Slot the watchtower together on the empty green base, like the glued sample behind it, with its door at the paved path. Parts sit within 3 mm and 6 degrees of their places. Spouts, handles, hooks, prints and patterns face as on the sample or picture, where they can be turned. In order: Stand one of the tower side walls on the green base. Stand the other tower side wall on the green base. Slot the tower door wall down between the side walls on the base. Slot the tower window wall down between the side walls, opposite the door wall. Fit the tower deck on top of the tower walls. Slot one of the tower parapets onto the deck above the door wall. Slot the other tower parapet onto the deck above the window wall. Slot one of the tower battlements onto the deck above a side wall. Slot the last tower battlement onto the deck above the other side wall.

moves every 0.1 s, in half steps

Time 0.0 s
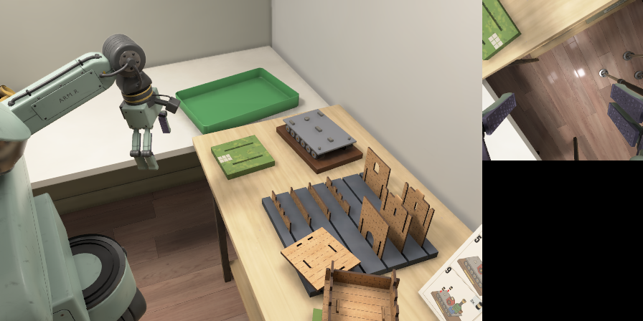C539 R441642440509599506483507402120e368608384

hold
Re500512507
Re500534519
Re501544524
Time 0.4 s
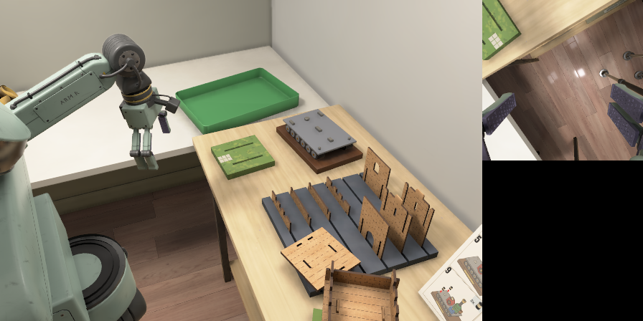C539 R441642440509599506482507402120e368612385

Re503536521
hold
hold
hold
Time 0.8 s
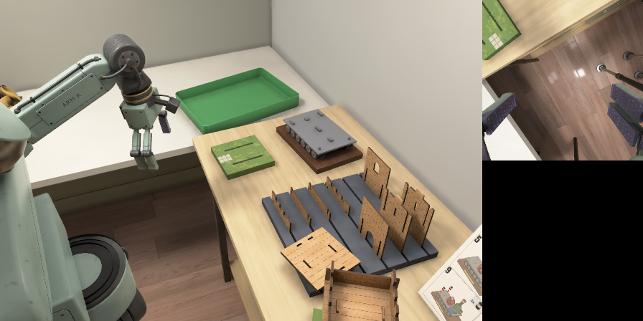C539 R441642440509599506482507402120e368616388

B505499500
B518497500
B534494500
B544492500
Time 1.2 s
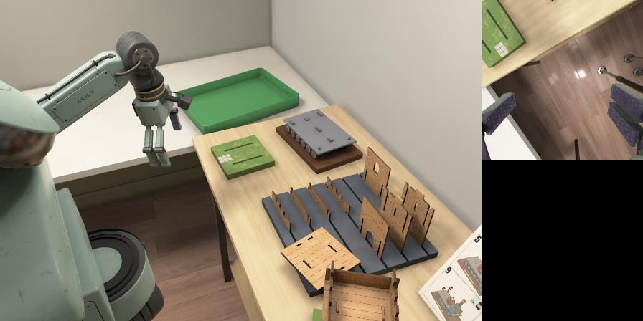C539 R450642443509599506483507402120e375616390

B545492500
B535494500
B519497500
hold
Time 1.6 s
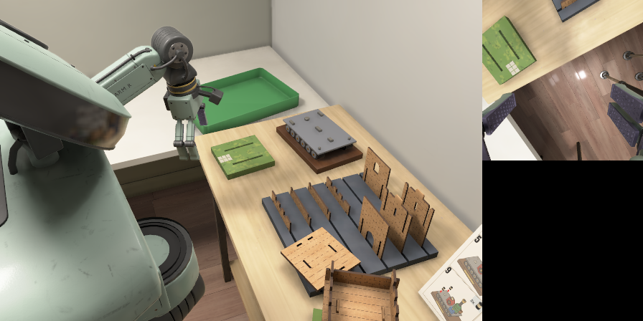C539 R464642448508599506482507402120e390616396

hold
hold
hold
hold
hold
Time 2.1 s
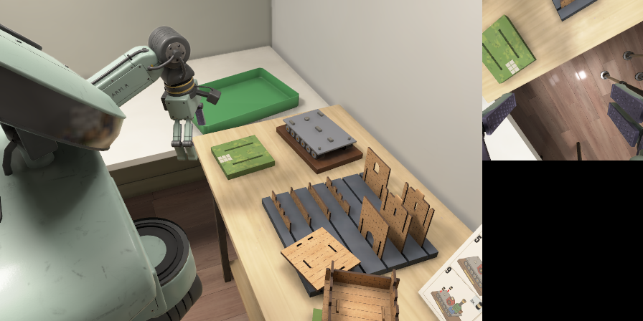C539 R462642447509599506483507402120e389616395

R513500494500502500460e503480495
R531500489497506501460e513464499
R558498481496512499460e527470518
R580498473494516498460e541482536
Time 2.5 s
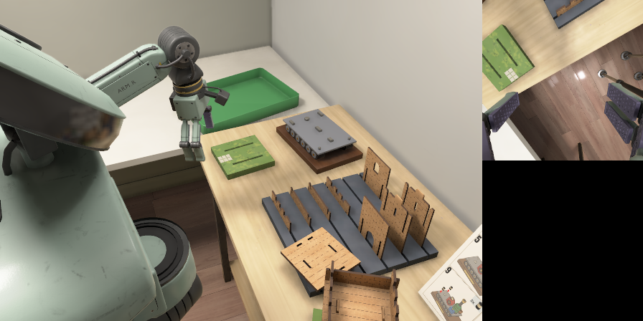C539 R469642445509600504478506403110e392611397

R593498468491524499460e552488548
R597498465488528497460e560494554
R597496465486530496460e565498554
R597496465487532494460e569500552
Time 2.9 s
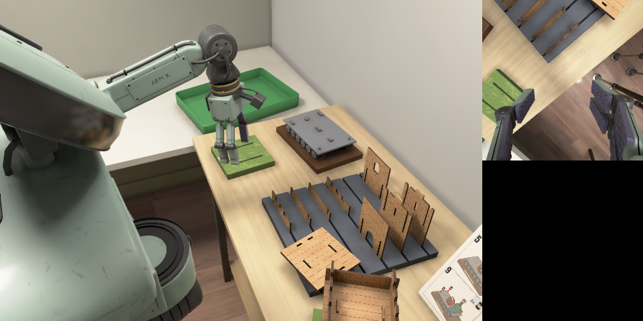C539 R491641437510599493459498409074e406609408

R596496467487532494460
R596496467488532492460
R596496467488532492468
R594496466487532491500
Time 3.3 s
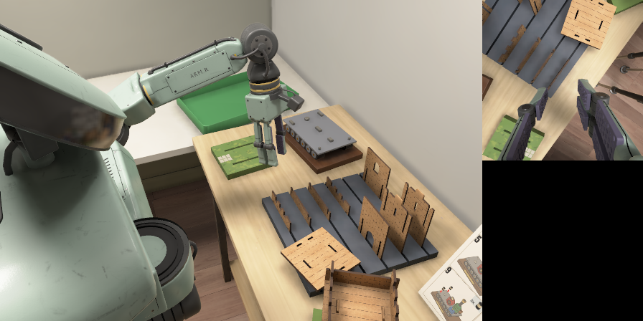C539 R512640430511598481437492422038e423610419

R597494465488532490500
R596494467489530488500e582510528
R600494465487530487500e587510524
R597494465488530485500
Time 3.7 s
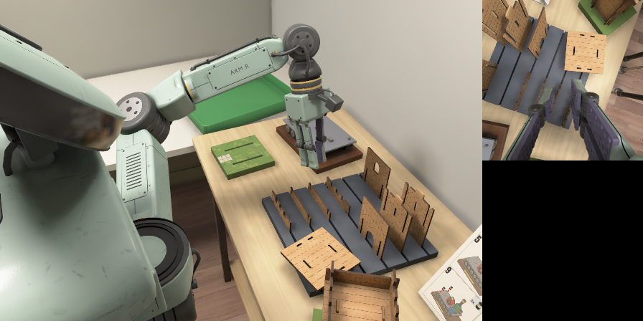C539 R533639422513594469420491441024e443613425

R596496467488530485500
R596496467488528485500
R596498467490526486500
R596500467493522486500e586508497
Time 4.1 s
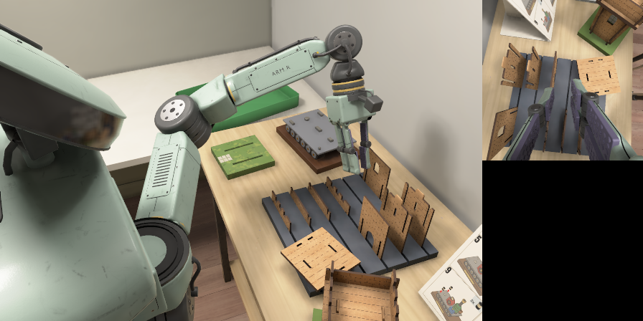C539 R555638415514589457408495461024e464617428

R593506468495516490500
R584510471496510492500
R562514478
R534516489499502497500
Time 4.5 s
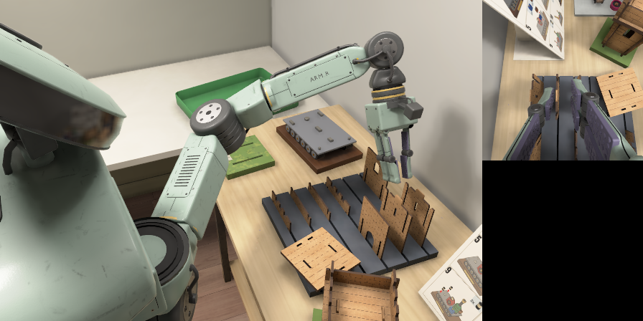C539 R573640408514587452405499470024e480619425

R512510496
hold
hold
R499500502
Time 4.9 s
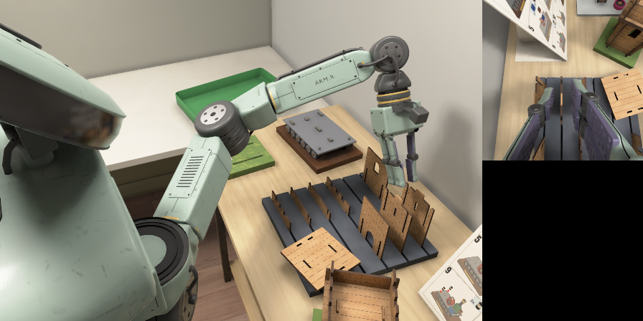C539 R574641408515587453405500470024e481620425

hold
hold
R501512498
R503528499
R504550498
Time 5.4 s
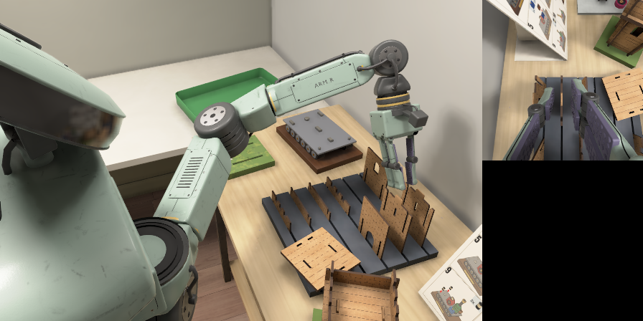C539 R574644408515587452405500470024e481621426

R504566498e490530508
R503566499e488528507
R503558499
R500548500
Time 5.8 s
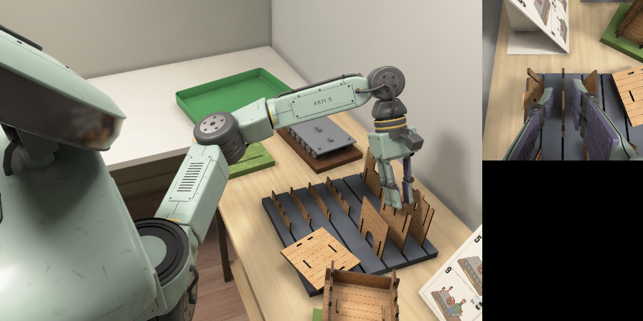C539 R575658407515587452405500470024e480628427

R500534500
R500516500
R500504500
hold
R500500500500500500476
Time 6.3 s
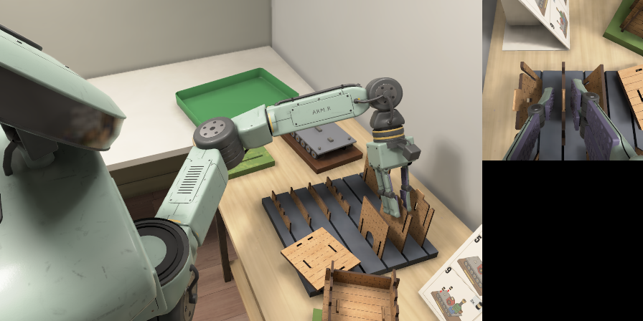C539 R575662407515587452405500470024e479631428

hold
hold
hold
hold
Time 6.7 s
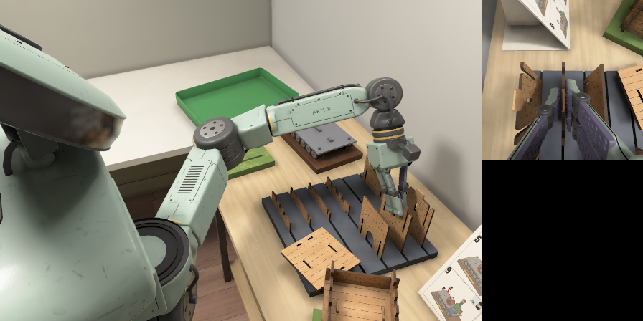C539 R575663407515587452405500470004e479631428

hold
hold
hold
hold
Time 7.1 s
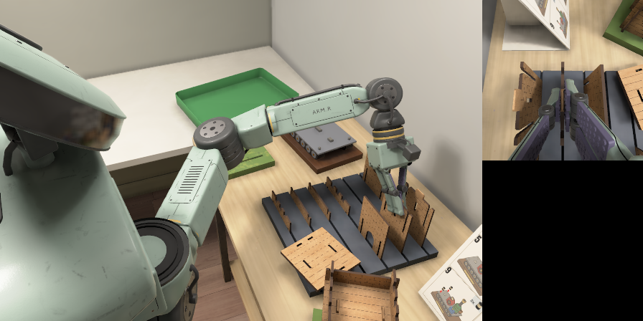C539 R575663407515587452405500470003e479631428

hold
R500484500
R499464502501498498500
R492440509501494498500e489464498
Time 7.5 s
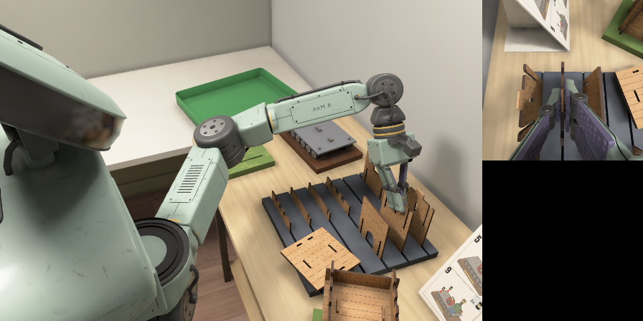C539 R575659407515587453405500469003e479629428

R482424520500490500500
R467428536500482500500
R454444551500472500500
R443462561500466500500e429476506
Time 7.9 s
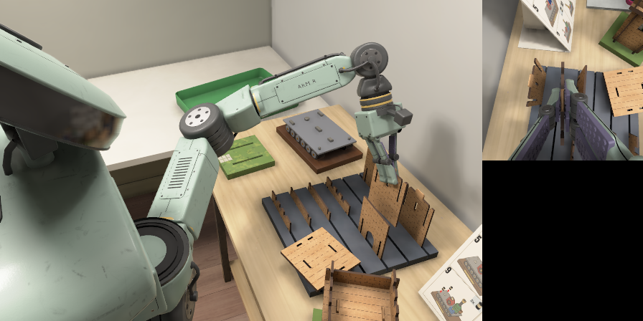C539 R568644415522587456410501456003e471622428

R436476568502464501500
R435488570502464501500
R436498573501464503500
R436504573501464503500e422498495
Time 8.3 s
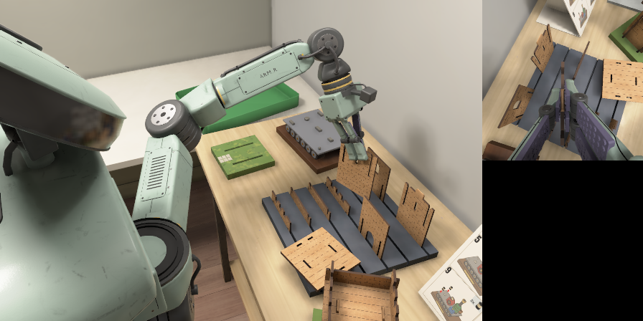C539 R554641430533588464426500433003e453620428

R437508571500464500500e426496492
R435510570502464501500
R434510572502464501500
R437510571502466501500
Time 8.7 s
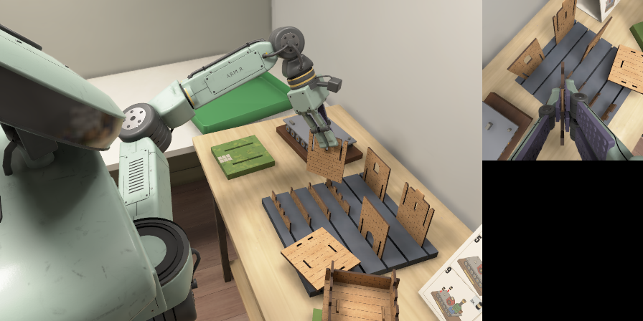C539 R540643446541588475447501415003e438620426

R436510573501464503500e446496484
R435510570501464503500e447496482
R434508572502464501500e452498483
R433510573502464501500e456498483
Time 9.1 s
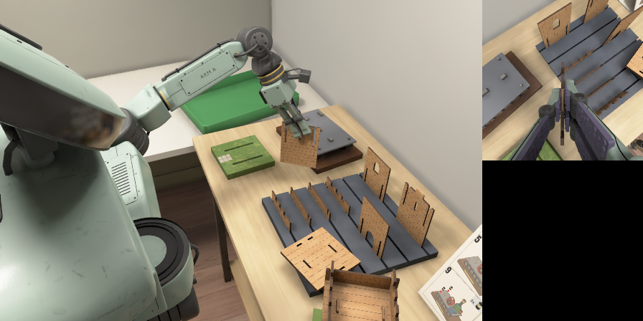C539 R526645462545588487472500404003e426620423

R434510572501464503500e463496483
R435510570501462503500e468500486
R436510573502462501500e471496486
R437510571502464501500
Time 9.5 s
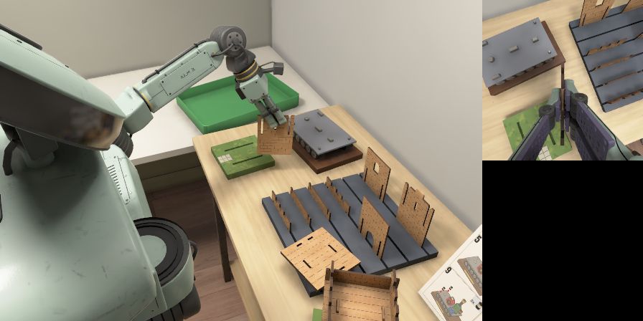C539 R511647478546589500500500400003e419620420

R433512573501464503500
R435514570500464500500
R434516572502464501500e487498494
R436520568501470503500e493498496
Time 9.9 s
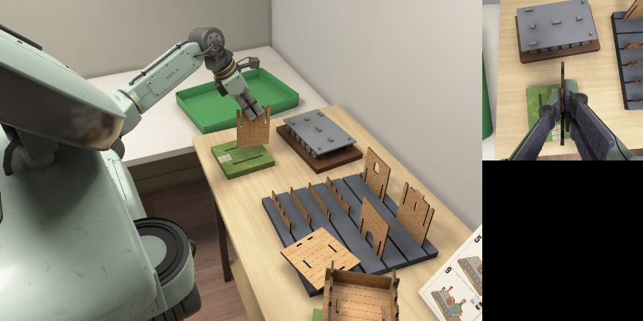C539 R496650494543589513527500404003e416620418

R442522560501476503500e497504498
R456524545500486500500e499510502
R475522527500494500500
R491514511
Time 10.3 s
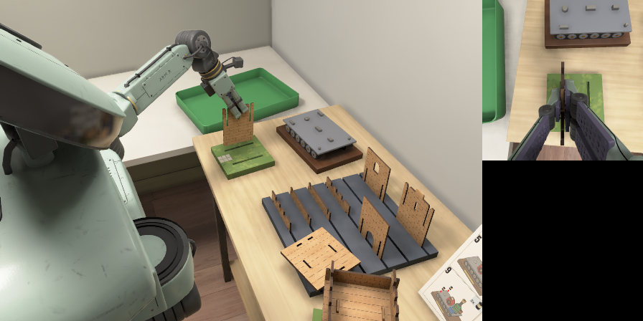C539 R487655504541590517538500408003e416622419

hold
R500498500502500501500
R500498500
R500502500
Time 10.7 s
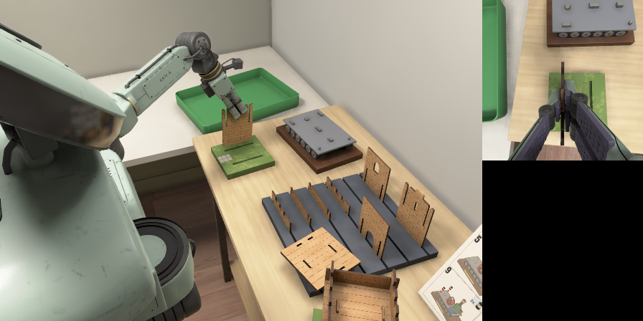C539 R487656504540590518539501408003e416622419

R500508500499500497500
R500514500
R502516501
R502514501
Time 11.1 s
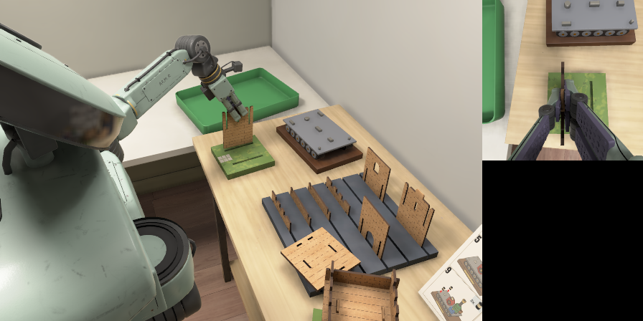C539 R487658505542589518539500408003e415624419

R504508501
R506504502
R506506502
R503508502
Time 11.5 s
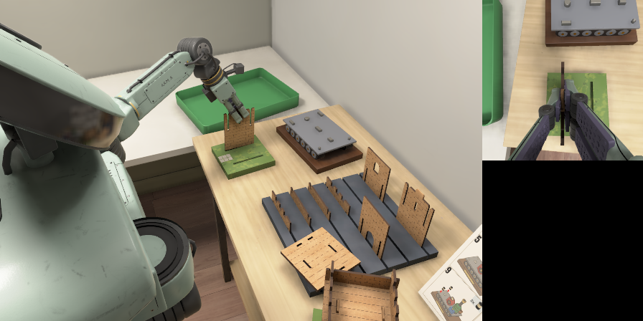C539 R488660505541589518539500408003e416624419

R497510501502500497500
R492512497503500492500
R491512496503500492500
R491512496502500494500
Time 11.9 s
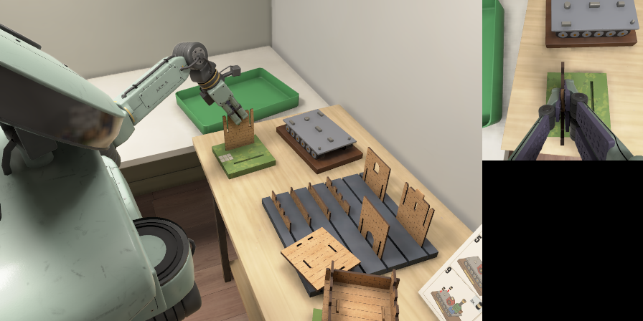C539 R486661504546587520539501408003e412627418

hold
hold
R500510500
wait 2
R500512500
R502514501498500503500
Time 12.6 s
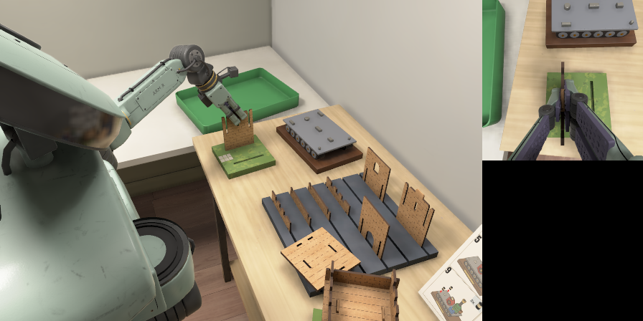C539 R486661504547586520539501408003e411628417

R503516502
R503514502498500503500
hold
hold
R500508500
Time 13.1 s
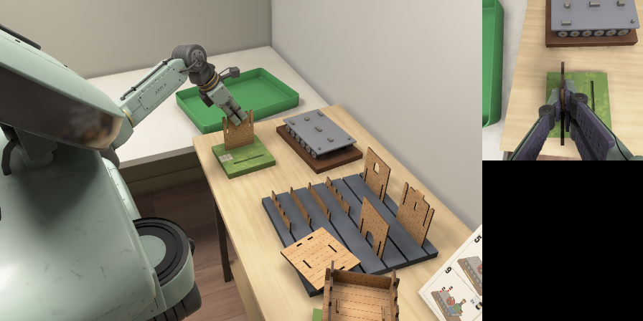C539 R486662504546587520539501408003e412628418

R498504499499500502518
hold
hold
R500498500
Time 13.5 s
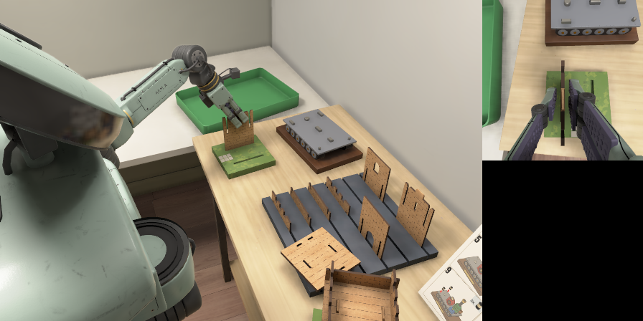C539 R486662504545587519539500408022e412628417

hold
hold
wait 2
R500484500
R500462500e507476500
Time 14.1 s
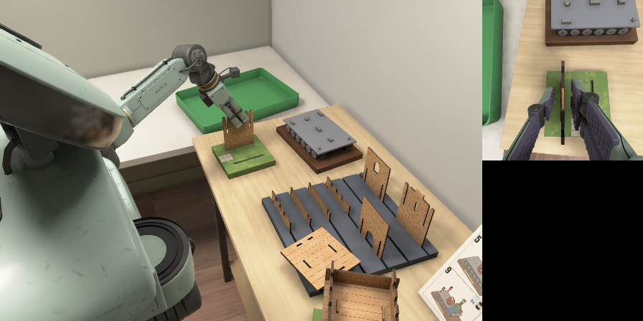C539 R486661504545587519539500408024e412627418

R505434496e511460498
R512420489500504500500e516456498
R535432468500510500500
R560454448500518500500
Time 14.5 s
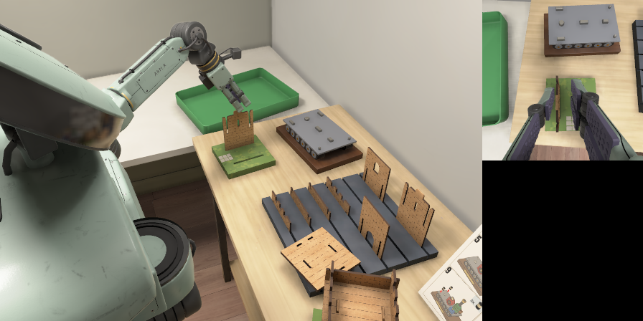C539 R490646501546587518535500406024e415619417

R572472437500528500500
R575484432498534499500e517494507
R574492431498536499500
R575494432500538500500
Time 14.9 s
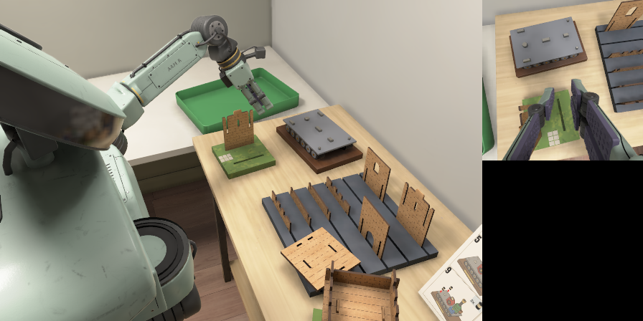C539 R506641486549587507513500401024e419617419

R577498431500540500500
R574500434498538499500e537506517
R575500432498538499500e540504516
R574500431498538499500e544504517
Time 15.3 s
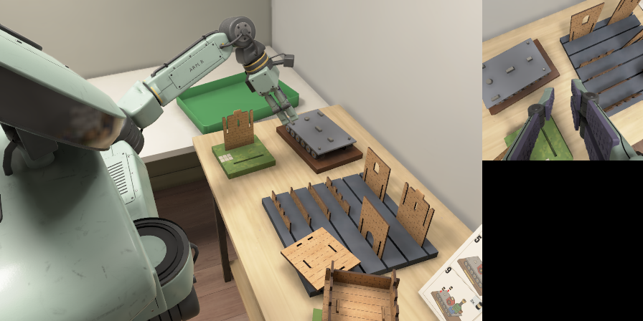C539 R523641471549587492483500401024e427619423

R574500431498538499500e548506517
R575500432500538500500e554506516
R577500431500538500500e561504516
R577502431498538499500e565504514
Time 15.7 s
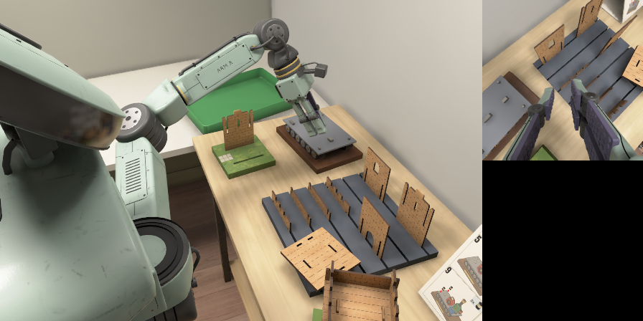C539 R539641456544587478455500411024e439619427

R574500434498538499500e567504511
R574500431498538499500e577500510
R574500431500538500500e576502504
R573502433501538498500e584500503
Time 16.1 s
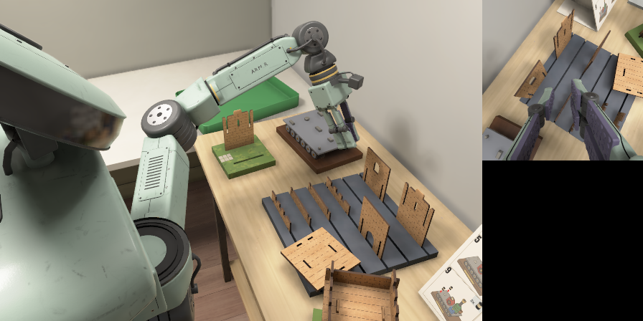C539 R555641441536587465431500427024e455620429

R575502432499538497500e588500498
R575502432498538499500e592500491
R574502431500538500500e598500485
R573506433500536500500e595500479
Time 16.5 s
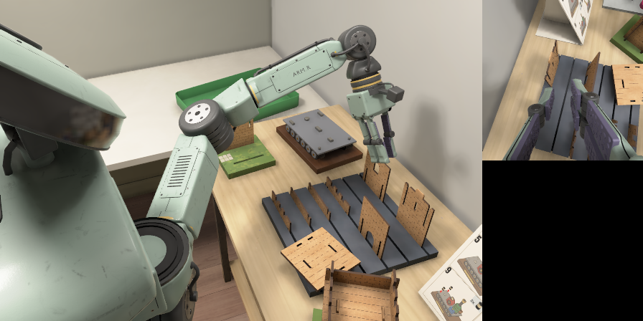C539 R572641426525586456413500451024e476620427

R572512435500530500500e590502475
R569514438500524500500e582504473
R548518455500514500500e551506481
R530520472499508497500
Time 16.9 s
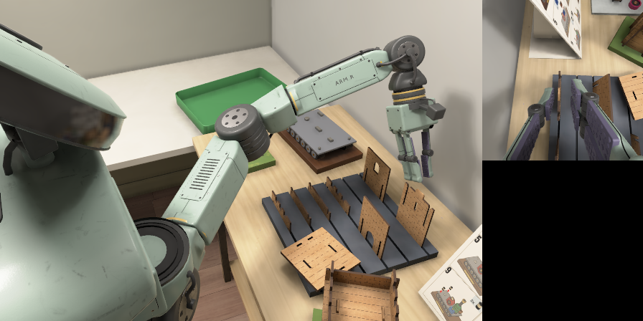C539 R586644413516586452405499468024e493620421

R514514490
R504504498500500500500
hold
hold
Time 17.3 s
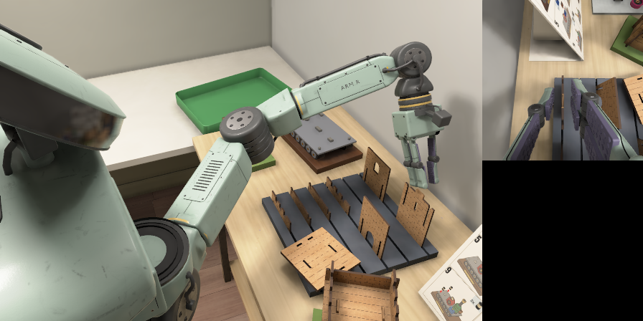C539 R588646411515586451405500469024e495621421

hold
R500516500
R500536500
R500554500500498500500
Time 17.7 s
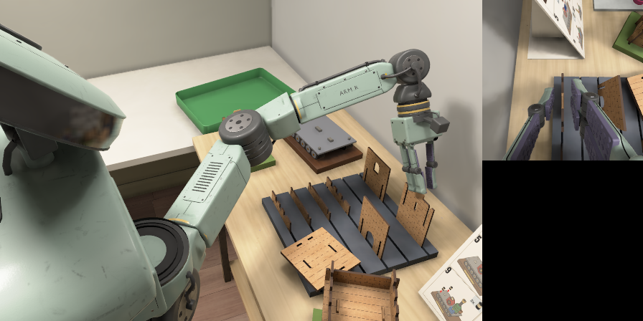C539 R588651411516586452405500469024e494623422

R500564500
R499554502e487526508
R499540502e487516506
R498520499
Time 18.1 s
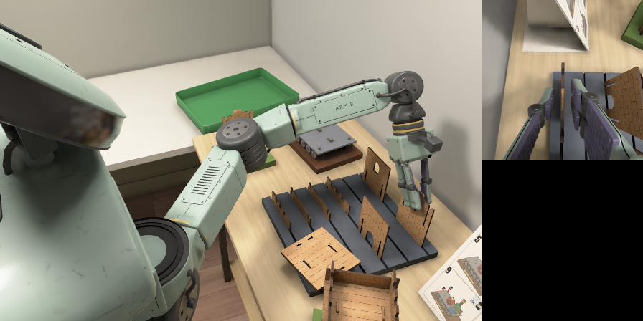C539 R587662411516586452405500468024e491629424

R500508500
R500502500
R500500500500500500476
hold
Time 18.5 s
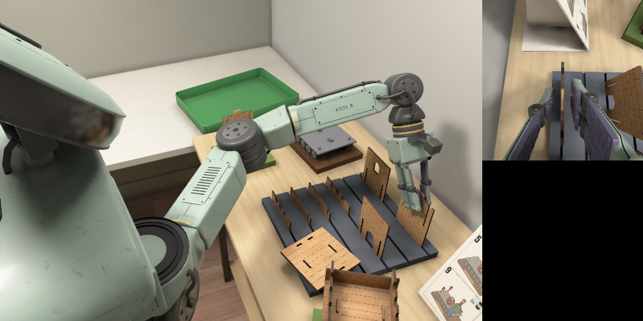C539 R587663411516586452405500468022e491630424

hold
hold
hold
hold
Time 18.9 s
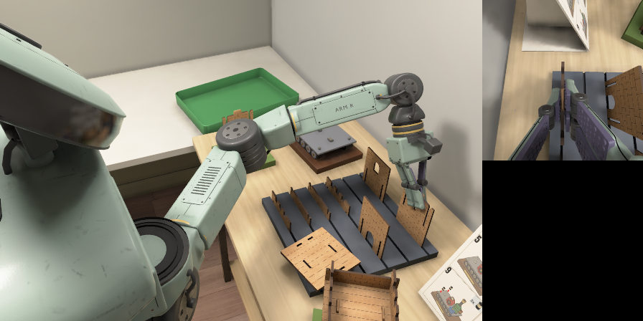C539 R587663411516586452405500468003e491630424

hold
hold
hold
hold
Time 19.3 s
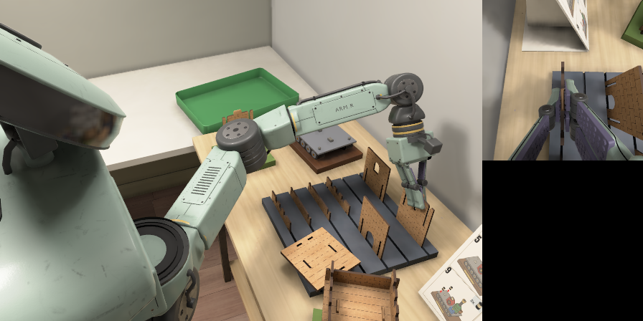C539 R587663411516586452405500468003e491630424

R500484500
R496466502
R481452514501496498500
R464446529500488500500
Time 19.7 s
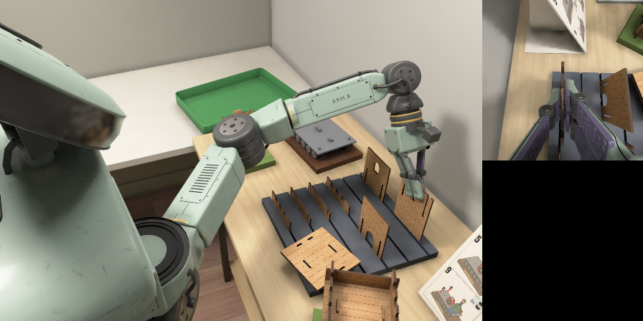C539 R585655413518586452406501466003e490627424

R448456543500480500500e441474517
R441470550500474500500
R436480554500468500500
R432484556502464501500
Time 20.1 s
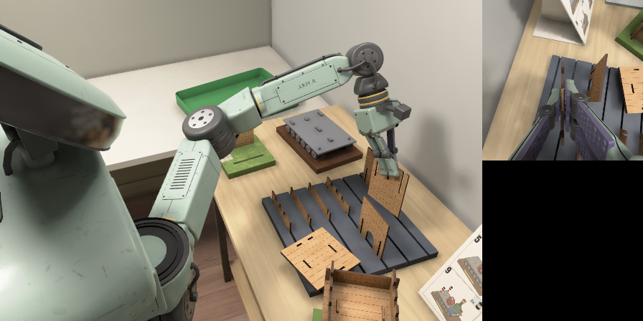C539 R571648425528586458416501446003e474624428

R432490556501464503500
R436492554499466502500e418494504
R432496556500464500500e413492501
R431496555502464501500e417492496
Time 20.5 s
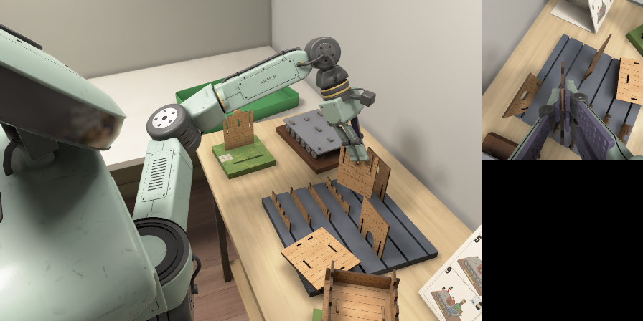C539 R557647437538587467434501425003e455623429

R432494556501464503500e426492492
R434496557501464503500e428492489
R435496555502464501500e432492487
R431496555501464503500e434492483
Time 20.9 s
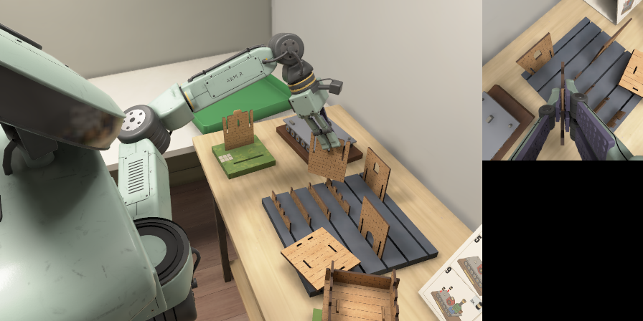C539 R542646449544587480457501410003e439621427

R433496554499464502500e438492481
R432496556502464501500e441492481
R432498556502466501500e447492479
R433496554499466502500
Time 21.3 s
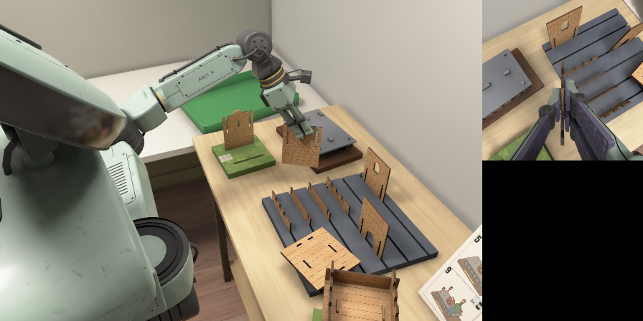C539 R527645462547588492483500401003e426619423

R432498556501464503500
R433498554502464501500
R433502554501464503500e460490476
R433504554501464503500e465486477
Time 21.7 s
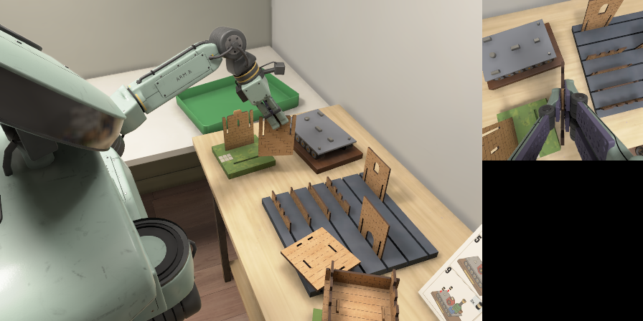C539 R512645474546589505511500401003e416618418

R432508556501464503500e468492479
R433516554500466500500e470500483
R437528552500470500500e472506484
R447538544500476500500
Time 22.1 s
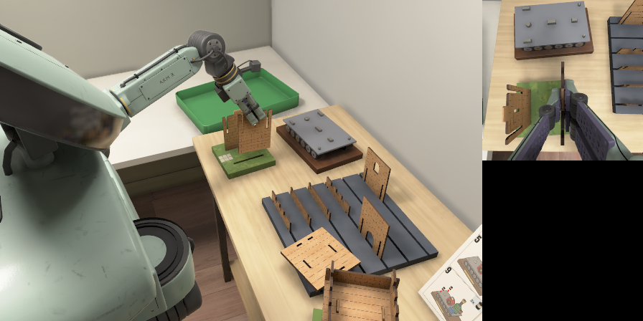C539 R498650485543589516534500406003e410618414

R465540527501484503500
R484534513
R495520504
hold
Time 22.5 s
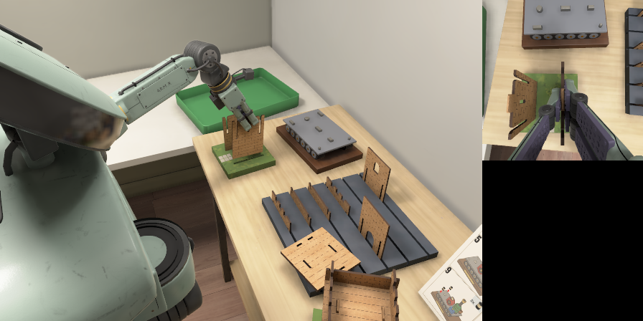C539 R494656488542589518539501408003e408621413

hold
hold
R500508500499500497500
R500516500498500496500
R498518499
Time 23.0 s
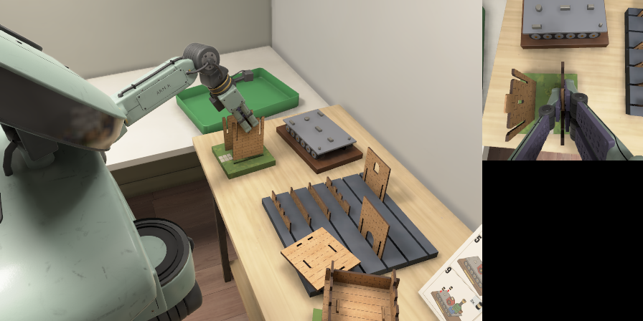C539 R494658488543589518539500408003e407622413

R500514500
R504508501
R508504503
R507504504
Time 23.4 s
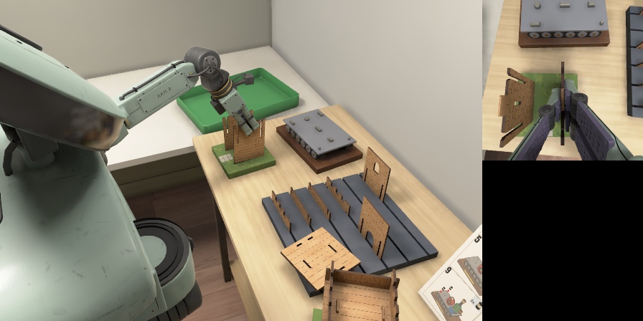C539 R495660488543589517539499408003e407624414

R503508502
R497510498502500497500
R491512496502500494500
R489512495502500494500e478508486
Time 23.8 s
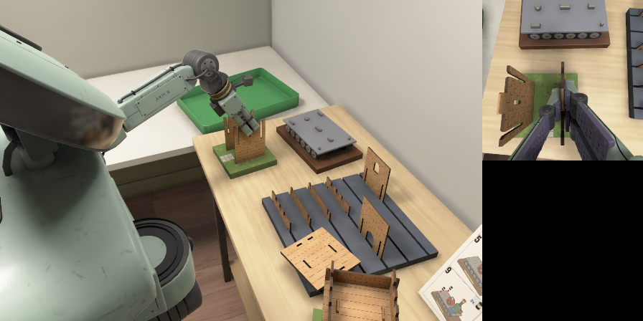C539 R495660488546587519539499408003e405626413

R491514496502500497500e482508488
R494512498501500498500e490506493
Re497504498
hold
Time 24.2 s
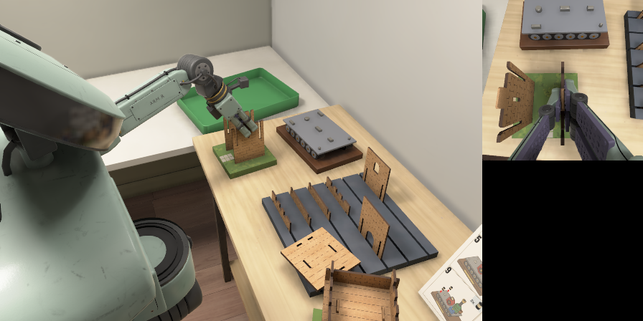C539 R493661488548585520539500408003e403626411

hold
R500512500498500503500
R502516501
R502516501498500503500
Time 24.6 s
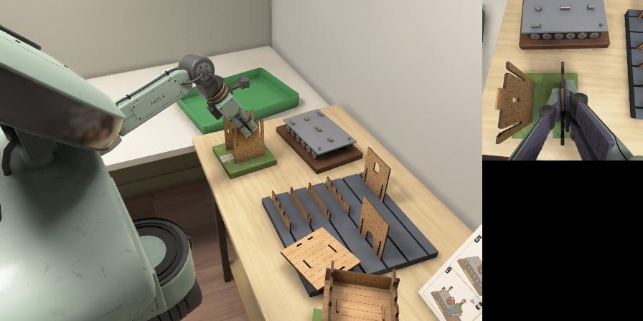C539 R494661488548586520539500408003e403626412

R502516501498500503500
R502514501498500503500
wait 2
R500508500
R498504499499500502518
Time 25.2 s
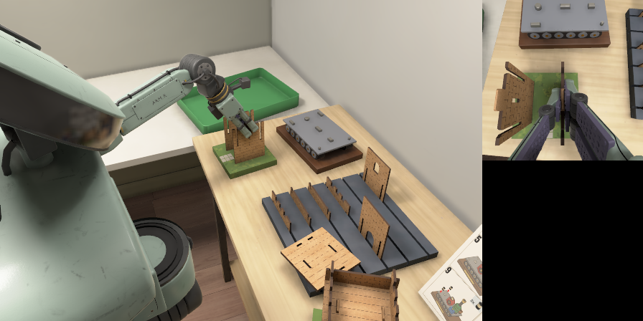C539 R494662488547586519539500408003e404626412

hold
hold
hold
hold
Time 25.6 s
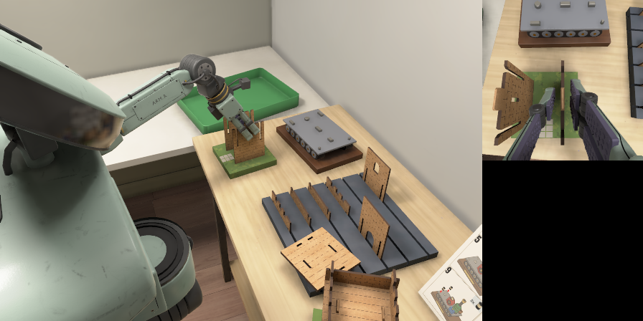C539 R494662488547586519539499408024e404626412

hold
hold
hold
R500484500
R500462500
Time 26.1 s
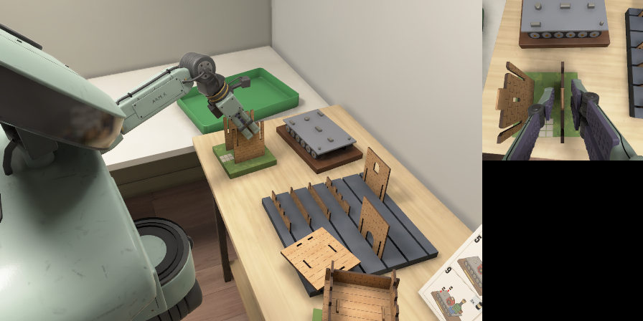C539 R494660488547586519539499408024e404626412

R500436500
R500420500e516456501
R500432500e514460500
R500454500502504501500
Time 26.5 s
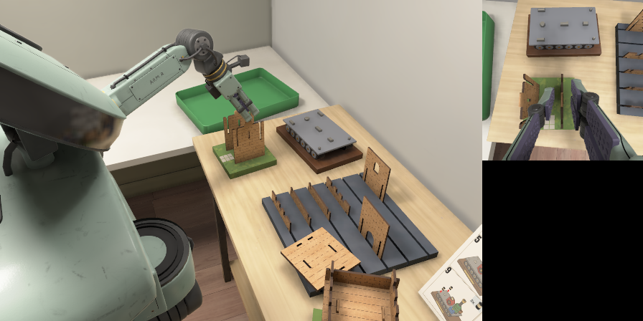C539 R494645488546587519538500408024e407618412

R500478500513524506500
R500494500524546511500
R500502500536566514500e501514506
R502500501546582518500
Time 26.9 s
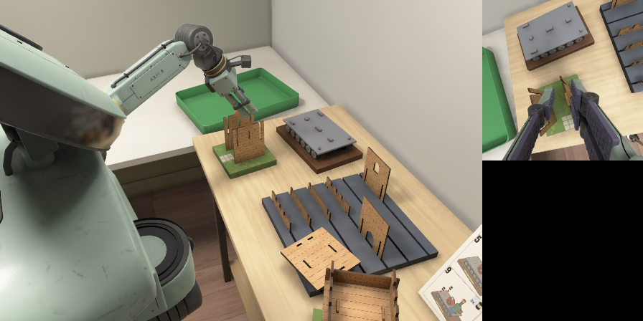C539 R494643488546587519498522403024e408619413

R500500500549590520500
R500502500548590522500e503518507
R499502502547590519500
R500500500549592520500e504516508
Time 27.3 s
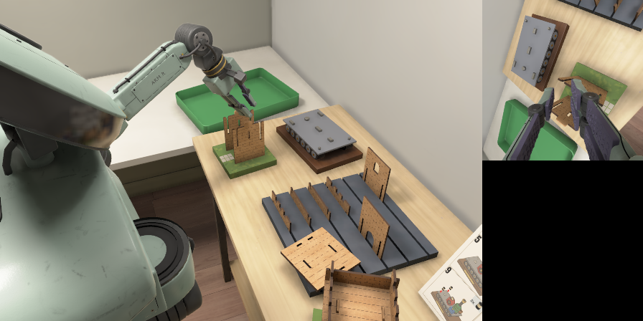C539 R493643488547586519435548441024e408624415

R500500500549590520500
R501500498549590520500e502512504
R500500500551592521500
R500500500549590520500
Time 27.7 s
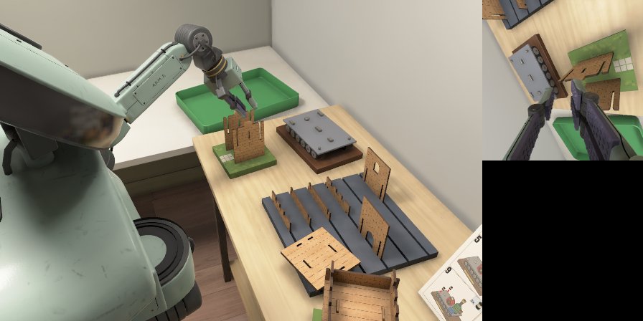C539 R494643488547586520412544515024e409627416

R502500501547590519500e506512506
R500502500549590520500
R500500500551590521500e502508501
R500500500551592521500
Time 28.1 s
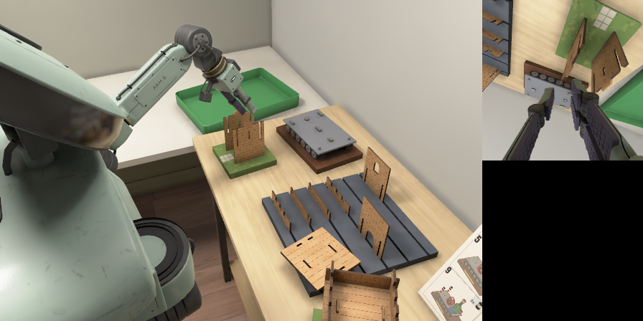C539 R494643488547586520441514579024e409630416

R500498500549592520500
R500500500549590520500e506508506
R500500500545582520500
R501500498540572516500
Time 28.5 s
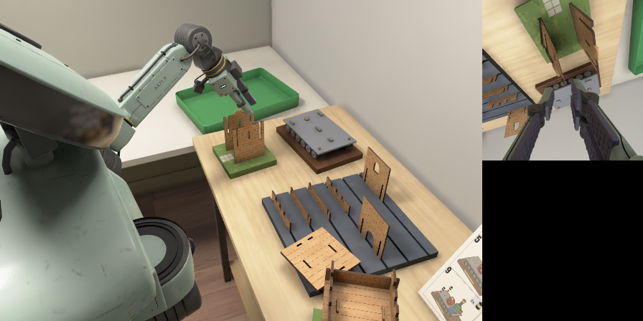C539 R494643488547586519502477597024e411632417

R510502488526546512500e500502500
R522502474516520508500e493494496
R537500455518512509500e492494495
R551500437523514513500e495492497
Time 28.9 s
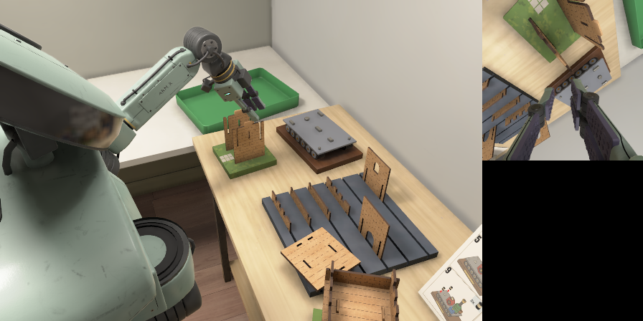C539 R500643480544586525522463590024e410632417

R559500429524516518500e501480498
R559500429523518520500e512468503
R559502429522518521500e522462507
R559502429521518523500e531458511
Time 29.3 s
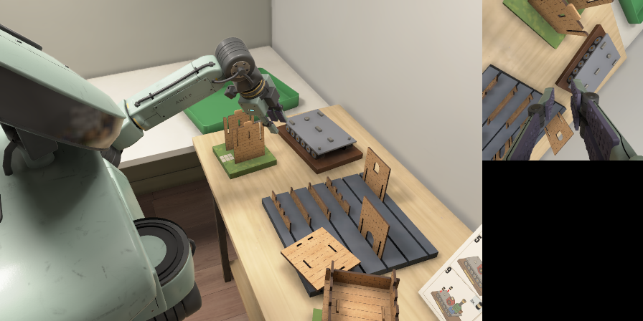C539 R513644464534587535540453579024e412626417

R559502429520520525500e542452513
R560500427517520525500
R559502429514518526500
R560502427513520528500e577444514
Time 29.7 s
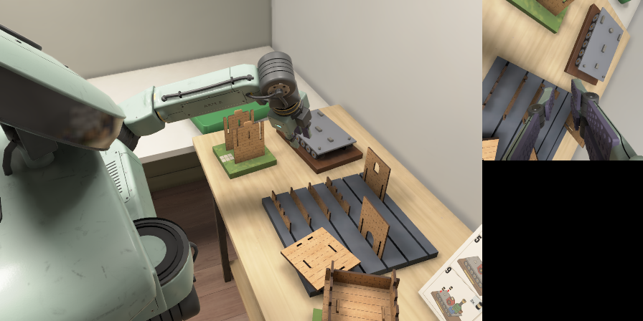C539 R526644448522588543560453565024e423616421

R559502429512520529500e582442510
R558502426509520530500e593448508
R558502426505520532500e600452504
R559502429504520531500e605456497
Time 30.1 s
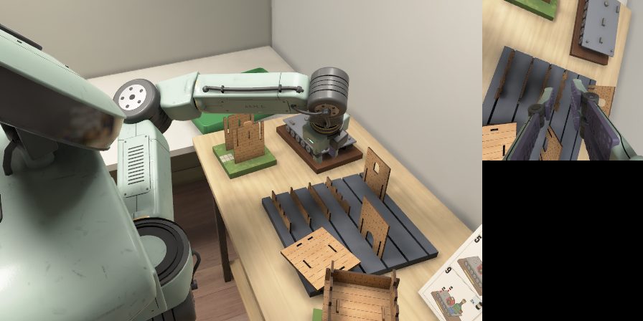C539 R539644432508588546579466551024e444604422

R559502429502520530500e605464492
R558504426499520531500e610472489
R558506426496520531500e611480484
R559508429495520530500e607488479
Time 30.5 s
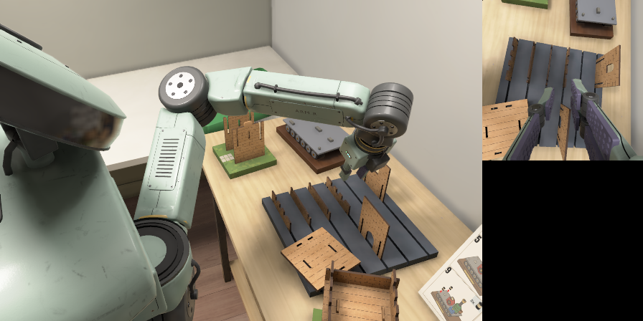C539 R552645416494589545591487538024e468597419

R558512430494518524500e602496476
R555516431494514520500e593504475
R539520451497508512500e564508482
R524520470
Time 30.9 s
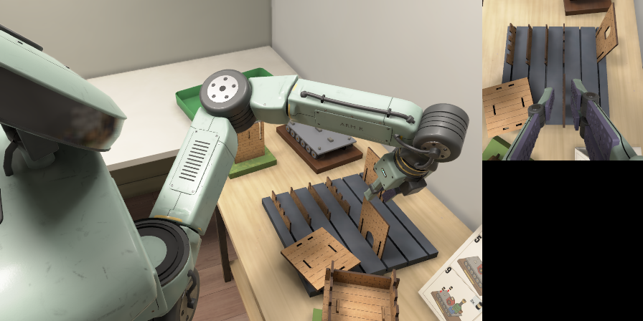C539 R562649403486589543595500530024e487597414

R510512488
hold
hold
hold
R500510500
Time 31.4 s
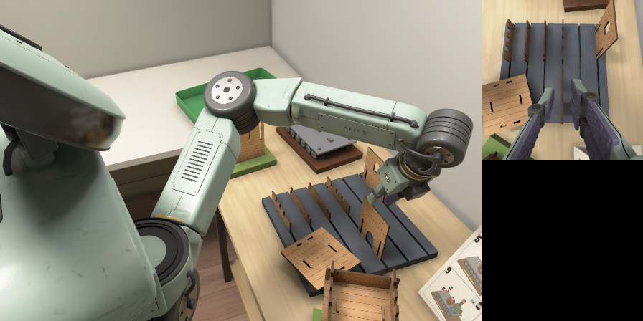C539 R563650402486589543595500531024e489598414

R499522502
R499538502
R500546500
R500542500
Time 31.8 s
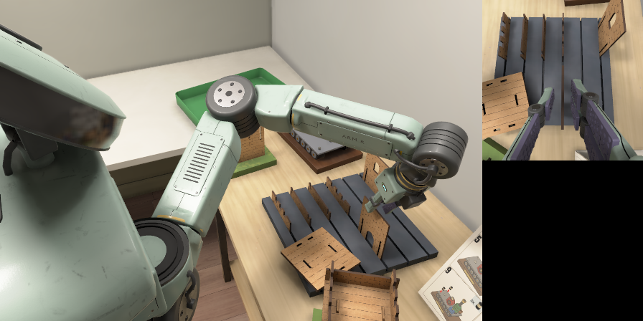C539 R563657403486589543595500530024e490602416

R500528500e499508504
R500512500
hold
hold
R500500500500500500476
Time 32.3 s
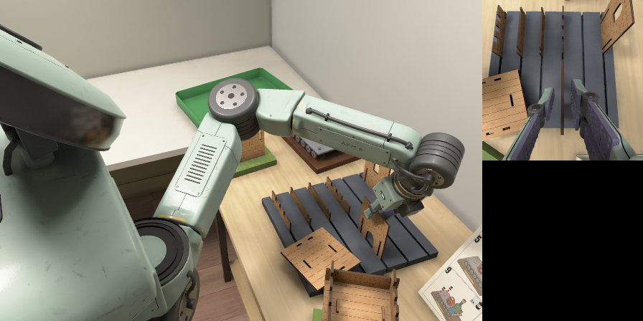C539 R563661403486589543595500531024e490603416

hold
hold
hold
hold
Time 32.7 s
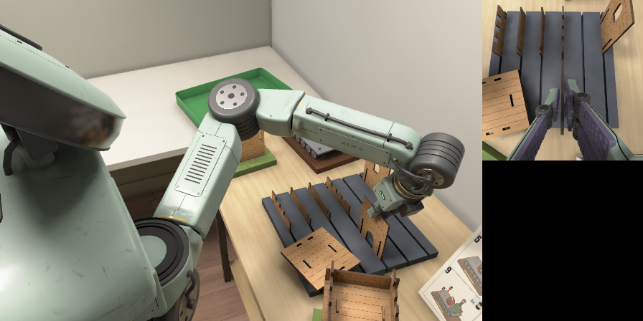C539 R563661403486589543595500531005e490603416

hold
hold
hold
hold
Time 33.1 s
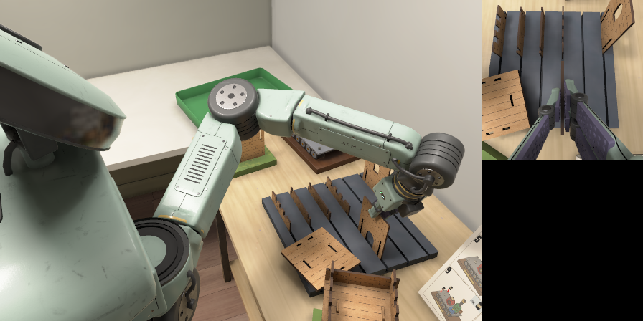C539 R563661403486589543595500531003e490603416

hold
hold
hold
R500484500
R498466503
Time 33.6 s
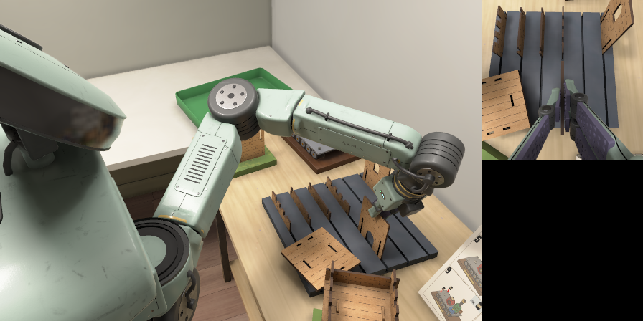C539 R563660403486589543595500531003e490602416

R482446520
R466432537e450468503
R448434557e431470507
R440446566e424480510
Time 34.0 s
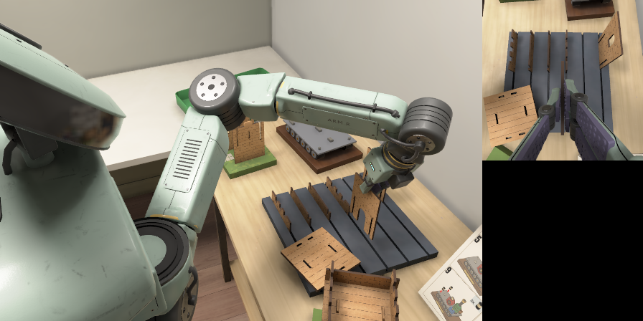C539 R556647410487589543595499530003e480597417

R434456572e419488511
R433462573499498502500e421490508
R432464575e423494505
R432468575502496501500e427498502
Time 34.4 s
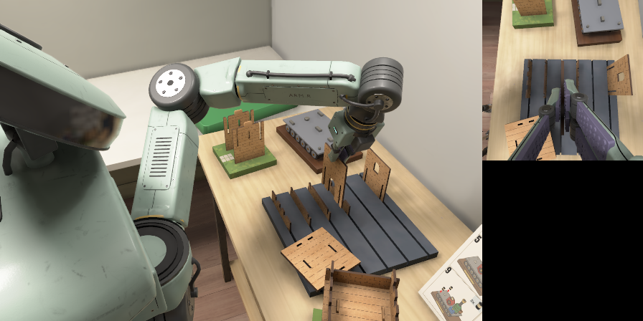C539 R541638427486590542595500531003e462595419

R432470575e431500500
R435470574502496501500e435500498
R431470577e441512502
R432470575500496500500e447522504
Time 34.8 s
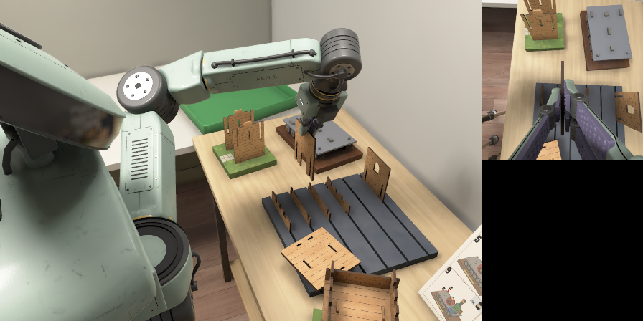C539 R526631443485589542594500534003e447596419

R430470578500496500500e452524504
R431470577502496501500e458518501
R433470576502496501500e464516500
R432470575502496501500e467510495
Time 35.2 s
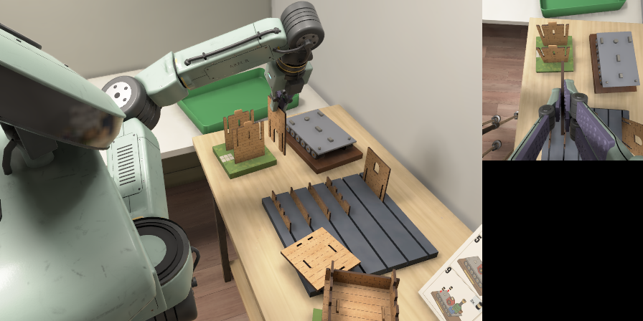C539 R511624460484590542593500536003e437601420

R432474575e468502491
R431476577502498501500e471498490
R430478578e478508497
R430486578502498501500e479510499
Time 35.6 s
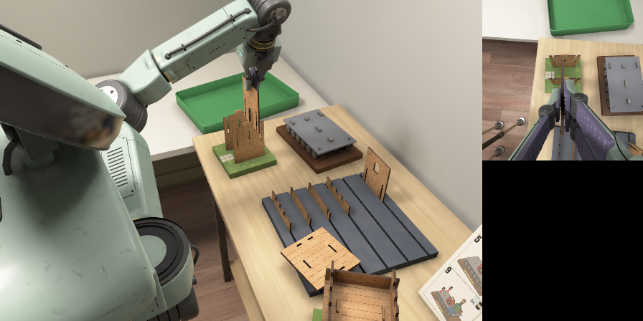C539 R495619477483590541592500538003e431602418

R433504576e478502493
R440518566e476508494
R460528543e479516499
R482532520
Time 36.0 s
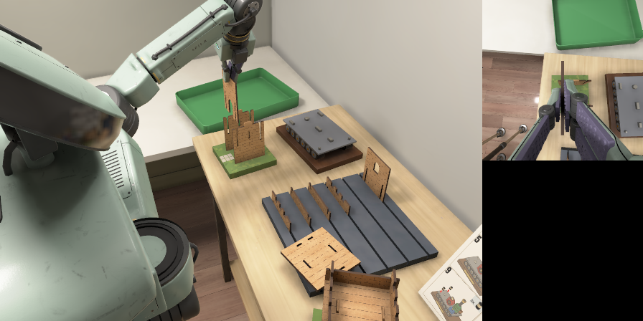C539 R483622491482589541592500539003e427604418

R497520505
R502506501
hold
hold
R501506498
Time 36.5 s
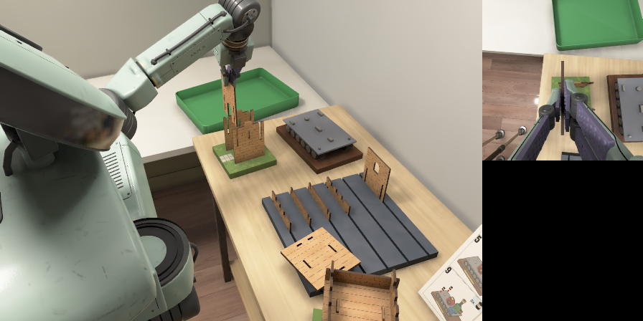C539 R482625492482589542592500539003e426605418

R501514498
R502516501
R502516501
R500518500
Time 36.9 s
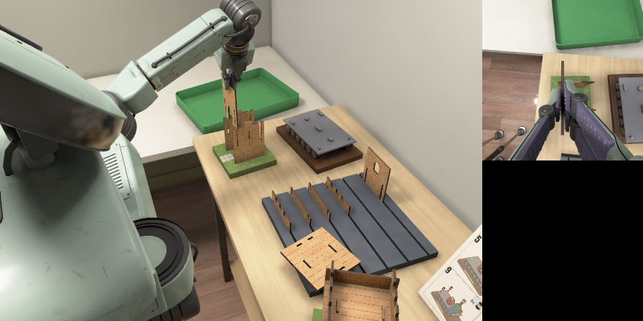C539 R483628492482589542592500539003e425607418

R498520499
R498522499
R500520500
R499520502
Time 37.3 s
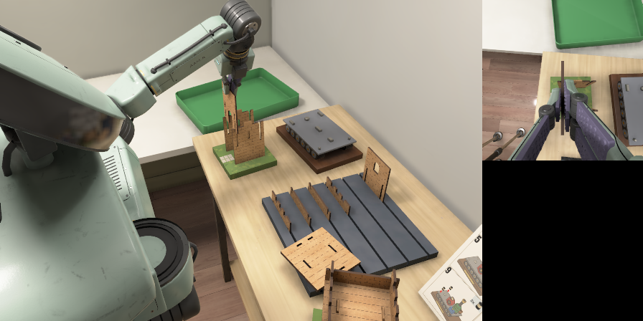C539 R482631491482589543592500539003e423609419

R502512501
hold
hold
R500506500498500499500
R500504500498500499510
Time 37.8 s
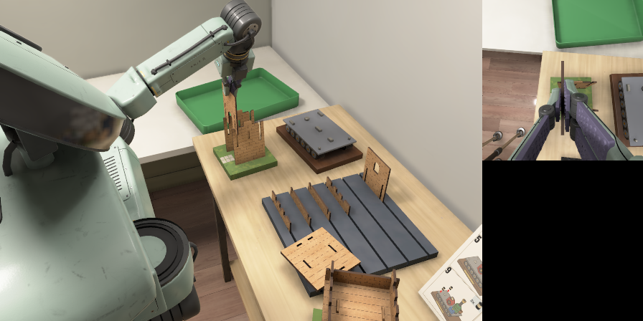C539 R482632491482589542592500539003e423610419

R502502501500500500506
hold
hold
hold
hold
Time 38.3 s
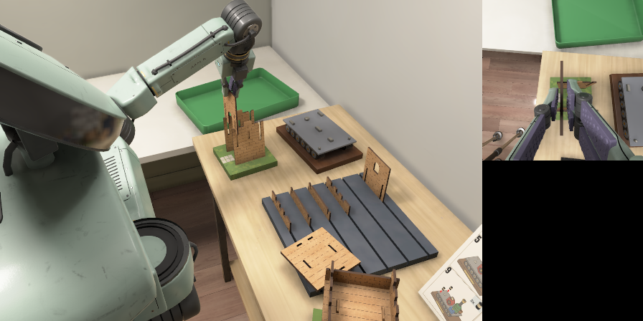C539 R483632492482589542592500539012e424610419

R498512499495500497500
R497524501489500495500
R499532502479500491500e507510507
R500536500472500489500e512506508
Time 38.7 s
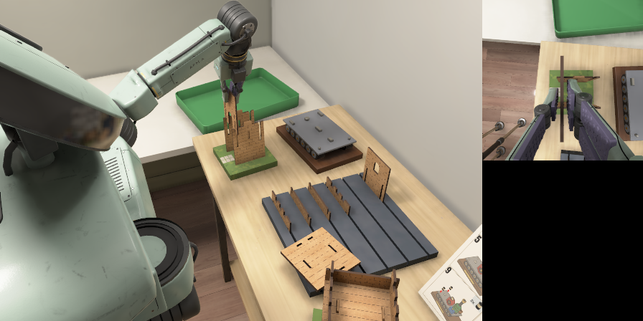C539 R482637492486594532592500539012e424612420

R498536499467498485500e514502507
R501536498465498484500e519508510
R502536497468500486500e519510510
R501536498473500487500e516508508
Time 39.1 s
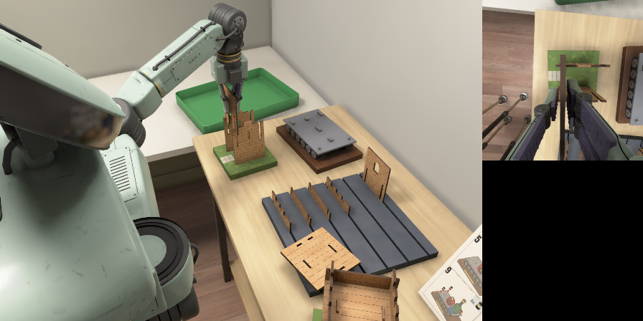C539 R482645491497600507592500540012e428613422

R500534500482500491500e508508505
R498534499489500495500e501516506
R501532498
R500528500
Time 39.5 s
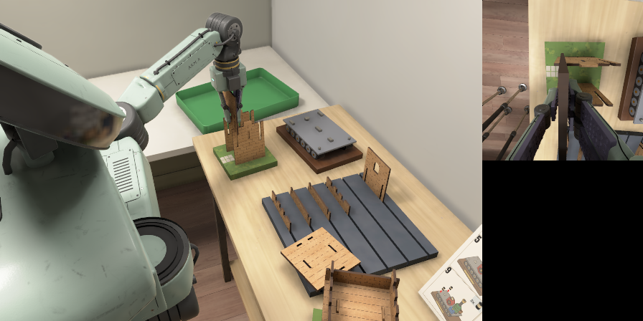C539 R483653491500600500592500539012e429616423

R500522500
R500516500
R500516500
R500522500
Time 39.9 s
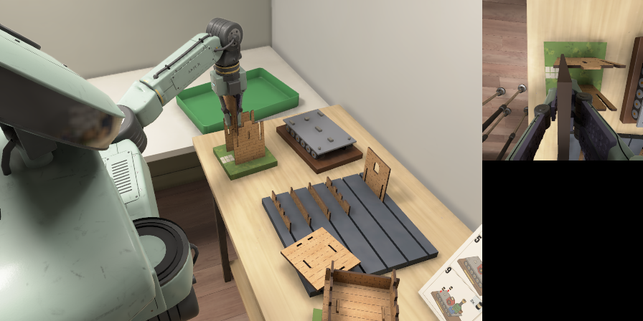C539 R482655491500600500592500539012e428618423

R501520498
R502514494498500499488
hold
hold
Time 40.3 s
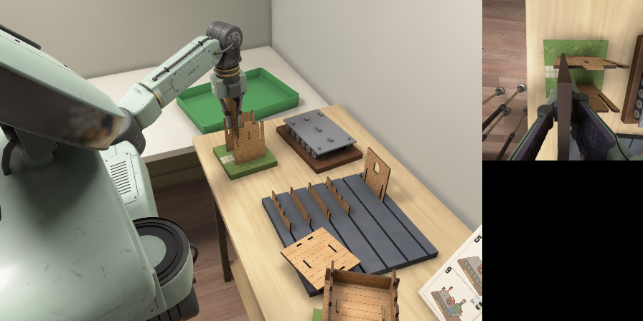C539 R483656490501600500592499540004e427619423

R502508501499500502500
hold
hold
hold
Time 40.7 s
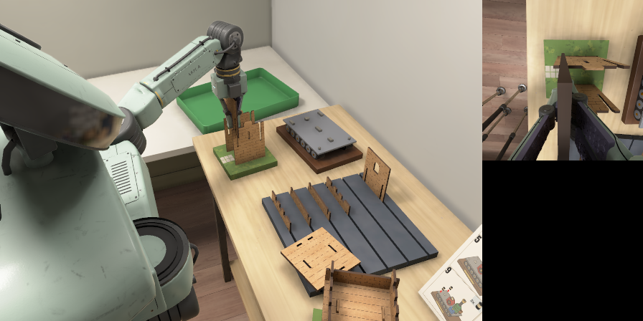C539 R483656490500600500592500540003e427619423

hold
hold
hold
R500518500
R500528500498500499500
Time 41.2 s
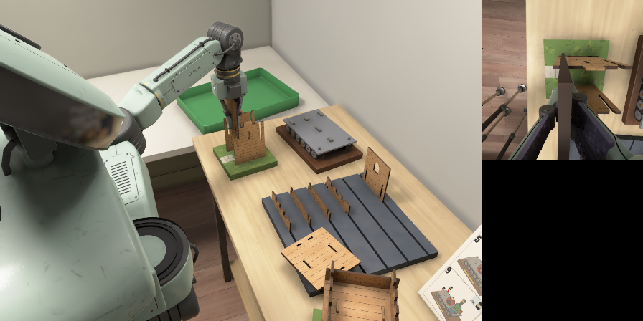C539 R483658490500600500592500540002e427620423

R502540501
R503544499496500499500
R501532498
hold
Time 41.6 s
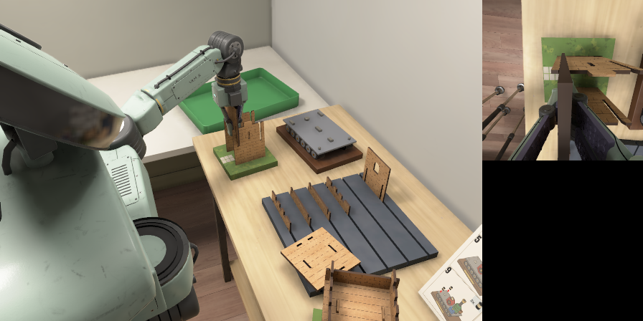C539 R483663490501600499592500540002e426623424

R500510500500500500500
Re497498498
hold
hold
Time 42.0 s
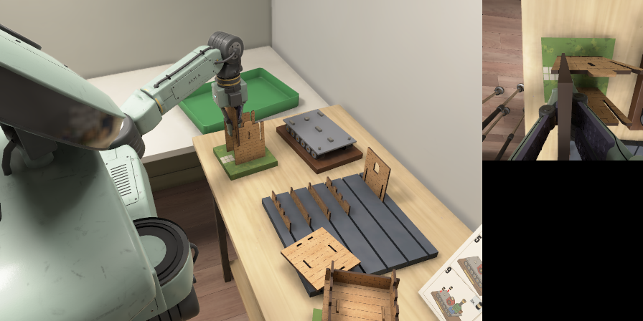C539 R483663490501600499592500540002e426623423

R500516500
R500520500
R500518500
hold
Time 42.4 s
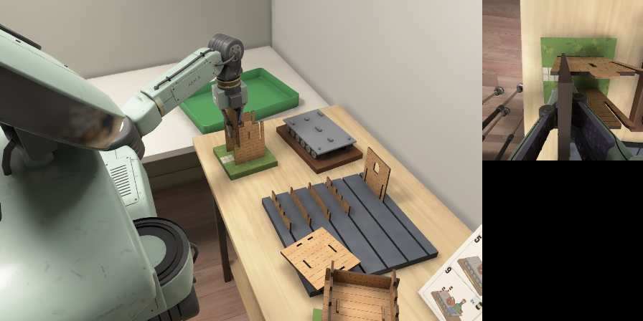C539 R483665490501600499592500540002e425623423

hold
R500510500
hold
R500504500
R500498500500500500510
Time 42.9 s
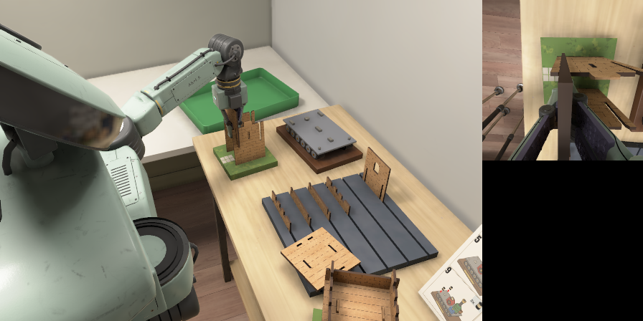C539 R483665490501600499592500540002e425624423

R501498498500500500507
hold
hold
R501500503
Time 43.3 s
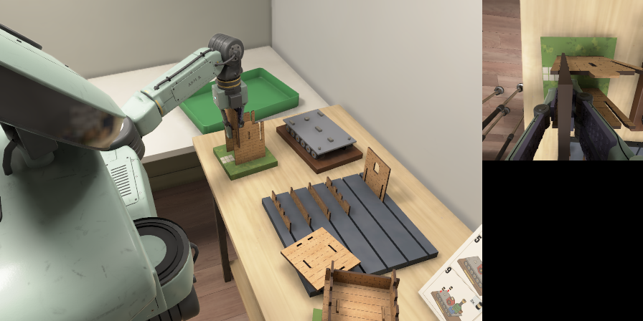C539 R483664490501600499592500540013e425623423

R498500506
R496500507
R498500503
hold
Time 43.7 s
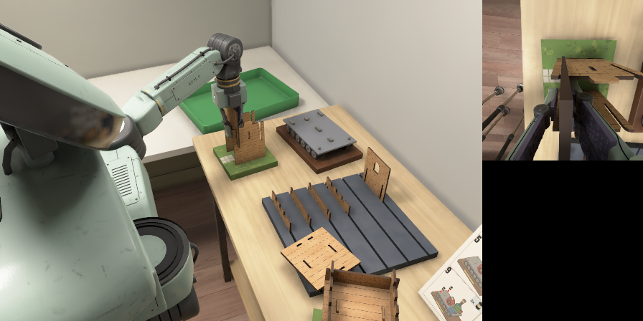C539 R482664491501600499592500540013e426623424

R502500501500500500487
R500500500
hold
hold
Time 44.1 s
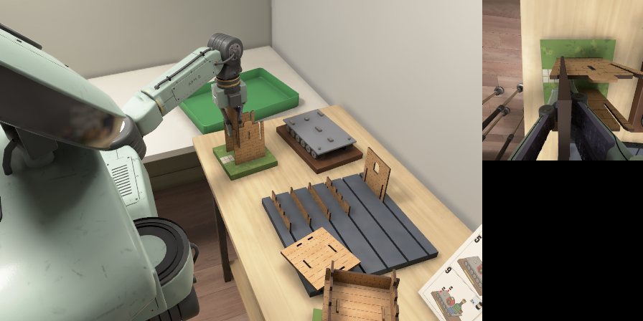C539 R482664491501600499592500540003e426623424

hold
hold
hold
hold
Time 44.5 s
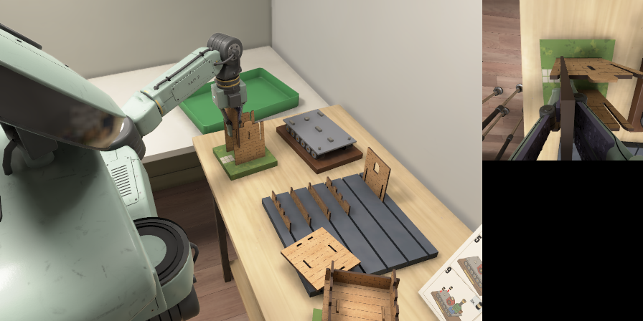C539 R482664491502600499592499540002e426624424

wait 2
R500510500
R498520499500498500500
R498530499
R499532502
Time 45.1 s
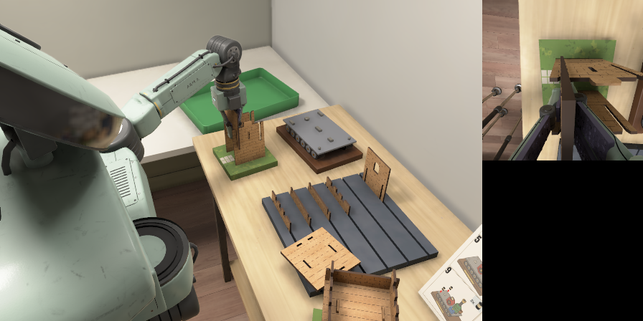C539 R482666491502600499591498540001e425625423

R499524502
hold
hold
hold
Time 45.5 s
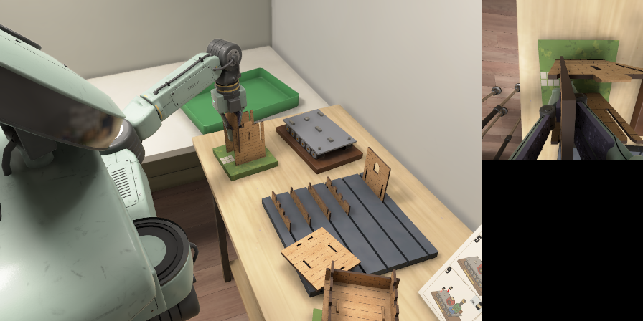C539 R482668491502600498591498540001e425626424

R500518500
R501528498e494506498
R501540498502500501500e491514499
R501544498e489518498
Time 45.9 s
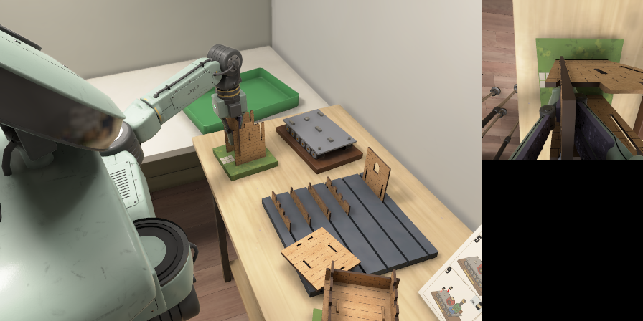C539 R483673490503600498592498540001e424628423

R501534498
hold
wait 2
R500504500500500500500
R502500501500500500510
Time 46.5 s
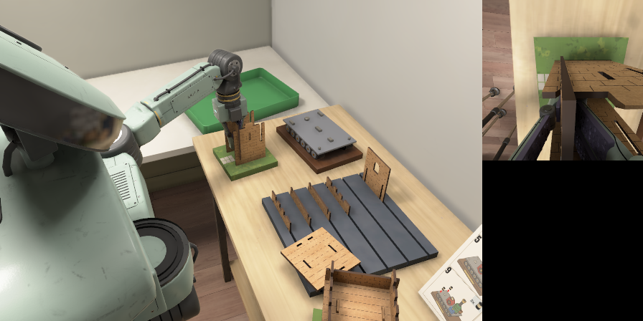C539 R483675490503600498591498540001e423629423

R502498501500500500507
hold
hold
hold
hold
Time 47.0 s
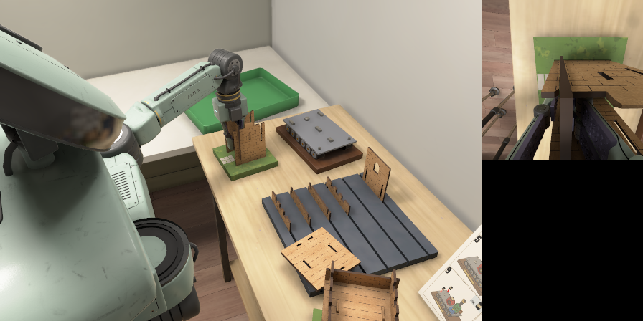C539 R483675490503600498591498540013e423629423

R500484500
R500462500
R500432500
R500412500501500503500e518450498
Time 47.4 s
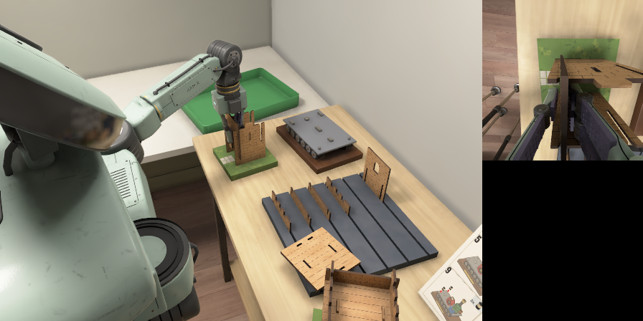C539 R483666490503600499591498540013e425625423

R500402500e525442498
R500406500501500503487e527450496
R494436498502500501500e512462493
R488470500e499482494
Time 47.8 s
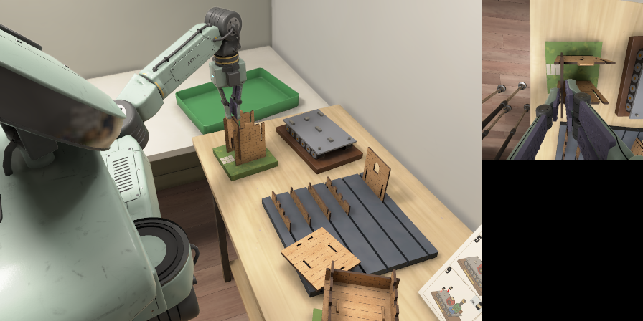C539 R482647490501600500591499540005e429614422

R490496501501500503500
R497506501
R500510500
R500512500
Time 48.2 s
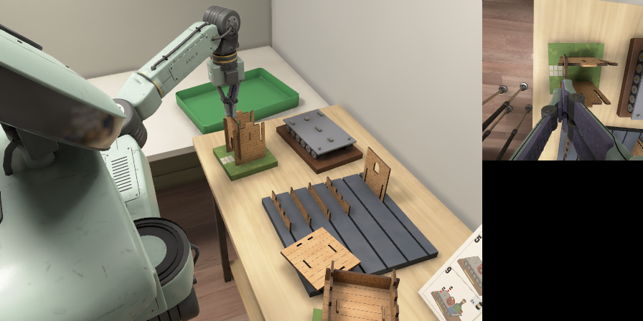C539 R481647490500600500592500540000e429614422

R498514499
R500516500
R499516502
R500522500
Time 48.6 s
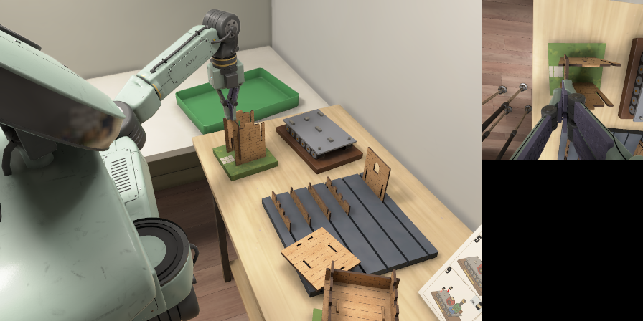C539 R481649490500600500591500540000e428615422

R500526500
R502526501
R502524501
R502526501
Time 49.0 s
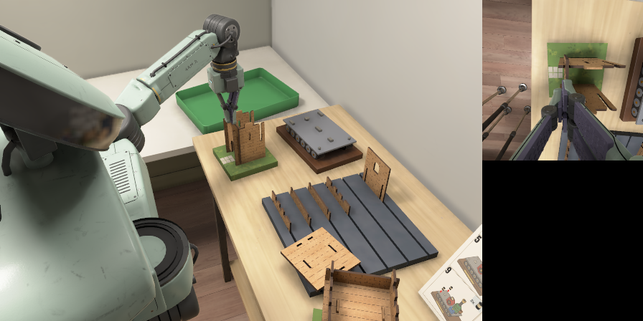C539 R481652490500600500591500541000e427617423

R502528501
R502528501
R500520500
hold
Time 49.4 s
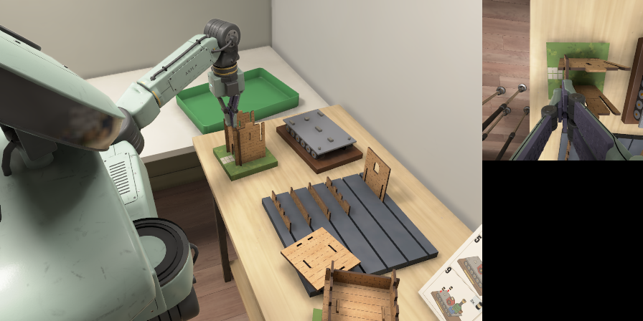C539 R481655490500600500591499540000e426619423

hold
R500492500500500500500
R506466499e509476497
R525436490e525460498
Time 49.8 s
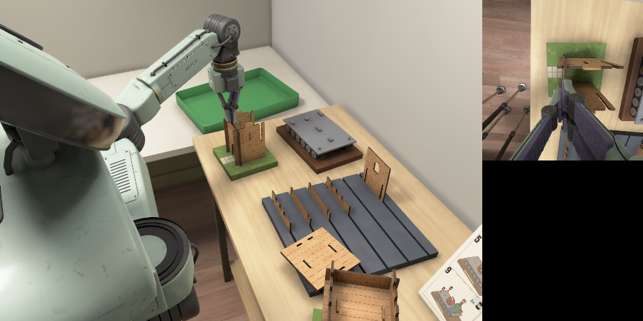C539 R482650490501600500591499541000e427617422

R548428479502500501500e534460499
R573446469506500502500e537468502
R590468461509502504524e535476501
R598484457511502505500e537482502
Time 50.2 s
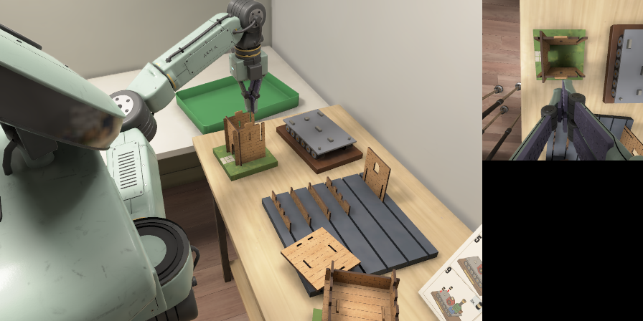C539 R499639482499600506592499540001e435610423

R599494455514502504500e540484505
R601504456517504507500e543488504
R601506456522504507500e550486504
R600508458523504508500e554484502
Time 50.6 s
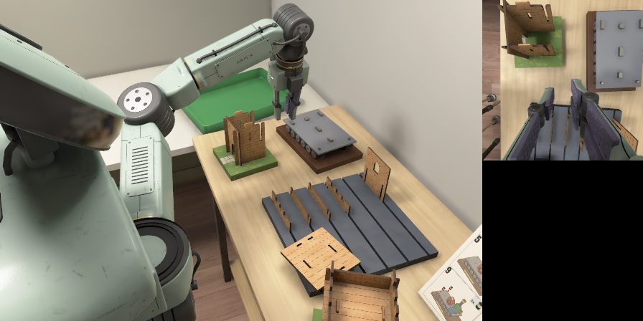C539 R521640473494598520593498537024e444606423

R600508458525506509500e565482499
R597510458525506509500e570484498
R600510458523504508500e580486495
R601508456519504508500e588488490
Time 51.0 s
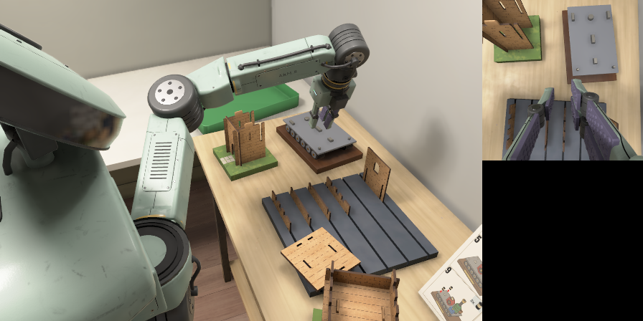C539 R542642463488592538594499534024e460603423

R598512457517504507500e591494488
R598514457516502505500e594500485
R597514458514502504500e594506480
R597518458509502504500e595512476
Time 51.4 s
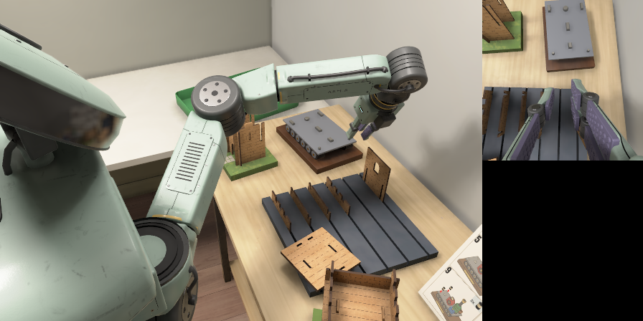C539 R564645454484586548595500532024e482602419

R585522462506502502500e583516475
R562526471e560516482
R535524483
R515514495
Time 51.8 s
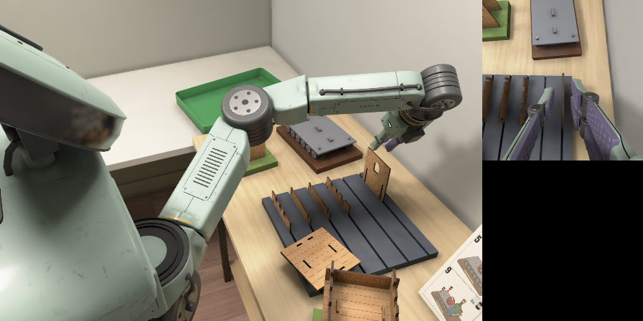C539 R576650448484585549595500532024e495606415

hold
R500500500
hold
R498502499502500501500
R498510499
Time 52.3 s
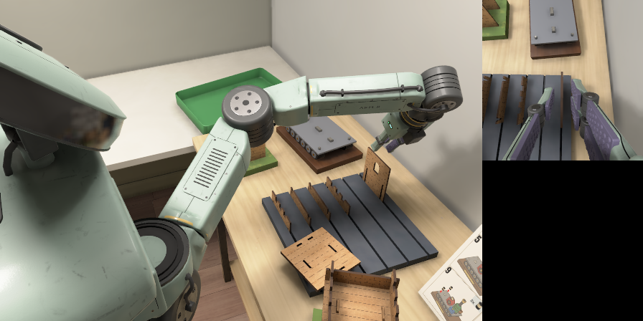C539 R576651448484585550595500531024e496606415

R500520500
R499536502
R498546499
R498540499500502500500
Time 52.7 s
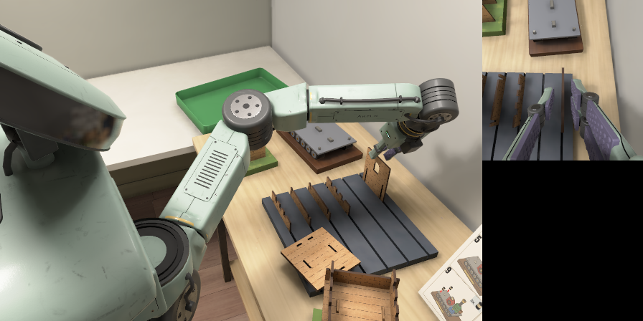C539 R576658448484585550595500532024e495610417

R500526500
R500514500
hold
hold
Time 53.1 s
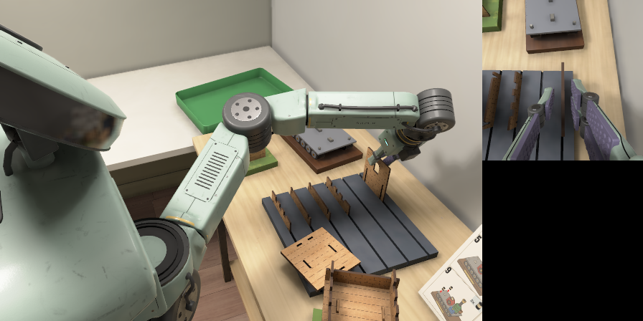C539 R576661448484585550595500531024e495611417

R500498500500500500476
hold
hold
hold
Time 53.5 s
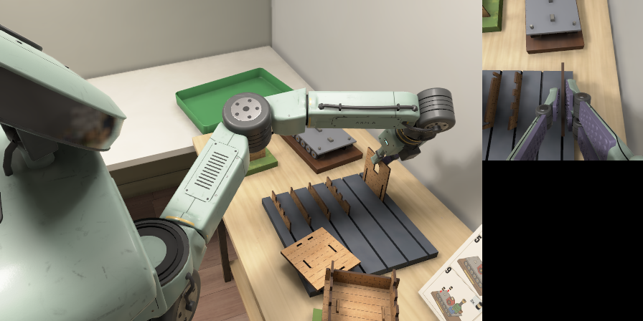C539 R576661448484585550595500531005e495611417

hold
hold
hold
hold
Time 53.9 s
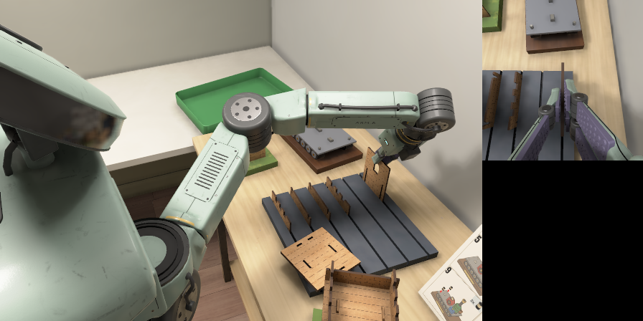C539 R576661448484585550595500531003e495611417

hold
hold
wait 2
R500482500
R496462502e500476493
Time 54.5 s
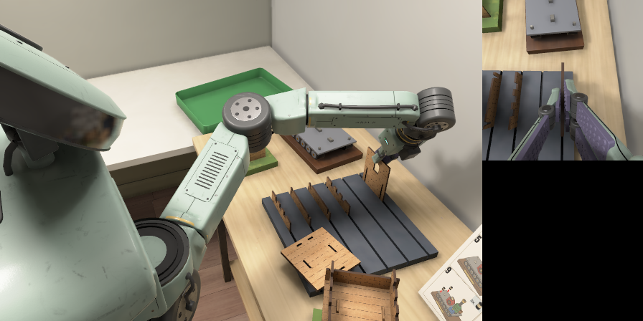C539 R576660448484585550595500531003e495611417

R482438510e486464493
R463422524500498500500e471460497
R442422538e452462504
R426434547500498500500e437466509
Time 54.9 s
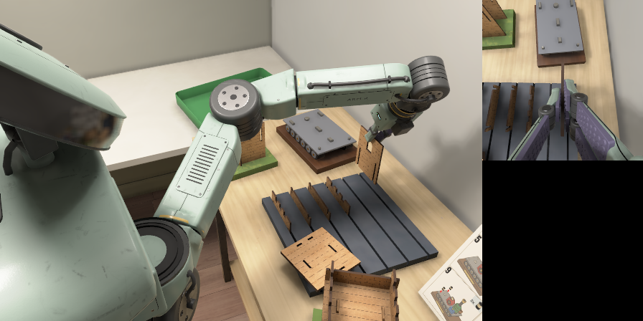C539 R568644453484585550595500531003e488603417

R417450553499496502500e431474510
R413456556499496502500e430478509
R409462558502496501500e428480508
R409468558502494501500e429486506
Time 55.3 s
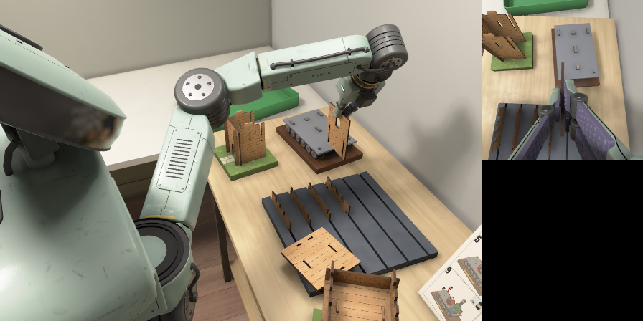C539 R549634465482585550594500534003e472597419

R409472558500494500500e434486502
R408472560499494502500
R408474560499494502500
R409474558502494501500e443506503
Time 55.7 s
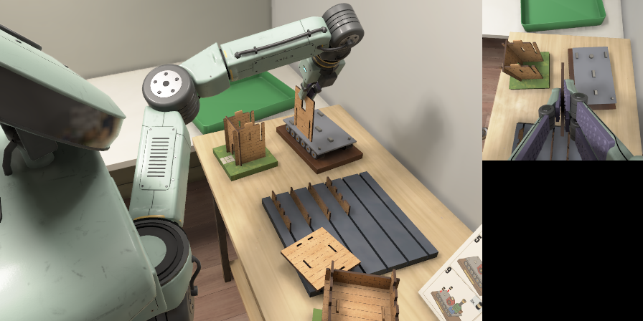C539 R529628478480585548593500538003e458595419

R409476558e443516506
R408478560500496500500e446514503
R408482560e450504496
R417490553e457512500
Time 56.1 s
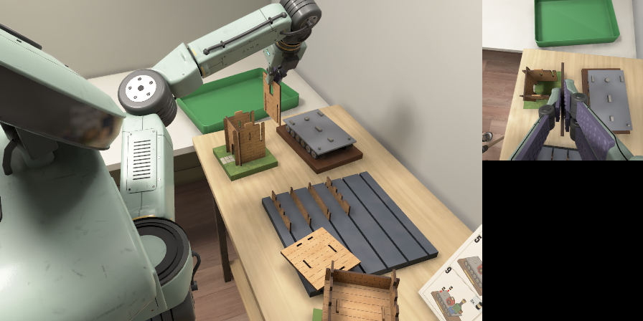C539 R509623491479585548591500540003e446598420

R438500540e467526507
R462510525e478524507
R485508509
R497502501
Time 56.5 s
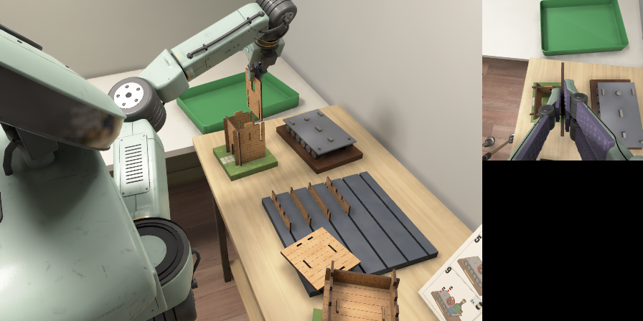C539 R499624497479585548591500540003e441602421

hold
hold
R500508500
R500514500
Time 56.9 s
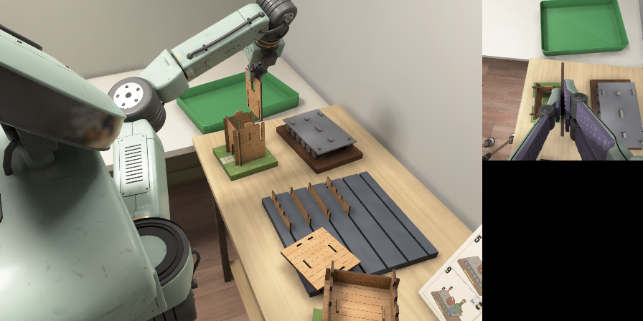C539 R499625497478585548591500540003e441602421

R500516500
R500516500
R500518500
R500520500
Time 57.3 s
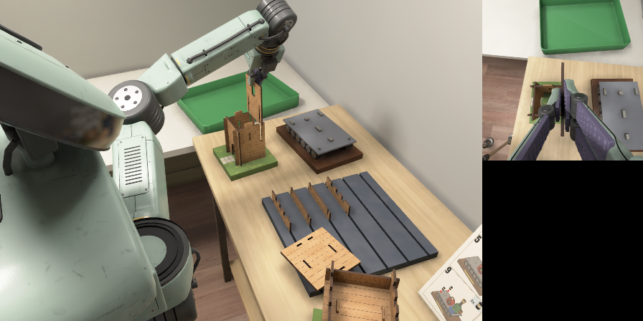C539 R499629497478585548591500540003e440604422

R500520500
R500524500
hold
hold
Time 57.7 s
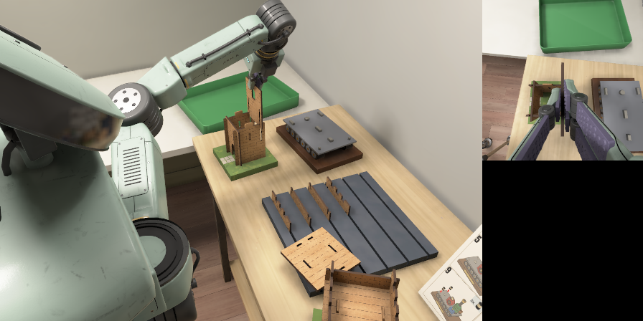C539 R499631497479585548591500541003e439605422

hold
hold
hold
R500508500
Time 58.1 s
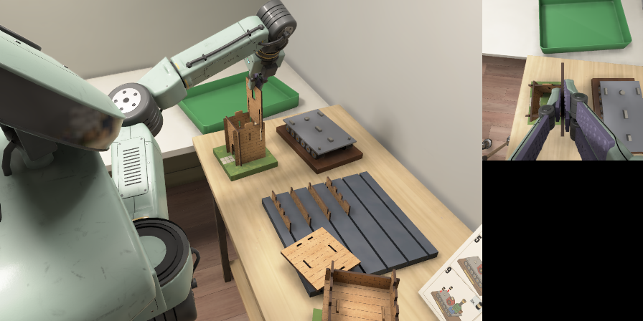C539 R499631497479585549591500541003e439606422

R500504500500500500518
hold
hold
R500498500
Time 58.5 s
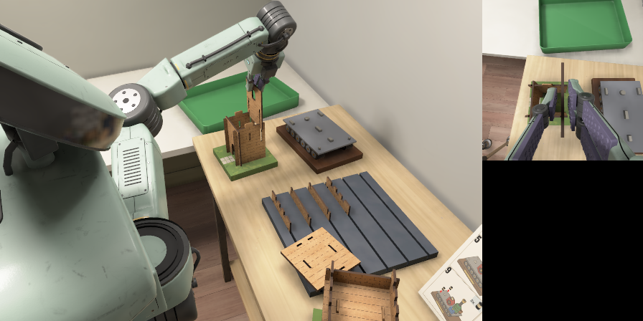C539 R499632497479585549591500541020e438606422

hold
hold
hold
hold
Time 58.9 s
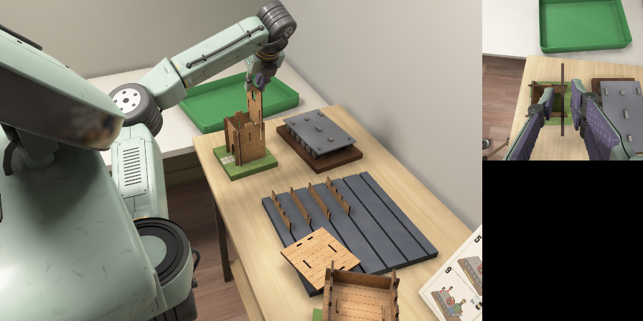C539 R499631497479585549591500541024e439606422

hold
hold
hold
R501500498
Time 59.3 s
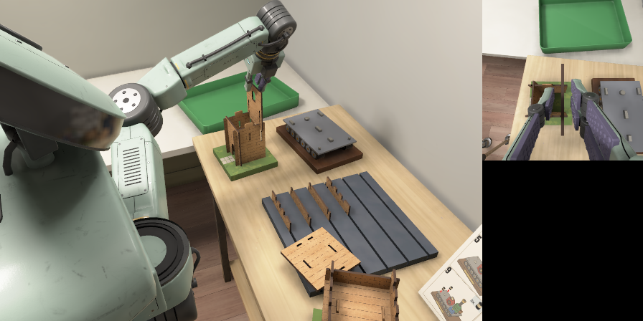C539 R499631497479585549591500541024e439606422

R503500495 B500503500
R507500490 B500506500
R507500486 B500509500
R510500481 B500512500
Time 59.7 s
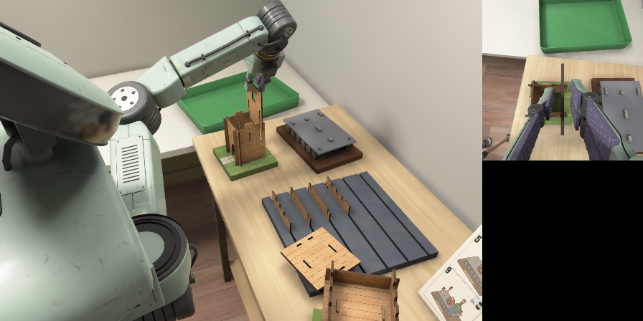C539 R499631497479585549591500541024e437606424

R513500477 B500513500
R513502477e501494498 B500513500
R511500479e501494498 B500512501
R511498483e501496498 B500510500
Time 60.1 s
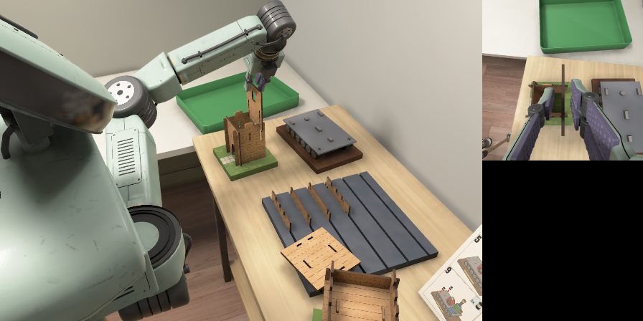C539 R499631497478585549591500541024e435605429

R508500488e503496499 B500507500
R504502493 B500504500
hold
hold
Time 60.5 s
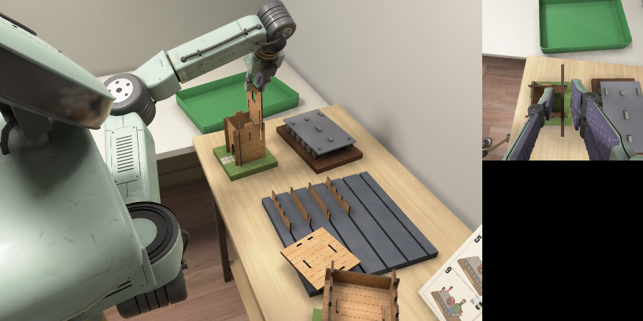C539 R499631497479585549591500541024e434604430

hold
R499510502497500498488
R497520505491500496500
R496526509481500492500
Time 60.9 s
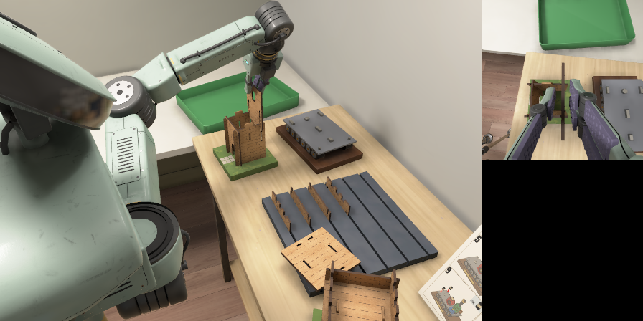C539 R499634498480588544591500541016e434606431

R497528508474500488500
R497530505469500485500
R498530503468500486500
R499532502468502486500
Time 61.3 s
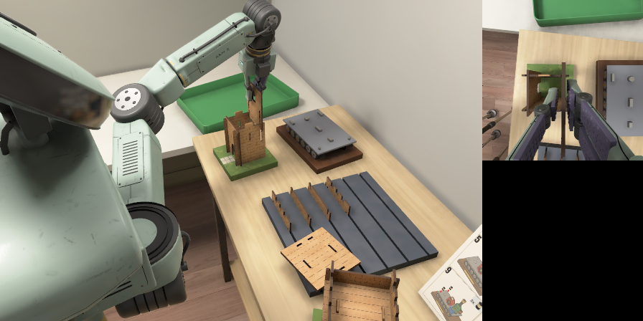C539 R498641499490597522591500541012e436612434

R503530499468502486500e519516508
R500532500470500487500e518506505
R501530498476500489500e512506503
R498530499486500493500e504510505
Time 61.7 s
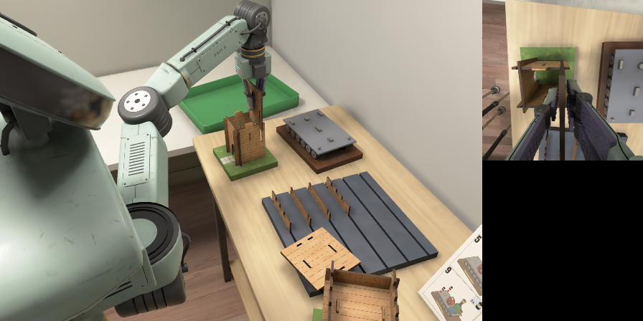C539 R499648499499600502592500540012e440615435

R500528500493500496500
R500526500
R500524500
R500520500
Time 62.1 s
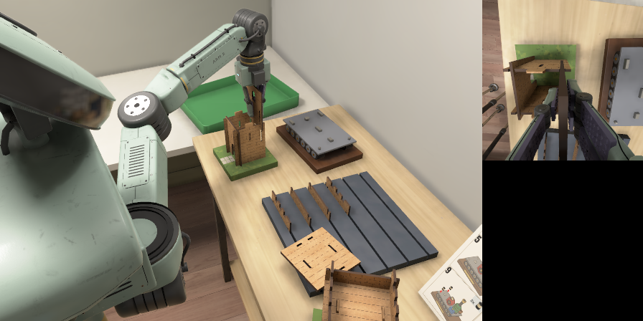C539 R499653499500600500592499540012e439618436

R500516500
R500512500
R500512500
hold
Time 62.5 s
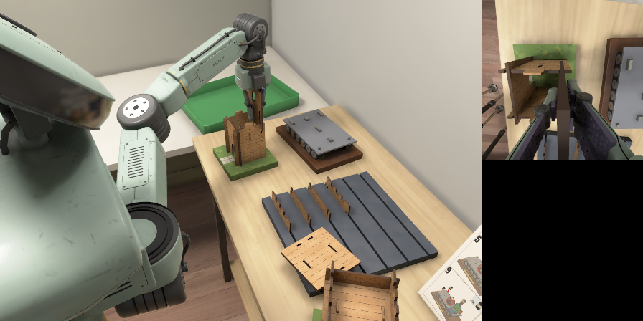C539 R499656499501600500592499540012e438619436

hold
hold
R500502500499500502488
hold
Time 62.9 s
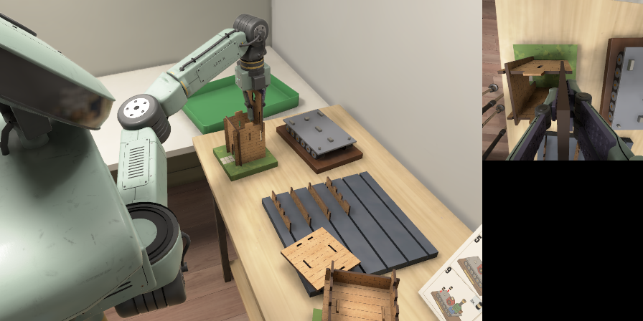C539 R499656499500600500592500540008e438620436

hold
hold
hold
hold
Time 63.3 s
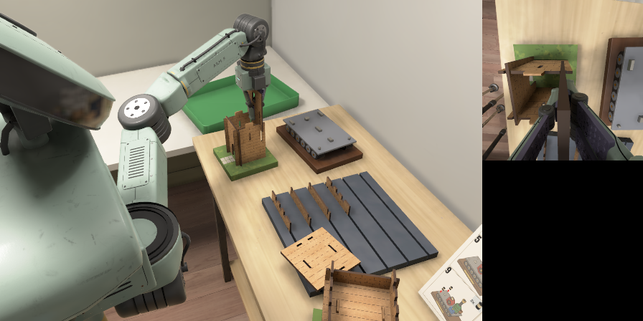C539 R499656499500600500592500540003e438620436

hold
hold
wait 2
R500512500
R500524500
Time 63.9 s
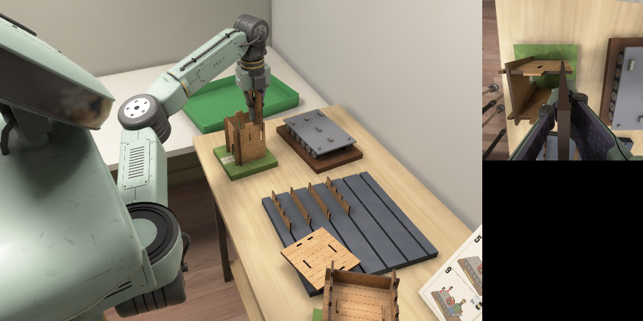C539 R499656499500600500592500540003e438620436

R500538500
R501548503e487516498
R502540501e490516501
R501536503500500500500e492516502
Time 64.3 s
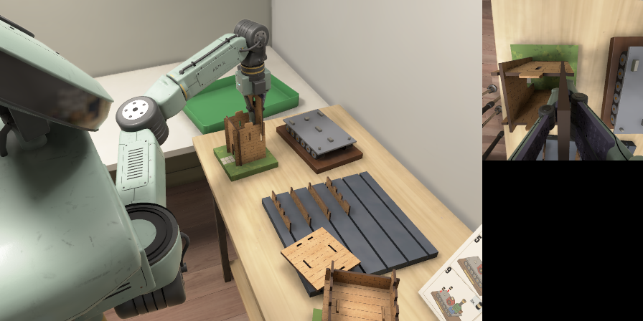C539 R499659498500600501592500540003e437621436

hold
hold
hold
R501548503
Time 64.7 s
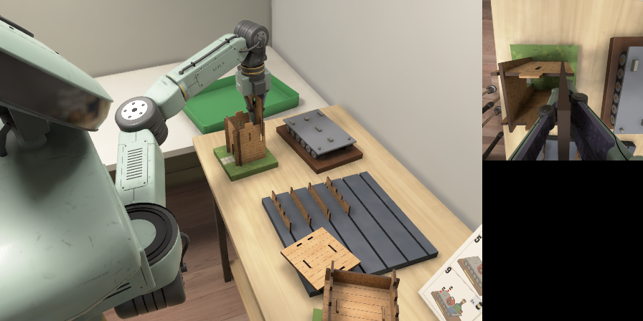C539 R499659498500600501592499540003e437621436

R501560503496502499500
hold
R501538503
hold
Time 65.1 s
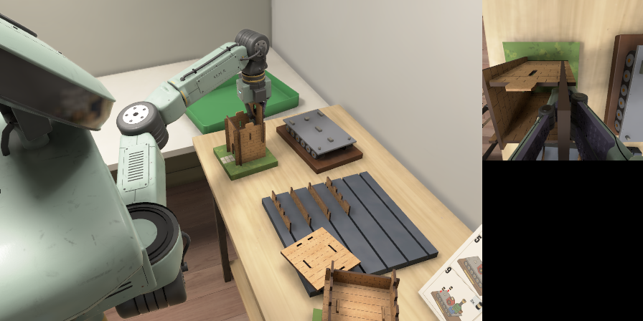C539 R499666499501600500592500539003e436624437

hold
R500518500499500502500
R499524497
R499524497
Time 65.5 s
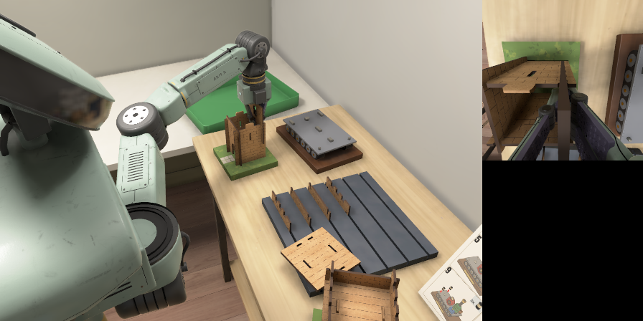C539 R499667498500600500592500539003e436625437

hold
hold
R500528500
R499538502
R499544502
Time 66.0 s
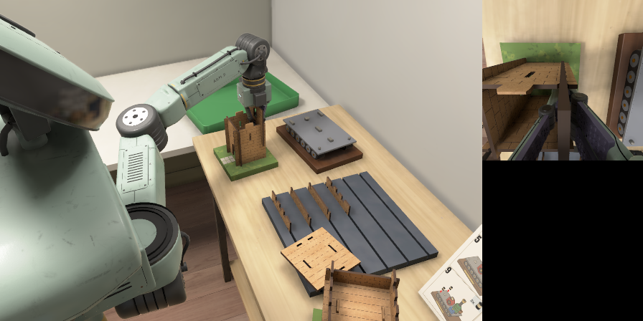C539 R499669498500600500592500539003e436626437

R498538503
R499528502
R502518501500500500500
R500512500
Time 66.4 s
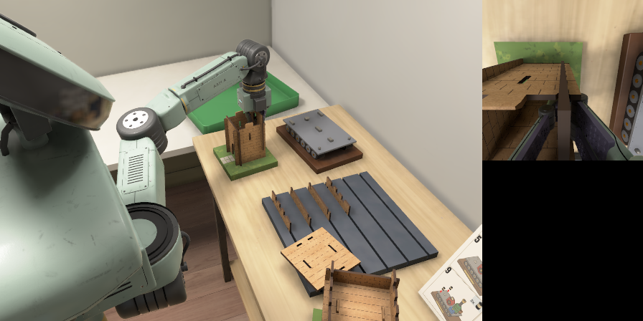C539 R499673499500600500592500539003e435628437

R500512500
hold
hold
R499518502
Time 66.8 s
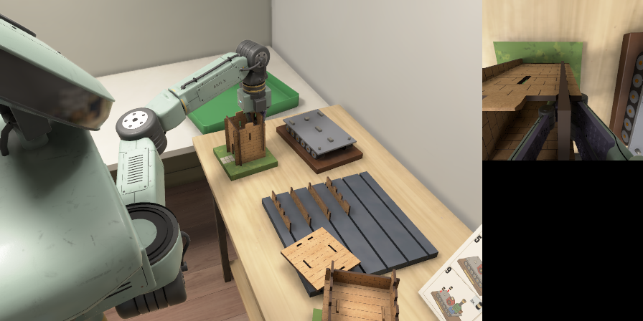C539 R499673499500600500592500539003e435629437

R499526502
R499532502497500501500
R499532502
R500526500
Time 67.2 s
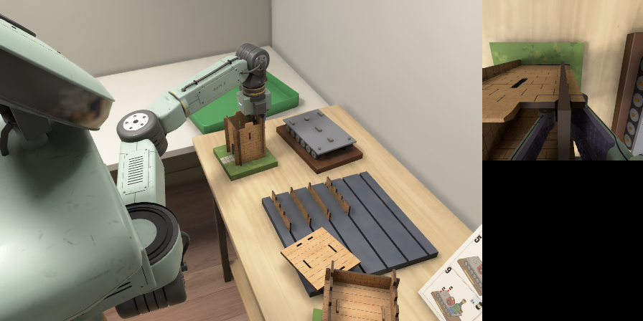C539 R499676499500600500592500539003e435630437

R500518500
hold
hold
R500506500
R500500500500500500510
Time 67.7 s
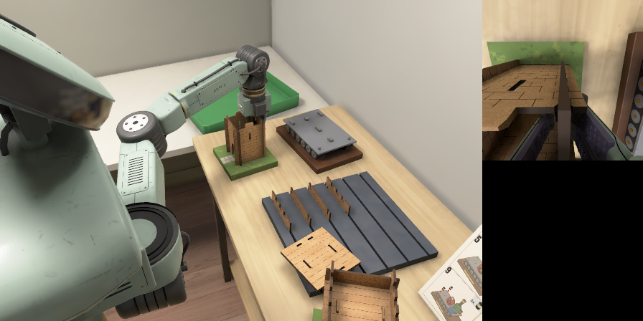C539 R499676499500600500592500539003e435631437

R500498500500500500507e498492499
hold
hold
hold
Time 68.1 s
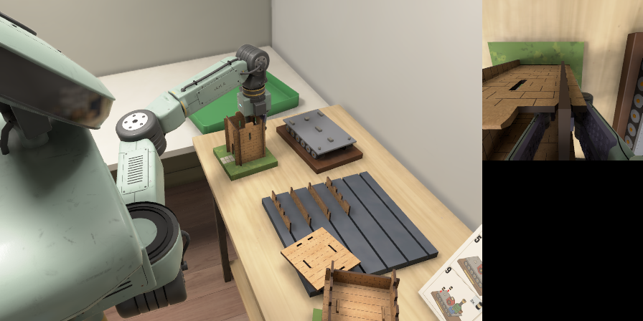C539 R499676499500600500592500539013e434630437

hold
R501500498
hold
hold
hold
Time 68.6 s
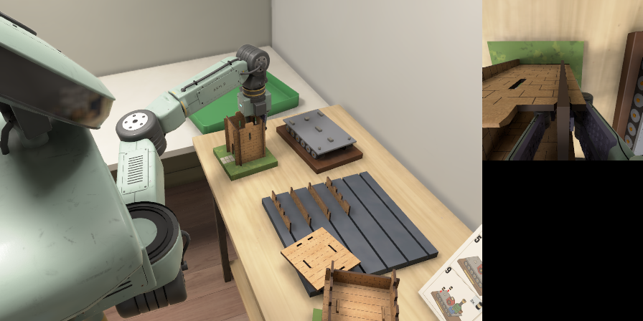C539 R499676499500600500592500539013e434630437

R500484500
R500464500
R500434500
R500410500e518450495
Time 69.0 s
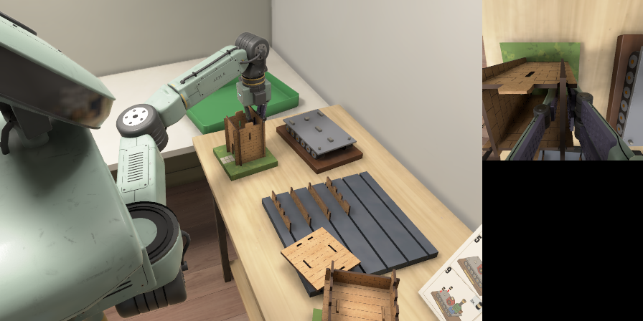C539 R499665499500600500592500539013e436626437

R500400500e523444494
R500406500500500500487e524450492
R496436495
R491470492
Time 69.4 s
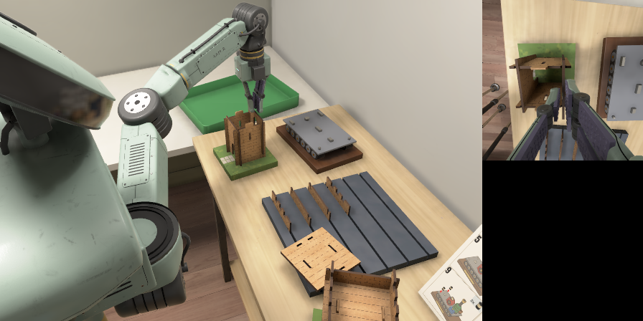C539 R498648498501600500592499539003e440616435

R492494495
R497506498
R501512498
R502512501
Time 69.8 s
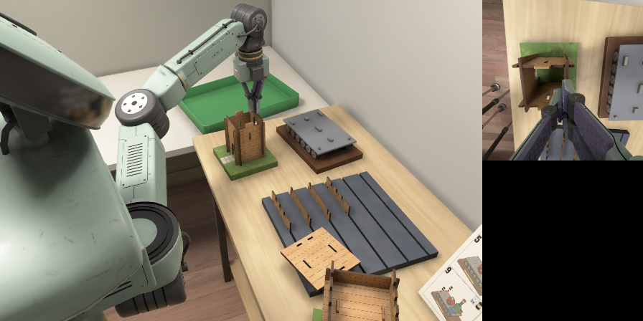C539 R498649497500600500592500539000e438616435

R500512500
R500514500
R500514500
R500520500
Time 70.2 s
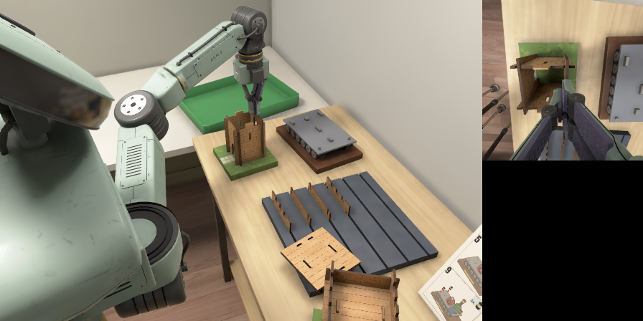C539 R498651497501600501592499539000e438617435

R501526503
R501528503
R500528500
R500528500
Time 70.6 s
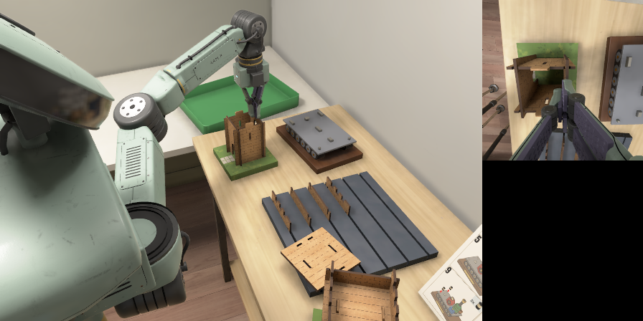C539 R498653497501600501592499539000e437619436

R499530502
R499530502
hold
R500520500
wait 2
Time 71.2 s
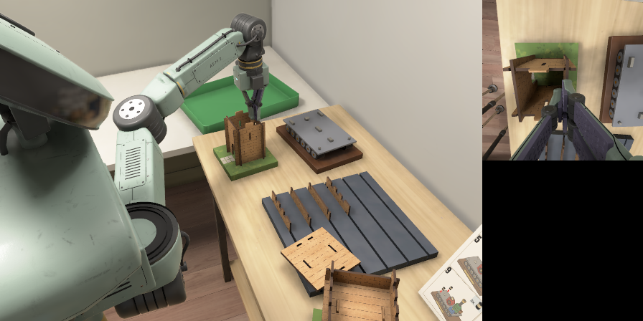C539 R498655497501600501592499539000e436620436

R500494500499500502500e502488497
R501468498500500500500
R500446486499502494500
R501446469494506491500e488470490
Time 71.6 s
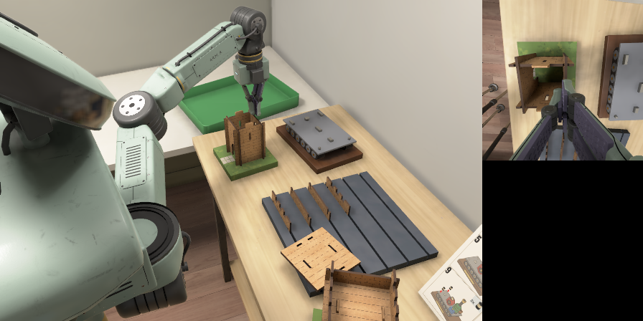C539 R498649496503600500592497538000e436617435

R502466453490512486500e465474484
R506486437487518480500e447500487
R505504434486520474500e439530491
R505512434485520471500e437530487
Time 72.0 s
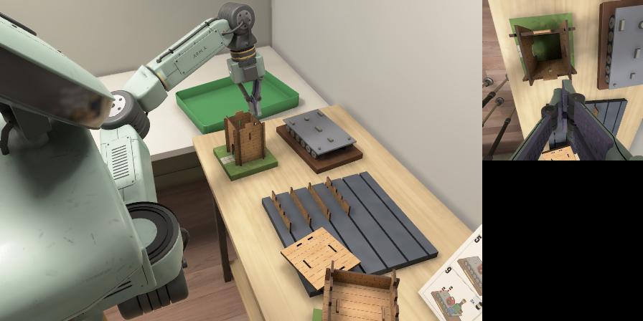C539 R499645484516598491595487528000e426616432

R505516434484520470500e437528483
R504516436485518471500
R502512461490512482500e472552499
Re502556511
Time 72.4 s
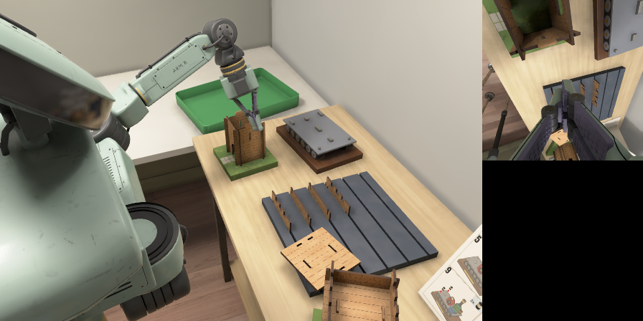C539 R499647471532592480594471518000e415624430

Re518554516
Re522554514
R500506488499502494520e514564512
R504516462495510482500e493578500
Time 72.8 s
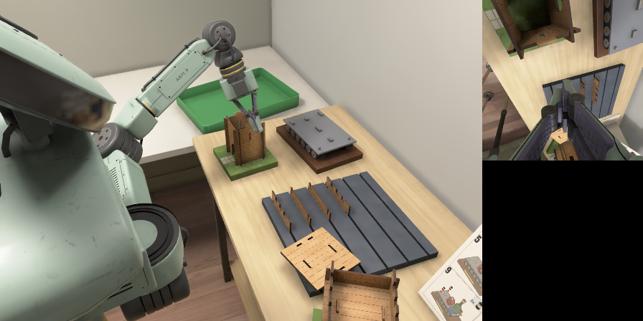C539 R500648470534591478594469517000e419637433

R504522443491516473500e475582486
R504526438489518469500e468580479
R507524435490518467500e472582474
R504528436490518467500e478588471
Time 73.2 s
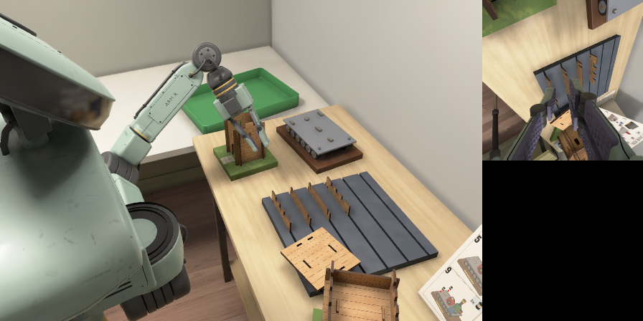C539 R501653457550580468586450509020e413655429

R504526438491516466500e481586466
R504526438493514467500
R504526436493514467500
R503526437494514465500
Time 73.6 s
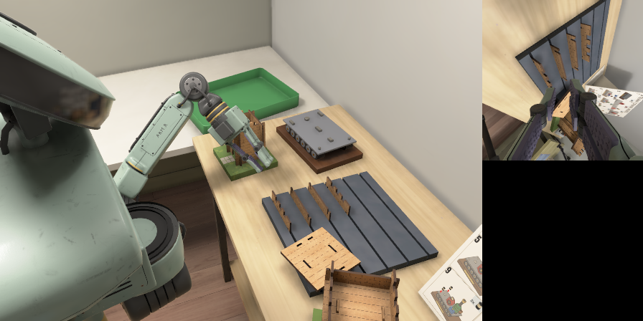C539 R502659443564564458571430503020e410675420

R503526437494514465500e500592445
R504526438495512463500e506590439
R504526438497512465500e515590433
R503526437497510465500e525590425
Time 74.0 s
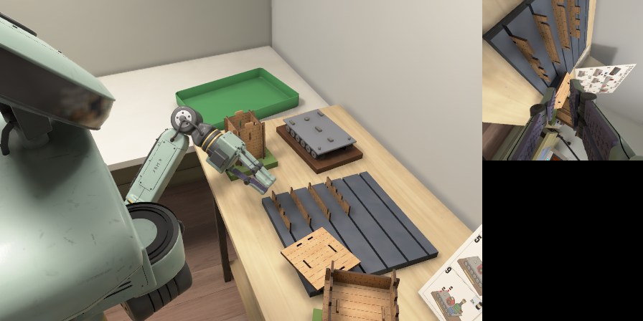C539 R502665429575543450549413500020e411696407

R502528439497508465500e532590418
R503528440497508465500e543586413
R503530440497506465500e547580406
R503530440500506464500e557574399
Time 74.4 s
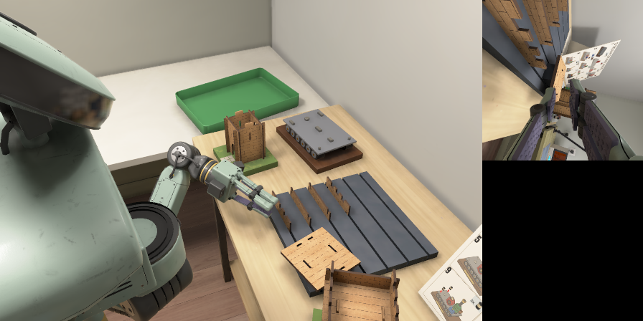C539 R503671416582520446523403500020e420715387

R502532442499504466500e578568396
R501534443499502473500e602558395
R501534451500502481500
R503532466501502491500
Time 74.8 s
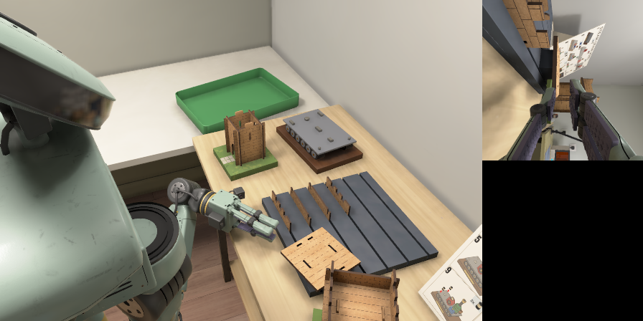C539 R503678404583501445501400500020e442728363

R501526479
R501514491
R499504497499502502500
hold
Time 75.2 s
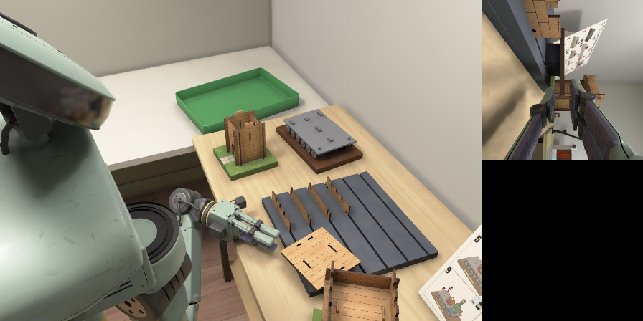C539 R504681401583500444500400500020e451729359

hold
hold
R508502496
R515502491502502501500
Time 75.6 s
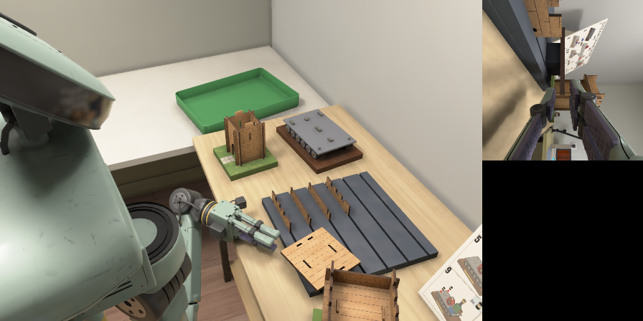C539 R504681401583500444500400500020e452729358

R518498490
R515498491
R514502490e518502488
R515502488e514500485
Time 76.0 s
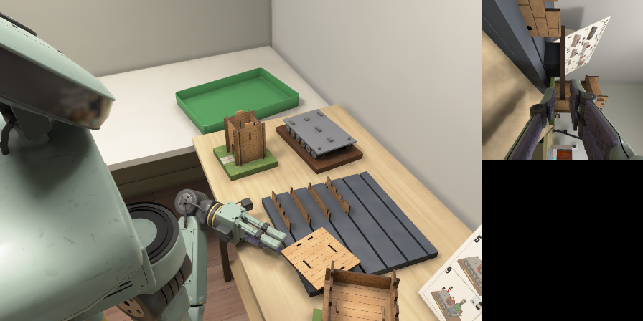C539 R508681398582501443500400500020e455729357

R515500488e510500488
R514500490
R517500489
R513500492
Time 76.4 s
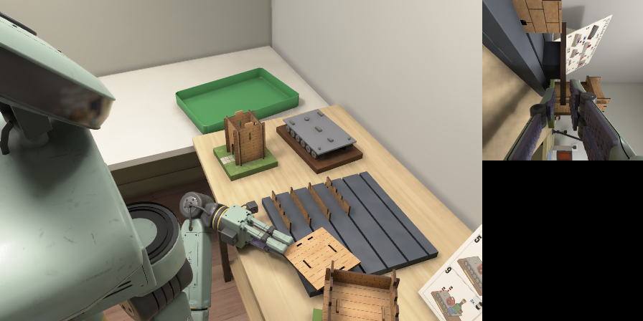C539 R511681396582501443500400500020e457729354

hold
R501500498
R500500500500500500480
R500500500
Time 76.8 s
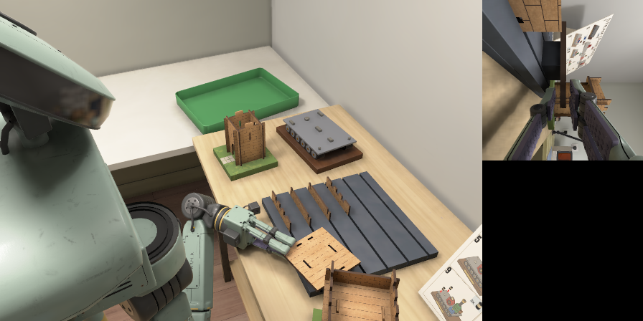C539 R512681395582501443501400500019e458729354

hold
hold
hold
hold
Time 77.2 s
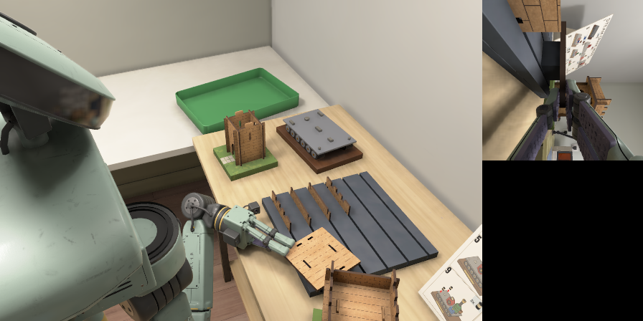C539 R512681395582501443500400499008e458729354

hold
hold
hold
hold
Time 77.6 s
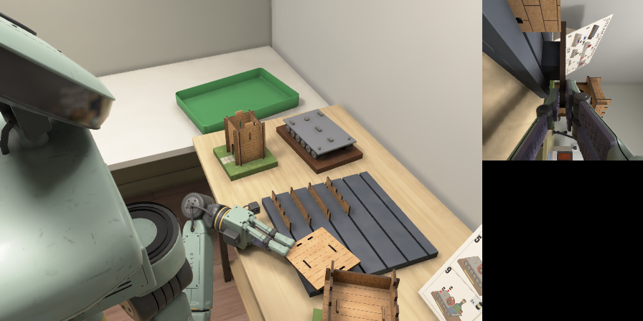C539 R512681395582501443500400499007e458729354

R499486502
R498470506500498500500
R493456522500490500500
R484448540498482499500
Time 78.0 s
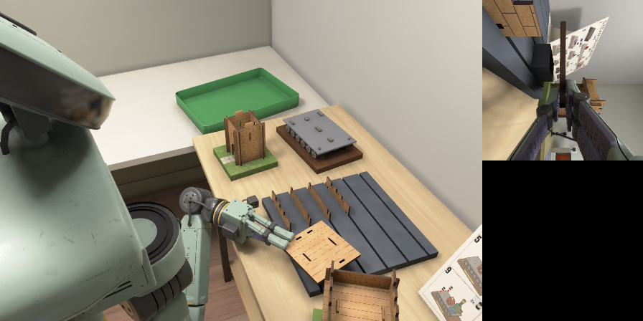C539 R511676397584501446501400499007e452729359

R479450553498474499500
R478458560498468499500
R478462562498464499500
R477464564498464499500
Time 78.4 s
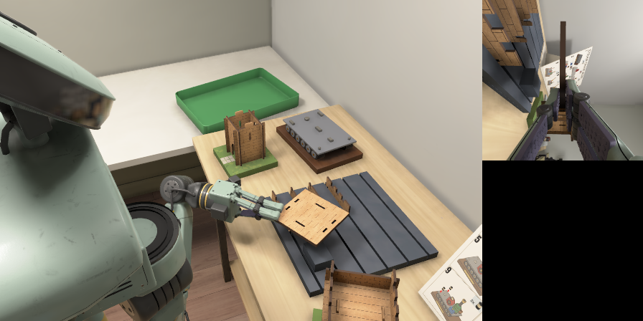C539 R507666410594502466502400500007e443728366

R476466566498464499500e469494515
R475470567498464499500e467494514
R474472569498464499500e472492513
R475472567498464499500
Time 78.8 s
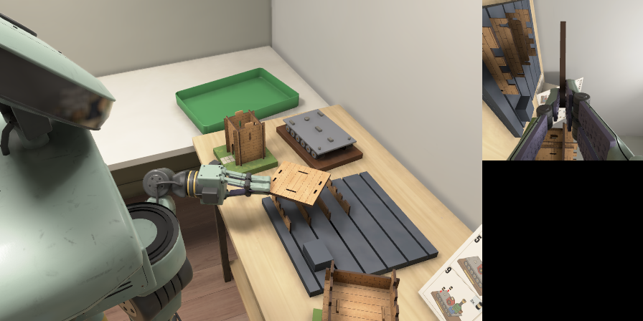C539 R501659425600501492502400502007e436726370

R473474566498464499500
R474474569497464501500
R474474569497464501500
R473474566500464500500
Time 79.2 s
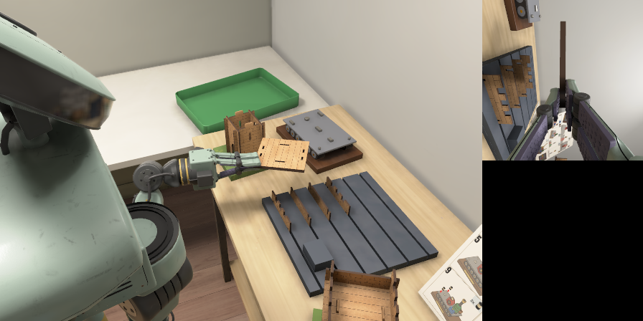C539 R495653440598502520502400504007e431724374

R473476566500464500500
R474478569498462499500e481490511
R474480569499464497500
R471482570498464499500
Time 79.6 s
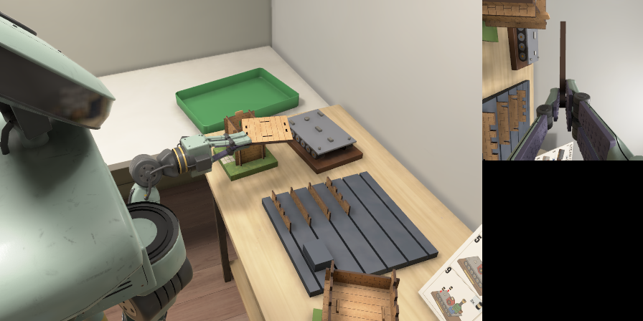C539 R489648455589502546500400505007e427721377

R473486571498464499500
R473492571498464499500
R471506570498470499500
R473518563500476500500
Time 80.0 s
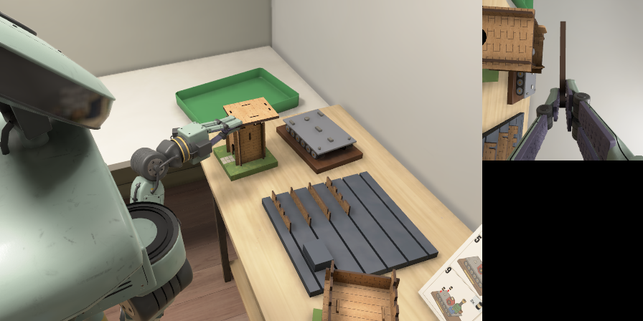C539 R483646471575503566498400506007e426719381

R484528542500486500500
R495532518500494500500e513512480
R498520506
hold
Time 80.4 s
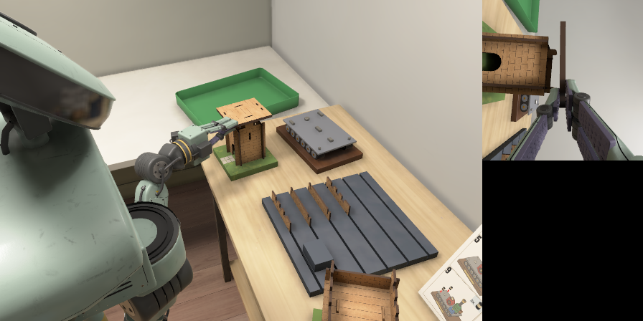C539 R481651477570503571498400506007e428721378

hold
hold
R503506499
R503510499
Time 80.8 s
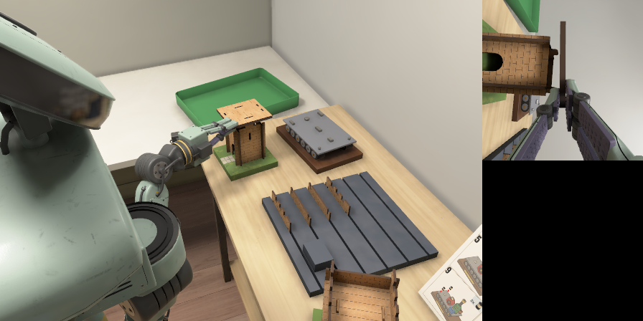C539 R481652477570503571498400506007e428721378

R500512500
R500510500
R500506500
R499504502
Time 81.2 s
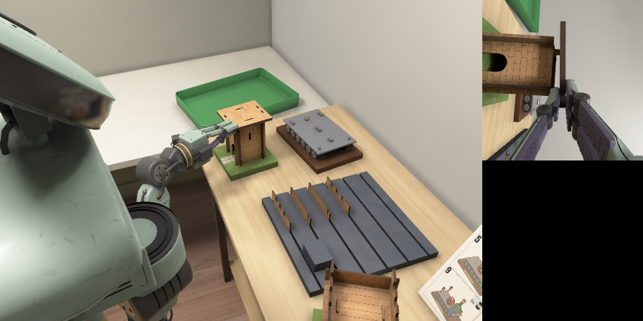C539 R481654477570502571498400505007e430723376

R499506502500500500500
R500510500502500501500
R500512500502500504500
R502512501504500505500
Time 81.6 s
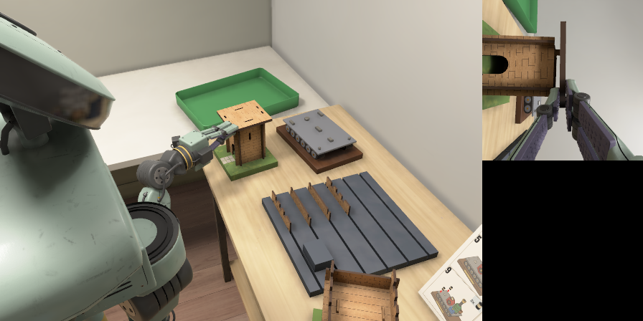C539 R481655477570500571499400501007e432724375

hold
R500506500
hold
hold
R500504500499500502512
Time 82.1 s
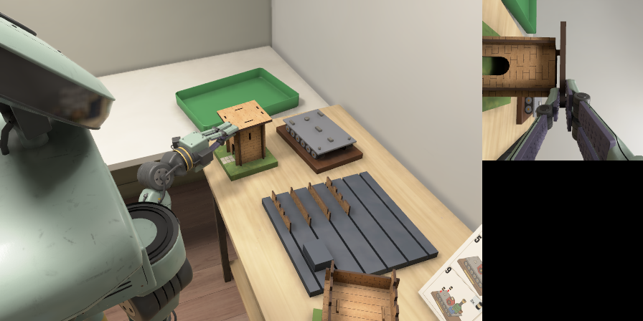C539 R481656477570499571499400500007e433724374

hold
hold
hold
hold
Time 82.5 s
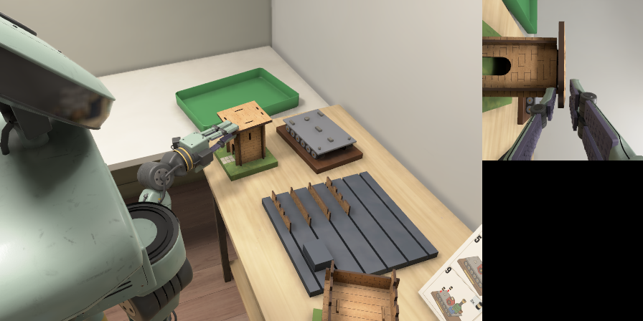C539 R481656477570500571499400501020e433724374

hold
hold
hold
R491500492
R480500480499500502480
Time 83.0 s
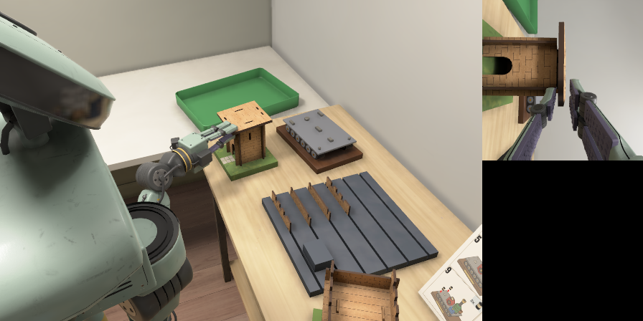C539 R479656475570500571500400501020e433724373

R471500471
R469498468496500502500
R469492468490500508500
R471482471485500516500
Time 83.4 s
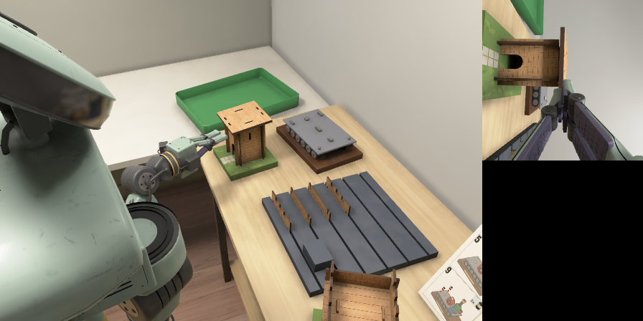C539 R473655468570507571504400506000e432725371

R481470485479498522500
R499464502475500524500e391426589
R514470519474500526500
R521478530474500526500
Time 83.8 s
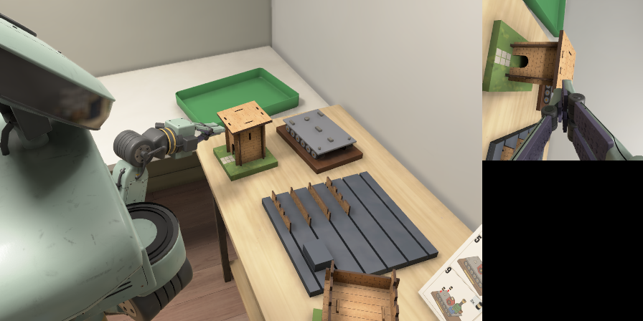C539 R473648470565533568523406524000e412710389

R526482536474500526500
R528488537475498524500
R528492537475498524500
R528494537474498526500
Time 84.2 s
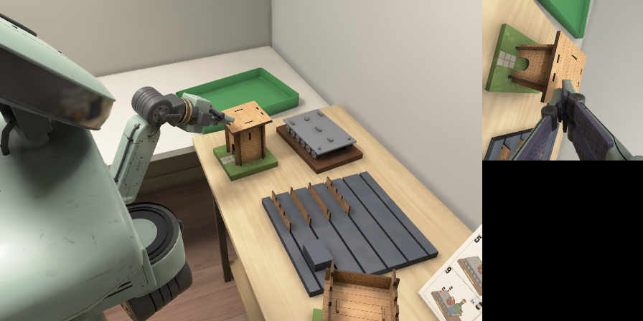C539 R479646478556558559539418543000e405688409

R528496537474498526500
R528498537475498524500e513404561
R528500537475498524500e514400552
R528500537475498524500e515396546
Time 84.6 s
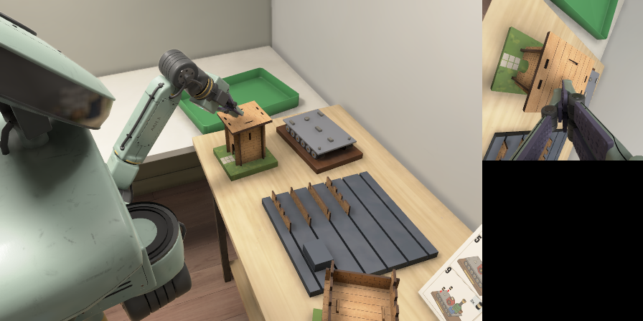C539 R485646487542578546552438558000e408666423

R528502537477496521500e516402537
R526508536483496515500e520422528
R520514528492498509500e515462514
R511520519
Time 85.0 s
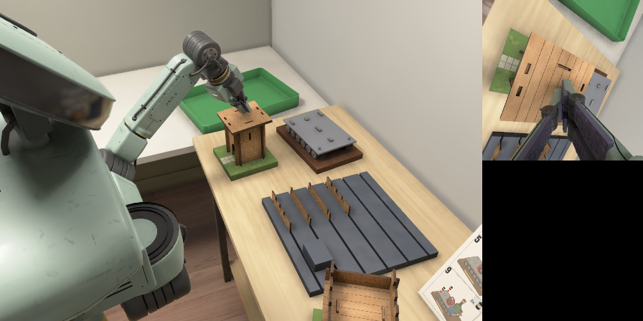C539 R490648494533587537557451566000e412650429

R506522509500500500500
R503518502
R502514501
R499512502
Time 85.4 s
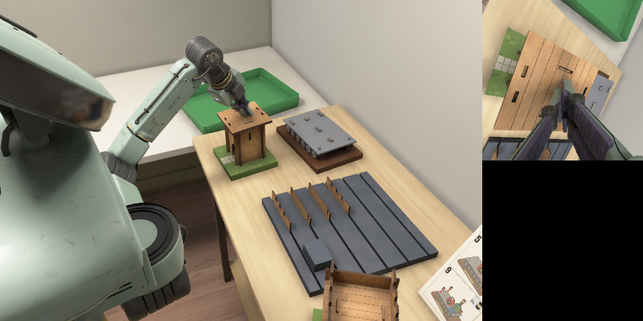C539 R491651494533587537557450565000e412652429

R500512500
R502516501
R502514501
R502518501
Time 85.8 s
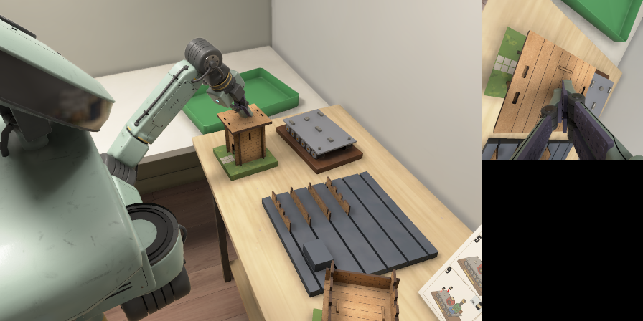C539 R491652494534586538556449565000e412653429

hold
hold
hold
R503518502
R503520502
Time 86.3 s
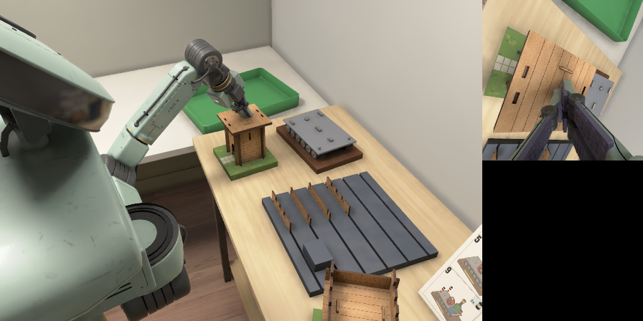C539 R491652494534586538556449565000e412653429

R503522502
R505524503
hold
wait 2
R502496501
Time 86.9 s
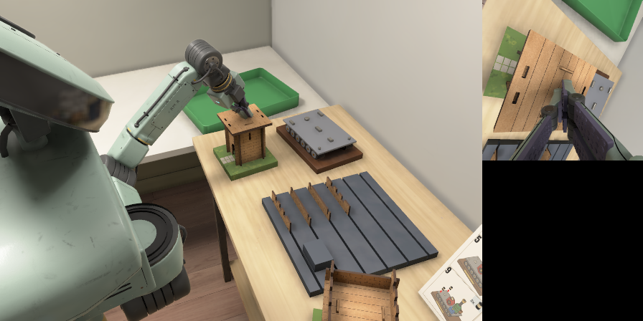C539 R491652494534586538556449565000e412654429

R501468498499500502500
R512440482505502503500e503452507
R522438459507504507500e493426503
R533476438511508517500e487438498
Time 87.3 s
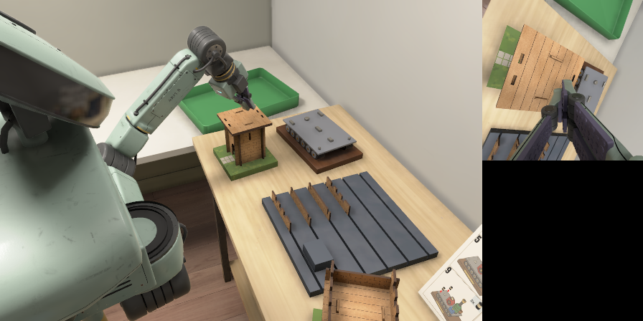C539 R494642490531586540559450563000e412644430

R543520423513512523524e487450494
R550536416515514529500e498452499
R547536414512514532500e511434502
R547538414508516532500e529432507
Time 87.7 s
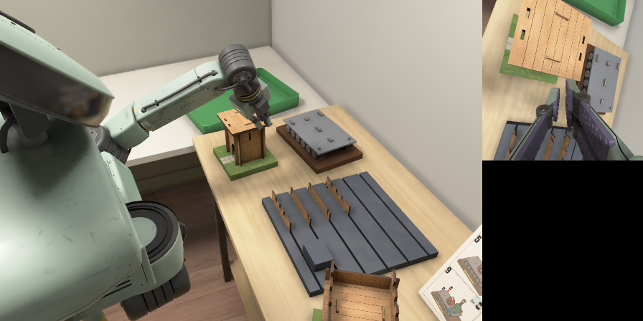C539 R504648472517587547575458551012e412631429

R549538415505516532500e543420507
R548536416502516533500e560424511
R547538414500516533500e574420508
R550540413495516533500e590432509
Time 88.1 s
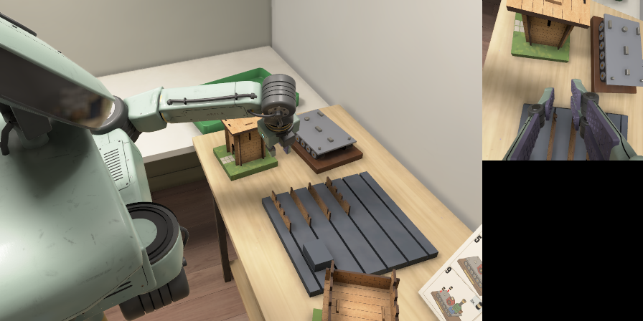C539 R514657453501587549589477540024e424614431

R549538415494516532500e601460514
R546540418494514527500e600486515
R540544428494510520500e588500512
R526542453495506511500
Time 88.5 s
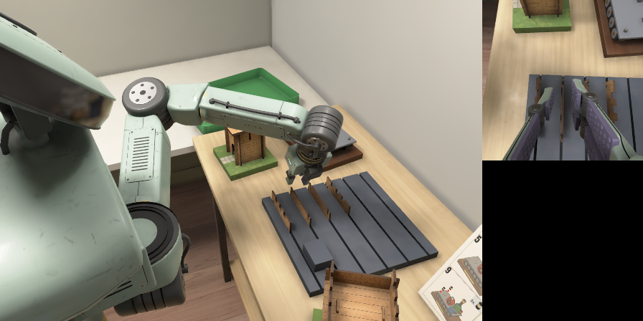C539 R524666436487588546595497532024e446609434

R513536477497502505500
R503520495
R501506498
hold
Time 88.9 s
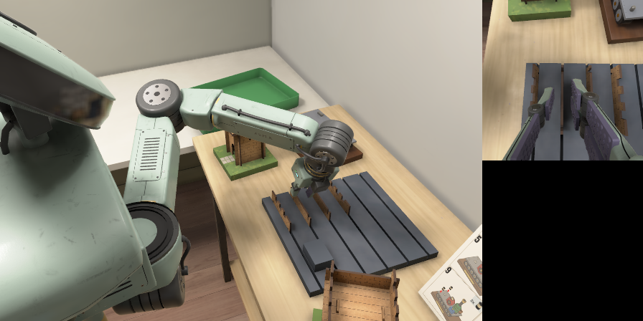C539 R526671433485588545595500531024e450611435

hold
R499510502498502499500
R500520500
R500536500
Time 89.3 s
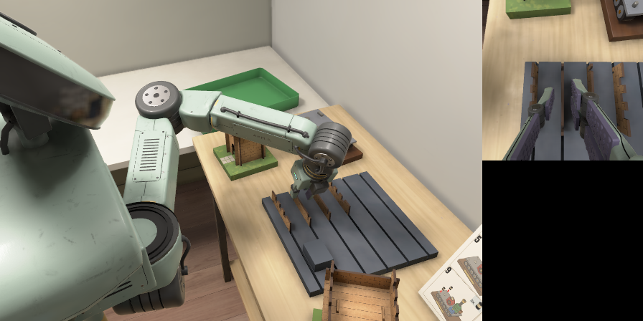C539 R526673433486588545595500530024e449612435

R500544500
R500538500
R500526500
R500514500
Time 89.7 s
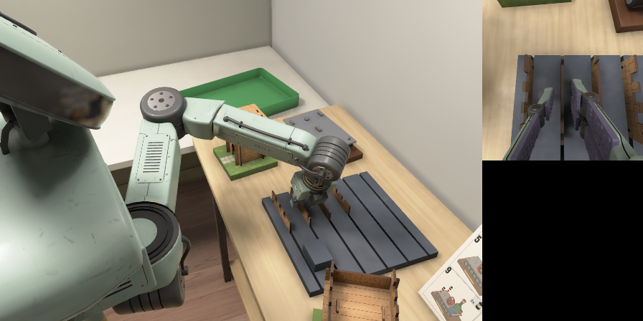C539 R526681433486588545595500530024e450616437

hold
hold
R500498500500500500476
hold
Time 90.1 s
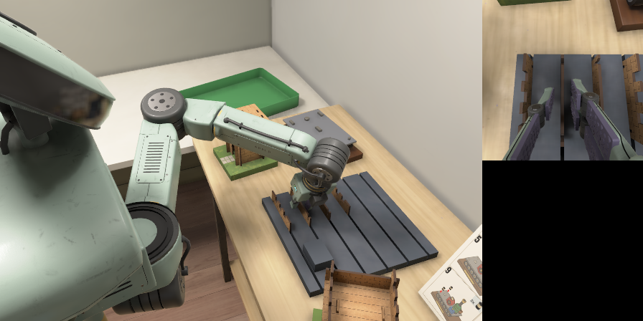C539 R526681433486588545595500530022e450617437

R500500500
hold
hold
hold
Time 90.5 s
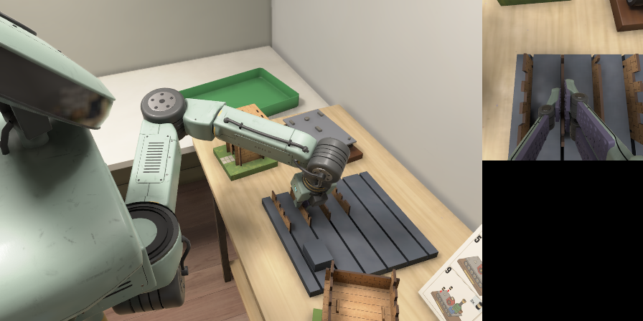C539 R526681433486588545595500530003e450617437

hold
hold
hold
hold
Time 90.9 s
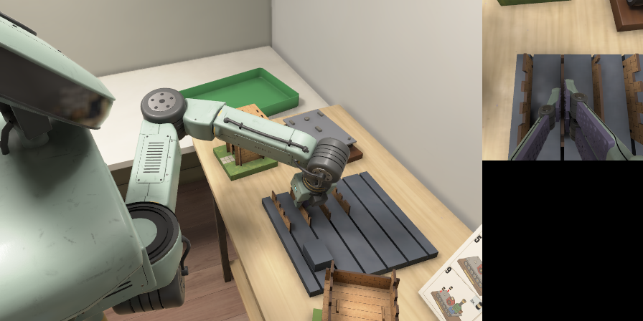C539 R526682433486588545595500530003e450617437

R500484500e498486496
R500464500e497478493
R498436503e490466489
R493414507e484456485
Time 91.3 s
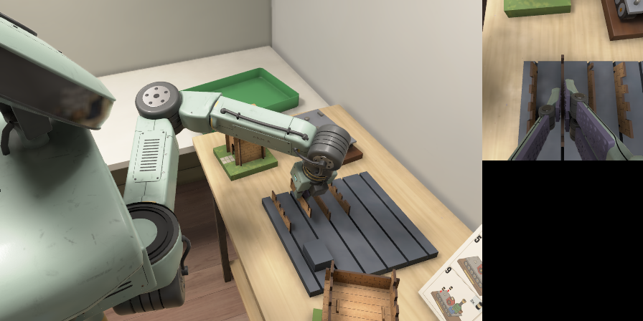C539 R525671433486588545595500530003e449612435

R486402517
R477402528499498502500
R465410542499496502500
R458424554502496501500e452474483
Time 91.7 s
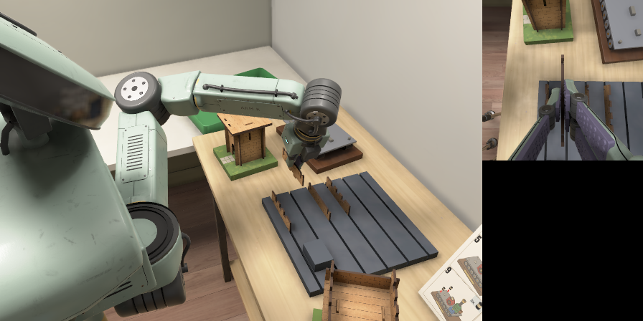C539 R519651440485589544595500531003e442604432

R448436564502496501500e443480482
R441452571500494500500e442492483
R438468576500494500500e445502485
R434480579502494501500e447506487
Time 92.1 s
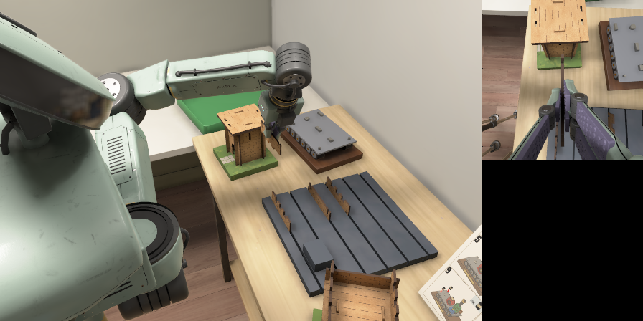C539 R506641456484589543594500535003e429602428

R432488582502494501500e448510488
R432492585e453512488
R435496582500496500500e459514490
R434500579e464512489
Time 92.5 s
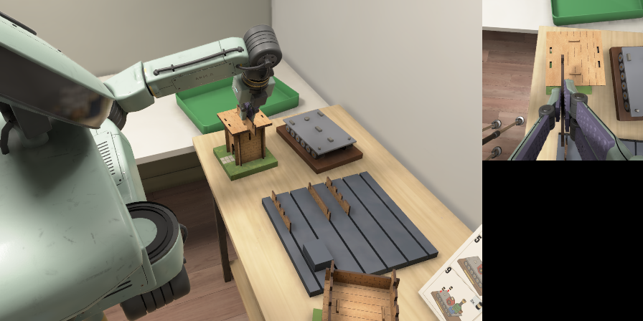C539 R491640475482589542592500539003e419605426

R435504577502498501500
R441510571
R459516552
R476518530
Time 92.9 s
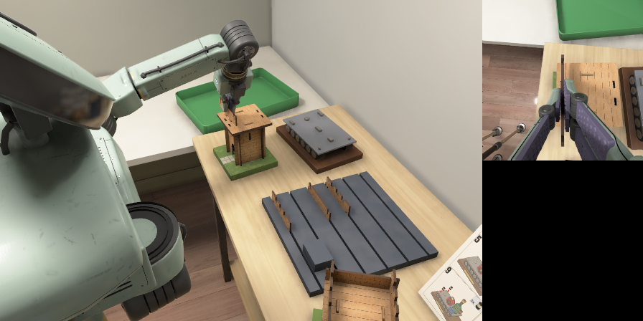C539 R480642488481589542592501539003e413609424

R492510512
R498504503
hold
hold
R501506498500498500500
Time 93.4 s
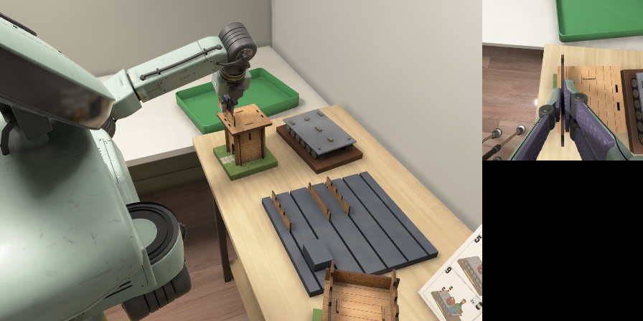C539 R479643489481589543592501539003e412610424

R502514497
R501514498
R500512500e497498498
R500510500
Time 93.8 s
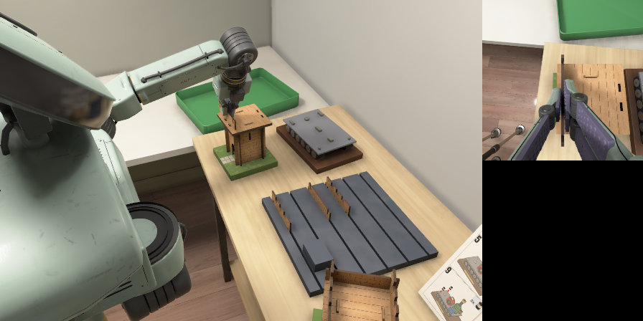C539 R480646489481589542592501540003e412611425

R500508500501500498500
hold
R500502500
hold
hold
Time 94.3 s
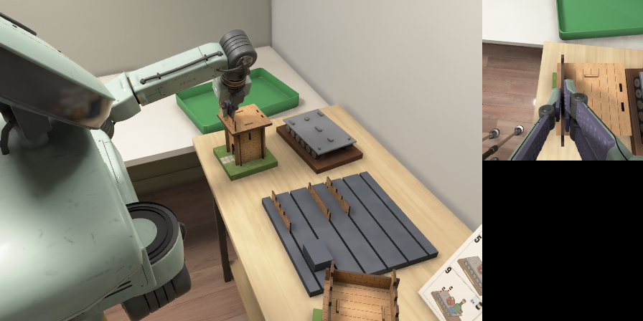C539 R480647489481588543592500540003e411611424

R500510500
R499516502
hold
R500506500
hold
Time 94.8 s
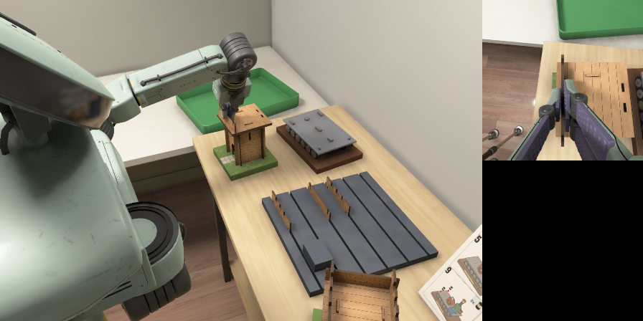C539 R480648489481588543592500540003e411612425

hold
R500506500499500502518
hold
hold
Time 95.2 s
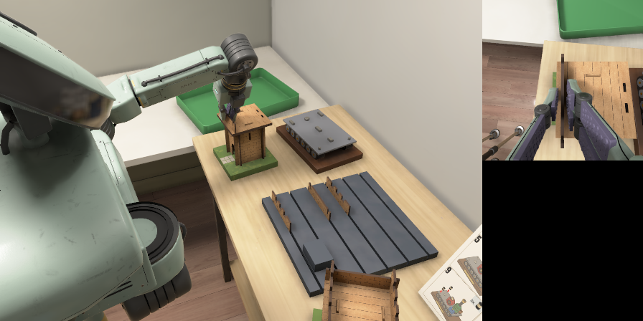C539 R480649489481588543592501540016e411612425

hold
hold
hold
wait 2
R500486500
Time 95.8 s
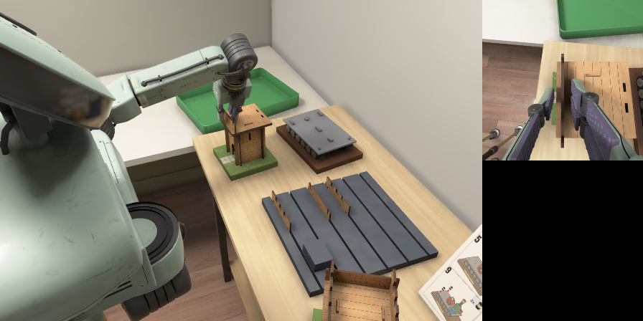C539 R480649489481588543592501540024e411612425

R503468499
R516450487
R531440470
R552464453e531472504
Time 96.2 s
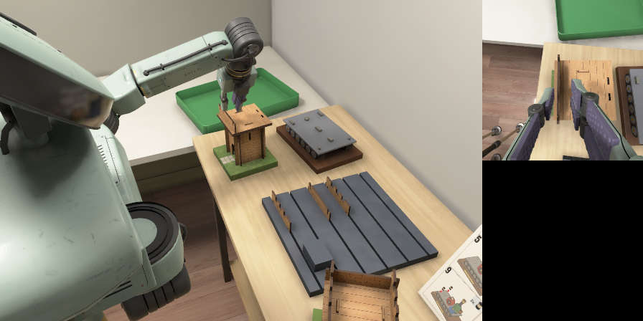C539 R484638484481588543592500540024e414608425

R568496440500502500500e535482509
R573522436e539492514
R572532437500504500500e540500516
R573536436e543506519
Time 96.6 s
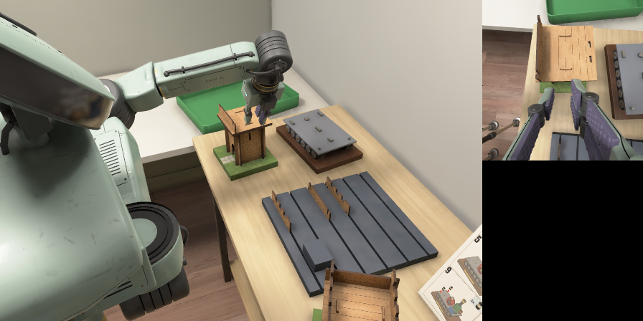C539 R501643470482588544593500538024e423605427

R569540438500504500500e547508519
R568542440500506500500e550508518
R568544440501506498500e553510518
R568544440501506498500e558510517
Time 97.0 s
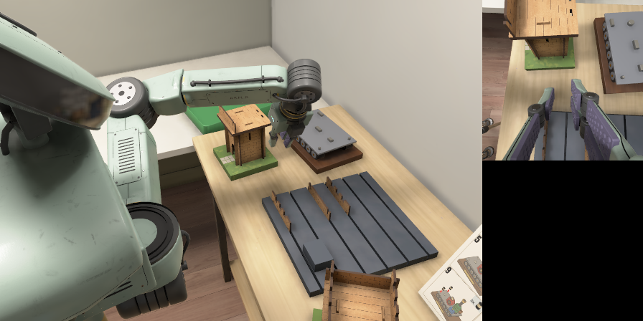C539 R516652456484588545594500534024e434607431

R568546440500506500500e564512516
R567546441e569514514
R567548441498502499500e572514511
R563550443499504497500
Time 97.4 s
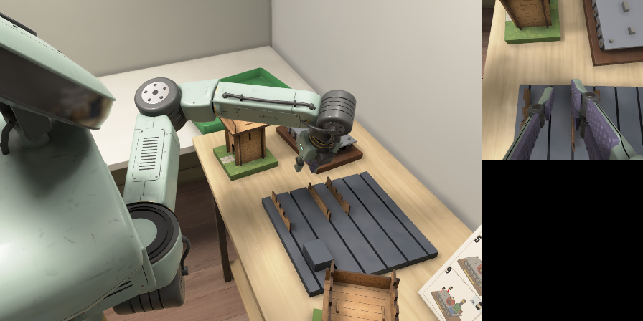C539 R531663443485588546595500531024e450609434

R555550450
R539542466
R521530483
R508516491
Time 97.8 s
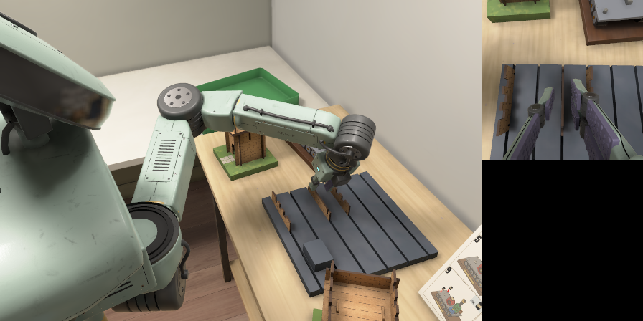C539 R538671437486588546595499531024e460614435

hold
R500500500
hold
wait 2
R500510500501500503500
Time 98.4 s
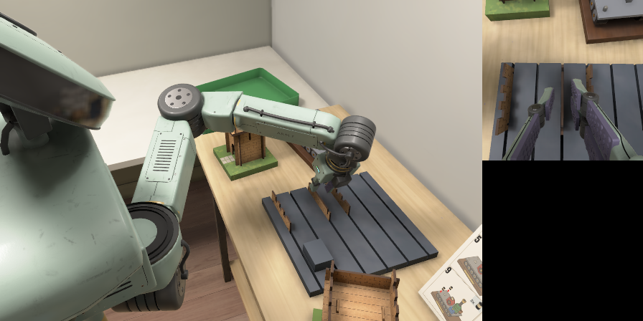C539 R538671436486588546595499531024e461614436

R500520500
R500536500e503508502
R500544500e503500499
R500538500e504492498
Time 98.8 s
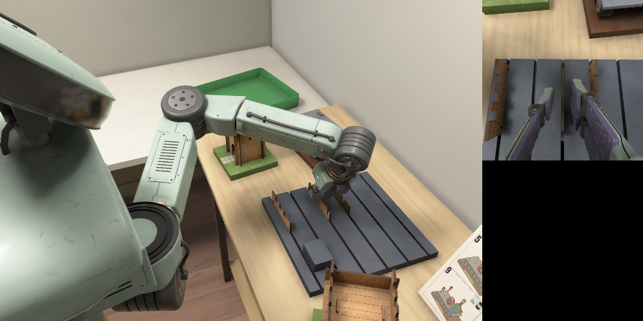C539 R538678436485587546595500531024e462615436

R500526500e502488497
R500512500
hold
R500500500
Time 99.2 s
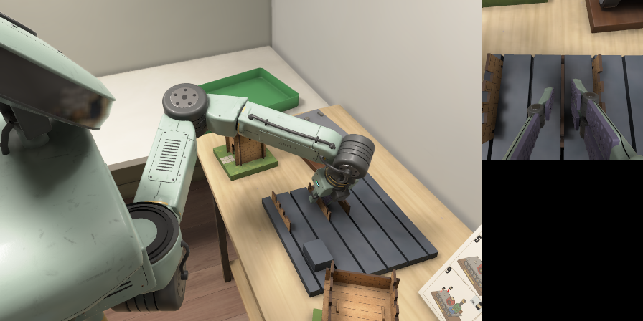C539 R538682436485587546595500531024e462614435

R500500500500502500476
hold
R500500500500500500500
hold
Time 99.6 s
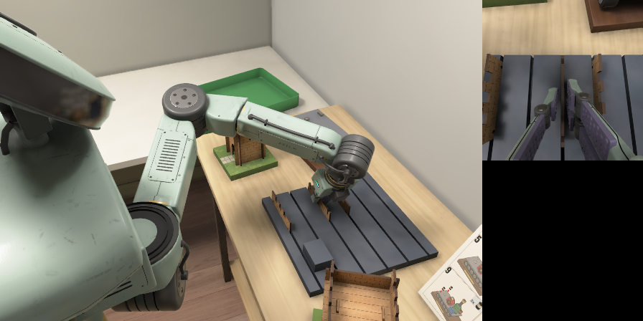C539 R538682436485587546595500530008e462614435

hold
hold
hold
hold
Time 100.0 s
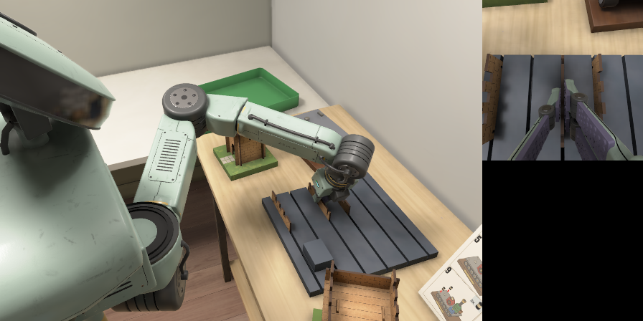C539 R538682436485587546595500530003e462614435

hold
hold
hold
hold
R500484500
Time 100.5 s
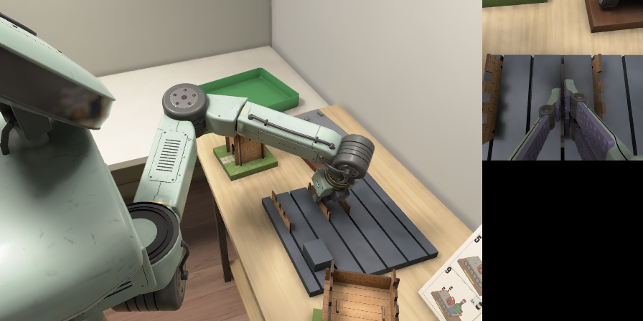C539 R538681436485587546595500530003e462614435

R500464500
R498436503
R495414508e485456486
R490404519500498500500e479452484
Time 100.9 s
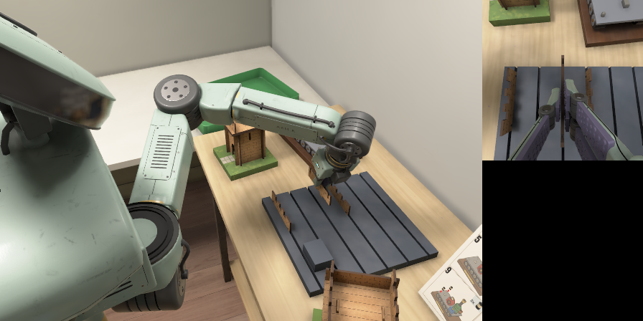C539 R537666438486587546595500530003e460608434

R483404530500496500500e474458485
R474412543500496500500e467464485
R467422557500496500500e461472486
R460438572500496500500e458482491
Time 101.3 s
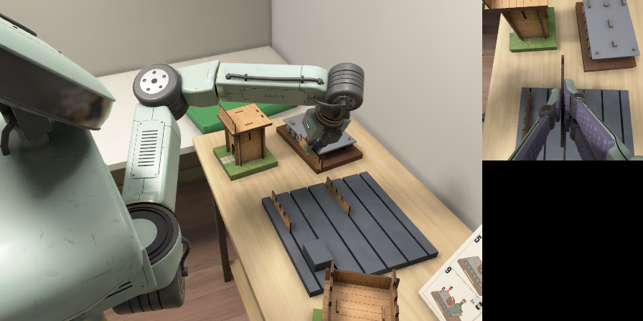C539 R531647448484588545594500533003e452600430

R456452579502494501500e458490494
R450466587502494501500e460496495
R449480589502494501500e462502496
R449488589502494501500e465506499
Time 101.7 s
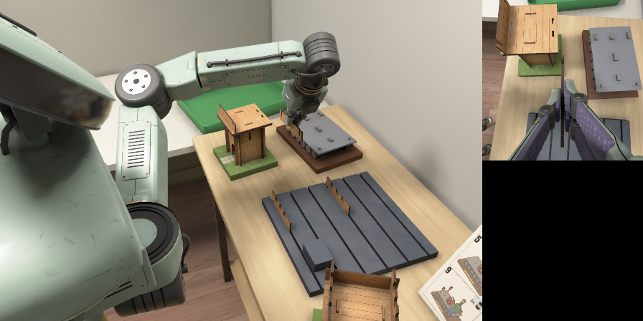C539 R520640467482588545593500537003e444599429

R447492592501496498500e468510501
R449498593501496498500e471510500
R448500590
R450504587502498501500
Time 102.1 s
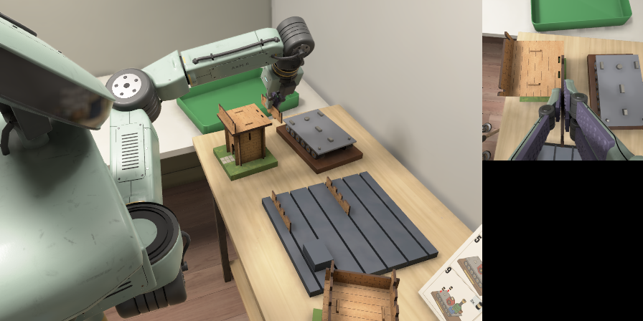C539 R509640488481588544592500540003e438601430

R454510582
R469516558e491512503
R483518534
R493510514
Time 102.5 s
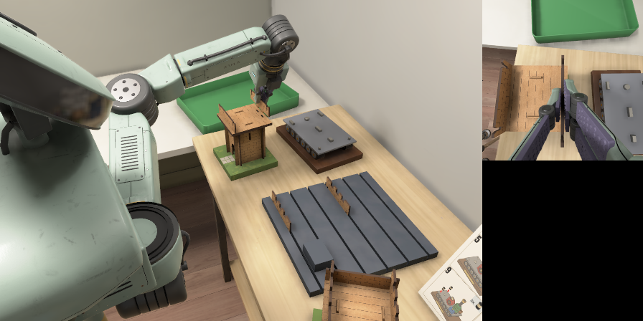C539 R503643499481588544592500540003e436605431

hold
hold
hold
R501508498
R501514498
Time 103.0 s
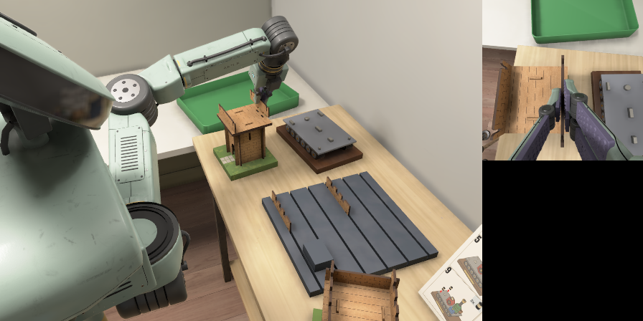C539 R503644499481588544592500540003e435605431

R501514498
R500510500
R500510500
R500510500
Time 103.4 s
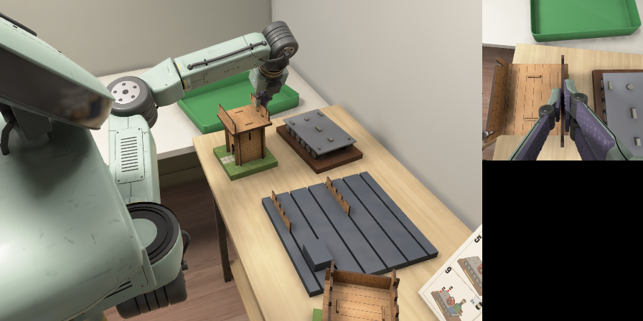C539 R503646499481588544592500540003e435607431

hold
hold
R500510500
R499516502
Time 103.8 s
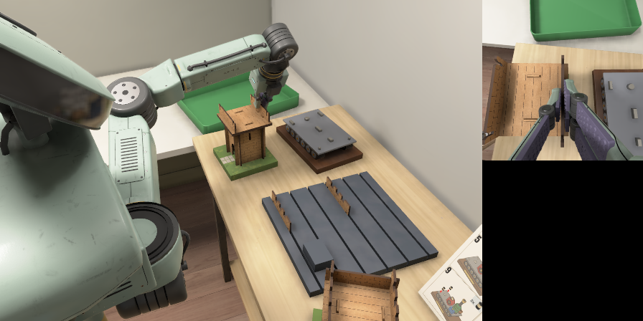C539 R503647499481587545592500540003e435607432

hold
R500506500
hold
hold
R500506500500498500518
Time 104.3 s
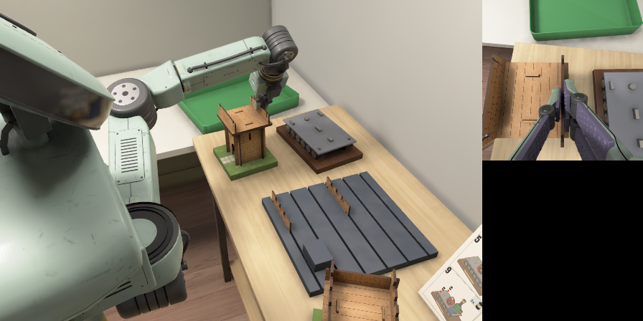C539 R503648499481587545592500540003e434608432

hold
hold
hold
hold
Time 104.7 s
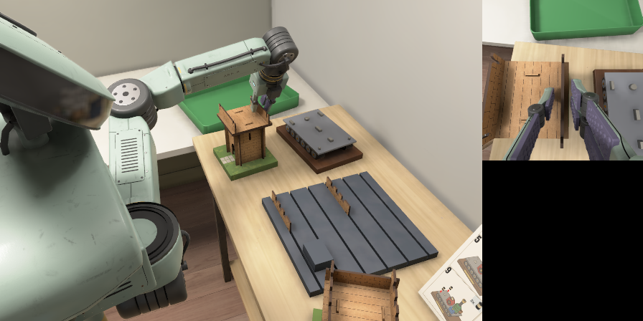C539 R503649499480587545591500541024e434608432

hold
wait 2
R500488500
R500476500
R500458500e507478493
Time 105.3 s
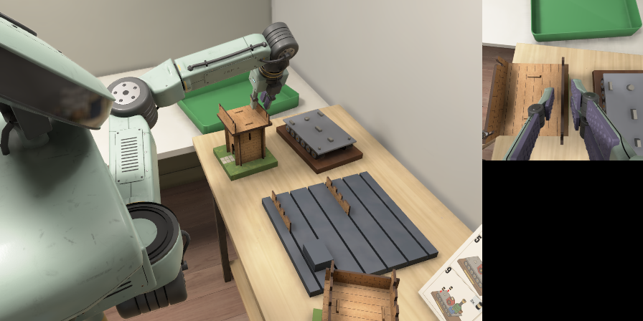C539 R503646499480587544591500541024e435607432

R500448500e509470489
R500454500
R500470500499498497500
R500486500505478489500
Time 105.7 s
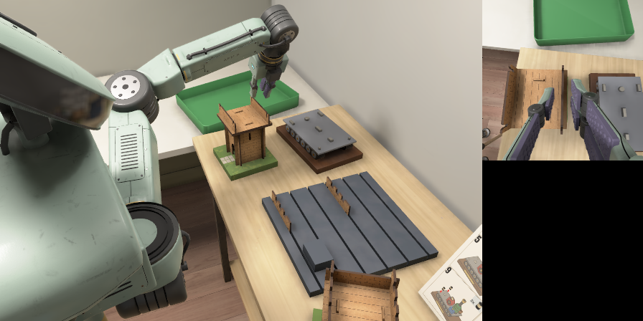C539 R503637499481588544590498543024e436602430

R500496500511454476500
R502502501516430465500e501504503
R499502502519414457500
R500500500521410454500
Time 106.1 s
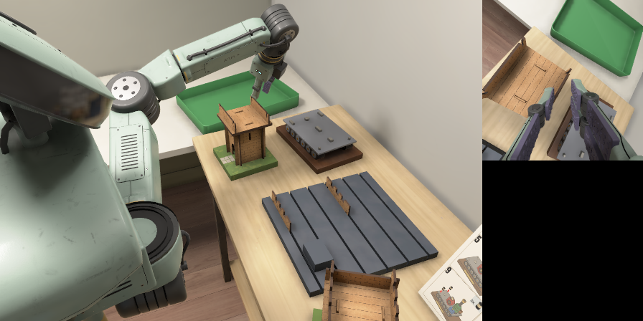C539 R503637499481587545550470581024e437603431

R500500500521410454500e501506503
R500500500521408454500
R500500500521406454500
R500500500521408454500e502508504
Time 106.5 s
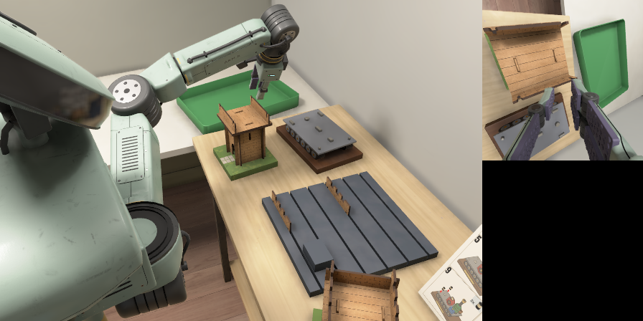C539 R503637499480587545474451584024e437606432

R500500500521408454500
R500500500519416457500e499508502
R502500497515428462500
R503496485506452476500
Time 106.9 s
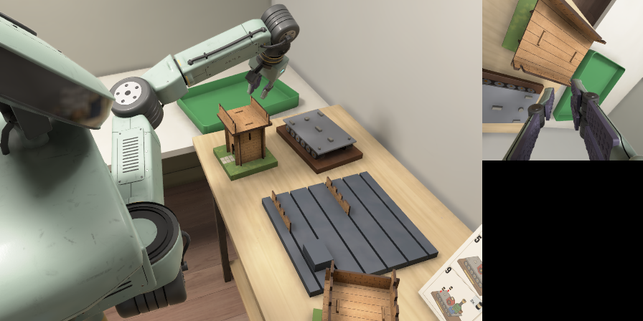C539 R503636498481588544421459546024e437607432

R505494467497478491500
R505498448487484494500
R508502436481478492500e507496500
R509510432477476492500e507490497
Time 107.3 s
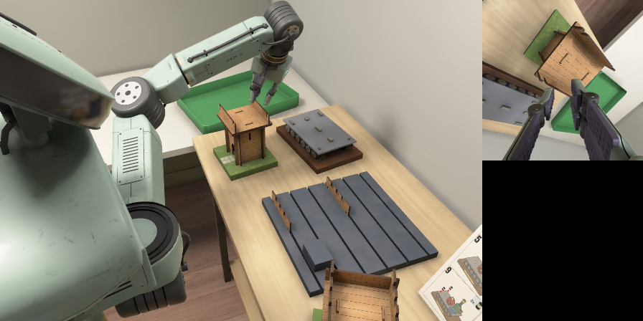C539 R504636486480593532413468537024e438607432

R509516427475474491500e503486495
R508522429475472491500e498496499
R508524433475474491500e496496499
R509530434473474490500e491496496
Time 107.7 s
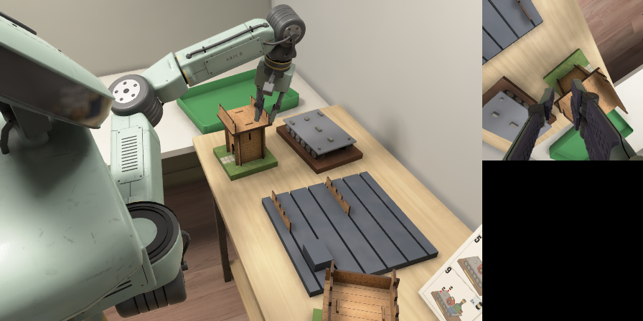C539 R506641471482598511405480523024e437606432

R509532434473472490500e488508500
R508532436473472490500e487520506
R509534439473474490500e481526507
R510538437473474490500e475510498
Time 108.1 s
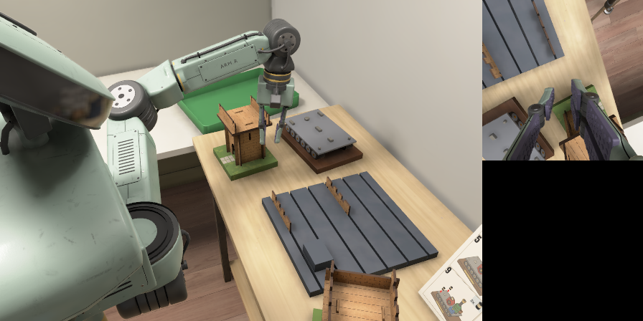C539 R508649457490599489401490506024e433609432

R509538439473474490500e470508495
R509538439473474490500e469522499
R510538442473474490500
R510540442475472491500
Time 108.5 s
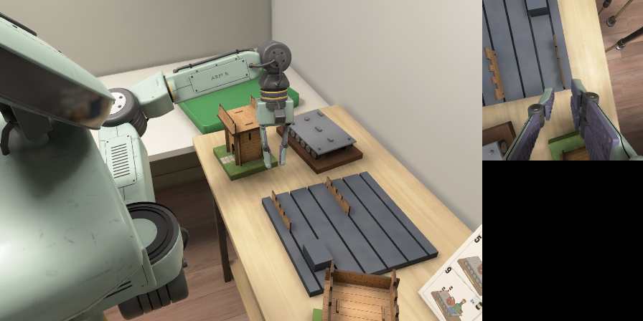C539 R510657444501595470401497487024e427613432

R510542442476472489500
R508544443478476490500
R507544449483482493500e469536496
R506540461489490495500e481522497
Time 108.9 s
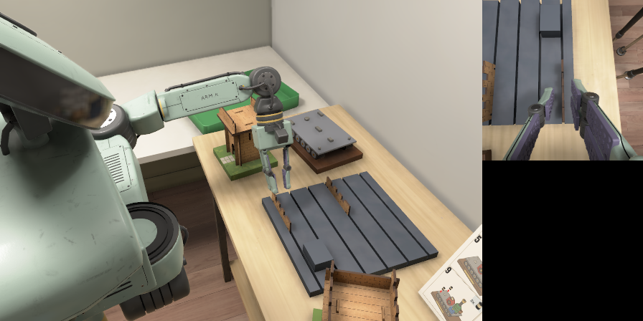C539 R512667432512590458404499471024e420622432

R503532478495496497500e487518498
R502518489
R501506498
hold
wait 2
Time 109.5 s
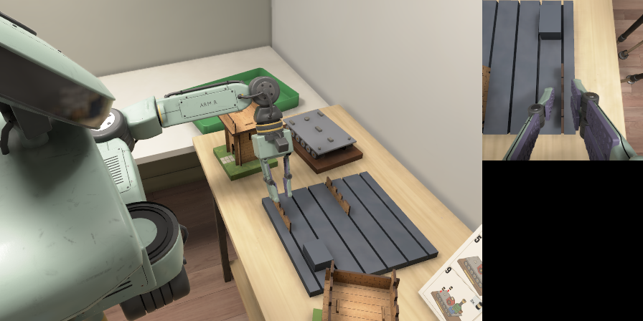C539 R513670430513589456405500470024e418624431

R500510500
R500524500
R500540500
R500548500
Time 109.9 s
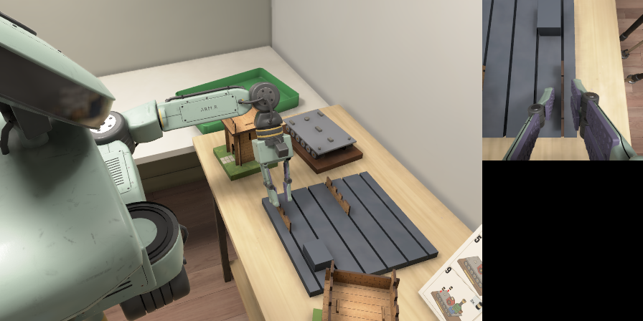C539 R512675430513589456404500470024e418627432

R500542500
R500528500
R500514500
R500504500
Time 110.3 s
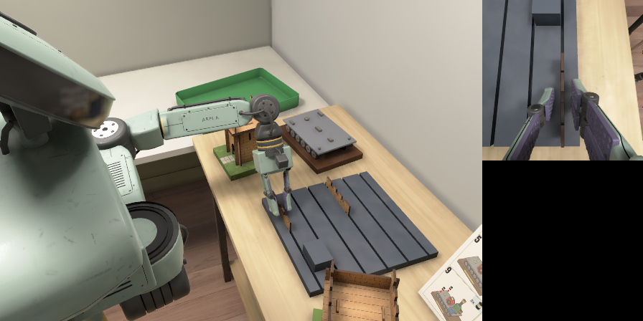C539 R513682430513589456405500470024e417631432

hold
R500500500500500500476
hold
hold
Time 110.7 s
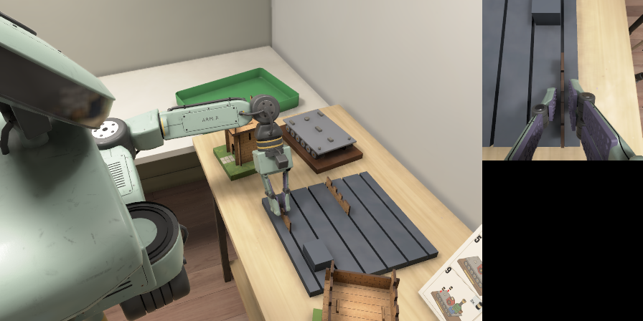C539 R513682430513589456404500470013e417631432

hold
hold
hold
hold
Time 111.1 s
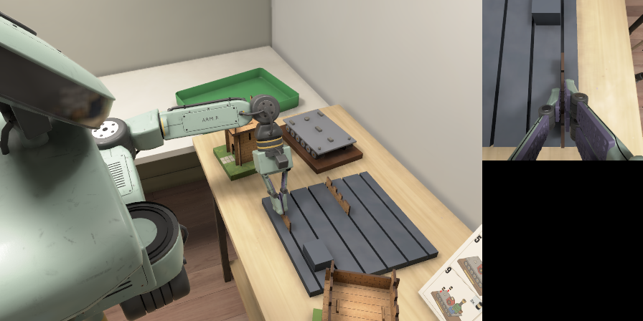C539 R513682430513589456405500470003e417631432

hold
hold
hold
R500484500
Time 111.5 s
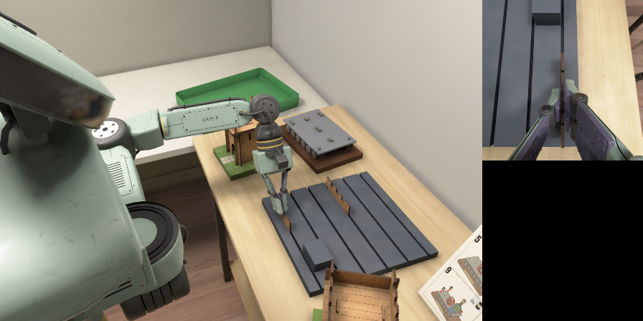C539 R513681430513589456404500470003e417631432

R500466500e499478497
R499446502500494500500e499464494
R498434503500488500500
R497428508500480500500
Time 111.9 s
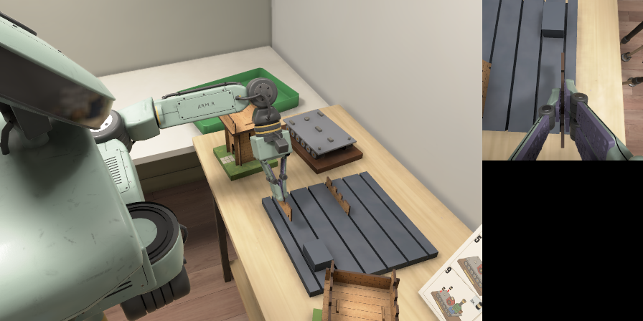C539 R512669431516589458407500464003e417625431

R497430512500472500500
R496432517500468500500e480458480
R494432520498464499500e478454476
R491432525498462499500e478460476
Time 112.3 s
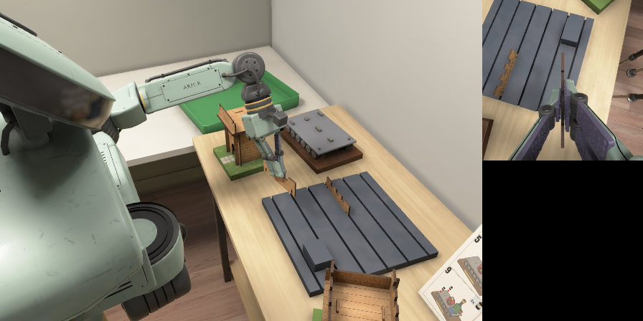C539 R511653435527589463419500441003e412615426

R488436533500464500500e481466478
R485444541500464500500e485476483
R485450545500464500500e487496491
R482456553500464500500e488498492
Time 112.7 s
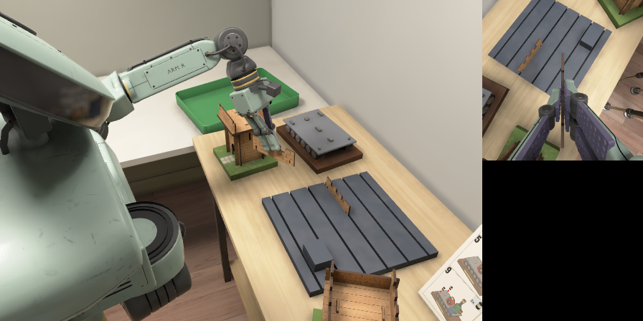C539 R508641444536589472438500421003e408611423

R481462559500464500500e489488488
R477468561500464500500e490488489
R476474563500464500500e494506498
R475482567500464500500e494506498
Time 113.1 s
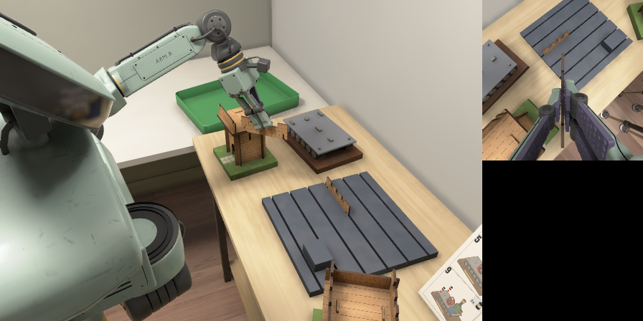C539 R503634458542589482462499407003e406610421

R477488568502462501500
R475492567502462501500
R475494567502464501500
R476498570500464500500
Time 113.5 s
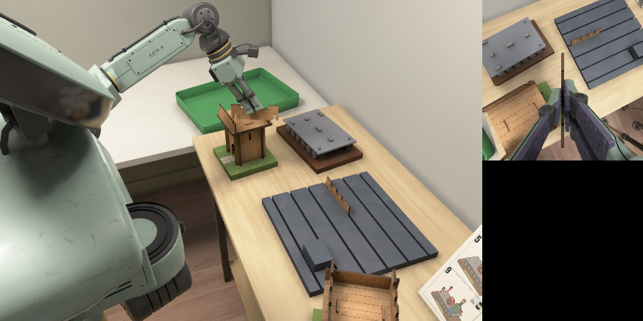C539 R497633473545589495490499401003e406608420

R474498569500462500500e502486494
R474498569502462501500e502484494
R474498569502464501500e507486497
R473500571502464501500e511490502
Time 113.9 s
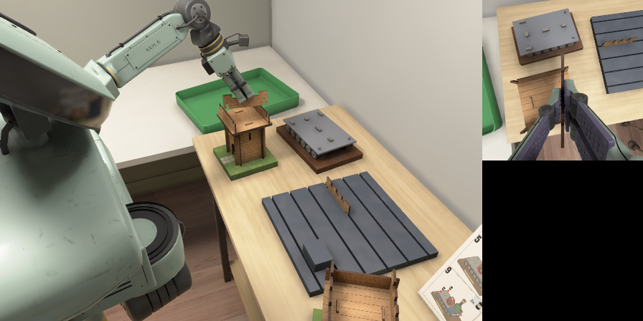C539 R491632488544589507517499402003e407606420

R474502569502464501500e511492502
R474504569501468498500e513494506
R476508563503476499500
R482514550502484501500
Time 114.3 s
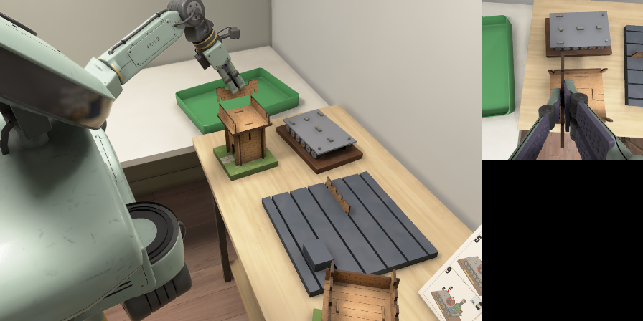C539 R486634503542589517538499408003e410605421

R489518531
R495512516
hold
hold
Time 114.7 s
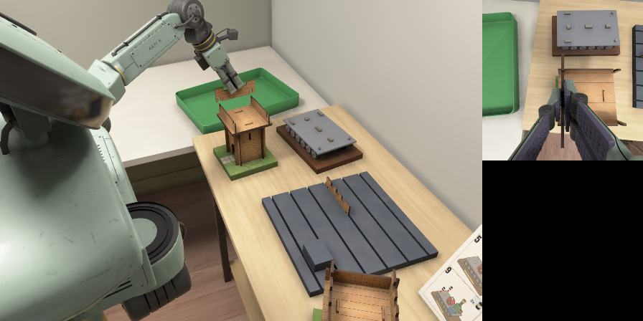C539 R485636506541589518539500408003e412606423

hold
R501506498
R502514497
R501520498
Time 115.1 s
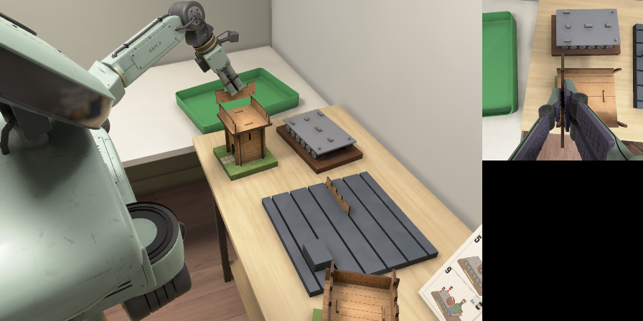C539 R485638505541589518539500408003e411607423

R500522500
R500520500
R500514500
hold
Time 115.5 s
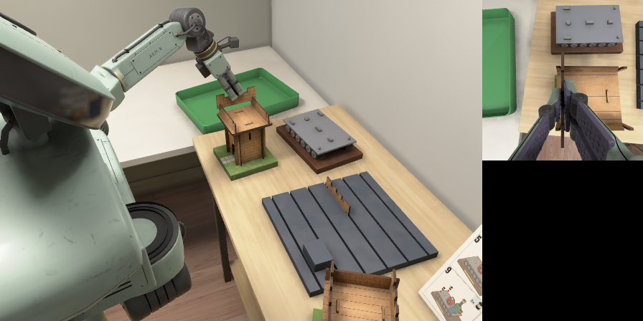C539 R485641505541589518539500408003e410609423

R500504500
hold
hold
hold
R500504500498500499500
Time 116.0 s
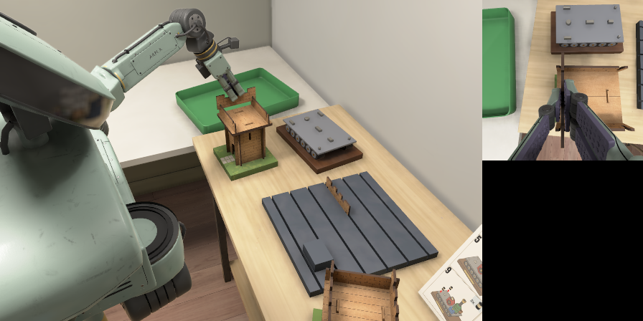C539 R485641505541589518539500408003e410609423

R499508502
R501512503498500499500
R502514501
R500516500
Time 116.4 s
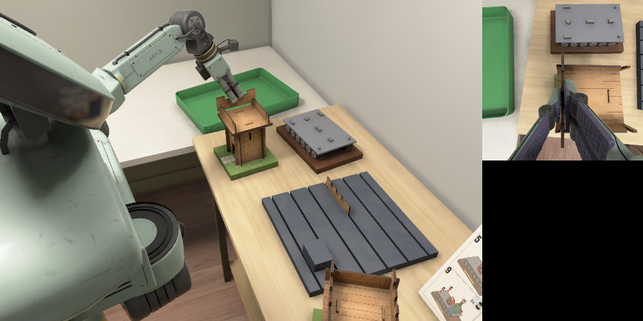C539 R485643506542589517539499408003e409611423

R500516500e497500498
R500516500
R502514501
R502514501
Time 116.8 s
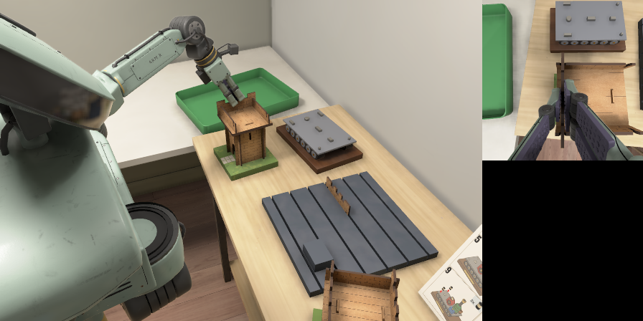C539 R485646506542589517539499408003e409611423

R503506499499500502500
hold
hold
R500506500
R500506500499500502518
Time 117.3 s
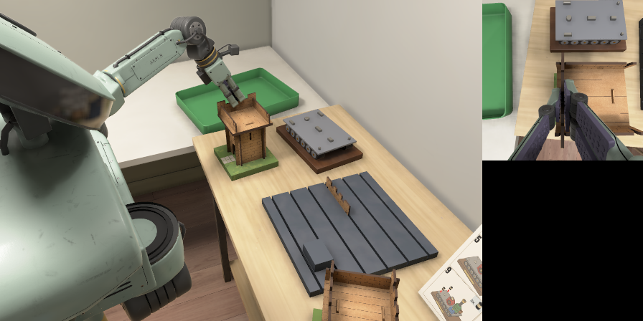C539 R485646506542589517540499408003e409611423

hold
R502502501500500500500
hold
hold
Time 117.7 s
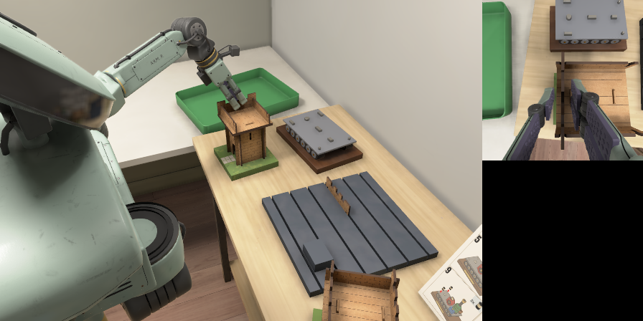C539 R485647506542589517540499408024e409612423

hold
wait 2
R500484500
R501466498
R507450493500502500500
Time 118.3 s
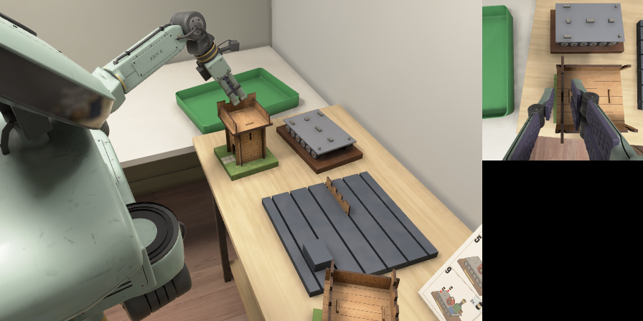C539 R486642505542589517539499408024e410610423

R515442484500508500500
R531454470500518500500e517478499
R545472457500526500500e515488503
R550492454500532500500e513504509
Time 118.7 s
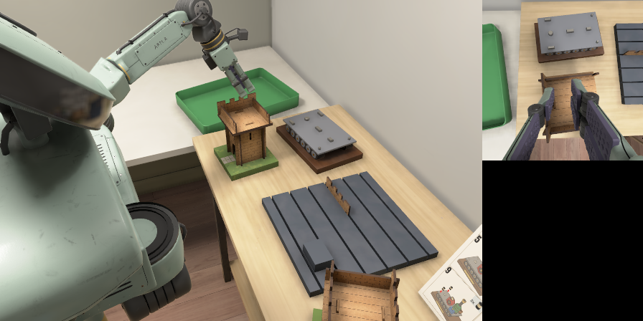C539 R493634498544589510525499403024e413606423

R552502450499536497500e512510510
R552510450499536497500e512512510
R552514450501538498500
R553518449500538500500
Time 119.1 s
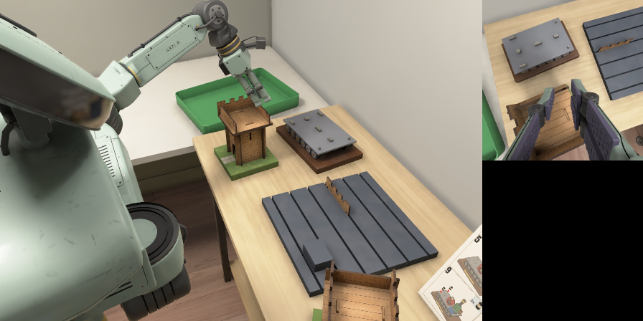C539 R504636487546589498497499400024e416609426

R552520450498538499500
R549522451499536497500
R549524451499536497500e523514515
R548522452500538500500
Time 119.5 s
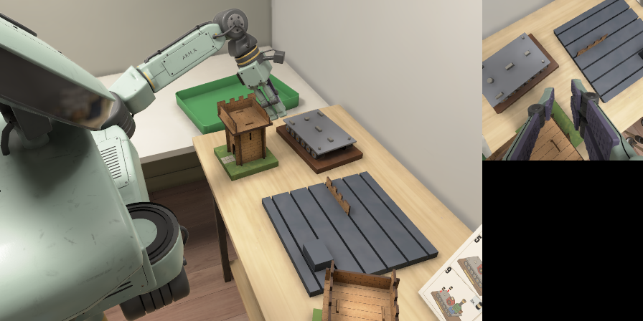C539 R515641476545588485469499405024e421613430

R551522452500538500500
R550524454498536499500
R547524454498536499500
R548524452499538497500
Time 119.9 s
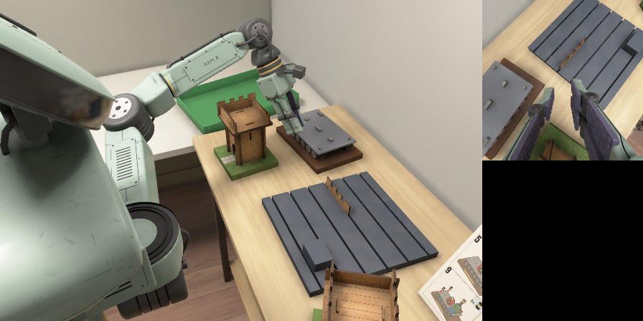C539 R526646466539588472443499418024e430617434

R548524452499536497500e543512514
R548528452498536499500
R548528452500538500500
R546530456500536500500
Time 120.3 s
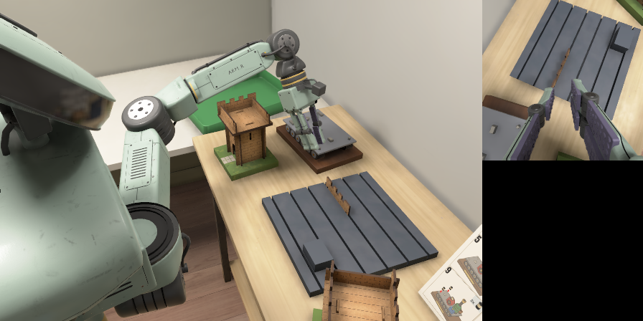C539 R537652455530588462422500437024e440621437

R543532456498536499500
R543536456498536499500
R542542458498536499500e552520505
R539548463500532500500e547516502
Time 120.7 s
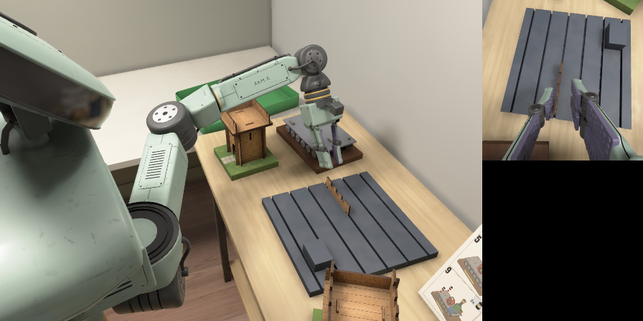C539 R546661446519587454408499461024e452626439

R532550469501524498500
R521548478500514500500
R509538489500506500500
R503520495
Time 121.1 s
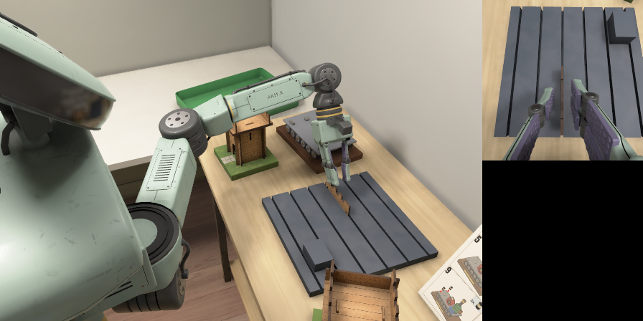C539 R550670442515587453405500470024e458631439

hold
hold
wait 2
R501510503
R501524503
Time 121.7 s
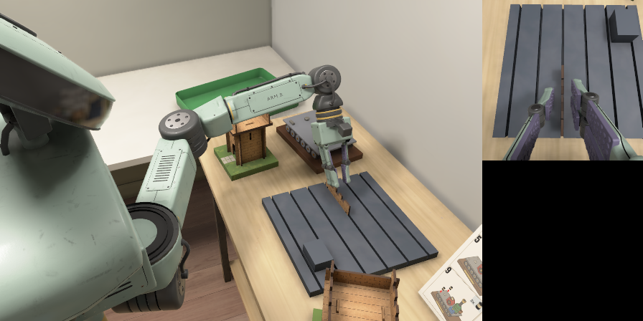C539 R550672442515587453405500469024e458632439

R501540503
R499548502
R500542500
R501528498e497510501
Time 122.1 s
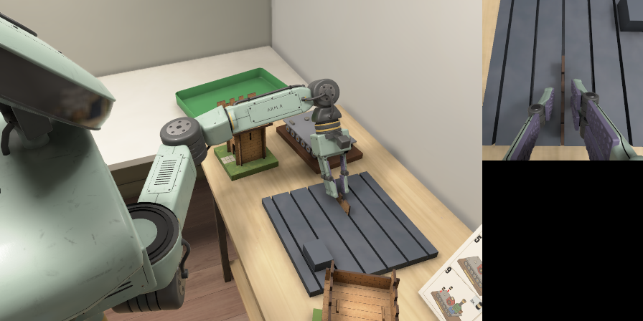C539 R550681442515587453405500469024e457637439

R500514500e496500499
hold
hold
R500500500500500500476
hold
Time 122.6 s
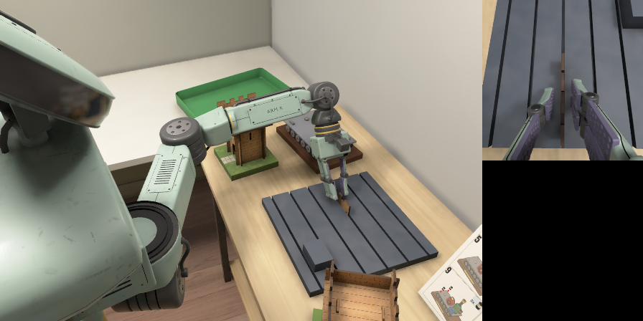C539 R550682442515587453405500469023e457637439

hold
hold
hold
hold
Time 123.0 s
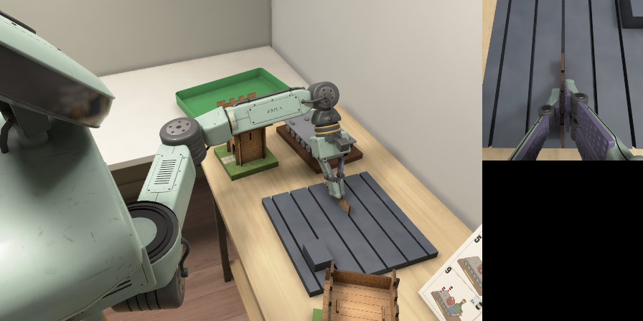C539 R550682442515587453405500469004e457637439

hold
hold
hold
hold
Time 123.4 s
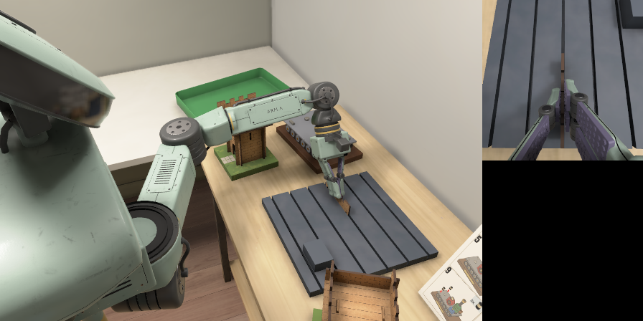C539 R550682442515587453405500469003e457637439

R500484500
R499468502
R490458508500496500500
R480456513500490500500
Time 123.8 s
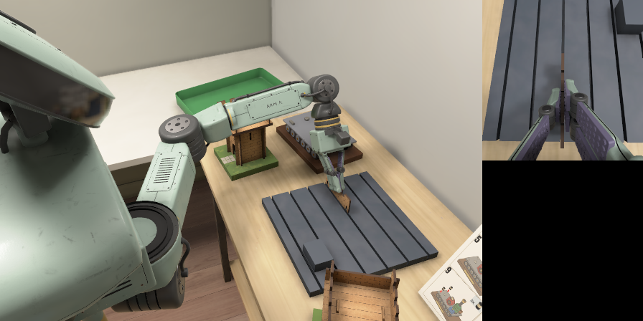C539 R549676443515587453405500468003e456635439

R472456520498480499500
R467458524500472500500e452472497
R466460526500468500500
R465462525500464500500
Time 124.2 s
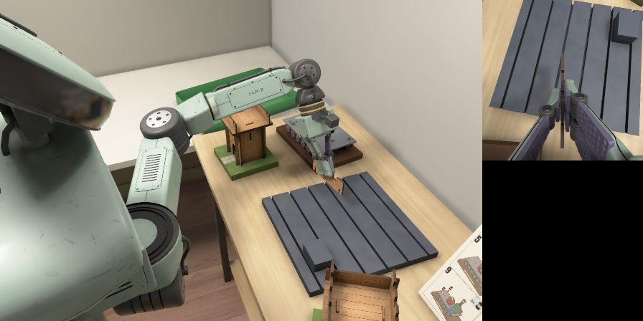C539 R543666448525587457413500450003e446629439

R464464526498464499500
R465464527498464499500
R465464527499464502500
R464466526499464502500e451470484
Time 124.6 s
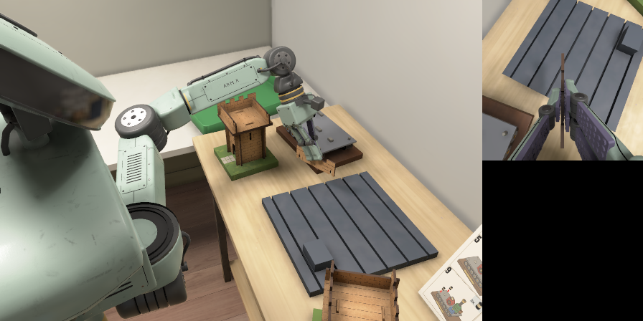C539 R535658454536587465431500428003e434626436

R464466526500464500500
R464466526500464500500
R463466528500464500500
R463466528500464500500
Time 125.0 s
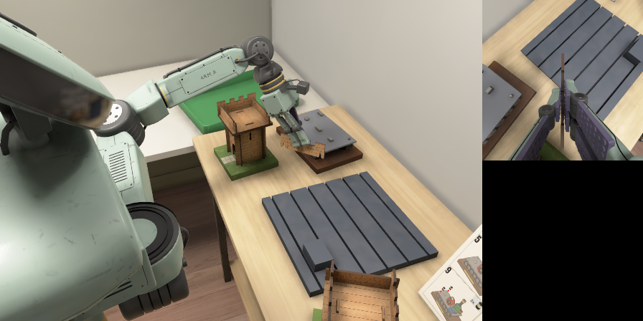C539 R526651460544587477454500411003e423620432

R463466528500464500500
R463466528500464500500
R463466528500464500500e463468473
R461466530500464500500e466464471
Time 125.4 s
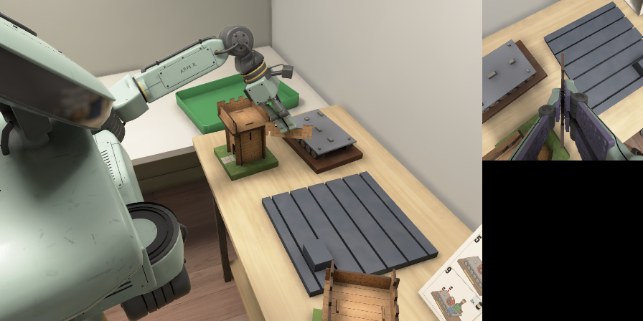C539 R518643466549587490480500402003e414614427

R463470528500464500500
R461470530500464500500
R459470530500464500500
R459472530500462500500
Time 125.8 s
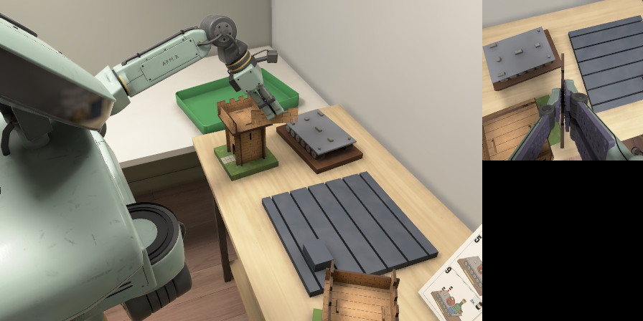C539 R509636473550587503507500400003e408608421

R459474530502462501500
R458478532502466501500
R455488533500470500500e481504490
R457500529500476500500
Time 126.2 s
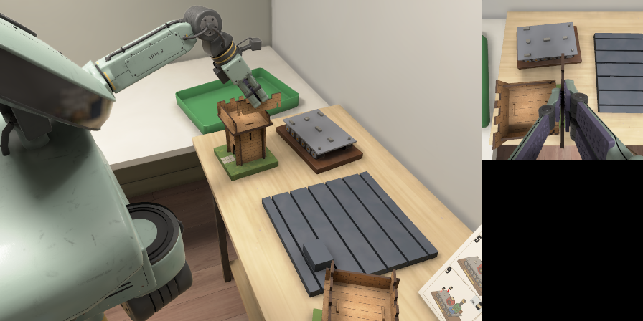C539 R500632480547587517534500406003e403604416

R471516522500486500500
R485524512500494500500
R495518504
hold
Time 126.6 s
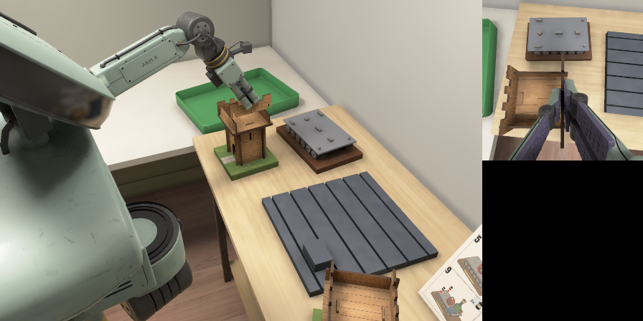C539 R495635483546587520540500408003e400607415

hold
R500500500
R500502500
R498508499
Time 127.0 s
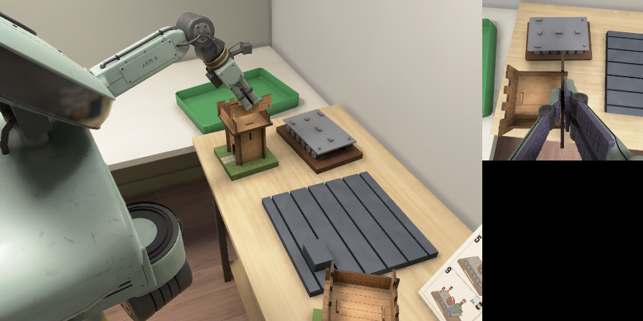C539 R495636483546587520540500408003e400607415

R498516499
R500520500
R501522498
R501522498
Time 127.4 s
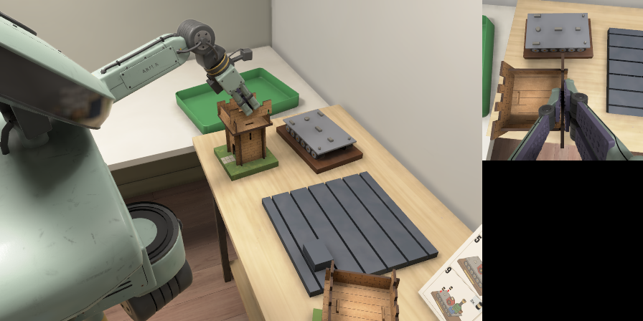C539 R495640482546587520540500408003e399609416

R500522500
R499520502
R497518501
R498514499
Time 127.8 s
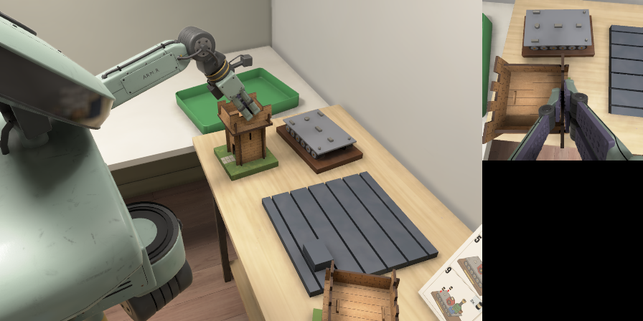C539 R495644482546587520540500408003e398611416

R500516500
R502516501
R502514501e502500501
R502510501e501496498
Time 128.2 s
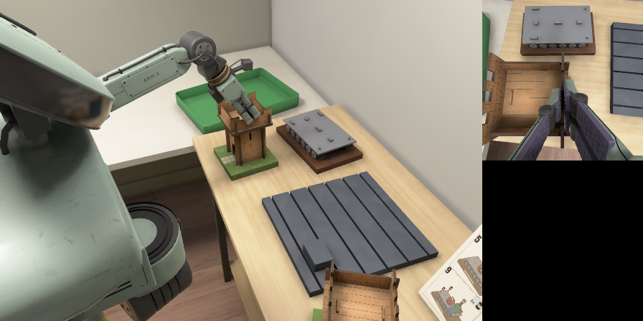C539 R495646482546587520540500408003e398612416

hold
hold
hold
R500506500500500500518
hold
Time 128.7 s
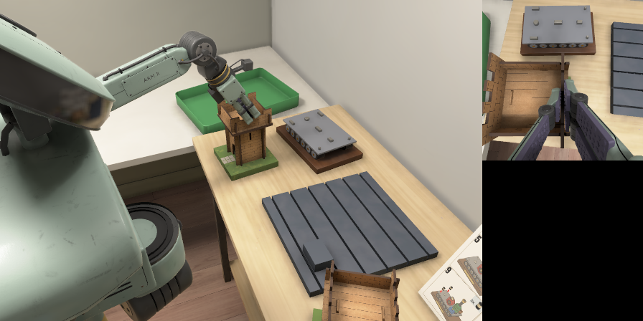C539 R495647482545587520540500408006e398611416

hold
hold
R500498500
hold
hold
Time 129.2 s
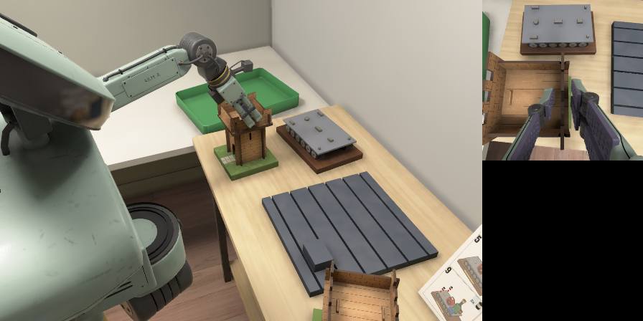C539 R495647483545587520540500408024e398612416

hold
R500484500
R500464500500500500536
R501448498500502500500
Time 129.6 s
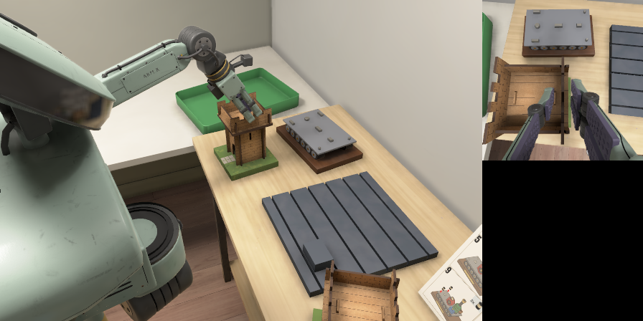C539 R495642482545587520540500408026e398610416

R499440494500504500500
R495438485500514500500
R493440471500524500500e505482496
R489446462500530500500
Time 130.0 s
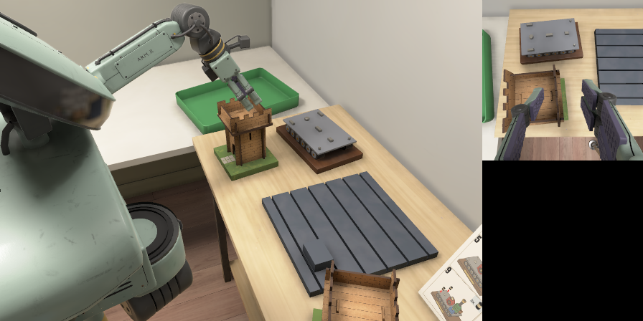C539 R494629478548587514527500404058e400607415

R487452458499530502500
R488464463497524501500
R493474471498516499500
R495486485500508500500
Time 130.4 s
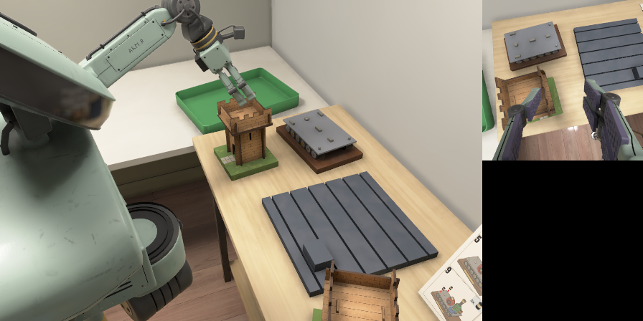C539 R492621471549587506512500401060e399606414

R497496493
hold
hold
hold
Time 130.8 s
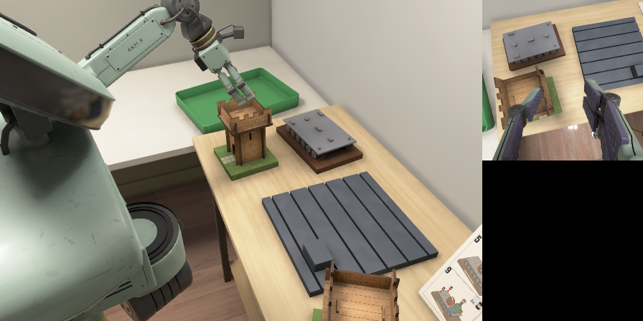C539 R492621470549587506511500401060e399606414

hold
hold
hold
hold
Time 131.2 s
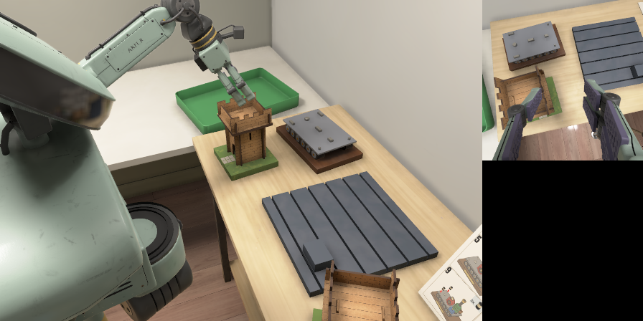C539 R492621470549587505511500401060e399606414

done
